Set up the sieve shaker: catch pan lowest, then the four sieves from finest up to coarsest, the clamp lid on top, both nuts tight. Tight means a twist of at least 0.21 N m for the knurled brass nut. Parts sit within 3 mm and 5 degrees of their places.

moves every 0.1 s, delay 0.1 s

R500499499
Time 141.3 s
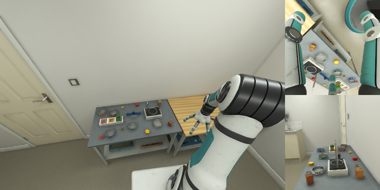C541 R607666360500600500401500490158t500410647i585472647m553573647r447573647l415472647e565538294

B501502500
B505508501
B510516502
B515525502
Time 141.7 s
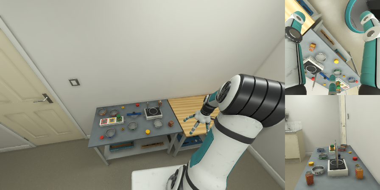C541 R606666360500600500401500490158t500410647i585472647m553573647r447573647l415472647e565538294

B520532503
B524539504
B528544505
B530549505
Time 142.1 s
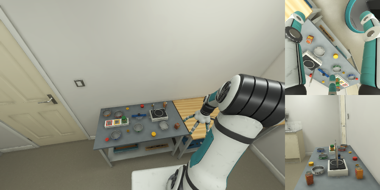C541 R606666360500600500401500490158t500410647i585472647m553573647r447573647l415472647e567538293

B533553505
B534556506
B535557506
B535557506
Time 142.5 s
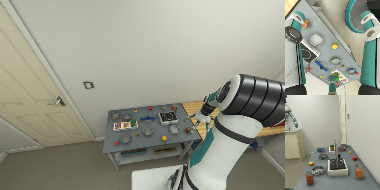C541 R607666360500600500401500490158t500410647i585472647m553573647r447573647l415472647e569538292

B535557506
B534555506
B533552505
B530548505
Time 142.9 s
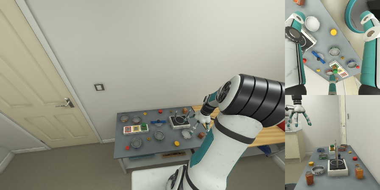C541 R607666360500600500401500490158t500410647i585472647m553573647r447573647l415472647e569538292

B526543505
B523537504
B519530503
B514523502
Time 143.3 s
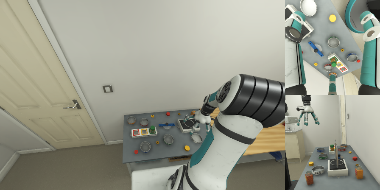C541 R607666359500600500401500490158t500410647i585472647m553573647r447573647l415472647e568538293

B509515502
B505507501
hold
hold
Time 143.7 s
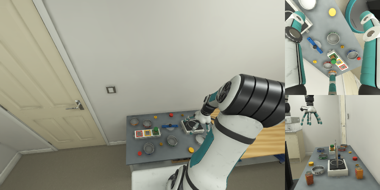C541 R607666359500600500401500490158t500410647i585472647m553573647r447573647l415472647e566538293

hold
hold
R505509501500506500500t500501500i499500500l501500500
R513519503500514500500t500504500i496501500m498497500r502497500l504501500
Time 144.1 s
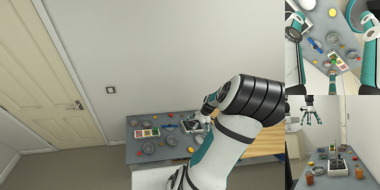C541 R607667360500600500400500491158t500410647i585472647m553573647r447573647l415472647e565538294

R523525507500523500500t500507500i493502500m496494500r504494500l507502500
R530526510500529500500t500510500i491503500m494492500r506492500l509503500
R531526510500532500500t500510500i490503500m494491500r506491500l510503500
R529524509501533499500t500509500i490504500m494491500r506491500l510504500
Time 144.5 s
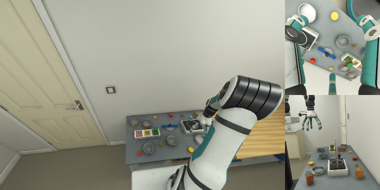C541 R617678363499600499404500528146t500419647i577475647m548566647r452566647l423475647e573544303

R527522508501533499500t500506500i490504500m494491500r506491500l510504500
R526521507500533499500t500505500i496501500m498497500r502497500l504501500
R527521508500533500500t500505500i496501500m497497500r503497500l504501500
R528522509501533500500t500499500i496501500m497497500r503497500l504501500
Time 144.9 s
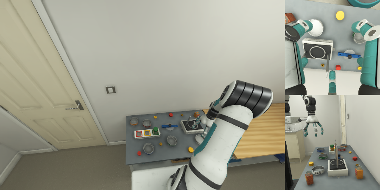C541 R630688368500600499430500571128t500428647i568478647m542558647r458558647l432478647e583553311

R529523509500533499500t500509501i479507499m486482499r514482499l521507499
R530525509500532499500t500498500i499500500m500499500r500499500l501500500
R532527510501529499500t500502500i502499500m502502500r498502500l498499500
R531528510501524499500t500501499i508498500m505507500r495507500l492498500
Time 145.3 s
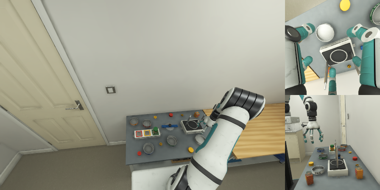C541 R643700372500600499472500596111t500431648i558481647m536549647r464549647l442481647e593565317

R523524506500514500500t500502499i504499499m502503499r498504499l496499499
R513518503
R505509501
hold
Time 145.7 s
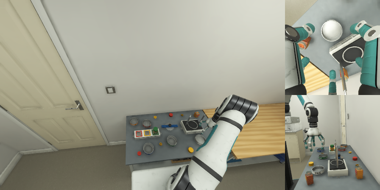C541 R652710375499600499490501599119t500432647i564479646m539554646r460555646l436479646e600577321

hold
hold
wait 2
R499498498
R499497498
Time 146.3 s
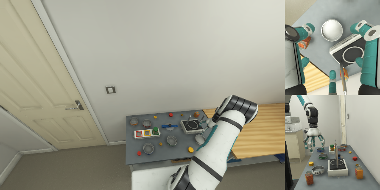C541 R652710375500600500489500599120t500432646i564479646m540554646r460555646l436479646e601578321

hold
R499499499
hold
R499501499
R499505499e500506500
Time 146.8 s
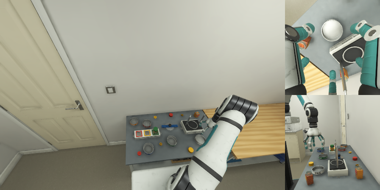C541 R652710375500600500489500599120t500432646i564479646m540554646r460555646l436479646e601577321

R499511499e499512500
R499517499e500518500
R499522499e501522501
R499523499e501522501
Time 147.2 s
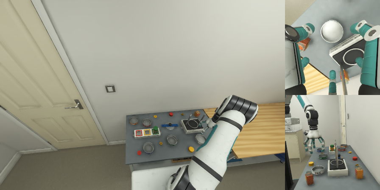C541 R652710375500600500489500599120t500432646i564479646m540554646r460555646l436479646e601578321

R500518499e500519500
R499516499e499518499
R499519499e499520500
R499520499e500521500
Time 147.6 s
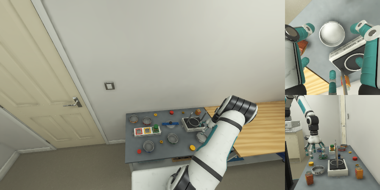C541 R652711375500600500489500599120t500432646i564479646m540554646r460555646l436479646e601578321

R500519499e500520500
R499518499e500519500
R499517499e500518500
R499515499e499517499
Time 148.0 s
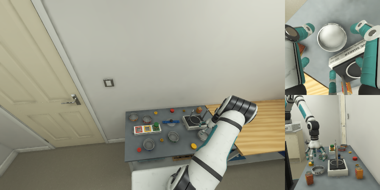C541 R652712375500600500489500599120t500432646i564479646m540554646r460555646l436479646e601579321

R499518499e499519500
R499518499e500519500
R500516499e500517500
R500512499e499514499
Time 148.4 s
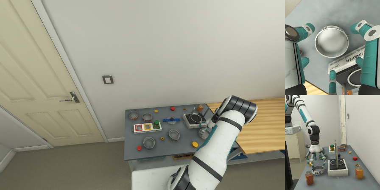C541 R652711375500600500489500599120t500432646i564479646m540554646r460555646l436479646e601579322

R499506499e498510498
hold
hold
hold
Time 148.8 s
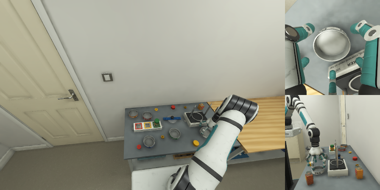C541 R652709375500600500489500599120t500432646i564479646m540554646r460555646l436479646e600577321

hold
R500502499t500502500i499500500m499499500r500499500l501500500
R501513500t500506500i496501500m497496500r502496500l504501500
R503523501t500509500i492502500m495494500r504493500l508502500
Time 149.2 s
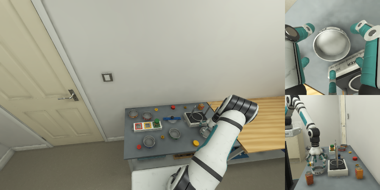C541 R652710375500600500489500599119t500432646i564479646m539554646r460555646l436479646e601578321

R502525501t500511500i490503500m494492500r506491500l510503500
R500520500i489504500m494491500r507491500l511504500
R499510499t500506500i495502500m497495500r503496500l505502500
R499502499t500492500i495502500m497496500r503496500l505502500
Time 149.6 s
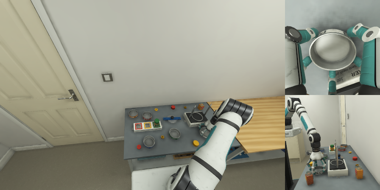C541 R653720376499600499489501599099t500443647i555482646m534547646r466547646l445482646e603585324

Rt500503500i495502500m496495500r504495500l506502500
Rt500511499i484505498m490487498r510486498l516505498
Rt500521497i475508495m485479495r515479495l525509495
Rt500519496i474509494m484478494r516478494l527510494
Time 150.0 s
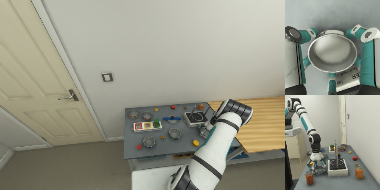C541 R653721376500600500489500599096t500444647i553482646m533545646r467545647l447482646e603586324

Rm484478494
R499497499t500517497
R499486500l526509494
R499472502t500516497m484479494l525509494
R498457505
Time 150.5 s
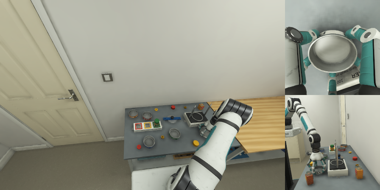C541 R653719376499600500489500599094t500445646i552483646m532544646r468545646l448482646e603584323

R496448509
R494447516
R492453521
R492468526500500500500i476508494
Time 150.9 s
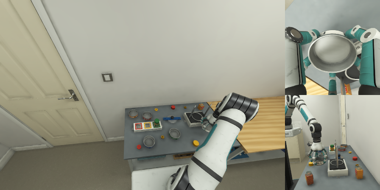C541 R652698380500600500489500599094t500445646i552483646m532544646r468545646l447482646e597573321

R492485530
R490501535
R489512539
R490520540
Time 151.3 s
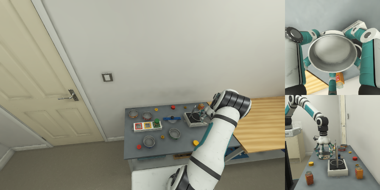C541 R648691394500600500489500599094t500445646i552483646m532544646r468545646l447482646e594576325

R491522539
R493519531
R494514522i477509495m484480495r515479495l524509495
R496506511
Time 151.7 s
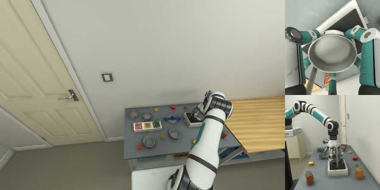C541 R644700410500600499489501599094t500445646i552483646m532544646r468545646l447482646e594593334

hold
hold
hold
R500501499
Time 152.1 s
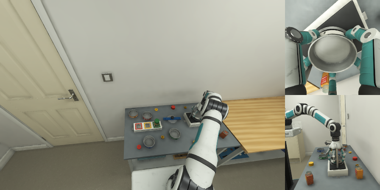C541 R644702414500600500489500599094t500445646i552483646m532545646r468545646l447482646e593596336

R500504499
R500505499
R500505499
R499504499
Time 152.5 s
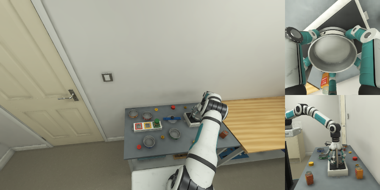C541 R644704414500600500489500599094t500445646i552483646m532545646r468545646l447482646e594598336

R499502499
hold
Rt500515498l524510495
hold
hold
R499498499
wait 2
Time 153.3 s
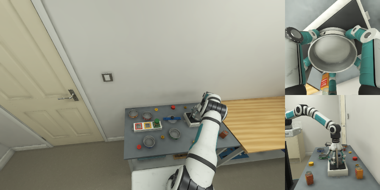C541 R644705414500600500489500599094t500445647i552483646m532545646r468545646l447483646e594599337

hold
R500499499t500509499i486505498m490488498r509487498l515506498
R499500498t500502500i498501500m498498500r502498500l503501500
R499500498t500499500i501500500m500501500r500501500l499500500
R499500499500501500500
Rt500499500m501500500r499500500l499500500
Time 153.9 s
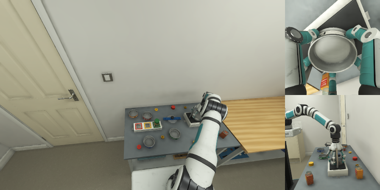C541 R644705414500600500490500599098t500444647i554483646m533546647r467547647l446482647e594598337

R499497499t500499500i501500500m501500500r499500500
R500487498t500496500i504499500m502503500r498503500l497499500
R500476497t500492500i508497500m505506500r495506500l493498500
R500467496t500490500i510496500m506508500r494508500l490497500
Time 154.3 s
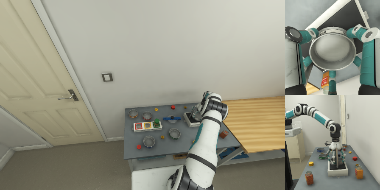C541 R644702413500600500490500600102t500441647i556483646m534548647r465548647l444482647e594597336

R500463495t500491500i509497500m505507500r495507500
R501458493i505498500
R500453491
R497448488
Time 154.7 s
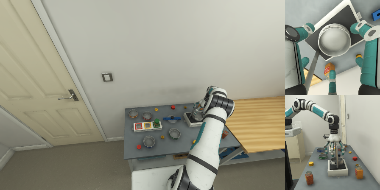C541 R645685411500600500490500600121t500431647i565479647m540555647r460555647l435479647e592586333

R493448486
R486451484
R477457483
R465467483
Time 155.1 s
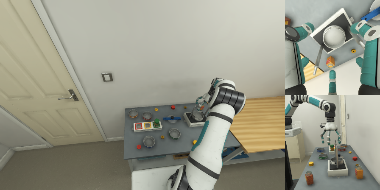C541 R640664405500600500490500600121t500431647i565479647m540555647r460556647l435479647e588570326

R456479482
R451491481
R450500480500501500500
R450506480500502500500
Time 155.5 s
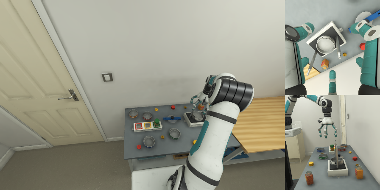C541 R621657398500600500490500600121t500431647i565479647m540555647r460556647l435479647e577554317

R450509480499503501500
R451511479499504501500
R452513479500504500500
R453514479500504500500
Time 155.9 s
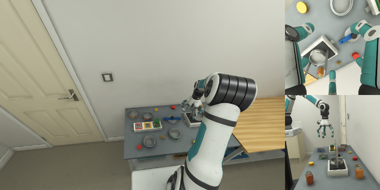C541 R599661389500600500496500600121t500431647i565479647m540555647r460556647l435479647e567546310

R453514479500504501500
R453515479500505501500
R452515479500505501500
R452515479500505501500
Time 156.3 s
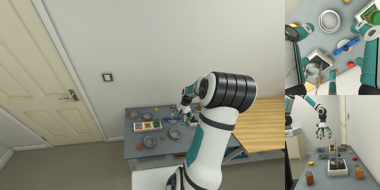C541 R578668380500600500503500600121t500431647i565479647m540555647r460556647l435479647e559541305

R453515479500505500500
R453515479500505500500
R453515479500505501500
R454516478500504501500
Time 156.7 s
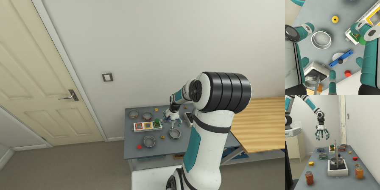C541 R557675371501600500511500599121t500431647i565479647m540555647r460556647l435479647e551539301

R455517478500504501500
R455519479500504501500
R457523479500504501500
R460528481500504501500
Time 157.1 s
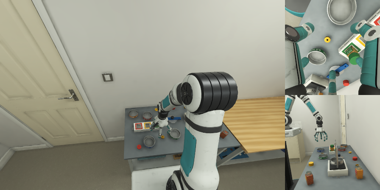C541 R537684362501600500517500599121t500431647i565479647m540555647r460556647l435479647e544539302

R463533483500503501500
R471539486
R479543489
R489537494500500501500
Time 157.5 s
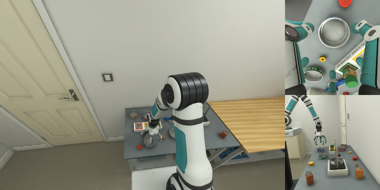C541 R522700356501600500521500598121t500431647i565479647m540555647r460556647l435479647e535544310

R496526497
R500513498
hold
hold
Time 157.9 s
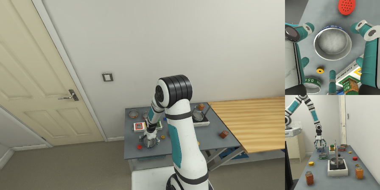C541 R519710354500600500521500598121t500431647i565479647m540555647r460556647l435479647e530552319

R501499500
hold
hold
R502499500
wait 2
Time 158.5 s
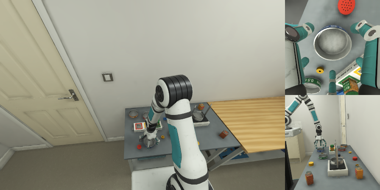C541 R520710355500600500521500598121t500431647i565479647m540555647r460556647l435479647e531552320

hold
R501512499t500505500i497501500m498497500r502497500l503501500
R500524499t500509500i493502500m496494500r504495500l507502500
R500525499t500512500i490503500m494492500r506492500l510503500
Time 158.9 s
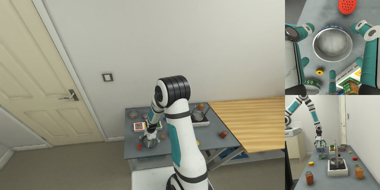C541 R520713355500600500521500598118t500433647i564479647m539554647r460555647l436479647e530553322

R501519500t500509500i489504500m493491500r507491500l511504500
R502510499t500506500i495502500m497496500r506491500l509503500
Rt500493500i495502500m497496500r503496500l505502500
Rt500496500i496501500m498496500r502497500l504501500
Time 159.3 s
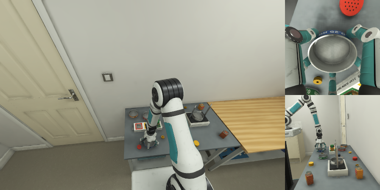C541 R520721355500600500521500598098t500443647i555482647m534547647r467546647l446483647e528560327

Rt500504499i486504498m492488498r508489498l513504498
Rt500515499i477508496m486480496r514481496l523507496
Rt500519497i471510493m482476493r517476493l529510493
Ri471511493
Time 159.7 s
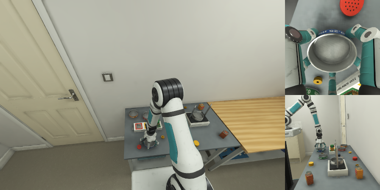C541 R520721355500600500521500598094t500443647i553481646m532543646r468543647l448482647e528560328

R501497499r517478493
R501485499
R502471500
R507458501
R512450503
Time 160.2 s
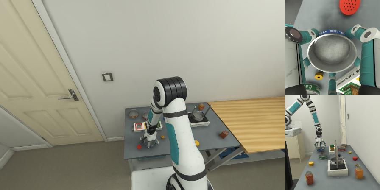C541 R520714355500600500521500598093t500444646i553482646m532544646r468543646l448482647e530555323

R518449505500498500500
R524452508499496500500
R532458511499495500500
R539464513500495500500
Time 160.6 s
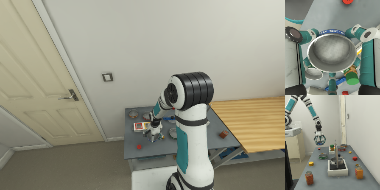C541 R527693357500600500518500598093t500444646i553482646m532544646r468543646l448482647e538542307

R545471514500494499500
R548476515500494499500
R550480516500494499500
R551482516500493500500
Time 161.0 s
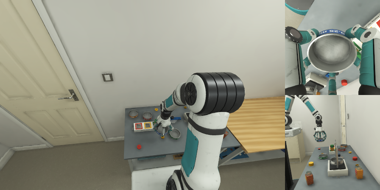C541 R546679364500600500509500600093t500444646i553482646m532544646r468543646l448482647e547538299

R551484516500493500500
R551485516500493499500
R551485515500494499500
R551485515501494499500i471511493m484477493l528511493
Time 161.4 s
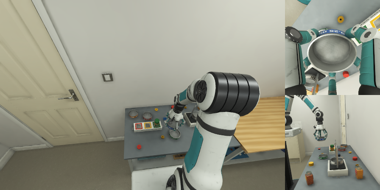C541 R568672371499600499498501600093t500444646i553482646m532544646r468543646l448482647e554538300

R552486514501495499500
R552488513500496499500
R552490514
R552491514500499500500
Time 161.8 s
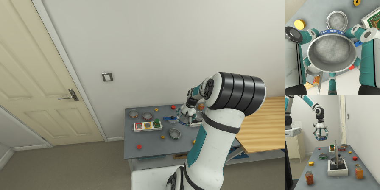C541 R591667377500600500491500600093t500444646i553482646m532543646r468543646l448482647e562541303

R553492513
R553494512
R552496513i472512493l528511493
R552499514
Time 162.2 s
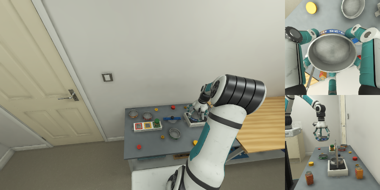C541 R614664383499600500490500599093t500444646i553482646m532543646r468543646l448482647e572547309

R550505517
R546512520
R536520522
R525526524
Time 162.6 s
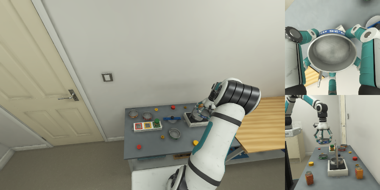C541 R636666391499600499490501599093t500444646i553482646m532544646r469543646l448482647e584558317

R514530525
R507532526
R502536528
R500538529501500499500
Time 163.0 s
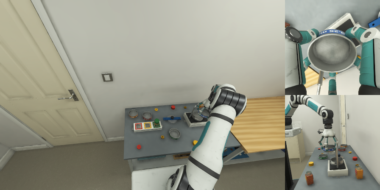C541 R644680402499600499490501599093t500444646i553482646m532544646r469543646l448482647e591575327

R499532524
R498522516
R498510508
hold
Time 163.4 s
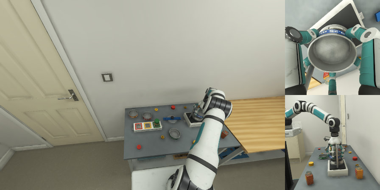C541 R644694413500600499490501599093t500444646i553482646m532544646r469543646l448482647e593591334

hold
hold
hold
hold
R498498498
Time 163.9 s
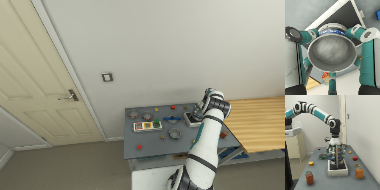C541 R644695414500600500490500599093t500444646i553482646m532544646r469543646l448482647e593592335

hold
Ri472513493r518478493l528512493
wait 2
R498502500
R498505501
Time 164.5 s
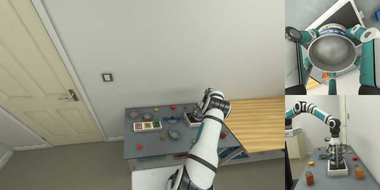C541 R644695414500600500490500599093t500444646i553482646m532544646r469543646l448483647e593592335

R498506500
R499505499
R499503499
R499501499
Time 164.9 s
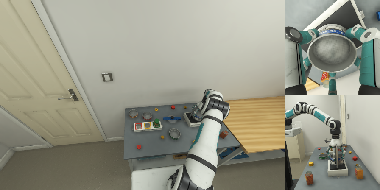C541 R644698414500600500490500599093t500444646i553482646m532544646r469543646l448483647e593594335

R499500499
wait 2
Rt500507499i486507498m491488498r509489498l514506498
Rt500499500i500500501m500500501r500499500l501500500
Ri501500500m500501500r500501500l499500500
R500500499500501500500
Rt500499500m500500499r500501500
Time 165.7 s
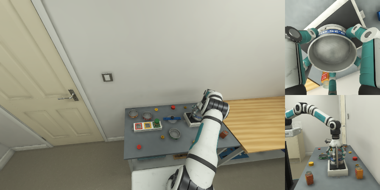C541 R644698414500600500490500599097t500442646i555481647m533545647r468545647l447482647e593594336

R499497499i501500500l499500500
R499487497t500495500i504499500m503503500r497504500l495498500
R499476495t500492500i508498500m506508500r493508500l490497500
R500471486t500490500i510497500m508511500r492510500l488496500
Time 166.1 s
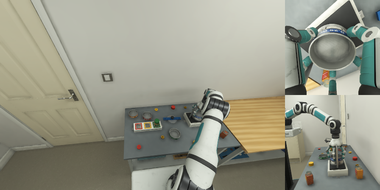C541 R644695414500600500491500600102t500440646i557481647m535547646r467547647l444482647e593593335

R501474476i507498500m505508500l492497500
R500482464m502504500r497504500l496499500
R498490457t500499500
R491496457
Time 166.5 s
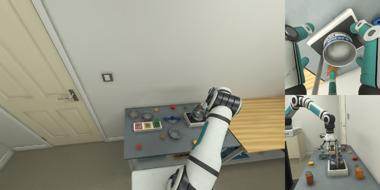C541 R644686402500600500491500600122t500431646i565478647m540556647r460556647l435479647e592579329

R482500462
R468502469
R456503475
R449503482
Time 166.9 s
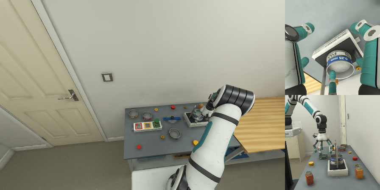C541 R634687387500600500491500600122t500431646i565478647m540556647r460556647l435479647e587564321

R447503486
R446504487
R447505486
R447505486
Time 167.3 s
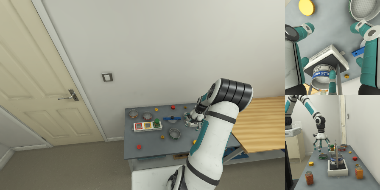C541 R611689380500600500491500600122t500431646i565478647m540556647r460556647l435479647e577555317

R448506487
R450510488
R454517490
R464528492500499501500
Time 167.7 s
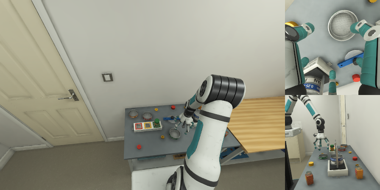C541 R588693375501600500491500600122t500431646i565478647m540556647r460556647l435479647e567550316

R476537494
R489534496
R497526498
R500513498
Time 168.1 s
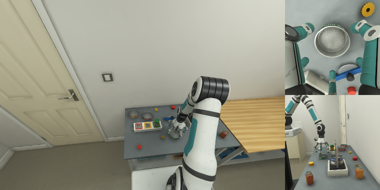C541 R579708373500600500490500599122t500431646i565478647m540556647r460556647l435479647e565556324

R500504499
R500499499
hold
hold
hold
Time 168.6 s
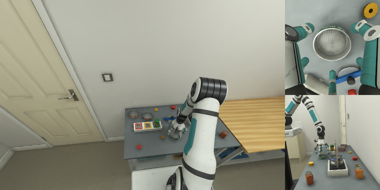C541 R579710373500600500490500599122t500431646i565478647m540556647r460556647l435479647e565558326

R501499500
hold
R501500499
hold
hold
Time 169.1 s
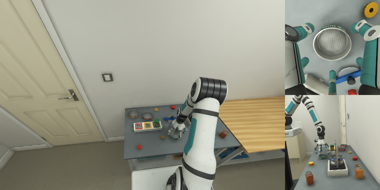C541 R579710373500600500490500599122t500431646i565478647m540556647r460556647l435479647e565558326

hold
R500511499t500505500i497502500m498497500r502498500l503501500
R500523499t500508500i494503500m496494500r504495500l506502500
R501524500t500511500i491503500m494491500r506492500l509503500
R501518499t500509500i489503500m493490500r506491500l510503500
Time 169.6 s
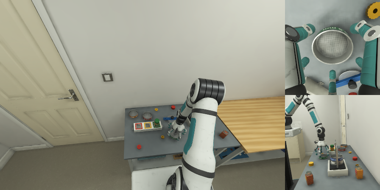C541 R579715373500600500490500599116t500435646i563480647m539554646r461554647l437480647e566562329

R500510498t500506500i490503500m494492500r506491500l510503500
Rt500504500i495502500m497496500r502496500l504501500
Rt500491500i500501500m501500500r503496500l505502500
Rt500505500i491503499m495492499r505493499l509503499
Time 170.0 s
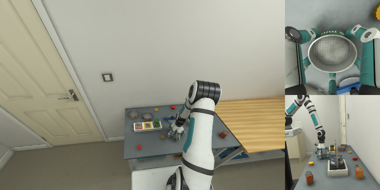C541 R579721373500600500490500599098t500443647i554482647m533546647r467546647l446482647e567565332

Rt500513498i481506497m488484497r512484497l519506497
Rt500523497i472509494m483477494r516478494l526509494
hold
R500497500t500518497l526509494
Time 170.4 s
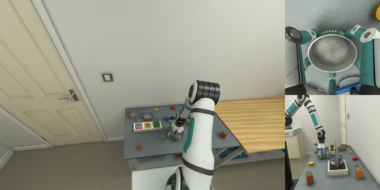C541 R579721373500600500490500599094t500444647i552483647m532544646r468544647l448483647e567565332

R501486500
R502473500r516478494
R505459500l526508494
R508451500
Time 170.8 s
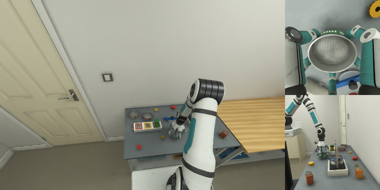C541 R580713373500600500490500599094t500444647i552483647m532544646r468544647l448483647e566561329

R515449502
R522452503
R532459504
R540467506
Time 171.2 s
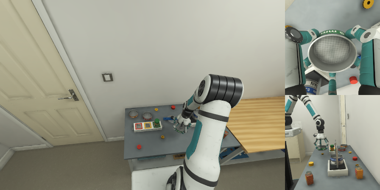C541 R588691375500600500490500599094t500444647i552483647m532544646r468544647l448483647e566550316

R546477508
R549485510
R551490511
R551492511
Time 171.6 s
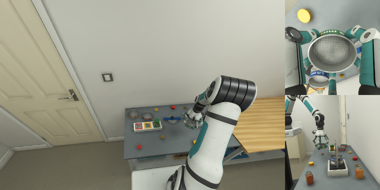C541 R608682379499600500490500599094t500444647i552483647m532544646r468544647l448483647e572549313

R551494512
R550495515
R547497521
R543500527
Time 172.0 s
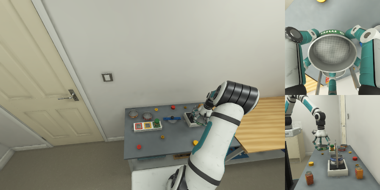C541 R631680385499600500490500599094t500444647i552483647m532544646r468544647l448483647e582557317

R533504531
R521506534
R510509539i474510494
R503511542
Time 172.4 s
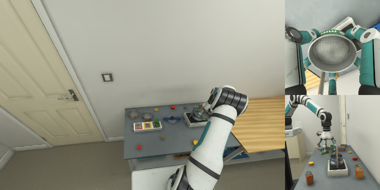C541 R644683400499600499490501599094t500444647i552483647m532544646r468544647l448483647e590572325

R500511535
R499509524
R498504512
hold
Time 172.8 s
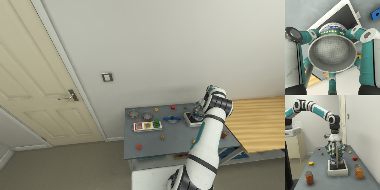C541 R644688413499600499490501599094t500444647i552483647m532544646r468544647l448483647e592588333

hold
hold
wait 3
R499497499
hold
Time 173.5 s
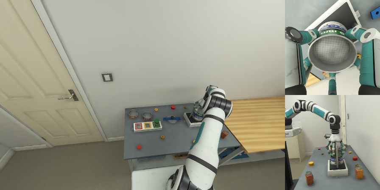C541 R644688414500600500490500599094t500444647i552483647m532544646r468544647l448483647e592589334

R499498499
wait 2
R499501499
R499504498
R499506498
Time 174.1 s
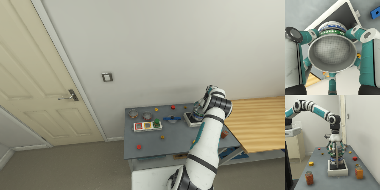C541 R644688414500600500490500599094t500444647i552483647m532544646r468544647l448483647e592589334

R499506499
R499504499
R499502499
hold
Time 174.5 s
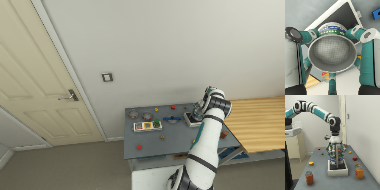C541 R644691414500600500490500599094t500444647i552483647m532544646r468544647l448483647e592590334

hold
R499498499
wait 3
R499499499t500511498i484506497m490486497r510487497l516506497
R499500498t500502500i497501500m498498500r502498500l503501500
Rt500499500i501500500m500501500r500501500l499500500
R499499499500501500500
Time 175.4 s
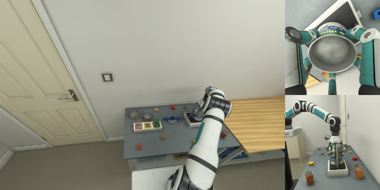C541 R644691414500600500490500599095t500444646i553483647m532545646r468544647l447483647e592590334

Rt500499500i501500500m501500500r499500500
R499497499t500499500m501500500l499500500
R499488498t500496500i504499500m502503500r498503500l496499500
R499477498t500492500i508497500m505507500r495507500l492497500
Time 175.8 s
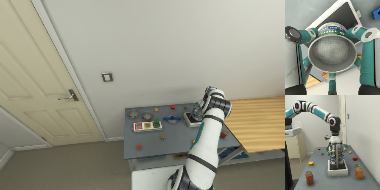C541 R644691414499600500491500600099t500442647i555483647m533546647r466546647l445483647e592590334

R499468497t500490500i510496500m506509500r494510500l490496500
R498465496i508497500m506508500r494508500
R496462493r497505500
R494459492
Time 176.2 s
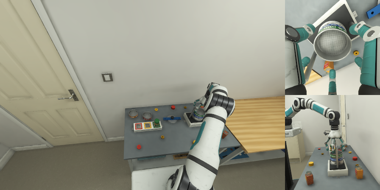C541 R643679413500600500491500600118t500432647i563479647m539554647r461554647l437479647e591583332

R490457491
R484458491
R473464492
R463472495
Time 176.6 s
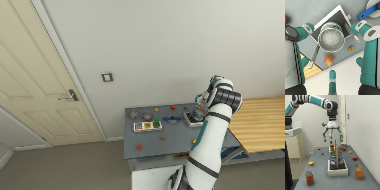C541 R639661410500600500491500600122t500431647i565479647m540556647r460556647l435479647e586570327

R454483501
R449494505
R447503507
R447506509500500500500
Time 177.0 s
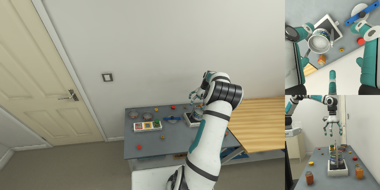C541 R620653410500600500491500600122t500431647i565479647m540556647r460556647l435479647e577560323

R447508509
R448509508
R448509508
R448509508
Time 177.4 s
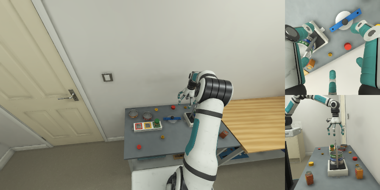C541 R597657414500600500491500600122t500431647i565479647m540556647r460556647l435479647e567557324

R448509507
R448510506
R448510507
R448511507
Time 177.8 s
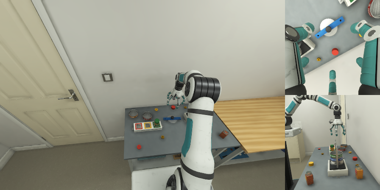C541 R574662418500600500491500600122t500431647i565479647m540556647r460556647l435479647e558557326

R449511507
R449511507
R449512507
R450513507
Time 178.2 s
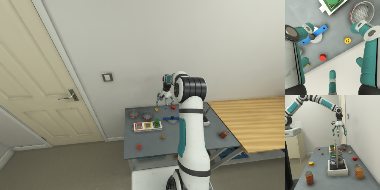C541 R551667422500600500491500600122t500431647i565479647m540556647r460556647l435479647e549560330

R450514507
R450513508
R450513507
R450514507
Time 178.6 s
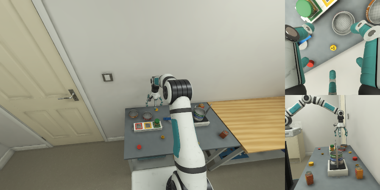C541 R528673425501600500491500600122t500431647i565479647m540556647r460556647l435479647e539566334

R450515506
R451516506500499501500
R452519506
R454523507
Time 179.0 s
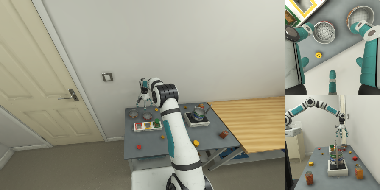C541 R506680429500600499490501600122t500431647i565479647m540556647r460556647l435479647e529575339

R457527506
R461532505
R468539504
R477542503
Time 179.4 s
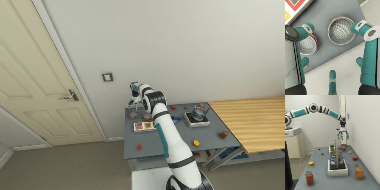C541 R486693432500600499490501599122t500431647i565479647m541556647r460556647l435479647e519591343

R488536501
R496526500
R500512499
R501503499
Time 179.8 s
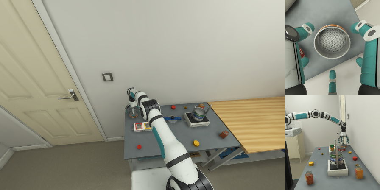C541 R479709433500600499490501599122t500431647i565479647m541556647r460556647l435479647e515606345

R501498499
hold
hold
hold
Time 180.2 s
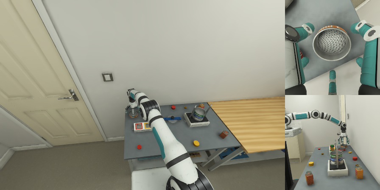C541 R479710433500600500490500599122t500431647i565479647m541556647r460556647l435479647e515607346

hold
R502498499
hold
R502499499
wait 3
R502510498t500507500i497501500m498497500r501498500l503501500
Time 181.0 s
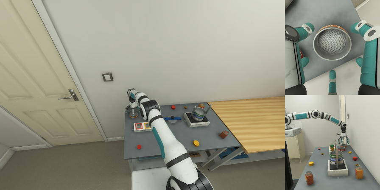C541 R480710433500600500490500599122t500431647i565479647m541556647r460556647l435479647e515607346

R502522498t500511500i494502500m496494500r503495500l506502500
R501524498t500513500i491503500m494492500r505492500l509503500
R501518499i489503500m493491500r506491500l511504500
R501509499i490503500m494491500r507491500l510503500
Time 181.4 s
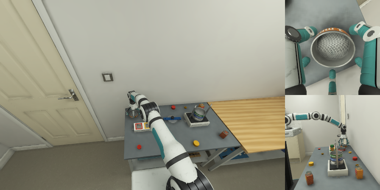C541 R480718432500600499490501599109t500441647i560480647m537551647r462552647l440480647e515612346

R501502499t500490500i496501500m497496500r503497500l504502500
Ri501500500m501500500r503496500l504501500
Rt500507499i491503499m495492499r505493499l509503499
Rt500520498i481507497m488484497r512484497l519506497
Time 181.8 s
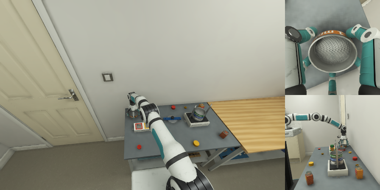C541 R480720432500600500490500599103t500437647i554482647m534547647r466546647l447482647e515615346

Rt500526496i472510494m483477494r516478494l526509494
Rl526509493
R501496499m484477494
R502485499t500517497r516479494
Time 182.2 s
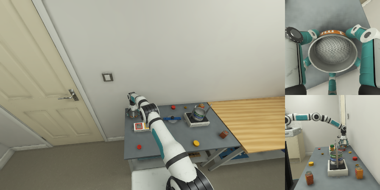C541 R480720432500600500490500599094t500445646i553482647m532545646r468544647l449483647e515615346

R503471499t500516497i475509494m486479495l523508494
R507457498r515480494
R512448497
R520447497i476508495l523508495
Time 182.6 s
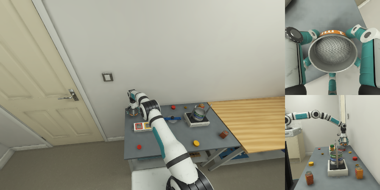C541 R481710432500600500490500599094t500446646i553482647m533545646r468544647l449483646e516604345

R527451496
R535457495
R542464494
R548472493
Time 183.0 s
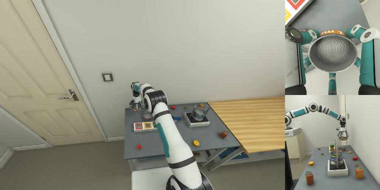C541 R492688431499600500490500599094t500445646i553482647m533545646r468544647l449483646e522585342

R551477493
R552481493
R553484493t500515498i476509495r515481495l522509495
R554485492
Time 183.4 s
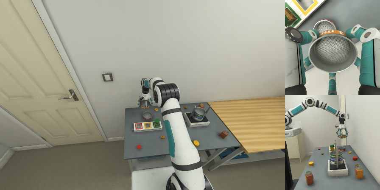C541 R514678428499600500490500599094t500445646i553482647m533545646r468544647l449483646e533572338

R554485492500500499500
R554486493
R554486493
R554486493
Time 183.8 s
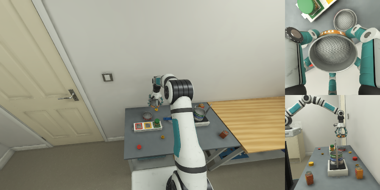C541 R537672425500600500490500599094t500445647i553482647m533545646r468544647l449483646e543564334

R553485493
R553486492t500515497i477510495
R554486492
R554488492
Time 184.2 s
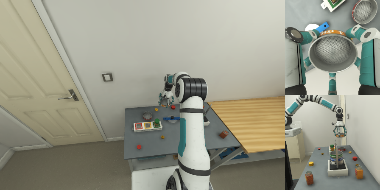C541 R560667422500600500490500599094t500445647i553482647m533545646r468544647l449483646e553560330

R553488493m485480495
R553488493m486480495r514481495
R554488492r514482495
R554488492
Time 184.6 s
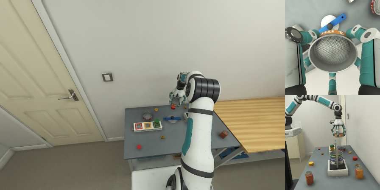C541 R584662419500600500490500599094t500446646i553482647m533545646r468544647l449483646e562559328

R553488493
R553488493
R553489492
R553490492
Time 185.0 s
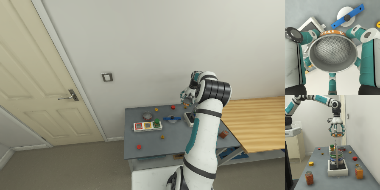C541 R608657416500600500490500599094t500446646i553483647m533545646r468544647l449483646e572561327

R553492492
R552499492
R549507493
R539521495
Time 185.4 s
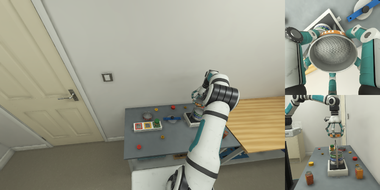C541 R631654413500600500490500599094t500446646i553483647m533545646r468544647l449483646e582568327

R527533497
R514541500
R505543502
R499536502
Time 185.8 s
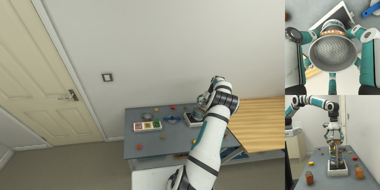C541 R644668412500600500490500599094t500446646i553483647m533545646r468544647l449483646e590579330

R497525502
R497512501
hold
hold
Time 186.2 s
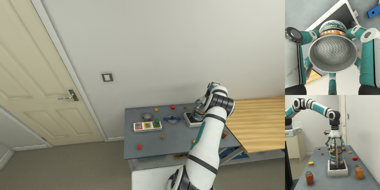C541 R644681414500600500490500599094t500446646i553483647m533545646r468544647l449483646e591585333

hold
Ri478511495m486481496r515482495l521509495
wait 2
R498498499t500514498r514482496
hold
R498498499
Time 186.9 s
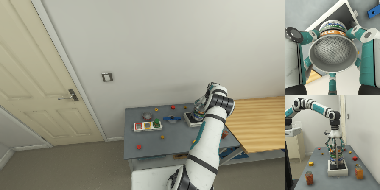C541 R644681414500600500490500599094t500446646i553483647m533546647r468545647l449484646e591585333

hold
hold
R499502498
R500505498
R500506498
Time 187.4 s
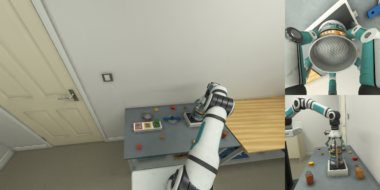C541 R644681414500600500490500599094t500446646i553483647m533546647r468545647l449484646e591585333

R499505498
R499504498
R499502499
hold
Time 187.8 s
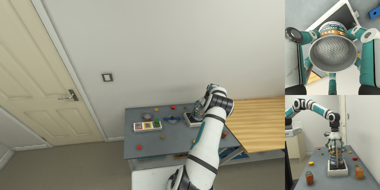C541 R644684413500600500490500599094t500446646i553483647m533546646r468545647l449484646e591586333

hold
Rt500507499i489505498m493490498r508491498l510505498
Rt500499500i500500501m500500501r500500501l500500501
Ri501500500m500501500r500501500l499500500
R499499499500501500500t500499500
Rt500499500i500500499m500500499r500500499l499500500
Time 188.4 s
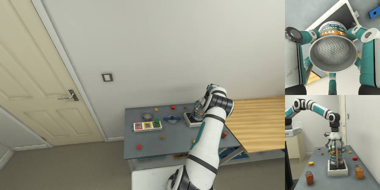C541 R644684414500600500490500599098t500445646i555483647m534548647r467546647l447484647e592586333

R500497499t500499500i501500500r499500500
R499488498t500495500i504499500m503503500r497503500l495498500
R499476497t500492500i508497500m506507500r495507500l492497500
R498465495t500489500i510496500m507509500r494508500l490496500
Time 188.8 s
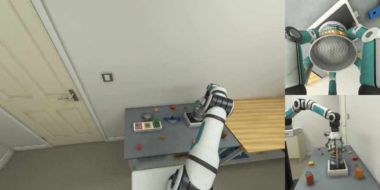C541 R644683413500600500491500600101t500443646i556483647m534548646r466547647l446483647e591585333

R497460492t500491500m505506500l491497500
R491457490i504498500
R483459490
R470468494r499501500
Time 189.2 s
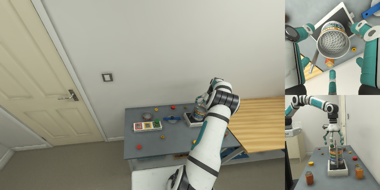C541 R642666411500600500491500600121t500432647i565479647m540556646r460555647l436479647e588575328

R460479498
R452490503
R449498506
R448504507
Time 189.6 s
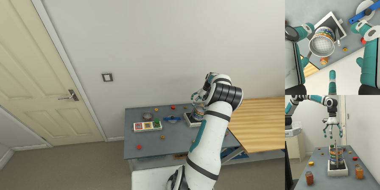C541 R626657410500600500491500600122t500431647i566479647m541556646r460555647l435479647e580563325

R448506507
R448508507
R448509507
R449511506
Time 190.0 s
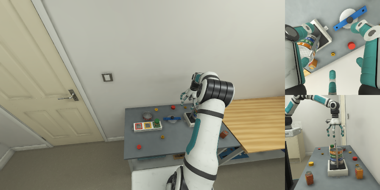C541 R603659414500600500491500600122t500431647i566479647m541556646r460555647l435479647e570559325

R449513505
R449514505
R450514506
R451515506
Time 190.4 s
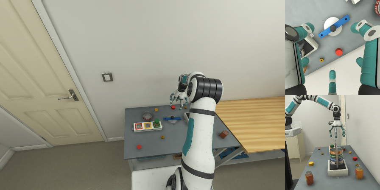C541 R581665417500600500491500600122t500431647i566479647m541556646r460555647l435479647e561558327

R451517506
R451518506
R452518506
R452518505500499500500
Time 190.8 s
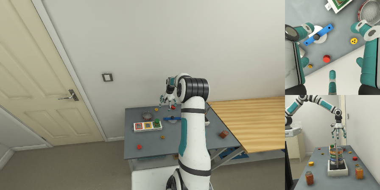C541 R559673420500600500491500600122t500431647i566479647m541556646r460555647l435479647e552561331

R452519505
R453522505
R456525505501500501500
R459529504
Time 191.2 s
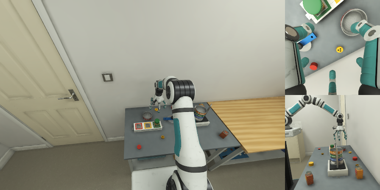C541 R537682423501600499490501599122t500431647i566479647m541556646r460555647l435479647e543567336

R463534503
R471540502
R479542502
R489535501
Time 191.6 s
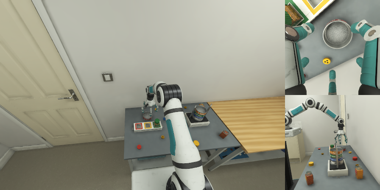C541 R521698424500600500490501599122t500431647i566479647m541556646r460555647l435479647e535577341

R496525500
R500512499
R501503499
hold
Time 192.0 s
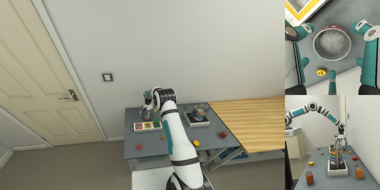C541 R517710425500600500490500599122t500431647i566479647m541556646r460555647l435479647e532585345

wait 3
R502499499
R503499499
hold
hold
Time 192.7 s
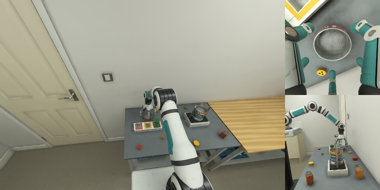C541 R518710425500600500490500599122t500431647i566479647m541556646r460555647l435479647e533585345

hold
R501511500t500504500i497501500m498497500r502498500l503500500
R501523500t500508500i494502500m496494500r504495500l506501500
R501525499t500511500i491503500m494491500r506492500l509503500
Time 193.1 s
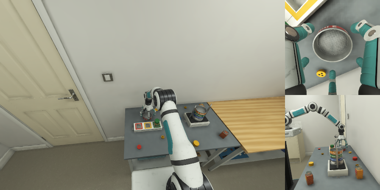C541 R518714425500600500490500599119t500433647i565479647m540555646r460555647l436479647e533587346

R501518499t500509500i489504500m493490500r507491500l511504500
R501509499t500506500i489503500m494491500r506491500l511504500
Rt500504500i495501500m497496500r503496500l504501500
Rt500494500i500500499m500500501r500499500
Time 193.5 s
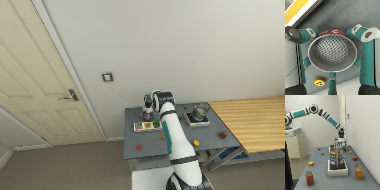C541 R518720425500600500490500599098t500443647i554482647m533546646r467546647l446483647e532593347

Rt500499500i491503499m494492499r506492499l509503499
Rt500507499i480507496m488483496r512484496l520506496
Rt500516498i473509494m483477493r517477493l527509493
Rm484479494r515479494
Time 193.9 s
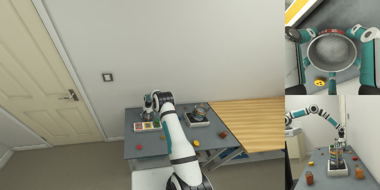C541 R518721425500600500490500599094t500442646i553482646m532543646r468543646l447482647e532593347

R501497499
R501486499
R502473498
R506460497
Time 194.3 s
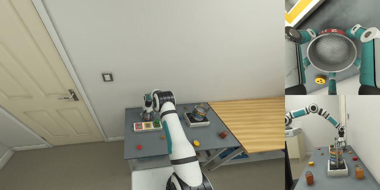C541 R518717425500600500490500599093t500442646i553482646m532543646r469543646l448482646e532591347

R510452495i474510494l526511494
R515449492
R520451489
R526455486
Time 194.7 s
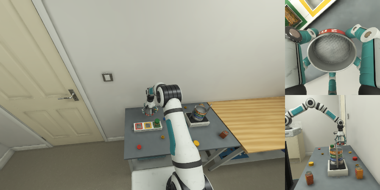C541 R523697422500600500490500599093t500442646i553482646m532543646r469543646l448482646e535576341

R531460484
R536466482
R540472480
R543477478
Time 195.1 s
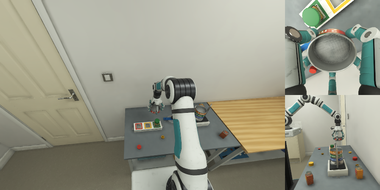C541 R537680415500600500490499599093t500443646i553482646m532543646r469543646l448482646e542562332

R545480477
R546483478
R547486479
R547488479
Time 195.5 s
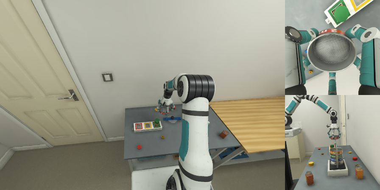C541 R557672406500600500490500599093t500443646i553482646m532543646r469543646l448482646e550553323

R548490479
R548491480
R549491481
R549491482
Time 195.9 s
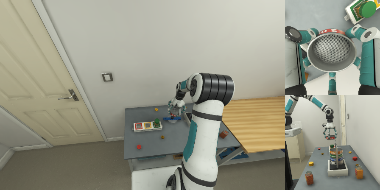C541 R578668397499600500490500599093t500443646i553482646m532543646r469543646l448482646e558548316

R550493483
R550494485
R551494488
R551494490
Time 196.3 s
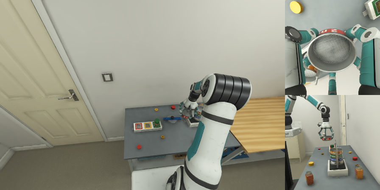C541 R600666391499600500490500599093t500443646i553482646m532543646r469543646l448482646e566547312

R551495491
R552497494
R551498499
R548501507
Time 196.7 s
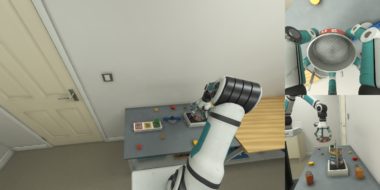C541 R623664388499600500490500599093t500443646i553482646m532543646r469543646l448482646e575550312

R544503515
R534507525
R523510532
R514512538
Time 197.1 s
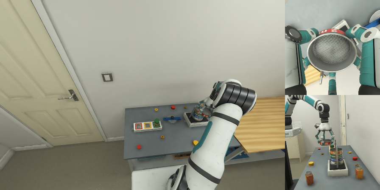C541 R640667397499600500490500599093t500443646i553482646m532543646r469543646l448482646e585561319

R508513539
R504512533i474511494m484481495l525512494
R502508523
R501502511
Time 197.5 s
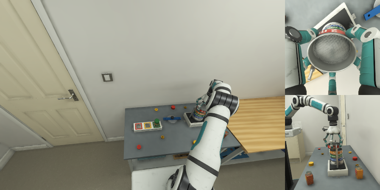C541 R644673412499600499490501599093t500443646i553482646m532543646r468543646l448482646e590579330

R500499502
R499498499
hold
hold
hold
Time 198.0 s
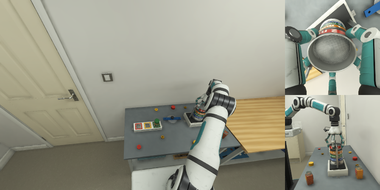C541 R644674414500600500490500599093t500443646i553482646m532543646r468543646l448482646e591582332

hold
R498498499
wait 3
R499502499
R499505500
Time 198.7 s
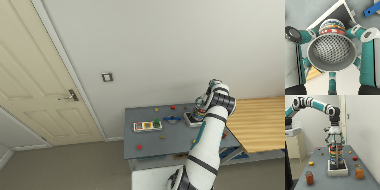C541 R644674414500600500490500599093t500443646i553482646m532543646r468543646l448482646e590582332

R499506500
R499505499
R499504499
R499502499
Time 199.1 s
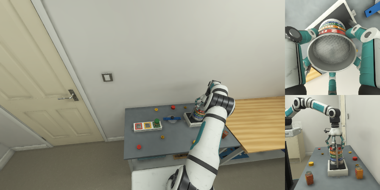C541 R644677414500600500490500599093t500443646i553482646m532543646r468543646l448482646e591583332

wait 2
Rt500506499i487505498m492490498r508490498l513506498
Rt500499500i500500501m500500501r500500501l500500501
Ri501500500m500501500r500501500l499500500
hold
R499500498500501500500t500499500m500500499r500500499l500500499
R500498499i501500500m501500500r499500500l499500500
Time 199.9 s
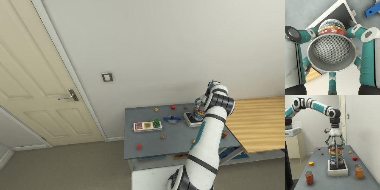C541 R644677414500600500490500599097t500441646i555482646m533545647r467545647l445481647e591584333

R500492499t500495500i505498500m503504500r497503500l496499500
R499485499t500494500i508498500m506508500r494508500l493498500
R499480498t500495500i506498500m504507500r495507500l494499500
R499479499t500499500i503500500r497504500l497500500
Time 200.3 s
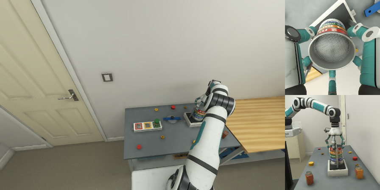C541 R644675414500600500491500600105t500437646i558480646m535548646r465548646l442480647e591583332

R499486499m500501500
hold
hold
R497488494t500502500i498500500m499498500r502498500l502501500
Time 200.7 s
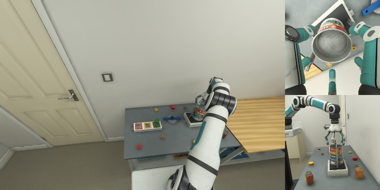C541 R644669414500600500491500600112t500436646i561480646m538552646r462552646l439480647e590581331

R493477487t500506500i495502500m497495500r504496500l505502500
R483473477t500509500i491503500m495493500r506493500l508503500
R472478468t500511500i489503500m493491500r506491500l510503500
R463485467t500511500i489503500m493491500r507490500l511503500
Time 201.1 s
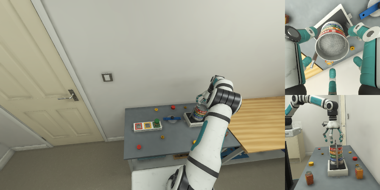C541 R640662409500600500491500600103t500441646i557482646m535548646r465548646l443482646e587571326

R457493471t500511500i489504500m493490500r507490500l512503500
R453502478499501500500t500511500i489504500m493490500r507490500l511504500
R452509485499503500500t500511500i489504500m493490500r507491500l511504500
R454518497500506501500t500511500i489504500m493491500r507491500l511504500
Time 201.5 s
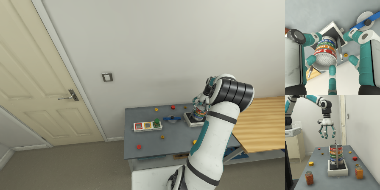C541 R622659397501600500492500600076t500454646i545486647m527537647r473537647l456485647e576554316

R459526508500509501500t500504499i494502499m496495499r504495499l506502499
R464532517500511500500t500500501i499500500m499500500r500499500l501500500
R468534521500512500500t500501500i499500500m499499500r501499500l501500500
R470534523500513501500i496501499m498497499r502497499l504501499
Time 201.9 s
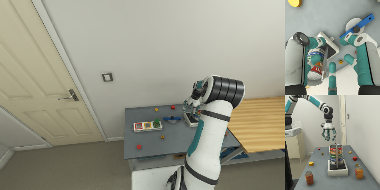C541 R604670400501600500504500600058t500463646i536489646m521530646r479530646l465489646e570554320

R471535522500513501500t500510497i486504496m492488496r508489496l514504496
R472536522501512500500t500502500i498500500m500499500r501499500l502501500
R473538520501511500500t500504499i496501499m498496499r503496499l504502499
R477541517501509500500t500497501i505498502m504505502r497505502l495498502
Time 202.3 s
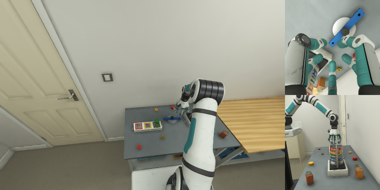C541 R591686410500600499524501597044t500469645i528491644m517524644r483524644l472491644e567564331

R482542513501506500500
R490535507501503500500t500497501
R495525503i502500501
R499512500
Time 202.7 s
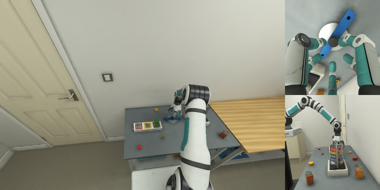C541 R583704416500600499533500594053t500466646i532489646m520528646r480528646l468489646e565576339

hold
hold
hold
hold
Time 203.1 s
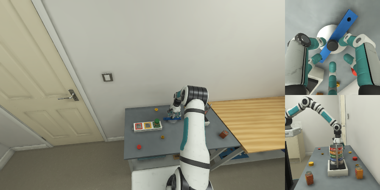C541 R583707416500600500533500594054t500465646i533489647m521528646r480528646l468489646e565578341

hold
hold
R501499500
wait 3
R500512498t500503500i497501500m498498500r501498500l502501500
R500523498500501500500t500507500i493502500m496495500r503495500l506502500
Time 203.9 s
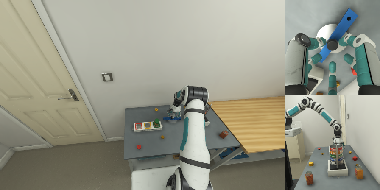C541 R583707417500600500533500594054t500465646i533489647m521528646r480528646l468489646e565578341

R500525499t500510500i490503500m494493500r505492500l509503500
R500518500500500500500t500511500i489504500m494491500r506491500l511504500
R500510499t500511500i489504500m493491500r506491500l511504500
Rt500505500i495502500m496495500r504495500l504502500
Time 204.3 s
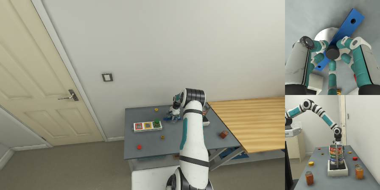C541 R583717416500600500534500594038t500474647i525492647m516522646r484522646l475491646e566585344

Rt500500499m497496500r503496500l505502500
Rt500504497i493502496m497495497r503496497l506502497
Rt500511494i484504491m492488492r508489492l515504492
Rt500517492i476507486m487482487r513482487l522507486
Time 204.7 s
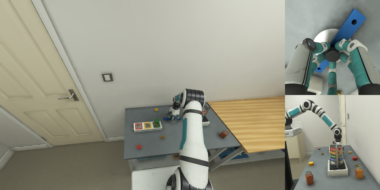C541 R583718416500600500534500594028t500478646i521494647m513518647r487518647l479493647e566585344

Rt500517491i476507485m486481486r514481486l523507485
Rr513482487
Rt500516492
R501496499
R502485499
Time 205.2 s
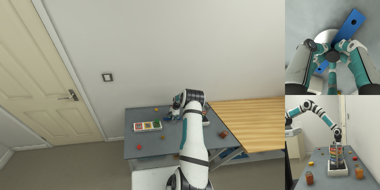C541 R583718416500600500534500594026t500480646i520494646m513518646r487517646l480494646e566585344

R503471500
R508458500
R513449500
R515445501
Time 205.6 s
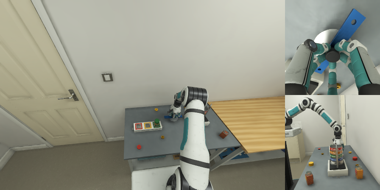C541 R585707416500600500534500594026t500480646i520494646m513518646r488517646l480494646e566579340

R516446502
R518447503500499500500
R520448504
R522449504500498500500
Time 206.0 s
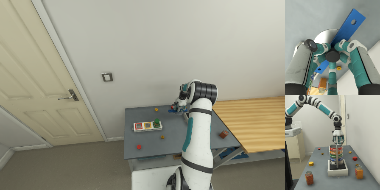C541 R592684417500600500533500594026t500480646i520494646m513518646r488517646l480494646e567568334

R524451503
R528453502500498500500
R533457499500498500500
R539463495500498500500
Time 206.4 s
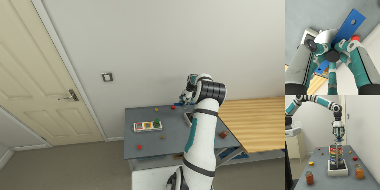C541 R603663419500600500530500595026t500480646i520494646m513518646r488517646l480494646e571564329

R545472493
R550484492500499500500i477507486l523505486
R552495492
R551505492
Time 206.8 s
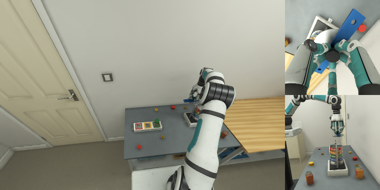C541 R622651417499600500528500596026t500480646i520494646m513518646r488517646l481494646e578566328

R547512492
R534516493500500499500
R519515495
R506508497
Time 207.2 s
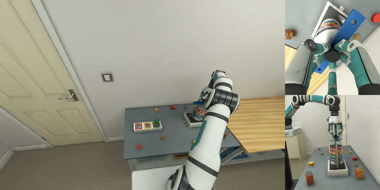C541 R642656414499600500528500596026t500480646i520494646m512518646r487517646l481494646e588576329

hold
hold
R499498499
hold
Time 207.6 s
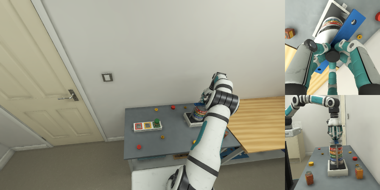C541 R644659414500600500528500596026t500480646i520494646m512518646r487517646l481494646e589577329

R498499499
R497500499500501500500
R497501498500502500500
R498503498
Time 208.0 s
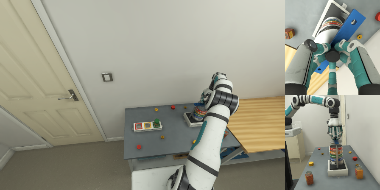C541 R644659414500600500528500596026t500480646i520494646m512518646r487517646l481494646e589577330

R499503499
R499504499
R499503499
R499503499
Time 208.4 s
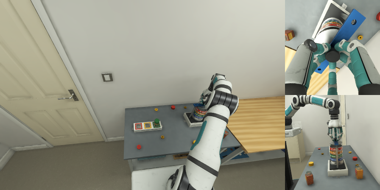C541 R643662414500600500530500596026t500480646i520494646m512518646r487517646l481494646e589578330

R499503499m487480486
R499503498
R499503498
R499503499
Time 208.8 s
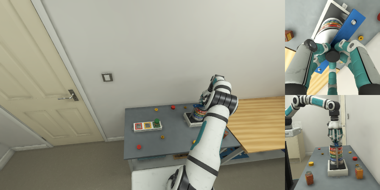C541 R643664414500600500530500596026t500480646i520494646m513517646r488517646l481494646e589578330

R499504499
R499504499
R499504498
R499502498
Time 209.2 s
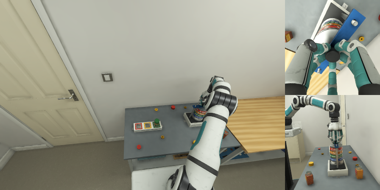C541 R644667414500600500530500596026t500480646i520494646m513517646r488517646l481494646e590579331

R499500499
hold
hold
R499498499
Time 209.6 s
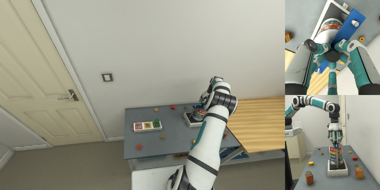C541 R644668414500600500530500596026t500480646i520494646m513517646r488517646l481494646e590580331

hold
hold
hold
Rr512482488
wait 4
R499500499t500510495i485504492m492488492r507488493l515503492
Rt500502499i497501499m498498499r501498499l503501499
R499500498t500499500i501500500m500501500r500501500l499500500
hold
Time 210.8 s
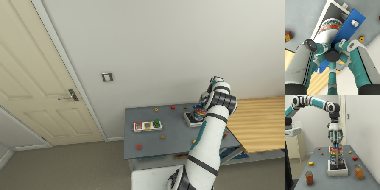C541 R644668414500600500530500596028t500479646i521494647m513518646r487518646l480494647e590580331

R500500499500501500500t500499500i501500500m501500500r500500499l500499500
R499498499t500499500i501499500r499500500l499499500
R496489497t500496500i503499500m502503500r498503500l496498500
R491480496t500491499i508497499m505507499r494507500l491497499
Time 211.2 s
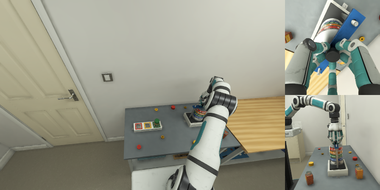C541 R643667414500600500530501595031t500478646i522493647m514519647r486519646l478493647e590580331

R482479492t500489500i510496500m507509500r492511500l490497500
R473484488i508497500m505506500r493510500
R466490484500498500500m502503501r497504501
R461496481500494500500r501499500
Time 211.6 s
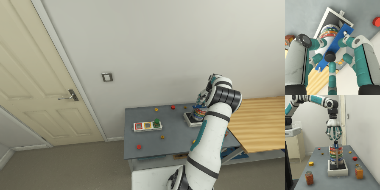C541 R635660410500600500530500595053t500467646i531490647m520527646r478530646l469490647e585570327

R459502478500488500500r502497500
R458506477500482500500
R457510476500477500500
R456513475500474500500
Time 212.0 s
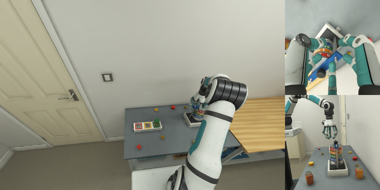C541 R617662401501600500509500600052t500466646i532490647m520527647r480528646l468490647e576556320

R456516475499472501500
R457518476499470501500
R457520477500468500500
R457520477500467500500
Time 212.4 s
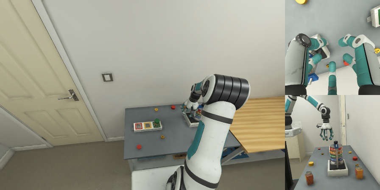C541 R597670390500600500465500594052t500466646i532490647m520527647r480527646l468490647e567548314

R457520477500466501500
R458520478500466501500
R458520477500467500500
R458520477500468500500
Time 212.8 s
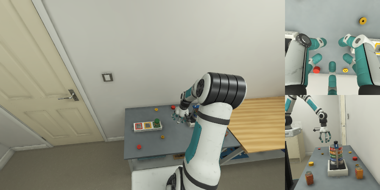C541 R578679381500600500423500564052t500466646i532490647m520527647r480527646l468490647e560545311

R458522477499470500500
R460525478499471500500
R464530480500473501500
R469536483500477501500
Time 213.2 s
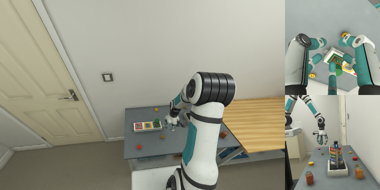C541 R560690371501600500403501522052t500466646i532490647m520527647r480527646l468490647e554544312

R477542487500483501500
R484544490500488501500
R492537495
R498525498501499500500
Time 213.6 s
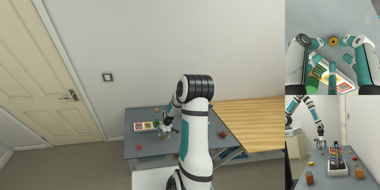C541 R551709366500600499400500499052t500466646i532490647m520527647r480527646l468490647e550552322

R500512498
hold
hold
hold
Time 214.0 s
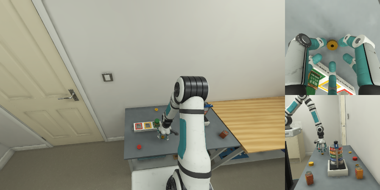C541 R550713366500600500400500499052t500466646i532490647m520527647r480527646l468490647e549557327

R501511500t500501500i498500500m499498500r501499500l502500500
R502521500t500505500i495501500m497495500r503497500l505502500
R501522500t500508500i491503500m495493500r505494500l508503500
R501516500t500511500i489504500m493491500r506492500l510503500
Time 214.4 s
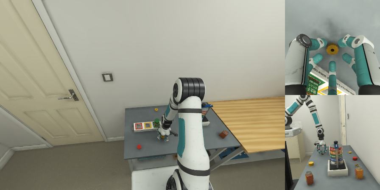C541 R551720366500600500400500499047t500469646i530490647m518525647r481526646l470490647e549560331

R501509498t500511500i490504500m496495500r507491500l510503500
Rt500505500i495502500m496495500r503496500l505502500
Rt500504500i496501500m497496500r503496500l505502500
Rt500502499i496501498m497496498r501498499l504501498
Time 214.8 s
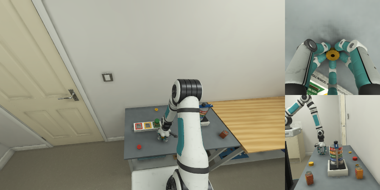C541 R551723366500600500400500499028t500479647i520494647m513518647r487518647l479493647e550564334

Rt500505497i491502495m495493495r504494496l508502495
Rt500508495i488504493m493490493r507491494l512504493
Rl511504494
hold
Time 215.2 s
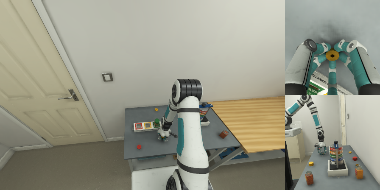C541 R551723366500600500400500499025t500480646i518494646m512517646r488517646l481494646e550564334

Rt500507497
R500497500i490503495
R501486500l511503495
R502472500
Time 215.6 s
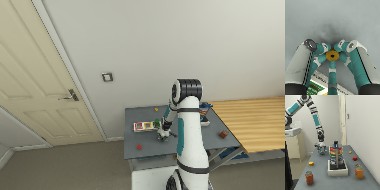C541 R551722366500600500400500499025t500480646i518494646m512516646r488517646l481494646e550564333

R504459501
R508450503i489504494m492491494r507491494l512503494
R515449508500497500500t500509496i487504494m491489493r508489494l514503493
R522452513499494500500t500510495i486505493m490488492r509488493l515504492
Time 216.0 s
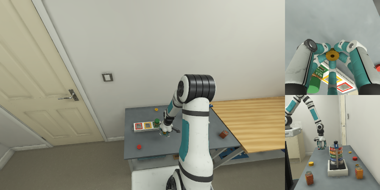C541 R553703368500600500400500498025t500480646i518494646m512516646r488517646l481494646e550552322

R529458518499491500500i486505492
R534464521500488500500r509488492
R538469523500486500500i486504492
R540472524500485500500
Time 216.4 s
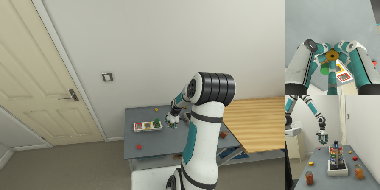C541 R566686376500600500402500483024t500481646i518494646m512516646r487516646l481494646e555545312

R541475525500484500500
R542476526500483500500
R542477526500482500500
R542477525500482499500
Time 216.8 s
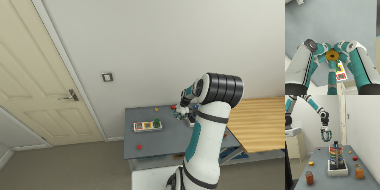C541 R584675388499600500409499458024t500481646i518494646m512516646r487516646l481494646e561546313

R541476526500483499500
R541475526500484500500
R542476525501485500500
R542479525501486500500
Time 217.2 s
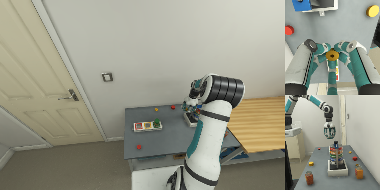C541 R603665400499600499423499437024t500481646i518494646m512516646r487516646l481494646e568551317

R543485525500487499500
R543493523500490499500
R533501517501495500500
R521506510501498500500
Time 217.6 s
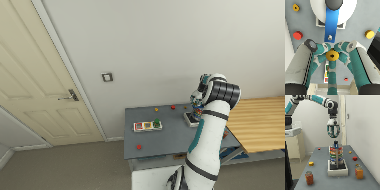C541 R621660410500600499435499424024t500481646i518494646m512516646r487516646l481494646e577561324

R509505504
hold
hold
hold
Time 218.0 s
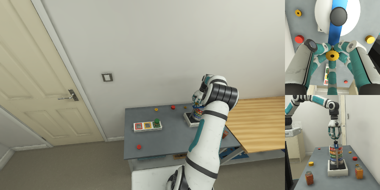C541 R625662412500600500436499424024t500481646i518494646m512516646r487516646l481494646e580566327

hold
Rm491488492r510489492l516504491
hold
hold
hold
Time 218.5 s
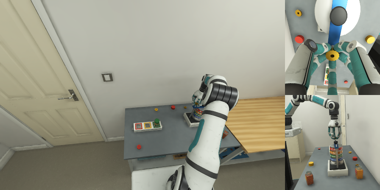C541 R625662412500600500435500424024t500481646i518494646m512516646r488516646l481494646e580566327

R499499499
R499501498
R499503498
R500504498
R500504498
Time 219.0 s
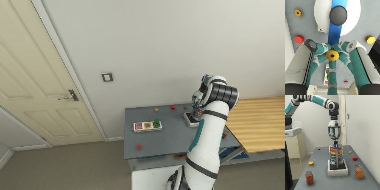C541 R625663412500600500435500424024t500481646i518494646m512516646r488516646l481494646e580566327

R499504499
R499504499
R499505499
R499505498t499511494i486504492
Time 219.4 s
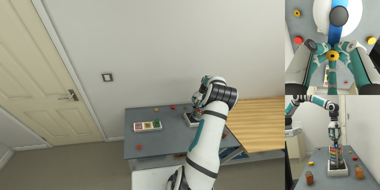C541 R625665412500600500435500424024t500481646i518494646m512516646r488516645l481494646e580567327

R500504499
R499503499
hold
hold
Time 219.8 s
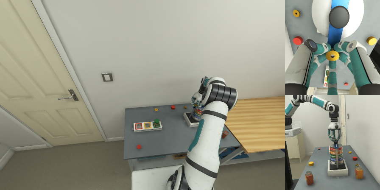C541 R625667412500600500435500424024t500481646i518494646m512516646r488516645l481494646e581567328

R499501499500522500500t499510494m490489492l515503492
R499501499500544500500
R499501499500552500500
R499501499500553500500t499510495i487504493m489490493r508489493l515502493
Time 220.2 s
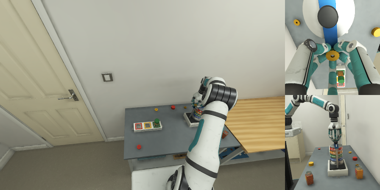C541 R625667412500600500415500448024t500481645i518494646m512516646r489517645l481494646e581567328

R499501499500553500500
R499501499500553500500
R499501499500553500500
R499501499500553500500
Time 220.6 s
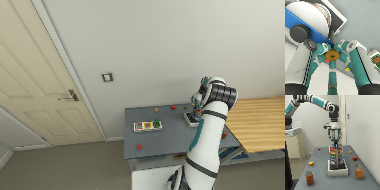C541 R625667412500600500403500525024t500480645i518493646m512516646r488516645l481494646e580567328

R499501499500553500500
R500501499500553500500
R500501499500552500500
R500501499500552500500
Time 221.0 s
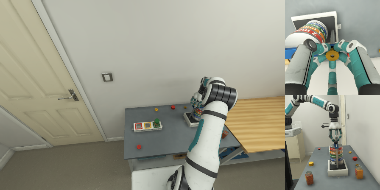C541 R625667412500600500450500587024t500480645i518493646m512516646r488516645l481494646e580567328

R500501499500553500500
R500500499500553500500
R500500499501553500500
R500500499501553500500
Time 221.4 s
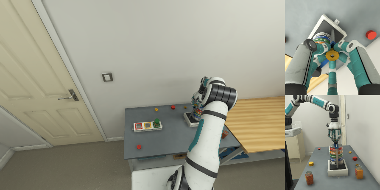C541 R625667412500600499527501596024t500480645i518493646m512516646r488516645l481493646e580567328

R500500499500553500500
R500500499500552500500
R500500499500552500500
R500500499500552500500
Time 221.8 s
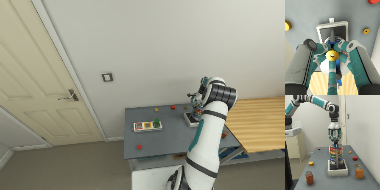C541 R625667412500600500588500548024t500480645i518493646m512516646r488516645l481493646e580567328

R500500499500552500500
R500500498501552500500t499510495i487505493m490490493r507489493l515502492
R500500498501553500500
R500500499500553500500
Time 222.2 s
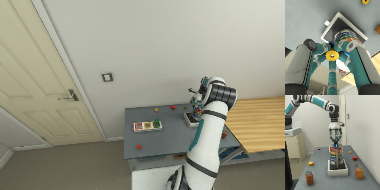C541 R625667412500600500596500471024t500480645i518494646m512516646r488516645l481493646e581567328

R500500499499552500500
R499499498500552500500
R499499498500552499500
R499500498500552499500
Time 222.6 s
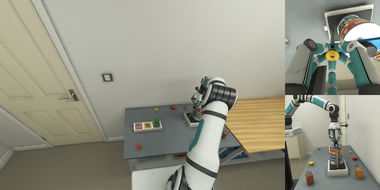C541 R625667412500600500546500411024t500480646i518494646m511516646r487516645l481493646e581567328

R499499499500552500500
R499499499500538500500t499510495i487504493r509490494l515504492
R499499499500517500500
hold
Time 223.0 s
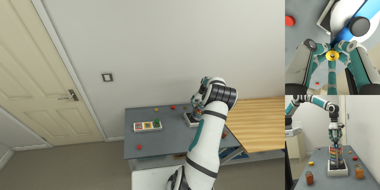C541 R625667412500600500477500403024t500480646i518494646m511516646r487516645l481493646e580567328

hold
Rt499507496i491502495m494492495r506493495l511503494
R498500499t500502499i497501499m498498499r502498499l503501499
Rt500499500i501500500m500501500r500501500l499500500
R498499498500496500500r499501500
R499500498500477500500t500499500m500501500l499500500
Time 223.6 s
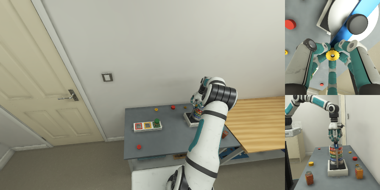C541 R625667412500600500473500404026t500479646i520494646m513517646r487517646l481493646e580567328

R499500499500458500500i500500499r499501500l499500500
R499499499500450500500t500497500i502499500m502502500r498503500l497499500
R499498499500448500500i502498499r499502500
R499498499500448500500t500498500m502502499
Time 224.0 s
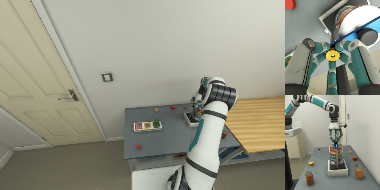C541 R625667412500600500526500403029t500478646i522494646m513519647r486518646l479493646e580567328

R500499499500448500500m501501500
R500499499500448500500i501499500l499500500
R500499499500448500500t500499500m501501500r499501500l499500500
R499498499500448500500i501500500l498500500
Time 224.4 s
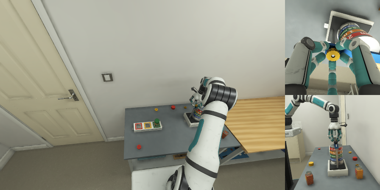C541 R625667412500600500587500451033t500475646i523492646m515520646r486519646l477492646e580567328

R499498499500448501500i501500501r499502501
R500499499500448501500i501500501
R500499499500448500500t500499501m500500501
R500499499500448500500
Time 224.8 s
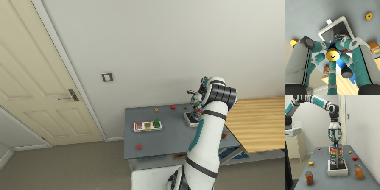C541 R625667412500600500596500528036t500475646i525492646m515521646r485521646l475492646e580567328

R499499499500448500500
R500499498500448500500
R499498499500448500500
R499499499500448500500
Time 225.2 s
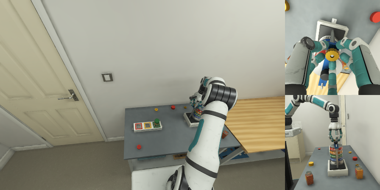C541 R625667412500600500548500588037t500474647i525492647m515521647r485521647l475492646e580567328

R499499499500448500500
R500499499500448500500
R500499499500448500500
R500499499500448500500
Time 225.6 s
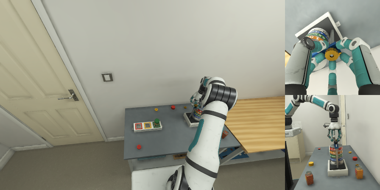C541 R625667412500600500470500596036t500474647i525492647m515521647r485521647l475492646e580567328

R499499499500448500500
R499498498500448500500
R499498498500448500500
R500499499500448500500
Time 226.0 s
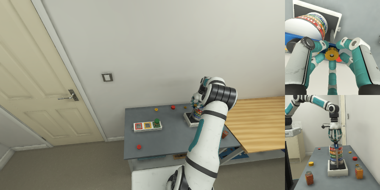C541 R625667412500600500411500546036t500474647i525492647m515521647r485521647l475492646e580567328

R500499499500448500500
R500499499500448500500
R499499499500448500500
R499499499500449500500
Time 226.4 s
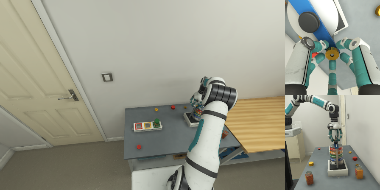C541 R625667412500600500405500469036t500474647i525492647m515521647r485521647l475492646e580567328

R499499499500462500500
R500498499500483500500
hold
hold
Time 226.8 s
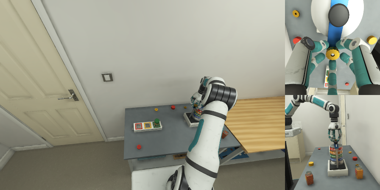C541 R625667412500600499435500424036t500474647i525492647m515521647r485521647l475492646e580567328

Rt500501500m499499500
Rt500505500i496501500m497496500r502497500l503501501
R500500498t500506500i495502500m497495500r503496500l504501501
Rt500506500i495502500m497495500r503496500l504502500
R499499499501501500500t500502499i498501499m499499499l503501499
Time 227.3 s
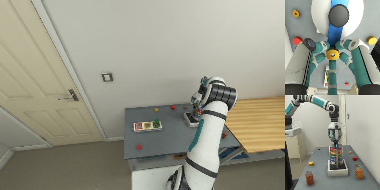C541 R625667412500600499435500424031t500477647i523493647m513518647r486519647l477492647e580567328

R499499499501507500500t500504497i495501497m496495497r503496497l505502497
R499499499500516500500t500508495i490503494m493490493r506492494l510503494
R499499499500530500500t500512494i486505492m490487491r508488492l514504492
R499498499500544500500
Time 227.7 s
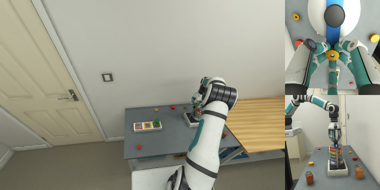C541 R625667412500600500426500433025t500479646i520493646m512516646r488516646l480494646e580567328

R499498499500550500500r507490494
R499498499500551500500
R499498499500551500500
R499498499500551500500
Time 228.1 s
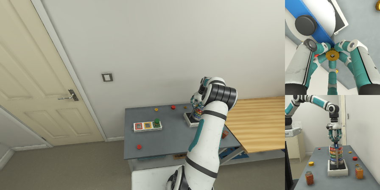C541 R625667412500600500400500497024t500479646i519494645m512515646r488516645l481494645e580567328

R499498499500551500500
R499498498501551500500
R499498498501551500500
R499498499500551500500
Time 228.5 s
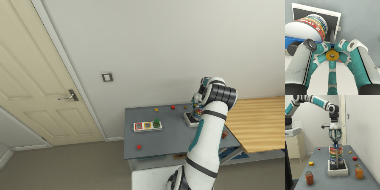C541 R625667412500600500427500568024t500480646i519494645m512516646r488516645l481494645e580567328

R499498499500551500500
R499498499500550500500
R499498499500550500500
R499498499500551500500
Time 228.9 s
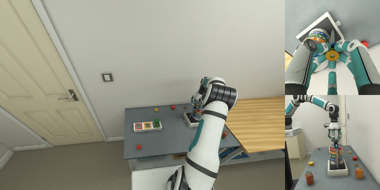C541 R625667412500600500495500600024t500480646i519494645m512516646r488516645l481494645e580567328

R499498499500551500500
R499498499500551500500
R499498498500551500500
R499498498501551500500
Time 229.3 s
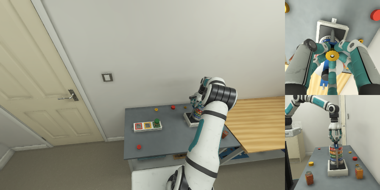C541 R625668412500600499567501575024t500480646i519494645m512516646r488516645l481494645e580568328

R499498499501551500500
R499498499500551500500
R499498499500551500500
R499498499500551500500i488503494m490489492r508490493l513502494
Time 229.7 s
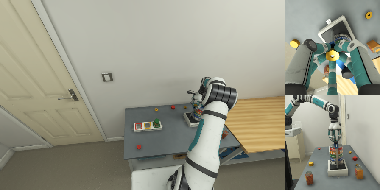C541 R625668412500600500600500506024t500480646i519494645m512516646r488516645l481494645e580567328

R499498499500551500500
R499498499500551500500
R498498499500551499500
R499498499500551499500
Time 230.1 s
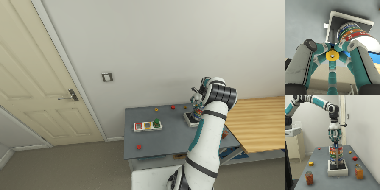C541 R625668412500600500576500434024t500480646i519494645m512516646r488516645l481494645e580568328

R499498499500551500500
R499498499500551500500
R499498499500551500500
R499498499500537500500
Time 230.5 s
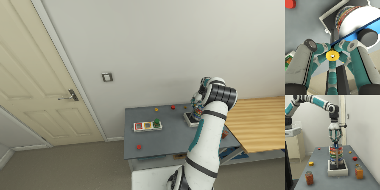C541 R625668412500600500508500400024t500480646i519494645m512516646r488516645l481494645e580568328

R499498499500517500500
Rt500508496i490502495m491490493r507493495l510502495
Rt500507497i492502497m492492495r505495497l508501496
Ri493502497m493493495
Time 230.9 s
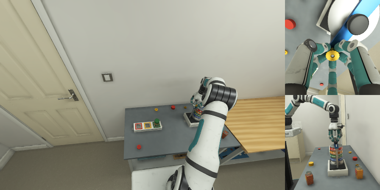C541 R625668412500600500474499404024t500480646i519494645m512516646r488516645l481494645e580568328

Rt500503499i496501499m496496498r502497499l504501499
Rt500500499i499500500m500499500r500499500l501500500
R499498498500499500500t500499500i500500499m500500499r500500499l499500500
Ri500500499m500500499r500500499
R499499499500486500500t500500499i501500499m500501499r500501499l499500499
R499499499500465500500t500499500m501501500r499502500l499500500
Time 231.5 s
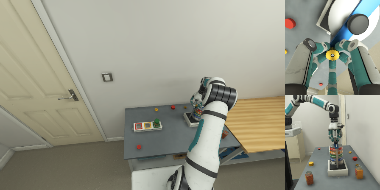C541 R625667412500600500475499403028t500478647i521494646m513517646r488517645l480494646e580567328

R499499499501452500500t500497500i502499500m502502500r498503500l497499500
R499499499501448500500t500498500i502498499r499502500l498499500
R500499499500448500500i501499500r499500500
R500499499500448500500t500499500m501501500r500500501l499500500
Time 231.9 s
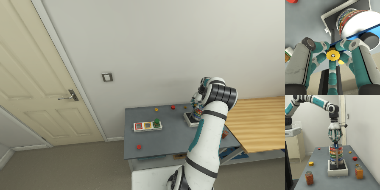C541 R625667412500600500538500408032t500476646i523493646m514519646r486519645l478493645e580567328

R500499499500448500500i501500501m501501500r499501501l498500501
R500498498500448500500t500498501i501499501l498499501
R499498498500448500500m500501501
R499499499500448500500t500499500r499501500
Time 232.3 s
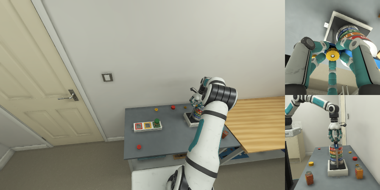C541 R625667412500600500593500462034t500475646i524493646m515520646r486520646l476493646e580567328

R500499499500448500500i501500500
R500499499500448500500l499500500
R500499499500448500500
R499499499500448500500
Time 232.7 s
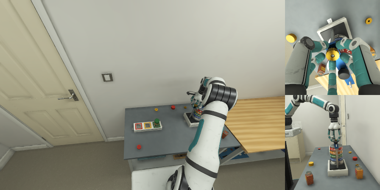C541 R625667412500600500592500540036t500474646i525492646m515521647r485521646l476492646e580567328

R499499499500448500500
R499498499500448500500
R500498499500448500500
R500499499500448500500
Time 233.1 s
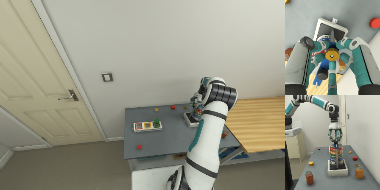C541 R625667412500600500536500593036t500474646i525492646m515521647r485521646l475492646e580567328

R499499499500448500500
R499499499500448500500
R499499499500448500500
R500499498500448500500
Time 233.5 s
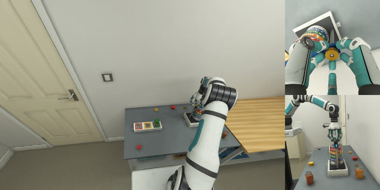C541 R625667412500600500459500591036t500474646i525492646m515521647r485521646l475492646e580567328

R500498498500448500500
R500498499500449500500
R499499499500448500500
R499499499500448500500
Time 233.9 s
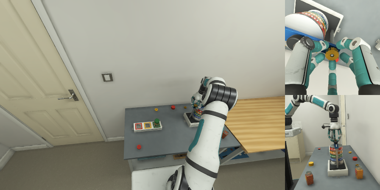C541 R625667412500600500406500535036t500474646i525492646m515521647r485521646l475492646e580567328

R499499499501448500500
R500499499501448500500
R500499499500448500500
R500498499500455500500
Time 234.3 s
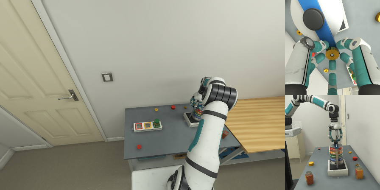C541 R625667412500600500410500457036t500474646i525492646m515521647r485521646l475492646e580567328

R499499499500475500500
R499499499500492500500
hold
hold
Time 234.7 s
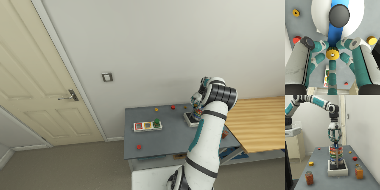C541 R625667412500600500436499423036t500474646i525492646m515521647r485521646l475492646e580567328

Rt500502500i498500500m498497499r501499500l502501500
R500498498t500505500i496501500m496495499r502497500l504501500
hold
R500499499500502500500t500505500i496502500r502497500l504501500
R500499499500508500500t500499500i496501500m499498500r503497500l504501500
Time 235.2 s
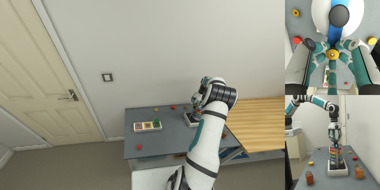C541 R625667412500600500436500424029t500477647i522493646m512517646r486519646l478493646e580567328

R499499499500515500500t500502499i497501499m498497499r502498499l503501499
R499499499500530500500t500506497i492503496m494492495r505493496l508503496
R499499499500544499500t500509496i491504495m492491494r505492495l509503495
R499499499500550499500i491504495m492491494l510502495
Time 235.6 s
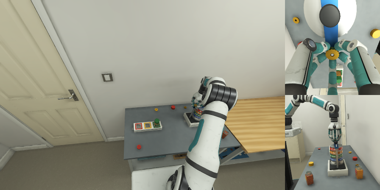C541 R625667412500600499418499443026t500478646i520493646m513516646r488517646l480494646e580567328

R499499499501551500500t500509496i489504494m491490493r506491495l512502494
R500498499501551500500t500511495i488505493m490489492r507490494l513503493
R500498499500551500500
R499498499500551500500m490489492
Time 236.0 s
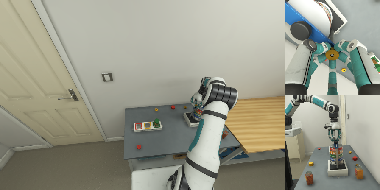C541 R625667412500600500401500516024t500479646i519494646m512515646r488516645l481494646e580567328

R499498499500551500500l513502493
R499498499500551500500
R499498499500551500500
R499498499500551500500
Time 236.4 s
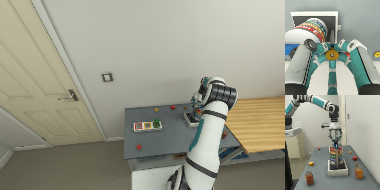C541 R625667412500600500441500581024t500480646i519494645m512515646r488516645l481494646e580567328

R500498499500551500500
R500498499500551500500
R499498498500551500500
R499498498500551500500
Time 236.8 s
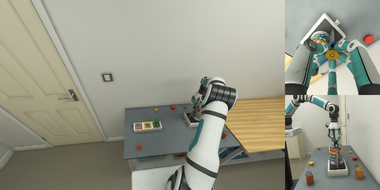C541 R625667412500600500515500599024t500480646i519494645m512515646r488516645l481494646e580567328

R499499498500551500500m489489492l514501493
R499498498500551500500
R499498498500551500500
R499499498500551500500
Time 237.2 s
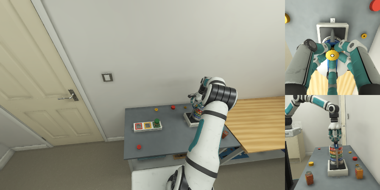C541 R625667412500600500580500560024t500480646i519494645m511516646r488516645l481494646e580567328

R499498498500551500500
R499498498500551500500
R499499498500551500500
R499499498500552499500i489503494l513503493
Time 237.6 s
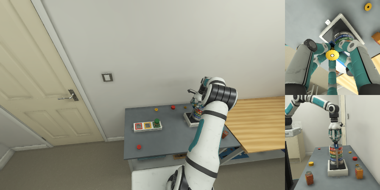C541 R625667412500600500599500487024t500480646i519495645m511516646r488516645l481493646e580567328

R499498498500552499500
R499498499500551500500
R499499499500551500500
R499499498500551500500
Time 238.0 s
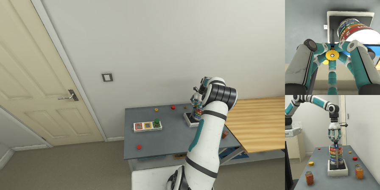C541 R625667412500600499561500421024t500480646i519494645m511516646r488516645l481494646e580568328

R498498499501551500500
R499498499500551500500
R499499499500537500500
R499499499500516499500
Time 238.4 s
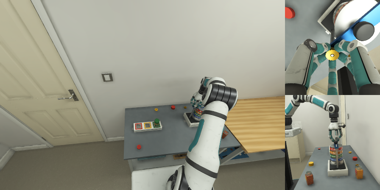C541 R625667412500600500488500401024t500480646i519494645m511516646r488516645l481494646e580567328

R499498499500504499500t500509495i492503496m491490493r506493495l511502494
Rt500507496i494502497m492492494r505495496l508501496
hold
Rt500503499i497501499m496496498r502497499l504501499
Rt500500501i499500500m500499500r500499500l501500500
R499498499500499500500i501500500m500501500r499500500l499500500
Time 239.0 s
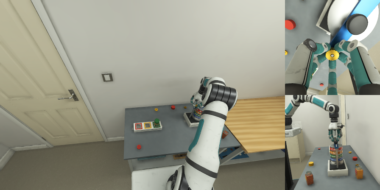C541 R625667412500600500473500404025t500479646i519494646m511516646r488517645l481494646e580567328

R499499499t500499500
R499499499500486500500t500499499i501500499m500501499r500501499l499500499
R499499499500465500500t500498499r499501500l499499500
R499499499500452500500t500497499i503498499m502502499r498503500l497499500
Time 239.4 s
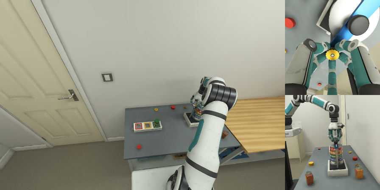C541 R625667412500600500482500402028t500478647i521494646m512518646r486517646l479493646e580567328

R499499499500448500500r499502500
R500499499500448501500i502499500m502502500r500501500l499500500
R500499498500448501500l499500500
R500499498500448500500t500499501i501500501m501501501r500501501
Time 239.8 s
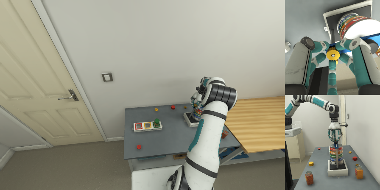C541 R625667412500600500555500416033t500475646i523493645m514520645r485519645l477493646e580568328

R499498499500448500500m501501501r499501501l499499501
R499498499500448500500i501499501r499502501l498499501
R500499499500448500500
R500499499500448500500
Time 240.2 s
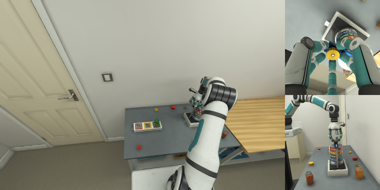C541 R625667412500600499598500481035t500474647i525492646m515521646r485520646l476492647e580567328

R500499499500448500500
R499499499500448500500
R499499499500448501500
R499499499500448501500
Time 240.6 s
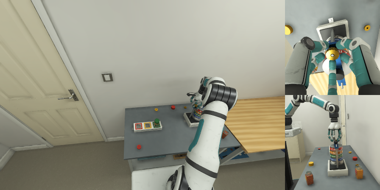C541 R625667412500600500582500557036t500474647i525492646m515521646r485521646l475492647e580567328

R500499498500448500500
R500498498500448500500
R500498499500448500500
R499499499500448500500
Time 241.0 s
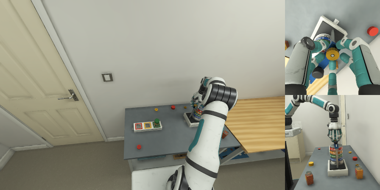C541 R625667412500600500517500598036t500474647i525492646m515521646r485521646l475492647e580567328

R499499499500448500500
R499499499500448500500
R500499499500448500500
R500499499500448500500
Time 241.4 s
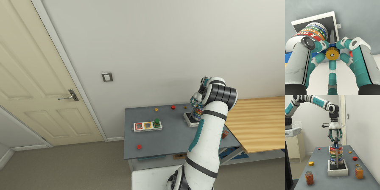C541 R625667412500600499442500581036t500474647i525492646m515521646r485521646l475492647e580567328

R500498499501448500500
R499499499501448500500
R499499499500448500500
R499499499500448500500
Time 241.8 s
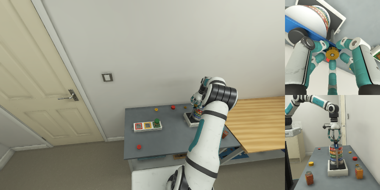C541 R625667412500600500401500515036t500474647i525492646m515521646r485521646l475492647e580567328

R500498499500448500500
R500498499500448500500
R499499499500455500500
R499499499500475500500
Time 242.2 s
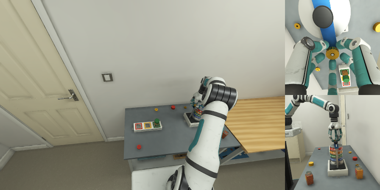C541 R625667412500600500420500440036t500474647i525492646m515521646r485521646l475492647e580567328

R500499498500492500500
R500499498
hold
Rt500503500i498501500m499498500r501498500l503501500
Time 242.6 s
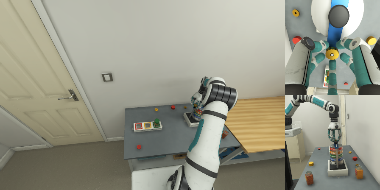C541 R625667412500600499435499424036t500474647i525492646m515521646r485521646l475492647e580567328

R499499500t500506500i496502500m497496500r503496500l505502500
Rl505502500
Rt500505500i495501500m497496500r503496500l505502500
R500499499500503500500t500502499i498500499m499499499r501499499l502501499
R499499498500509500500t500505497i493502496m496494496r504495496l507502496
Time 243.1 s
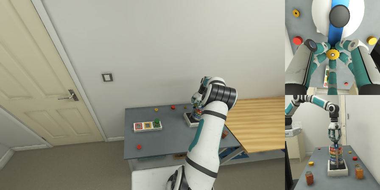C541 R625667412500600500435500424027t500479647i522493647m513518647r487518647l480494647e580567328

R499499498500518500500t500509495i489504494m493490494r506491494l511503494
R499498499500533500500t500508496i491504495m494492495l510503495
R499498499500546500500t500510495i489504494m493491494r506491495l511503494
R499498498500550499500t500508496i491503495m494492495r505493496l509502495
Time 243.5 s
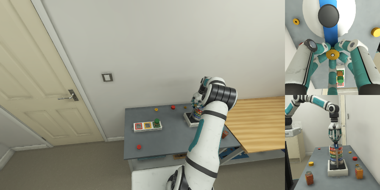C541 R625667412500600499416499446025t500480646i520493646m512516646r488516645l482494646e580568328

R499498498500551499500t500510495i488504494m492490494r506491495l511503494
R499498498500551500500t500511494i487505493m492489493r508490494l513504493
R499498498500551500500
R499498499500551500500
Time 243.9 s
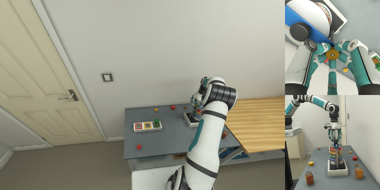C541 R625667412500600500402500520024t500480646i519494645m512516645r488516645l482494646e580567328

R499498499500551500500i488504494l513503493
R499498499500551500500
R498498499500551500500
R498498499500551500500
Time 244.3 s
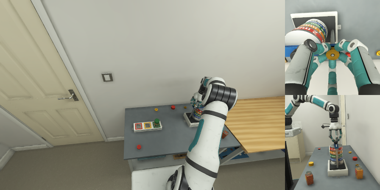C541 R625667412500600500444500583024t500480646i520494645m512516645r488516645l482494646e580568328

R498498499500551500500
R498498499500551500500
R498498499500551500500
R498498499500551500500
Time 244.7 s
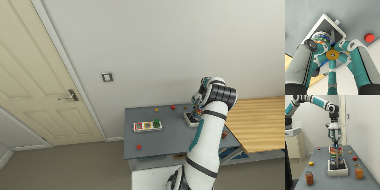C541 R625667412500600500519500598024t500480646i519494645m512516645r488516645l482494646e580568328

R498498499500551499500
R498498499500551499500
R499498499501551500500
R499498499501551500500
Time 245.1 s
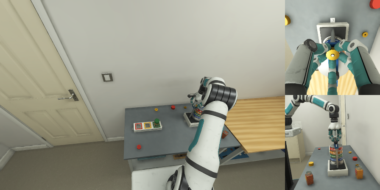C541 R625667412500600499582500557024t500480646i519494645m512516645r488516645l482494646e580567328

R499498500500551500500
R499498500500551500500
R499498500500551500500
R499498499501551500500
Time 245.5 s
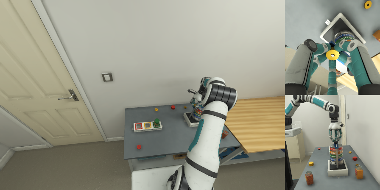C541 R625667412500600499598500483024t500480646i519494645m512516645r488516645l482494646e580568328

R499498499501551500500
R499498499500551500500i487503493m491489493
R499498499500551500500
R499498499500551499500
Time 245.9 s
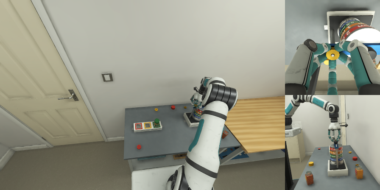C541 R625667412500600500558500418024t500480646i520494645m512516645r488516645l482494646e580567328

R499498499500552500500
R499498499500550500500
R500498499500534500500
hold
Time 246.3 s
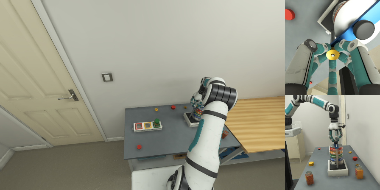C541 R625667412500600500484500401024t500480646i520494645m512516646r488516645l482494645e580567328

Rt500508496i491502495m493493495r506494496l508501496
Rt500507496i492502496r505494496
hold
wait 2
R500497498
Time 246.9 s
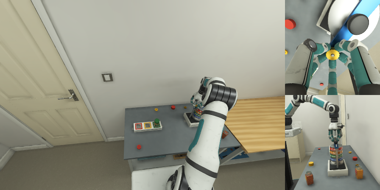C541 R625667412500600500474500404025t500480646i520494645m512517646r488516645l481494646e581568328

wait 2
Rt500505498i495501498m497496498r503496498l505501498
Rt500501500i499500500m499499500r501499500l501500500
Rt500499500i501500500m500501500r500501500l499500500
R499498499500496500500m500501500r500501500
R499498499500478500500t500499499i501500499m501501499r500501499l499500499
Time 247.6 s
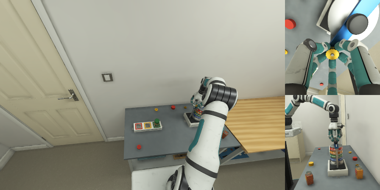C541 R625667412500600500474500403027t500478647i521493646m512518646r487517646l480493647e581567328

R499499499500459500500r499501499
R499499499500450500500t500497500i502499500m502502500r499502500l498499500
R499499499500449500500t500498500
R500499499500449500500l498499500
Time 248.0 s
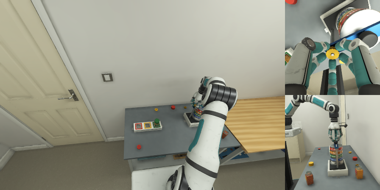C541 R625667412500600499535499406031t500476646i522493645m513519645r487518645l479493646e580567328

R500499499500448500500t500499500r499502500l498499500
R500499499500448500500i501499501m501501501r499502501l498500501
R499499499500449500500t500499501i502499501r499502501l498500501
R499499498500449501500m501501501r499501501
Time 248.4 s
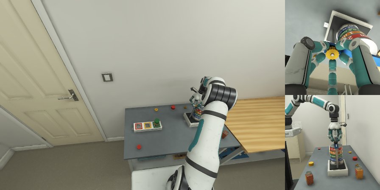C541 R625667412500600499591499458034t500475646i524492646m514520646r486520646l476492646e580567328

R500499498500448501500t500499500m501501500
R500499499500448500500
R499499499501449500500
R499498499500449500500
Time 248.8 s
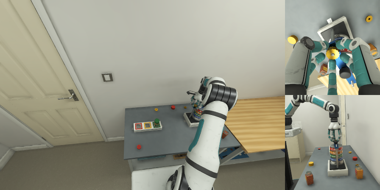C541 R625667412500600500594500535036t500474646i525492647m515521646r485521647l476492647e580567328

R500498499500449500500
R499499499500448500500
R500499499500448500500
R500499499500449500500
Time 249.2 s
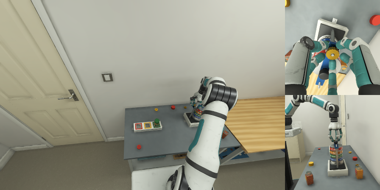C541 R625667412500600500541500591036t500474646i525492647m515521646r485521647l476492647e580567328

R499499499500452500500
R499499499500470500500
R499498499500490500500
hold
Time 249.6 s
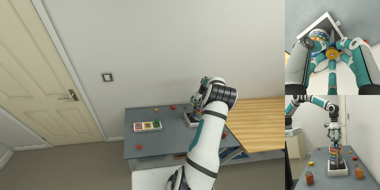C541 R625667412500600500487500599036t500474646i525492647m515521646r485521647l476492647e580567328

hold
hold
R500499499
R500500499
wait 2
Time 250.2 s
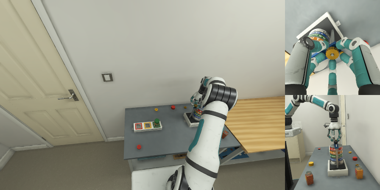C541 R625667412500600500487500599036t500474646i525492647m515521646r485521647l476492647e580567328

hold
Rt500503500i497501500m498497500r502497500l504501500
Rt500504500i495502500m497496500r503496500l505502500
Rr503496500l505502500
R500499499500502500500t500504500i495502500m497496500r503495500l505502500
R500499499500507500500t500504501i495501500m497496500r503496500l501500500
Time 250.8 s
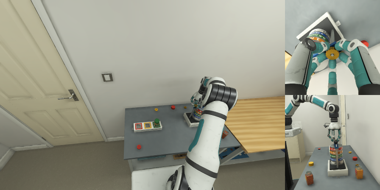C541 R625667412500600500487500599029t500477646i521493647m513518647r487518647l479493647e580567328

R499499499500515500500i499500500m500499500r500499500
R499499499500530500500t500505497i492503495m495493495r505492495l510503495
R500500499500543500500t500510493i484506490m490487490r510485489l519505489
R500500499500549500500t500513491i480508487m487483487r513481486l523506486
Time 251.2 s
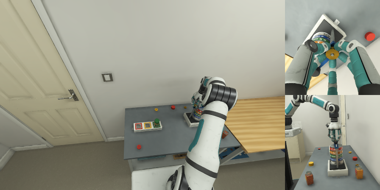C541 R625667412500600500522500598025t500479647i519493646m513516646r488517647l480494647e580567328

R499499498500551500500t500514491i479508487m486483487r513481486l524506485
R499498498500551500500t500514492i479509487l523506486
R499498499500550499500
R499498499500550499500l523505486
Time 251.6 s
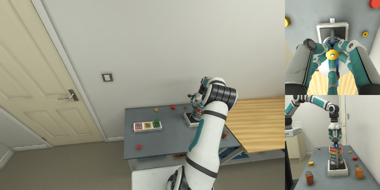C541 R625667412500600499583501555023t500480645i518493646m512516645r489516646l481495646e580568328

R499498499501551500500
R499498499501551500500
R499498499500550500500
R499498499500547500500
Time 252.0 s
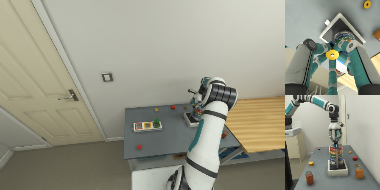C541 R625667412500600500598500482023t500480645i518493646m512516646r489516646l481495646e580567328

R499498499500541500500
R499498499500537500500i480511487m485484488r511480487l524502486
R500498499500536500500i481513487m484485488r509479487l524500487
R500498499501536500500i481515487m482486488r507478487l525498487
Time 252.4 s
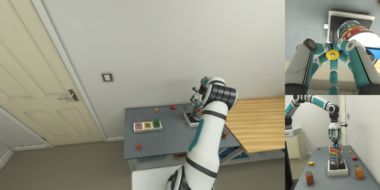C541 R625667412500600499570500428023t500480645i517490646m514514645r492517646l481497646e580568328

R500498499501536499500
R500498499500537499500i482517487m481487488r505477487l525498486
R500498499500537500500m481488488r505476487l524502486
R500498499500537500500i483519487r504475487
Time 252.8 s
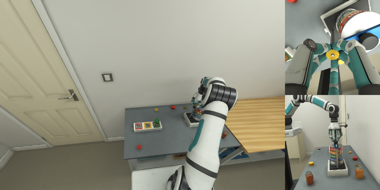C541 R625667412500600500523500403023t500481645i517490646m514514646r493518646l482494646e580567328

R499498498500537500500m480488487r502474486
R498498499500528500500i483514487m481490488r501473486l526499485
R498498499500514500500m480491489r499472486l527497485
Ri483514488m480492489l528496485
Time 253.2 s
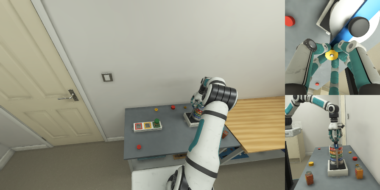C541 R625667412500600500479500402022t500480645i517494645m513512645r494519646l479497647e580567328

hold
Ri484515488m480493489r498471486l528495484
Rt500507497i491506495m492494496r500485494l514500494
R498498499500502500500t500501500i499500500m500499500r501500500l500501500
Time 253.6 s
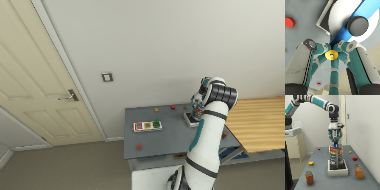C541 R625667412500600500478500402022t500480645i517494645m513512645r494519646l479496647e580567328

Rt500499500i501500500m501500500r500501500l499500500
Rm500501500r499500500
Rt500499499i501501499m499501499r498500499
R498498499500501500500t500499499m499501499l499499499
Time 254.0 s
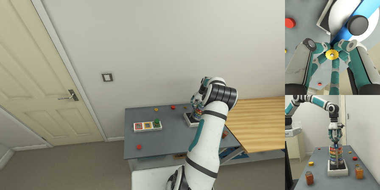C541 R625667412500600500477500403027t500478646i519492646m516513646r495521646l478497647e580567328

R499493499t500495499i505500499m501505499r495503499l495497499
R499485499t500491501i510498500m503511500r490507500l492495500
R499478499i511498500m503513500r490505501
R499473499i507498501m502508501r492503501l496496500
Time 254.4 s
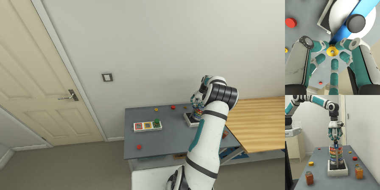C541 R625663412500600500476500403038t500472645i525492646m517519645r488524645l473493646e580566327

R500477499r496500501
Ri500500501m500500501l500499500
hold
R500499499
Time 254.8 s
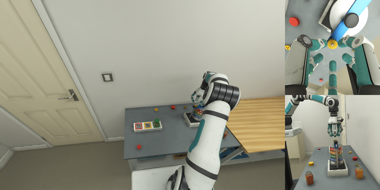C541 R625656412500600500476500403046t500469646i530491647m519525646r482526647l470491647e579564326

hold
B500498500
B500491500
B500480500
R502500499 B501470500
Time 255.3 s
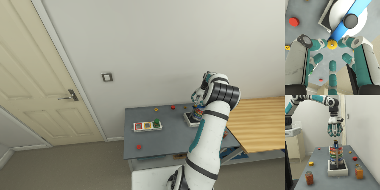C541 R626656412500600500476500403046t500469646i530491647m519525646r482526647l470491647e580564326

B501461500
B501452500
B501445501
B501441501
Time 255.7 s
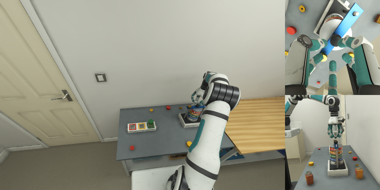C541 R626656412500600500476500403046t500469646i530491647m519525646r482526647l470491647e580564326

B501437500
B501434500
B501433500
B501435500
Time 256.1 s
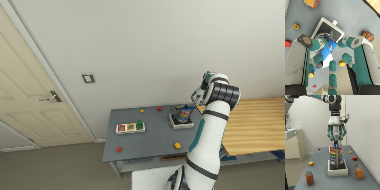C541 R625656412500600500476500403046t500469646i530491647m519525646r482526647l470491647e580564326

B501437501
B501441501
B501446500
B501453500
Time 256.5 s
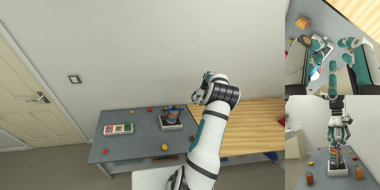C541 R625656412500600500476500403046t500469646i530491647m519525646r482526647l470491647e579564325

B501461500
B500470500
B500480500
B500490500
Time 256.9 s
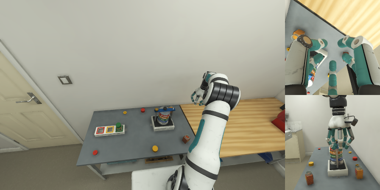C541 R624656412500600500476500403046t500469646i530491647m519525646r482526647l470491647e578564325

hold
hold
hold
hold
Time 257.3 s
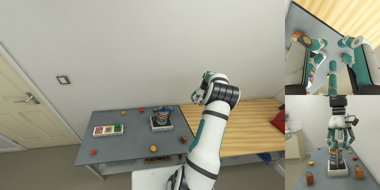C541 R625656412500600500476500403046t500469646i530491647m519525646r482526647l470491647e579564325

hold
hold
hold
R498500499500499500500t500499500m500501500r499500500l499500500
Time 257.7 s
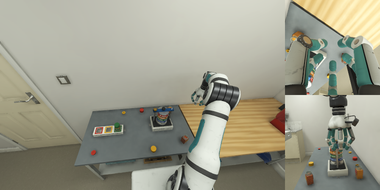C541 R625656412500600500476500403046t500469646i530491647m519525646r482526647l470491647e579564326

R491505502500492500500t500497500i502499500m501502500r498502500l497499500
R482510506500483500500
R474512509500474500500i502499500m501502500l498499500
R469511511501468500500
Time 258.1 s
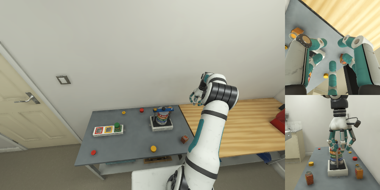C541 R621659413500600500488500401050t500467646i531490647m519526646r481527647l469490647e578564327

R469509510501466500500
R471508510500466500500
R473508509500466500500
R474508509500466500500
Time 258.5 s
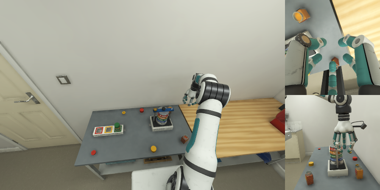C541 R608663418500600500538500408052t500466646i532490647m520527647r480527647l468490647e573565330

R475507509500466500500
R476506509500466500500
R476506508501466501500
R476506508501466501500
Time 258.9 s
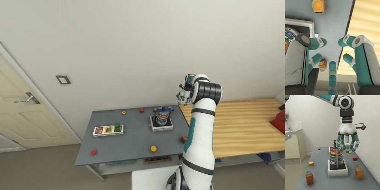C541 R597667423500600499579499439052t500466646i532490647m520527647r480527647l468490647e568567332

R477506507500466500500
R477506508500466500500
R477506508500466500500
R477506508500466500500
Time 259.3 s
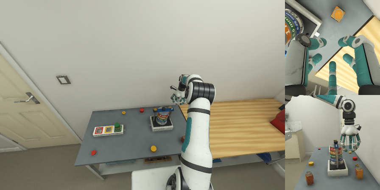C541 R587670427500600500599500487052t500466646i532490647m520527647r480527647l468490647e564569335

R478507508500466500500
R477507508500466501500
R477506508500466501500
R476507508500466500500
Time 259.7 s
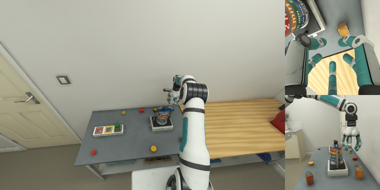C541 R577674431500600500592500539052t500466646i532490647m520527647r480527647l468490647e560572338

R475507508501466500500
R474507509501466500500
R474507509500466500500
R473508510500466501500
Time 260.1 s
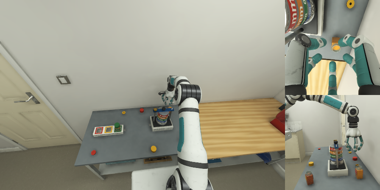C541 R566677435500600500560500580052t500466646i532490647m520527647r480527647l468490647e555576341

R470509511500466501500
R468510512500467500500
R464512513501472500500
R462513513501479500500
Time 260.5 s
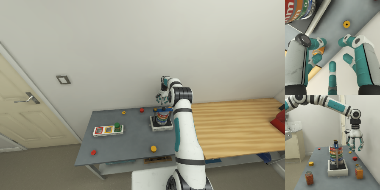C541 R552681440500600499513501599052t500466646i532490647m520527647r480527647l468490647e550583345

R469512510500489500500
R480511507
R492506503
R498501500
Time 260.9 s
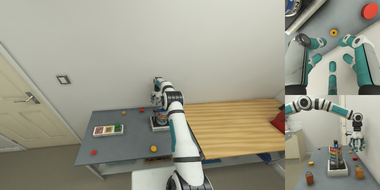C541 R539687445500600499493501600052t500466646i532490647m520527647r480527647l468490647e544592348

hold
hold
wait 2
R502499499
hold
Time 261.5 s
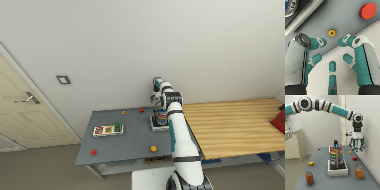C541 R538688446500600500493500600052t500466646i532490647m520527647r480527647l468490647e543593349

hold
hold
R501501498
R501506498e500509501
R501514499e500518501
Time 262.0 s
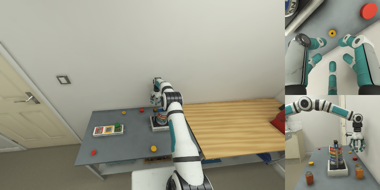C541 R539688446500600500493500600052t500466646i532490647m520527647r480527647l468490647e543593349

R501521499e500523501
R501523499e500524501
R501521499e500523501
R501517499e500520501
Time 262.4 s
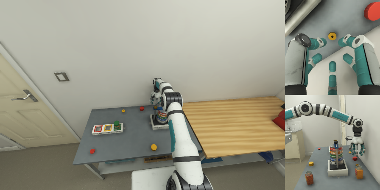C541 R539690446500600500493500600052t500466646i532490647m520527647r480527647l468490647e543593349

R500514499e500518500
R500515499e500519500
R501516499e500520500
R501516499e500520500
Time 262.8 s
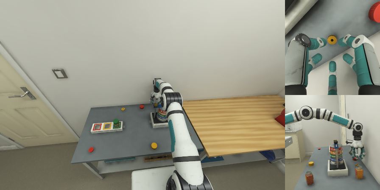C541 R539690446500600500493500600052t500466646i532490647m520527647r480527647l468490647e543593349

R501516499e500520500
R500514499e500519500
R500510499e500516499
Re500510499
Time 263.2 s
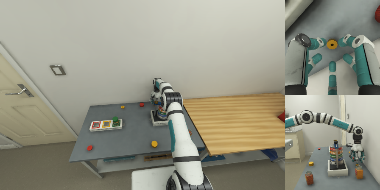C541 R539689446500600500493500600052t500466646i532490647m520527647r480527647l468490647e543593349

hold
R501498499
hold
hold
R501511498t500502500i497501500m499498500r501498500l503501500
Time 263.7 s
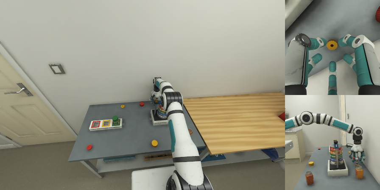C541 R539688446500600500493500600052t500466646i532490647m520527647r480527647l468490647e543593349

R502521497t500506500i493502500m497495500r503495500l506502500
R502523498t500509500i490503500m495492500r505492500l510503500
R501518499t500511500i489504500m493491500r507490500l511504500
R501509499t500510500i494502500m494492500r506491500l506502500
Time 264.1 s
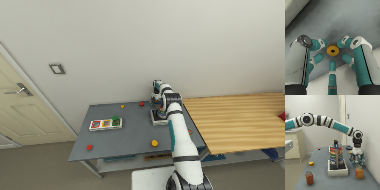C541 R539695445500600500493501600043t500471646i527491647m517524647r483524647l472491647e543597350

R500502499t500505500i494502499m497496499r503496499l506502499
Rt500500499i497501499l502501499
Rt500503497i492503496m496495496r504495496l507502496
R501499499t500507496i488504494m493491494r507491494l511503494
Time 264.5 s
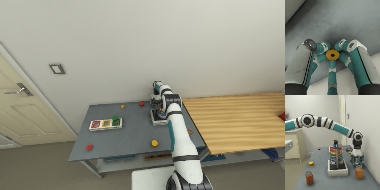C541 R539698445500600500493500600028t500479647i520493647m513518647r487517647l479494647e543598350

Rt500509495i485505491m491488492r509488492l515504492
Rt500506498i488504494m494491495r507491495l511503495
Ri489504494r506492496
Rm495492496
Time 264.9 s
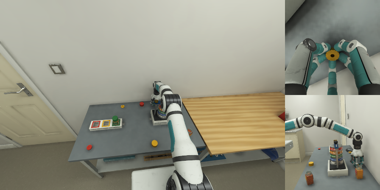C541 R539698445500600500493500600024t500480645i519494646m511517645r488516645l481494646e543598350

R501497499
R501486498r506492495
R503473497
R506460495
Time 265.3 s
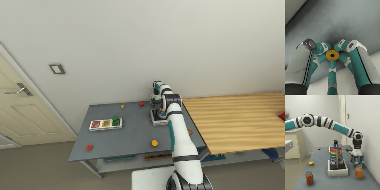C541 R539696445500600500493500600025t500480646i519493646m511517645r488516646l481494646e543596350

R509452492500497500500t500506497i488505494m495491495r507491495l512504494
R510453490500485500500t500508496i487505493m494489494r508490494l513504493
R511459490500472500500t500509495i485506492m493488493r509489492l515505492
R511465490500466500500i484506491m492487493r509488492
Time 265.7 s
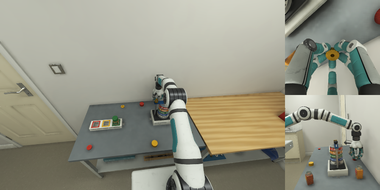C541 R542677443500600500483500599024t500480646i519493646m512517645r488516646l481494646e545583345

R511469490500465500500
R512472489499465500500l515504492
R512474489499465500500
R512476488500465500500
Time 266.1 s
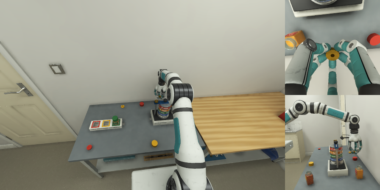C541 R547663438500600500436500577024t500480645i519493646m512516646r489516646l481495646e547573340

R512478487500465500500
R512479487500466500500
R511480486500466500500
R511481485500465500500
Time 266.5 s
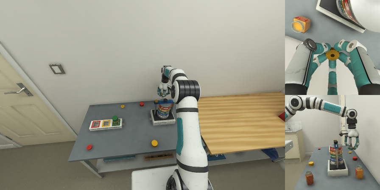C541 R552653433500600500406500534024t500480645i519493646m512516646r489516646l481495646e549565334

R511481484500465500500
R511481483500465500500
R511482482500465500500i485507491l515503492
R511482481500465499500
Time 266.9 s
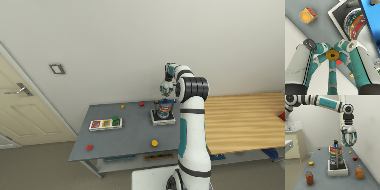C541 R557645427499600500402500481024t500480645i519493646m512516646r489516646l481495646e551557328

R511481480500465499500
R512481478499465500500
R514483475499465500500
R517487472500465500500
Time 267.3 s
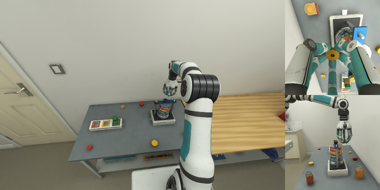C541 R561638418500600500425500433024t500480645i519494646m512516646r488516646l481494646e552550319

R519491470500468500500
R517499474500479500500
R513506482500492500500
R507506491499498500500t500507497i487506493m494489494r507490494l513503494
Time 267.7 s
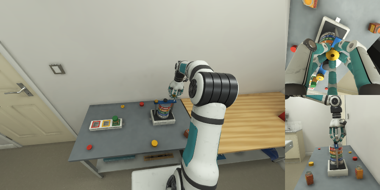C541 R569635407500600500461500408024t500480645i519494646m512516646r488516646l481494646e554543310

Rt500505497i489505494m496491495r505492495l510502495
hold
Rt500506497
hold
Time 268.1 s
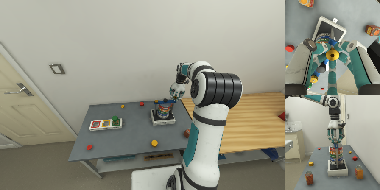C541 R570636404500600499463500407024t500479645i519494646m512516646r488515646l481494646e555543309

hold
R500500499
R499502499
R498504499
R499505499r506493496
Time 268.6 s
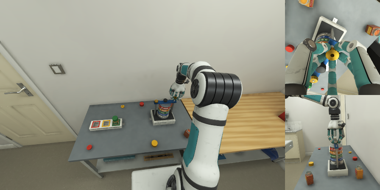C541 R570637404500600499463499407024t500479645i519494646m512516646r488515645l481494646e554543309

R500505498
R501505498
R500505499t500507497r506492495l512503494
R500505499t500506497r506493495l511503494
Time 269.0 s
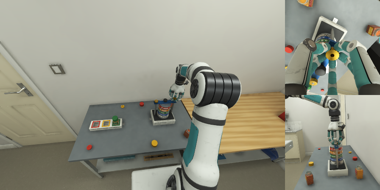C541 R570639404500600500463500407024t500479645i519493646m512516646r488516646l481494646e554543309

R500504499
R500504498t500507497
R500503498i487506493m494489494r507491495l513503494
R500499499t500509496i485506492m493488493r508490494l514503493
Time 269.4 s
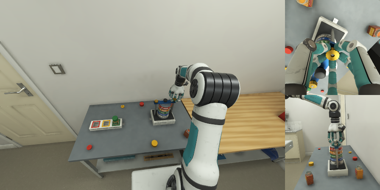C541 R570641404500600500463500407024t500480645i519493646m512516646r488516645l481494646e554543310

hold
hold
Rr508489493l514504492
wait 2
R500499498500522500500
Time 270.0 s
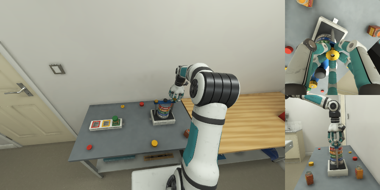C541 R570641404500600500463500407024t500480645i519493646m512516646r489516646l481494646e554544310

R500499498500544500500
R500499498500551500500
R500499498500552500500
R500499498500553500500
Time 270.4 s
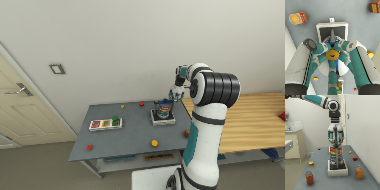C541 R570641404500600500416500446024t500480645i519493646m512516645r489516646l481494646e554543310

R500499498500553500500t500509495i486508491r507489493l515502492
R500499498500552500500
R500499498500552500500
R500499498500553501500
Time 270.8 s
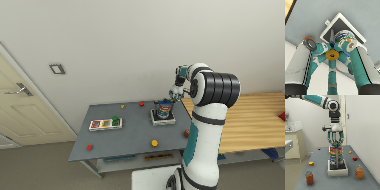C541 R570641404500600500402500522024t500480645i519494646m512516645r488515646l481494646e554543310

R500499498500553501500
R500499498500553500500
R499499498500552500500i486506493l515503492
R499499498500552500500
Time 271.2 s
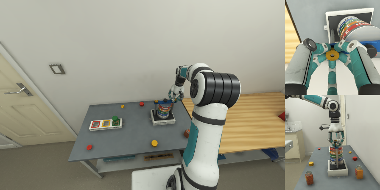C541 R570641404500600500448500585024t500480645i519494646m511516646r488516646l481493646e554543309

R500499498500553500500
R500499499500553500500
R500499499500552501500
R500499498500552501500
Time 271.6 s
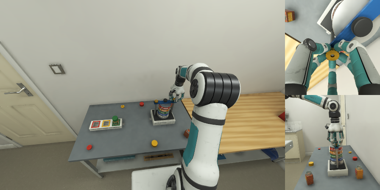C541 R570641404500600500524500597024t500480645i519494646m511516646r488516646l481494646e554543310

R499499498500553500500
R499499499500553500500
R500499499500552500500
R500499498500552500500t500508496i486506492m494487492r508488492l514504492
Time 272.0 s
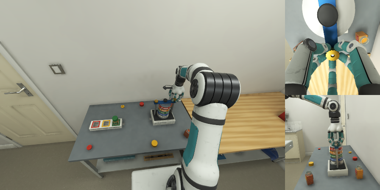C541 R570641404500600500586500550024t500480645i519494646m512517646r488516646l481494646e554543310

R500499498500552500500
R500499499500552500500
R500499499500552500500
R500499499500552500500
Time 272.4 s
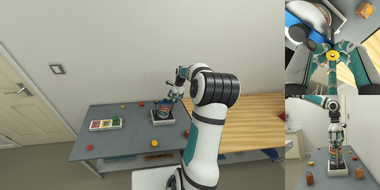C541 R570641404500600500597500474024t500480645i519493646m512516645r489516645l481494645e554543310

R500499499500553500500
R500499499500553500500
R500499499500552500500
R500499498500551500500
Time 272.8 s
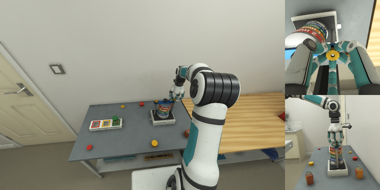C541 R570642404500600500548500413024t500480645i519493646m513516645r489516645l481494645e555543310

R500499498500538500500i486508492m492488493r507488493l514502493
R500499499500517500500
R500499499500504500500
hold
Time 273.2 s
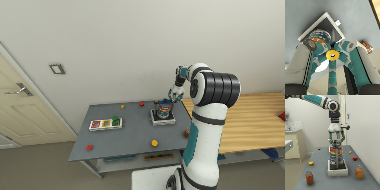C541 R570642404500600500506500400024t500480645i519493646m512516645r489516645l481494645e554543310

Rt500505498i491506495m496492496r504493496l509502496
Rt500502499i495503498m498496498r502497498l504501498
Rt500500499i499500500m500499500r501500500l501500500
Rt500500499i501500500m500501500r500501500l499500500
R500500499500499500500t500499500
R501500499500486500500i501500499m500501499r499500499l499500499
R501500499500465500500t500499500i501500499m501501499r499501499l499499499
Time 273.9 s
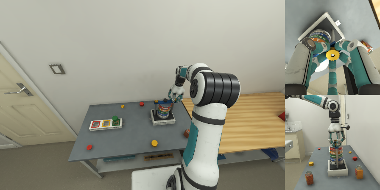C541 R570642404500600500510500400027t500478645i521493647m513518646r488517646l480493646e554543310

R500499499500452500500t500498500i502499500m502501500r498502500l498499500
R500499499500448500500i501499500r499502500
R501499499500448500500t500499500
R501499499500448500500t500501500
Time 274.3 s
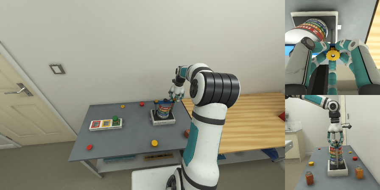C541 R570642404500600500573500431031t500476645i522492647m514519646r486519645l478493646e554543310

R501499499500448500500t500499500i503500500m501501500r499501500l498500500
R500499499500448501500t500498501m501502501r499502501l498500501
R500499499500448501500l498499501
R501499499500448500500
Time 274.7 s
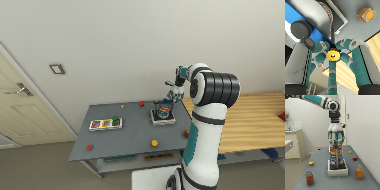C541 R570642404500600500600500504034t500475646i524492646m515520646r485520646l477492646e555543310

R501499499500448500500t500499501l499500500
R500498499500448500500m500501500l499500500
R500499499500448500500
R500499499500448500500
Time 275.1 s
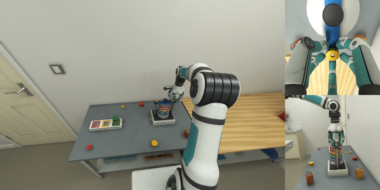C541 R570641404500600500567500574036t500474647i525492647m515521647r485521646l476492646e555544310

R501499499500448500500
R501499499500448500500
R500499499500449500500
R500499499500449500500
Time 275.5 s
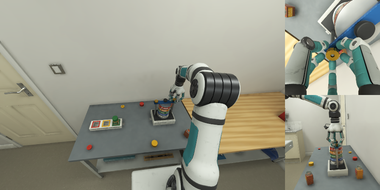C541 R570641404500600500495500600036t500474647i525492647m515521647r485521646l475492647e555544310

R500499499500448500500
R501499499500448500500
R501499499500448500500
R500499499500448500500
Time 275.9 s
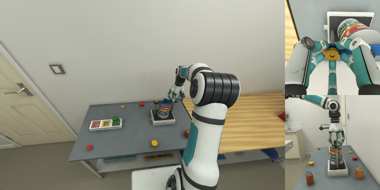C541 R570641404500600500425500567036t500474647i525492647m515521647r485521646l475492647e555543310

R500499499500448500500
R500499499500448500500
R501499499500448501500
R501499499500448501500
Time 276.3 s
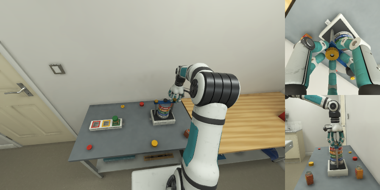C541 R570641404500600500400500493036t500474647i525492647m515521647r485521646l475492647e555543310

R501499499500448500500
R500499499501448500500
R500499499501448500500
R500499499500455500500
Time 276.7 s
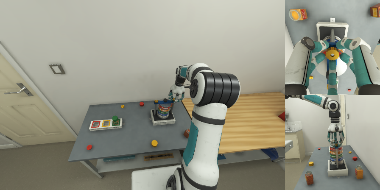C541 R570641404500600500435500424036t500474647i525492647m515521647r485521646l475492647e555544310

R500499499500475500500
R501499499500492500500
R501499499
hold
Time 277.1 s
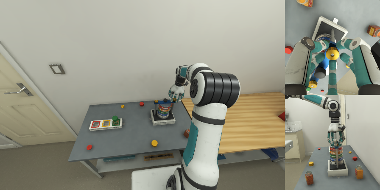C541 R570641404500600500463500407036t500474647i525492647m515521647r485521646l475492647e555543310

hold
Rt500501500i499500500m500499500l501500500
R500500499t500505500i496501500m498497500r502497500l504501500
R500500499500501500500t500506500i495501500m497496500l505502500
R501499499500502500500t500506500i495501500m497496500r502497500
R501499499500507500500i495501500m497496500r503496500l504501500
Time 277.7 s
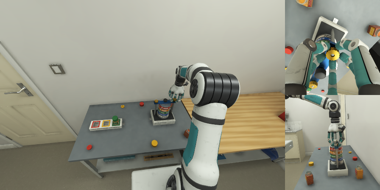C541 R570641404500600500462500408029t500478647i522493647m514519647r487519646l479493647e555544310

R500499498500515500500t500503498i496501498m498497498r502497498l504501498
R500499498500530500500t500506496i492503495m495493495r505494496l508502495
R500500499500544500500t500507496r504494496l509502495
R500499499500550500500t500508496i491504495m494493495r504493496l510503495
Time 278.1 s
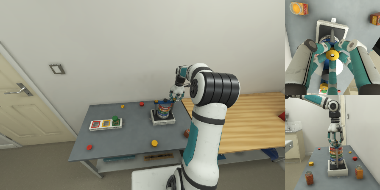C541 R570642404500600500433500426025t500479646i519493646m512516646r488516645l480494646e555544310

R500498499500551500500t500510494i488505493m492490493r506491494l513503493
R500498499500551500500t500511494i487506493r506490494
R500498498500551500500
R500498498500551500500t500510495i488506493l513503493
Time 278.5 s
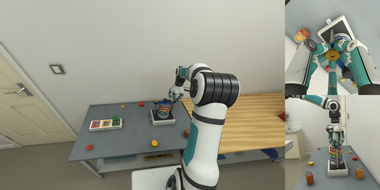C541 R570642404500600500400500494024t500480646i519493645m512516645r489516645l481494645e555544310

R500498499500551500500
R500498499500551500500
R500498499500551500500
R500498499500551500500
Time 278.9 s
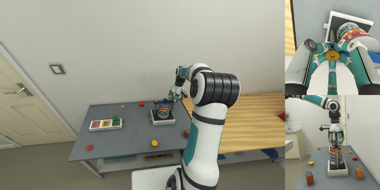C541 R570642404500600500425500566024t500480646i519493645m511517645r488516645l481494645e555544310

R500498499500551500500m494489494l514502493
R500498499500551500500
R500498499500551500500
R500498499500551500500
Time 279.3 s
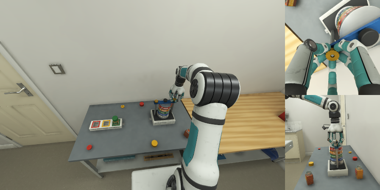C541 R570642404500600500493500600024t500480646i519493645m511516645r488516645l481494645e555544310

R500498499500551500500
R500498499500551500500
R500498499500551500500
R500498499500551500500
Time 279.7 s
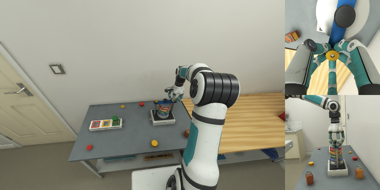C541 R570642404500600500565500576024t500480646i519493645m512516645r488516645l481494645e555544310

R500498499500551500500
R500498499501551500500
R500498499501551500500
R500498499500551500500
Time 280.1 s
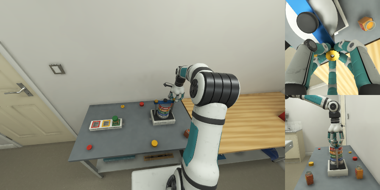C541 R570642404500600500600500509024t500480646i519493645m512517645r488516645l481494645e555544310

R500498499500551500500
R500498499500551500500
R500498499500551500500
R500498499500551500500
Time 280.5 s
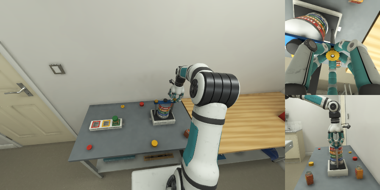C541 R570642404500600500577500436024t500480646i519493645m512517645r489516645l481494645e555544310

R500498499500551500500
R500498499500551500500
R500498499500538500500
R500498499501517500500
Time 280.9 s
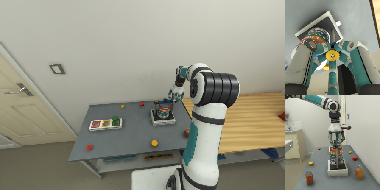C541 R570642404500600499513499401024t500480646i519493645m512516645r489516645l481494645e555544310

hold
R500498499500500500500m494488493r506490494
hold
hold
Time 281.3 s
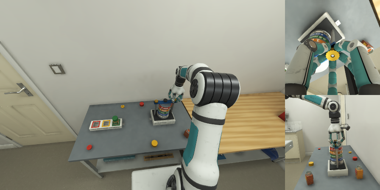C541 R570642404500600500505500400024t500480646i519493645m512516645r489516645l481494645e555544310

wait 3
R499497499
hold
hold
Rt500507496i491504495m496492495r504493496l510501495
Rt500502499i497501499m499498499r501498499l503500499
R500498499500499500500t500499500i501500500m500501500r500501500l499500500
R500498499500495500500r499501500
R500498499500478500500t500499500m501500500l499500500
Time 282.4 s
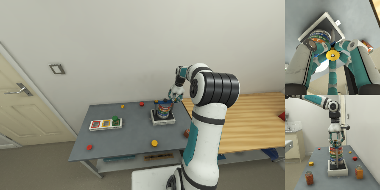C541 R570642404500600500507500400027t500479646i521493646m513518646r488517645l480494646e554544310

R500498499500459500500i500500499m501500500r499501500
R500499499500450500500t500497500i502499500m502501500r498502500l497499500
R500500499500448500500t500498500
R500500499500448500500i502499500m501501499r499501500l498499500
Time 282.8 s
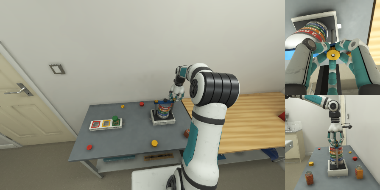C541 R570641405500600500563500422031t500477646i522493646m514519646r487518645l479493646e554544310

R501499498500448500500t500499500i501500500
R501499498500448501500t500498500i501500500m500501500r500501500l498499500
R501499499500448501500
R501499500500448500500r499502501l498499501
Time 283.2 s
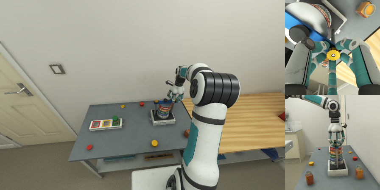C541 R570642404500600500600500491033t500475646i524492646m515520645r486519645l477492646e555543310

R500499499500448500500i501500501m501501501
R500499499500448500500
R500499499500448500500
R501499499500448500500
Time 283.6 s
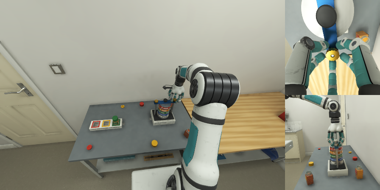C541 R570641404500600500576500565036t500474646i525492647m515521646r485521646l475492647e554544310

R501499499500448500500
R500499499500448501500
R500499499500448501500
R501499499500448500500
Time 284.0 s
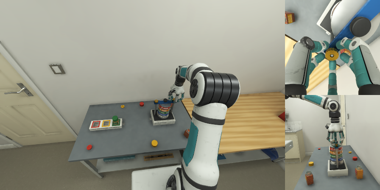C541 R570641404500600500507500600036t500474646i525492647m516521647r485521646l475492647e555544310

R501499499500448500500
R500499499500448500500
R500499499501448500500
R500499499501448500500
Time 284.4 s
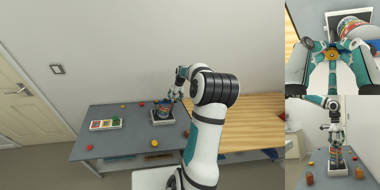C541 R570641404500600500434500575036t500474646i525492647m516521647r485521646l475492647e555544310

R501499499500448500500
R501499499500448500500
R500499499500448500500
R500499499500448500500
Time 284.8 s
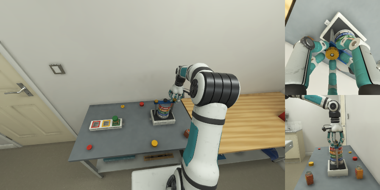C541 R570641404500600500400500505036t500474646i525492647m516521647r485521646l475492647e555544310

R500499499500448500500
R501499499500448500500
R501499499500448500500
R500499499501448500500
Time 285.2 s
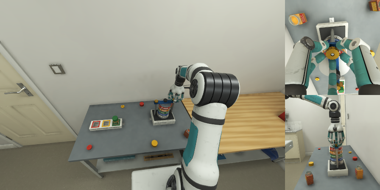C541 R570641404500600499426500433036t500474646i525492647m516521647r485521646l475492647e555544310

R500499499501462500500
R500499498500483500500
R501499499
hold
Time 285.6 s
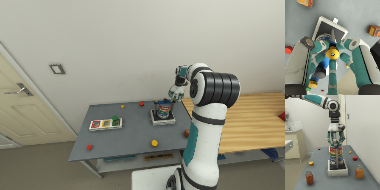C541 R570641404500600500463500407036t500474646i525492647m516521647r485521646l475492647e554543310

hold
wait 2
R500500499
hold
hold
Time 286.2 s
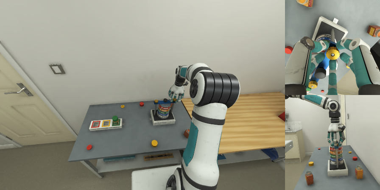C541 R570641404500600500463500407036t500474646i525492647m516521647r485521646l475492647e554544310

Ri499500500
R501499498t500503500i496501500m498497500r502497500l504502500
Rt500504500i495501500m497496500l505502500
R501499499t500504500i495502500m497496500r502496500l505502500
R501499500500502500500t500504500i496501500m497496500r502496500l504501500
R501499499500507500500t500502499i496501498m498497498r502498499l503501498
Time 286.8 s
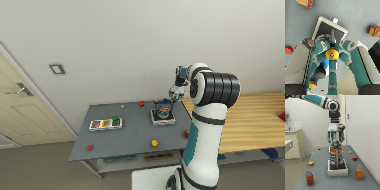C541 R570641404500600500463500407029t500477646i521493647m513518647r487518646l479493647e555543310

R500499499500515500500t500504497i491502495m495494495r504495496l508502495
R500499499500530500500t500506497i489503494m494492495r505493495l510503494
R500499499500544500500i490504494m494493495l511502494
R501498499500550500500t500506497i490505494r504493496
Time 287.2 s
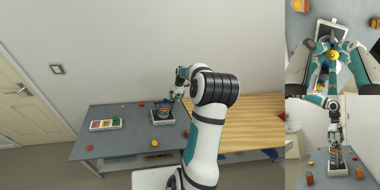C541 R570642404500600500440500420025t500479645i519493646m512516645r489516645l480494646e555544310

R501498499500551500500t500507496i488506493m493491494r505491495l513502494
R500498499500551500500t500508495i486506492m492490493r507490493l515502492
R500498499500551500500t500508496m492489493r507490494
R500498499500551500500
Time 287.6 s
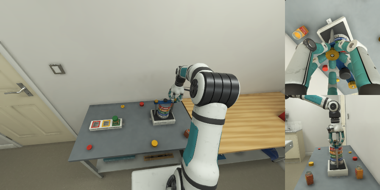C541 R570642404500600499401500484024t500480645i519494646m512516645r488516645l481494646e555544310

R501498499500551500500
R501498498500551500500m493490494
R501498498500551500500
R500498498500551500500
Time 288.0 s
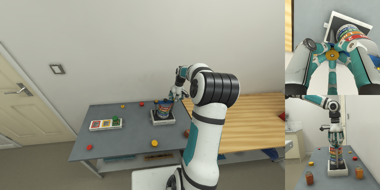C541 R570642404500600500419500558024t500480645i519494646m511516645r488516645l481494646e555544310

R500498498500551500500
R500498498500551500500
R500498498500551500500
R500498498500551500500
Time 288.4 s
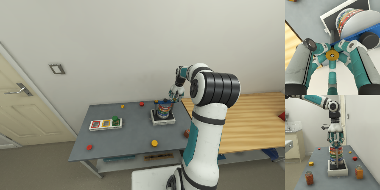C541 R570642404500600500483500598024t500480645i519494646m511516645r488516645l481494646e555543310

R500498498500551500500
R500498499500551500500
R500498499500551500500
R500498498500551500500
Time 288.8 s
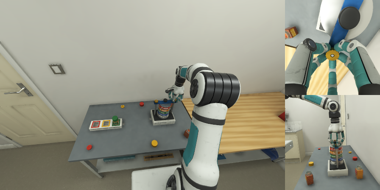C541 R570642404500600500557500582024t500480645i519494646m511516645r488516645l481494646e555543310

R500498498500551500500
R500498498500551500500
R500498498500551500500m493488493r506489494l515501493
R500498499500551500500
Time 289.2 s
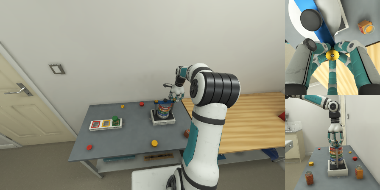C541 R570642404500600500598500519024t500480645i519494646m511516645r489516645l481495645e554543310

R500498499500551500500
R500498498500551500500
R500498499500551500500
R500498499500551500500
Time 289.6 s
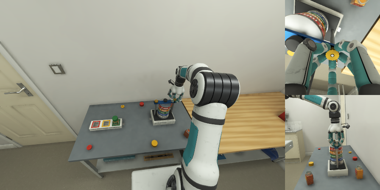C541 R570642404500600500583500444024t500480645i519494646m512516645r488515645l481494646e555544310

R500498499501551500500
R500498499501550500500
R500498499500537500500
R500498499500517500500
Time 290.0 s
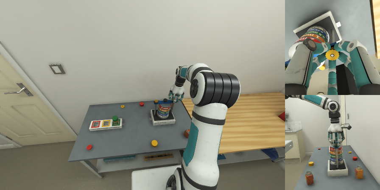C541 R570642404500600500521500402024t500479645i519494646m512516645r488515645l481494646e555543310

Rt500507496i489505493m495491495r505492495l513501493
Rt500505498i491504495m496493497r503494497l510500495
hold
Rm496493496
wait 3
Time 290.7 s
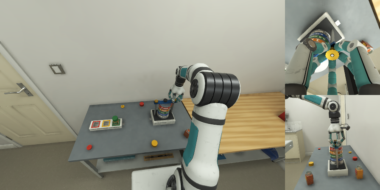C541 R570642404500600500506500400025t500479646i519493646m512516646r488516645l481493646e555543310

Rt500504498i493503497m497495498r503496498l507500497
Rt500501499i498501499m499499499r501499499l502500499
Rt500499500i501500500m500501500r500501500l499500500
R500498499500496500500r499500500
R500498499500477500500t500499500m501500500r499500500l499499500
R500498499500458500500t500499500i501500500m501500500r499501500
R500499499500450500500t500497500i502499500m502501500r499502500l498499500
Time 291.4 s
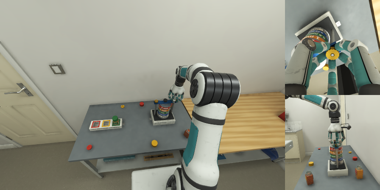C541 R570642404500600500530500405028t500477646i521494646m513518646r486517646l479493646e555543310

R500499499500448500500t500498500
R500499499500448500500t500499500
R501499499500448500500i502499500m501501500r499501500l498500500
R501499499500448500500t500499500m501502500r499502500
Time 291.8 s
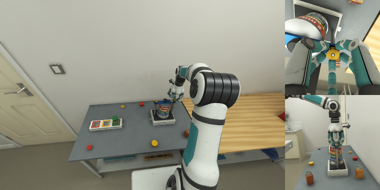C541 R570641404500600500589500454032t500475646i523493646m514519646r486518646l478492646e554543310

R501499499500448500500l498500500
R500499499500448500500
R500500499500448500500i501500500r500502500
R500500499500448500500m500501500r500501500
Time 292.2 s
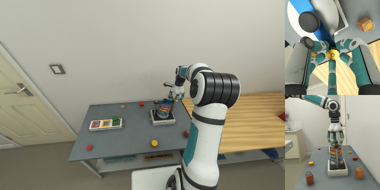C541 R570641404500600500595500531035t500474646i524492646m515520646r485520646l476492646e554543310

R501499499500449500500r500501500
R501498499500449500500t500499501r500501501
R501499499500448500500
R500499499500448500500
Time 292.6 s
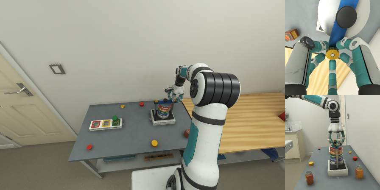C541 R570641404500600500545500589036t500474646i525492646m515521646r485521646l475492646e555543310

R500499499500448500500
R500499499500448500500
R501499499500448500500
R501499499500448500500
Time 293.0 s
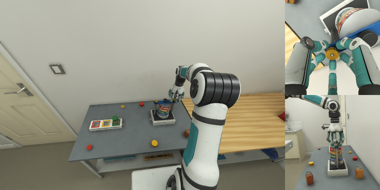C541 R570641404500600500468500595037t500473647i525492646m515521646r485522647l475492646e555543310

R500499499500448500500
R500499499500448500500
R500499499500448500500
R501499499500448500500
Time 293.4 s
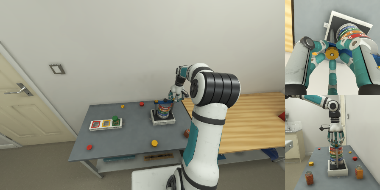C541 R570641404500600500410500543037t500473647i525492646m515521646r485522647l475492646e555543310

R501499499500448500500
R501499499500449500500
R500499499500449500500
R500499499501448500500
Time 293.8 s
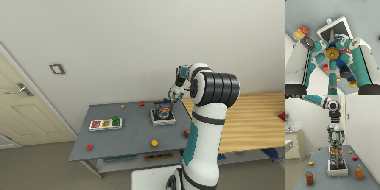C541 R570641404500600499406500467037t500473647i525492646m515521646r485522647l475492646e555544310

R500499499501448500500
R501499499500448500500
R501499499500462500500
R500499499500483500500
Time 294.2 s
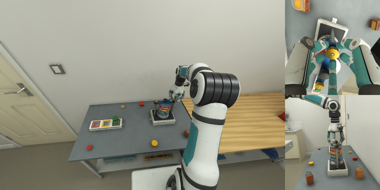C541 R570641405500600500455500411037t500473647i525492646m515521646r485522647l475492646e555544310

hold
hold
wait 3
R501500499
hold
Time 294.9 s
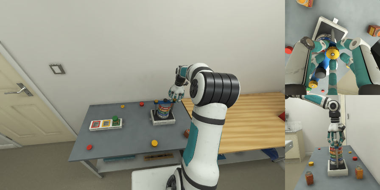C541 R570641404500600500462500407037t500473647i525492646m515521646r485522647l475492646e555544310

hold
Rt500501500r500499500
R500500498t500505500i497501500m498498500r502496500l503501500
Rt500506500i496501500m498497500r503495500l504501500
Rt500506500i495501500m498497500
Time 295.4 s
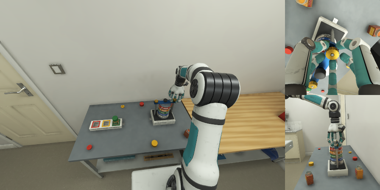C541 R570642404500600500462500407034t500476647i524492647m515521646r486520647l476493646e555544310

R501499499500502500500t500501500i495501500m498496500r503496500l504501500
R501499499500507500500t500502499i498501500m499498500r501499500l501500500
R500499499500515500500t500506497i496502497m497496498r503495497l504501498
R500499499500530500500t500510495i490504494m494492494r507490493l510503494
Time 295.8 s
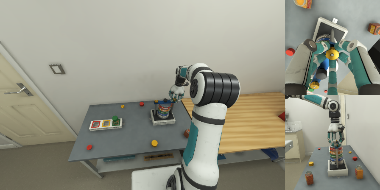C541 R570642404500600500455500411027t500478647i520493647m513517646r488517647l479494647e555544310

R500499499500544500500t500513494i486505492m491488492r509486491l515504492
R501499499500550500500m492489493r508487492
R501498499500551500500l513503493
R500498499500551500500m493490494
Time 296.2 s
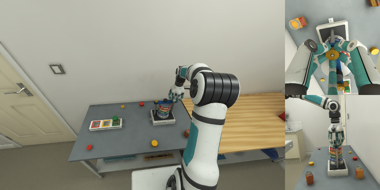C541 R570642404500600500410500457024t500480646i519493646m512516645r489516646l481495645e555544310

R500498498500551500500l513502493
R500498498500551500500
R501498499500551500500
R501498498500551500500
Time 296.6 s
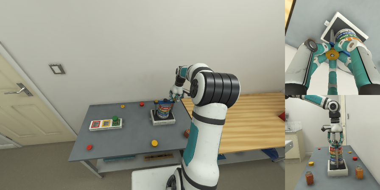C541 R570642404500600500405500533024t500480647i519493645m511516645r489516646l481495645e555544310

R500498498500551500500
R500499498500551500500
R500498498500551500500
R500498499500551500500
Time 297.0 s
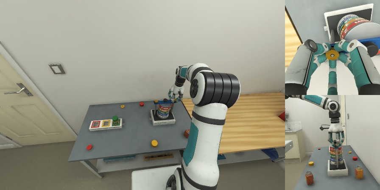C541 R570642404500600500456500590024t500480646i519494645m511516645r489516646l481495645e555543310

R500499499500551500500i488506493l514501493
R500498498500551500500
R500498498500551500500
R500499499500551500500
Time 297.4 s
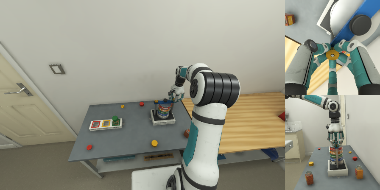C541 R570642404500600500531500595024t500480646i519494645m511517645r489516646l481495645e554543310

R500499499500551500500
R500498498500551500500
R500498498500551500500
R500499499500551500500
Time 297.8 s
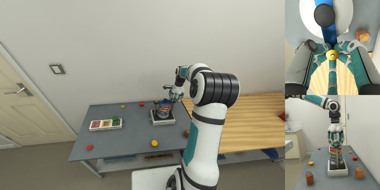C541 R570642404500600500589500546024t500480646i519494646m511517645r489516646l481495645e554544310

R500499499501551500500
R500498498501551500500
R500498499500551500500i487505493m494489493r508486491
R500499499500551500500
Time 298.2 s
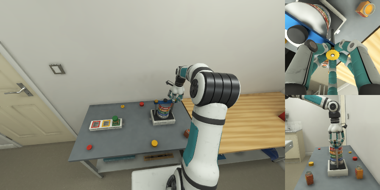C541 R570642404500600500595500470024t500480646i519494646m512517645r489516646l481494645e554543310

R500499499500551500500
R500498499500551500500
R500498499500551500500
R500499499500550500500
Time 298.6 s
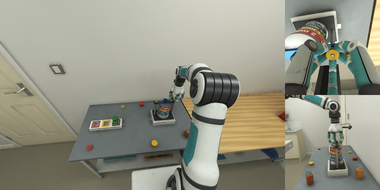C541 R570642404500600500547500412024t500480647i519494646m512516645r489516646l481494645e555544310

R500499499500537500500
R500498499500517500500
hold
hold
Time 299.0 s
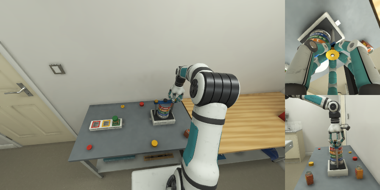C541 R570642404500600500505500400024t500480647i519494646m512516645r489516646l481494645e555544310

hold
hold
Rm494489494r507487492l513500494
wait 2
Rt500508496i491504495m496492496r505490495l509501496
Rt500502499i497501499m499498499r502497499l503500499
R500498499500499500500t500499500i501500500m500501500r500501500l499500500
R500498499500496500500
R500498499500478500500t500499500m500501500r499501500
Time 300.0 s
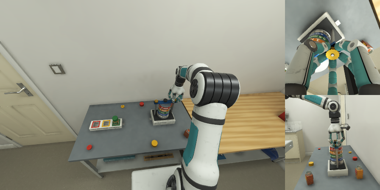C541 R570642404500600500507500400027t500479647i521493646m513518646r489517647l480494646e555544310

R500498499500458500500i501500499m501500499r499500499l499500499
R500499499500449500500t500497499i503499499m502502499r498502499l497499499
R501499499500447500500i503498499r498503499l497499500
R501499499500447500500m502502500r499502500
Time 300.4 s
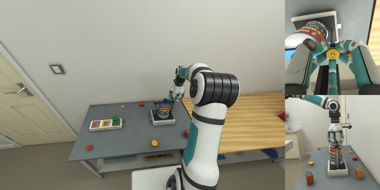C541 R570642404500600500564500423030t500477647i523493645m514519645r487518646l478493645e554544310

R501499498500447501500t500498501i501499501r499502501
R500500498500447501500t500498500m501501501r499501501l499499501
R500499499500447500500i500500501l499499501
R500499499500447500500i500500501r499501500l498499501
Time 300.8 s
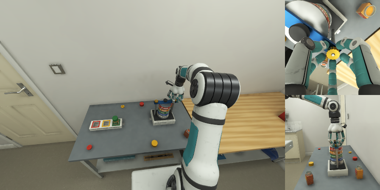C541 R570642404500600500600500493035t500474647i524492646m515521645r486520646l477493646e555543310

R501499499500448500500m500500501
R501499499500448500500
R500499499500447500500
R500499499500447501500
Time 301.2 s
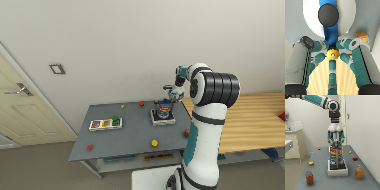C541 R570641404500600500574500567037t500473646i525492647m515521647r485521646l475492646e555543310

R501499499500447501500
R501499499500447500500
R500499499500448500500
R500499499500448500500
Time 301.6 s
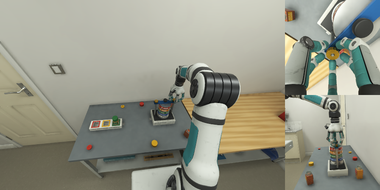C541 R570641404500600500503500600037t500473646i525492647m515521647r485521646l475492646e555544310

R501499499501447500500
R501499499501447500500
R500499499500451500500
R500499499500470500500
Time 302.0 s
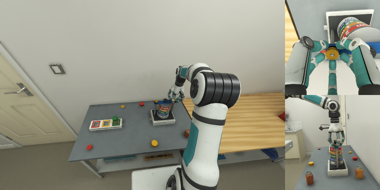C541 R570641404500600500430500572037t500473646i525492647m515521647r485521646l475492646e555543310

R500499499500489500500
hold
hold
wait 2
R501500499
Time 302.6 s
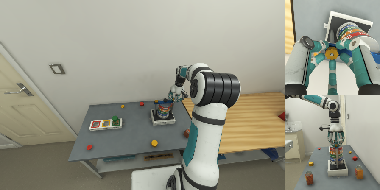C541 R570641404500600500418500558037t500473646i525492647m515521647r485521646l475492646e555543310

hold
R501500499
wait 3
R500499500t500503500i496501500m498497500r501498500l503501500
R500499500500501500500t500506500i495502500m497496500r502496500l504501500
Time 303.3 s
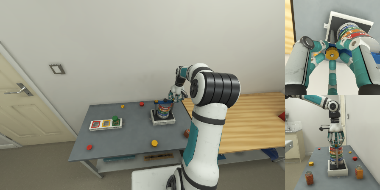C541 R570642404500600500419500558037t500473646i525492647m515521647r485521646l475492646e555543310

Rt500504500i495502500m497496500
R501499499500501500500t500504500i494502499m497496500r503496500l504501500
R501499499500507500500t500504500m497496500r503497500l504501500
R501499499500515500500t500504500i499500499r503497500l504501500
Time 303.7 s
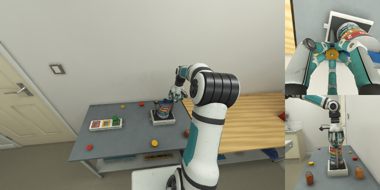C541 R570642404500600500419500559028t500478646i520493647m513517647r487518646l479493646e555544310

R500499499500530500500t500502499i494502497m497496497r502496498l504501498
R500499499500544500500t500508495i486505492m491489492r507489493l512504493
R500500499500550500500t500512493i481507489m488485489r510485490l517505490
R501499499500551500500t500514492i479507487m487483487r511483488l519506488
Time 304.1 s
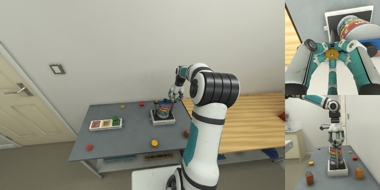C541 R570642404500600500452500588025t500479647i519494647m512516647r488517647l480494646e555544310

R501498499500552500500t500515491i477507486m486482486r512482487l521507487
R501498499500552500500
R501498499500551500500t500514492i478507487m487482487
R501498499500551500500
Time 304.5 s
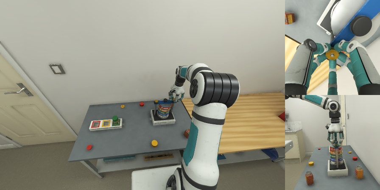C541 R570642404500600499528501596023t500480646i518495646m511515646r489516646l481493646e555544310

R500498499500552500500
R500498499501552500500
R500498498500548500500
R500498498500543500500
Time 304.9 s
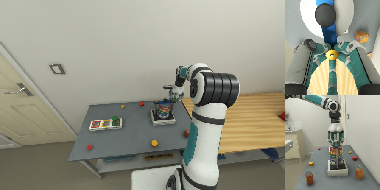C541 R570642404500600500588500548023t500480646i518495646m511515646r489516646l481493646e555544310

R500498499500541500500
R500498499500540500500
R500498499500539500500i478506487r510481488
R500498499500539500500t500510495i484504492m490488492r506486492l514505492
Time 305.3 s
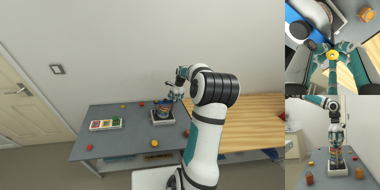C541 R570642404500600500599500486023t500480646i518494646m512515646r489516646l481494646e555544310

R500498499500539500500
R500498499500539500500i483505491m489487491r507485492l515505492
R500498499500540500500t500513493i481508489m486486489r508483490l518503490
R500498499500540500500t500514492i481511487m483486487r508481488l521501488
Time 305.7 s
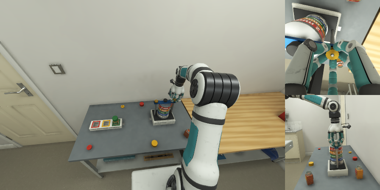C541 R570642404500600500575500433024t500480646i517491646m514513646r490517646l480497646e555544310

R500498499500539500500t500514492i481514487m481487487r508479487l523498487
R500498499500540500500i482515487m480488487r507478487l523496487
R500498499500531500500i483516487m478489487r505477487l524494487
R500498499500515500500i484518487m477491487l524492487
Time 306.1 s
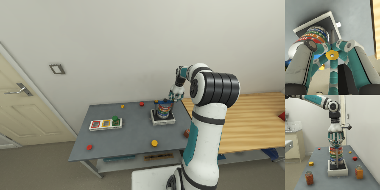C541 R570642404500600500524500403023t500481645i515489646m516511646r492518645l480500645e555544310

Rm476492487r504476487l524491487
Ri485520487m475492487r503476487l525489487
hold
R500498499500502500500t500507496i491509494m487495494r504489494l514496494
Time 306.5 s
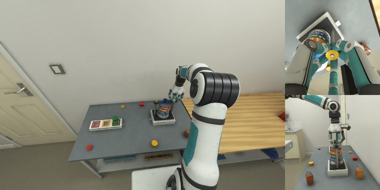C541 R570642404500600500513500401023t500481645i515490646m515511646r491518645l480499645e555544310

Rt500501500i499499500m500499500r501500500l500501500
Rt500499500i500499500m501500500r501501500
R500498499500502500500m500501500l499500500
R497493498t500499499i500500499m499501499r499500499l500499499
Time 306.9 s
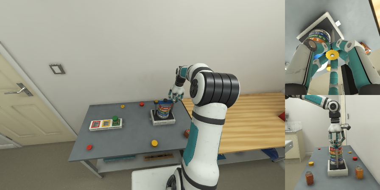C541 R570642405500600500512500401026t500479646i517489646m517511646r491520646l478500646e555544310

R493485498i501500499m499501499l499498499
R486481497500497500500t500495500i504500499m501504499r496503500l496497500
R478484497500490500500t500494501i508501500m501508500r494504501l495495501
R474489497500481500500i508502501m501509501r494503501l496494502
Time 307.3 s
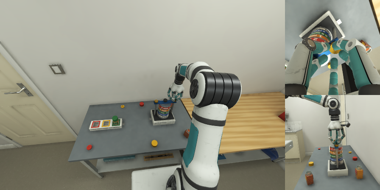C541 R567637404500600500512500401028t500478645i518488646m517513645r490520645l478498645e553542308

R476493496500473500500t500497501i506502501m499507501l497495501
R480496496500469500500r497501501
R482497497500467501500i502501500l499498500
R482498498500467501500t500499500r499500500
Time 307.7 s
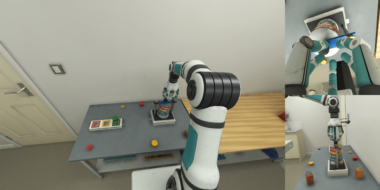C541 R556633403500600500548500412039t500472646i526490647m517522646r485523646l473493646e550541306

R482498497500467500500m500501500
R483499497500467500500
R483501497500467500500
R482502497500467500500
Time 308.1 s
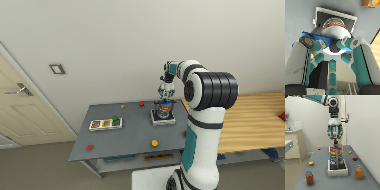C541 R548633402500600500585500447041t500472646i527491646m517523646r484523646l473492646e548540305

R480502497500467501500
R478505497500472501500
R475510497500481500500
R478514497500490500500
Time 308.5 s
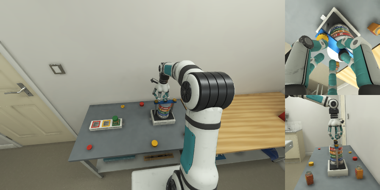C541 R539635401500600500600500492041t500472646i527491646m517523646r484523646l473492646e545540305

R486516497
R495513497500499501500
hold
hold
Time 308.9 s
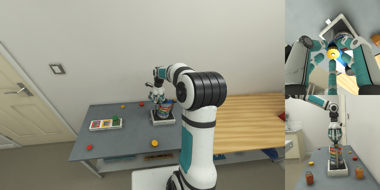C541 R532641400500600499600500502041t500472646i527491646m517523646r484523646l473492646e543541306

hold
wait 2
R501500500t500501500i499501500m499499500r501499500l501500500
Rt500505500i495502500m497497500r503496500l505501500
R502499499500501500500t500508500i492503500m495494500r505493500l508502500
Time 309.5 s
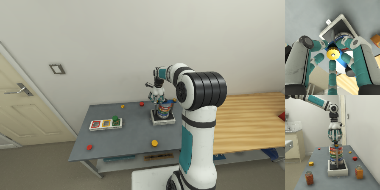C541 R532642401500600500600500502041t500472646i527491646m517523646r484523646l473491646e543541307

R502499499t500508500m495494500r502496500
Rt500504498i493502497m496494497r504494497l506502497
R501499499500501500500t500499500i499500500m500499500r501499500l501500500
R501499499500507500500t500502499i498501499m499498499r501498499l502501499
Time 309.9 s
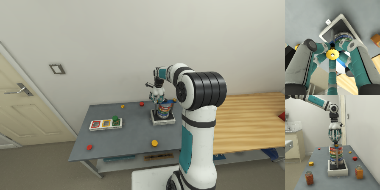C541 R532642401500600500600500501027t500479647i520494647m513518646r487517646l480493646e543541307

R500498499501514500500t500509497i490504496m493491496r506492496l510503496
R500499499501522500500t500515493i481507489m488484489r511484489l519506489
R501499499500529500500t500516492i478507487m485481487r513481487l522506487
R501499499500533500500i479508487m485482486l522504487
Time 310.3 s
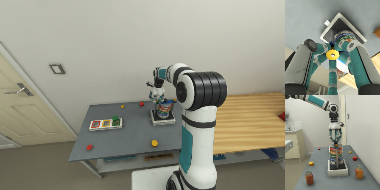C541 R532642401500600500598500480024t500481646i519493646m513516646r489517646l481496646e543541306

R501498499500534500500i480511487m484484487r509480488l522501488
R501498499500533500500i482514487m482486487r507479488l522499488
R501498499500533500500i482516487m480487487r505478488l522498488
R501498499500534500500
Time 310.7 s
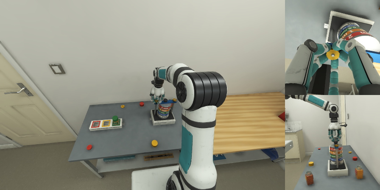C541 R532642400500600500577500436024t500481646i517489646m516513646r493518645l482498645e543541306

R501498499500532500500i483518487m479488487r503477488l521498489
R501498498500520500500i484519487r501475488l522498488
Rt500514492i485519488m478491488r499474488l524495488
R500498498500502500500r498473488l525494487
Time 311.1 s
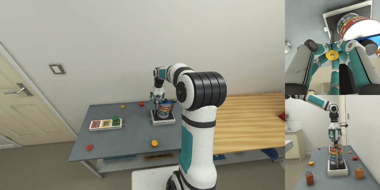C541 R532642401500600500545500411023t500481646i516492645m515511645r495520645l480498646e543541306

hold
R500499499500500500500i484515488m478493488r497473487l525493486
hold
R500499499
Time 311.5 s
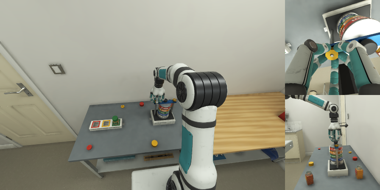C541 R533642401500600500545500411023t500481646i517494645m514512645r493519645l480496646e543541306

hold
Rt501513492i487511490m483493491r504478488l523497488
Rt500506497i494505497m494497497r500490496l510499496
R498498498500502500500t500499500i501500500m501500500r499500500l500501500
R498498498500503500500r499500500l499500500
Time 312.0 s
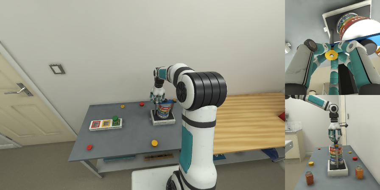C541 R533642401500600500545500411023t500480646i517494645m512513645r493519646l479495646e543541306

Rt500499500m499501500r498500500l499499500
Ri500501500m498501500r499500500l499498500
R500498499t500498500i501500499m499502499r498501500l498498500
R500488499t500494500i506499499m501506499r495504500l495498500
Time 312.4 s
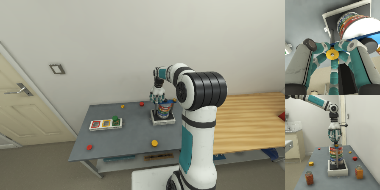C541 R532642401500600500542500409028t500478646i520493646m516514646r492521646l478495646e543541306

R500475498t500491500i511497499m503511500r491506500l491497500
R501462491t500488500i514496500m506514500r490508500l489496500
R503456481t500489500i513496501m507512501r490508500l489496500
R505461468t500492500i508497501m505507501l493497500
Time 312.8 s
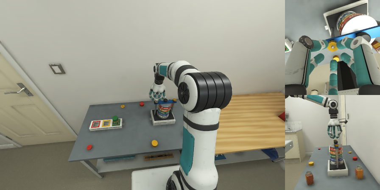C541 R532632399500600500543500410044t500470646i528491645m518523646r484525646l471492646e543539302

R506472456i504499501
R506478450
R506480450
R505484459
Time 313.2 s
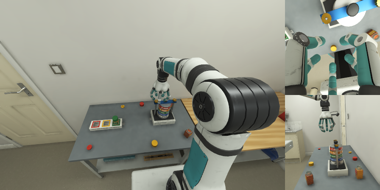C541 R534618382500600501543501410060t500462646i536488646m522530646r478531646l464489646e545533283

R504488470
R503494483
R502498494
hold
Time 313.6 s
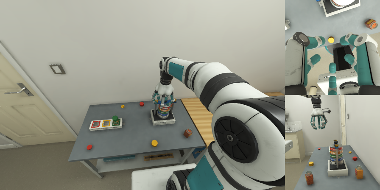C541 R536613369500600501543501410060t500462646i536488647m522530646r478531646l464489646e547531269

hold
hold
hold
hold
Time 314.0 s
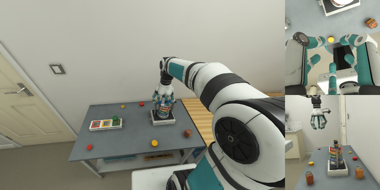C541 R536613369500600500543500410060t500462646i536488647m522530646r478531646l464489646e547531269

hold
hold
hold
hold
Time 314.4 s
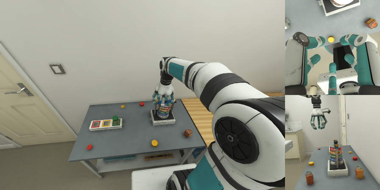C541 R536613369500600500543500410060t500462646i536488647m522530646r478531646l464489646e547531269

hold
hold
hold
hold
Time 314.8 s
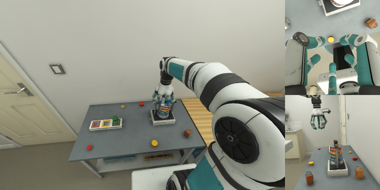C541 R536613369500600500543500410060t500462646i536488647m522530646r478531646l464489646e547531269

done
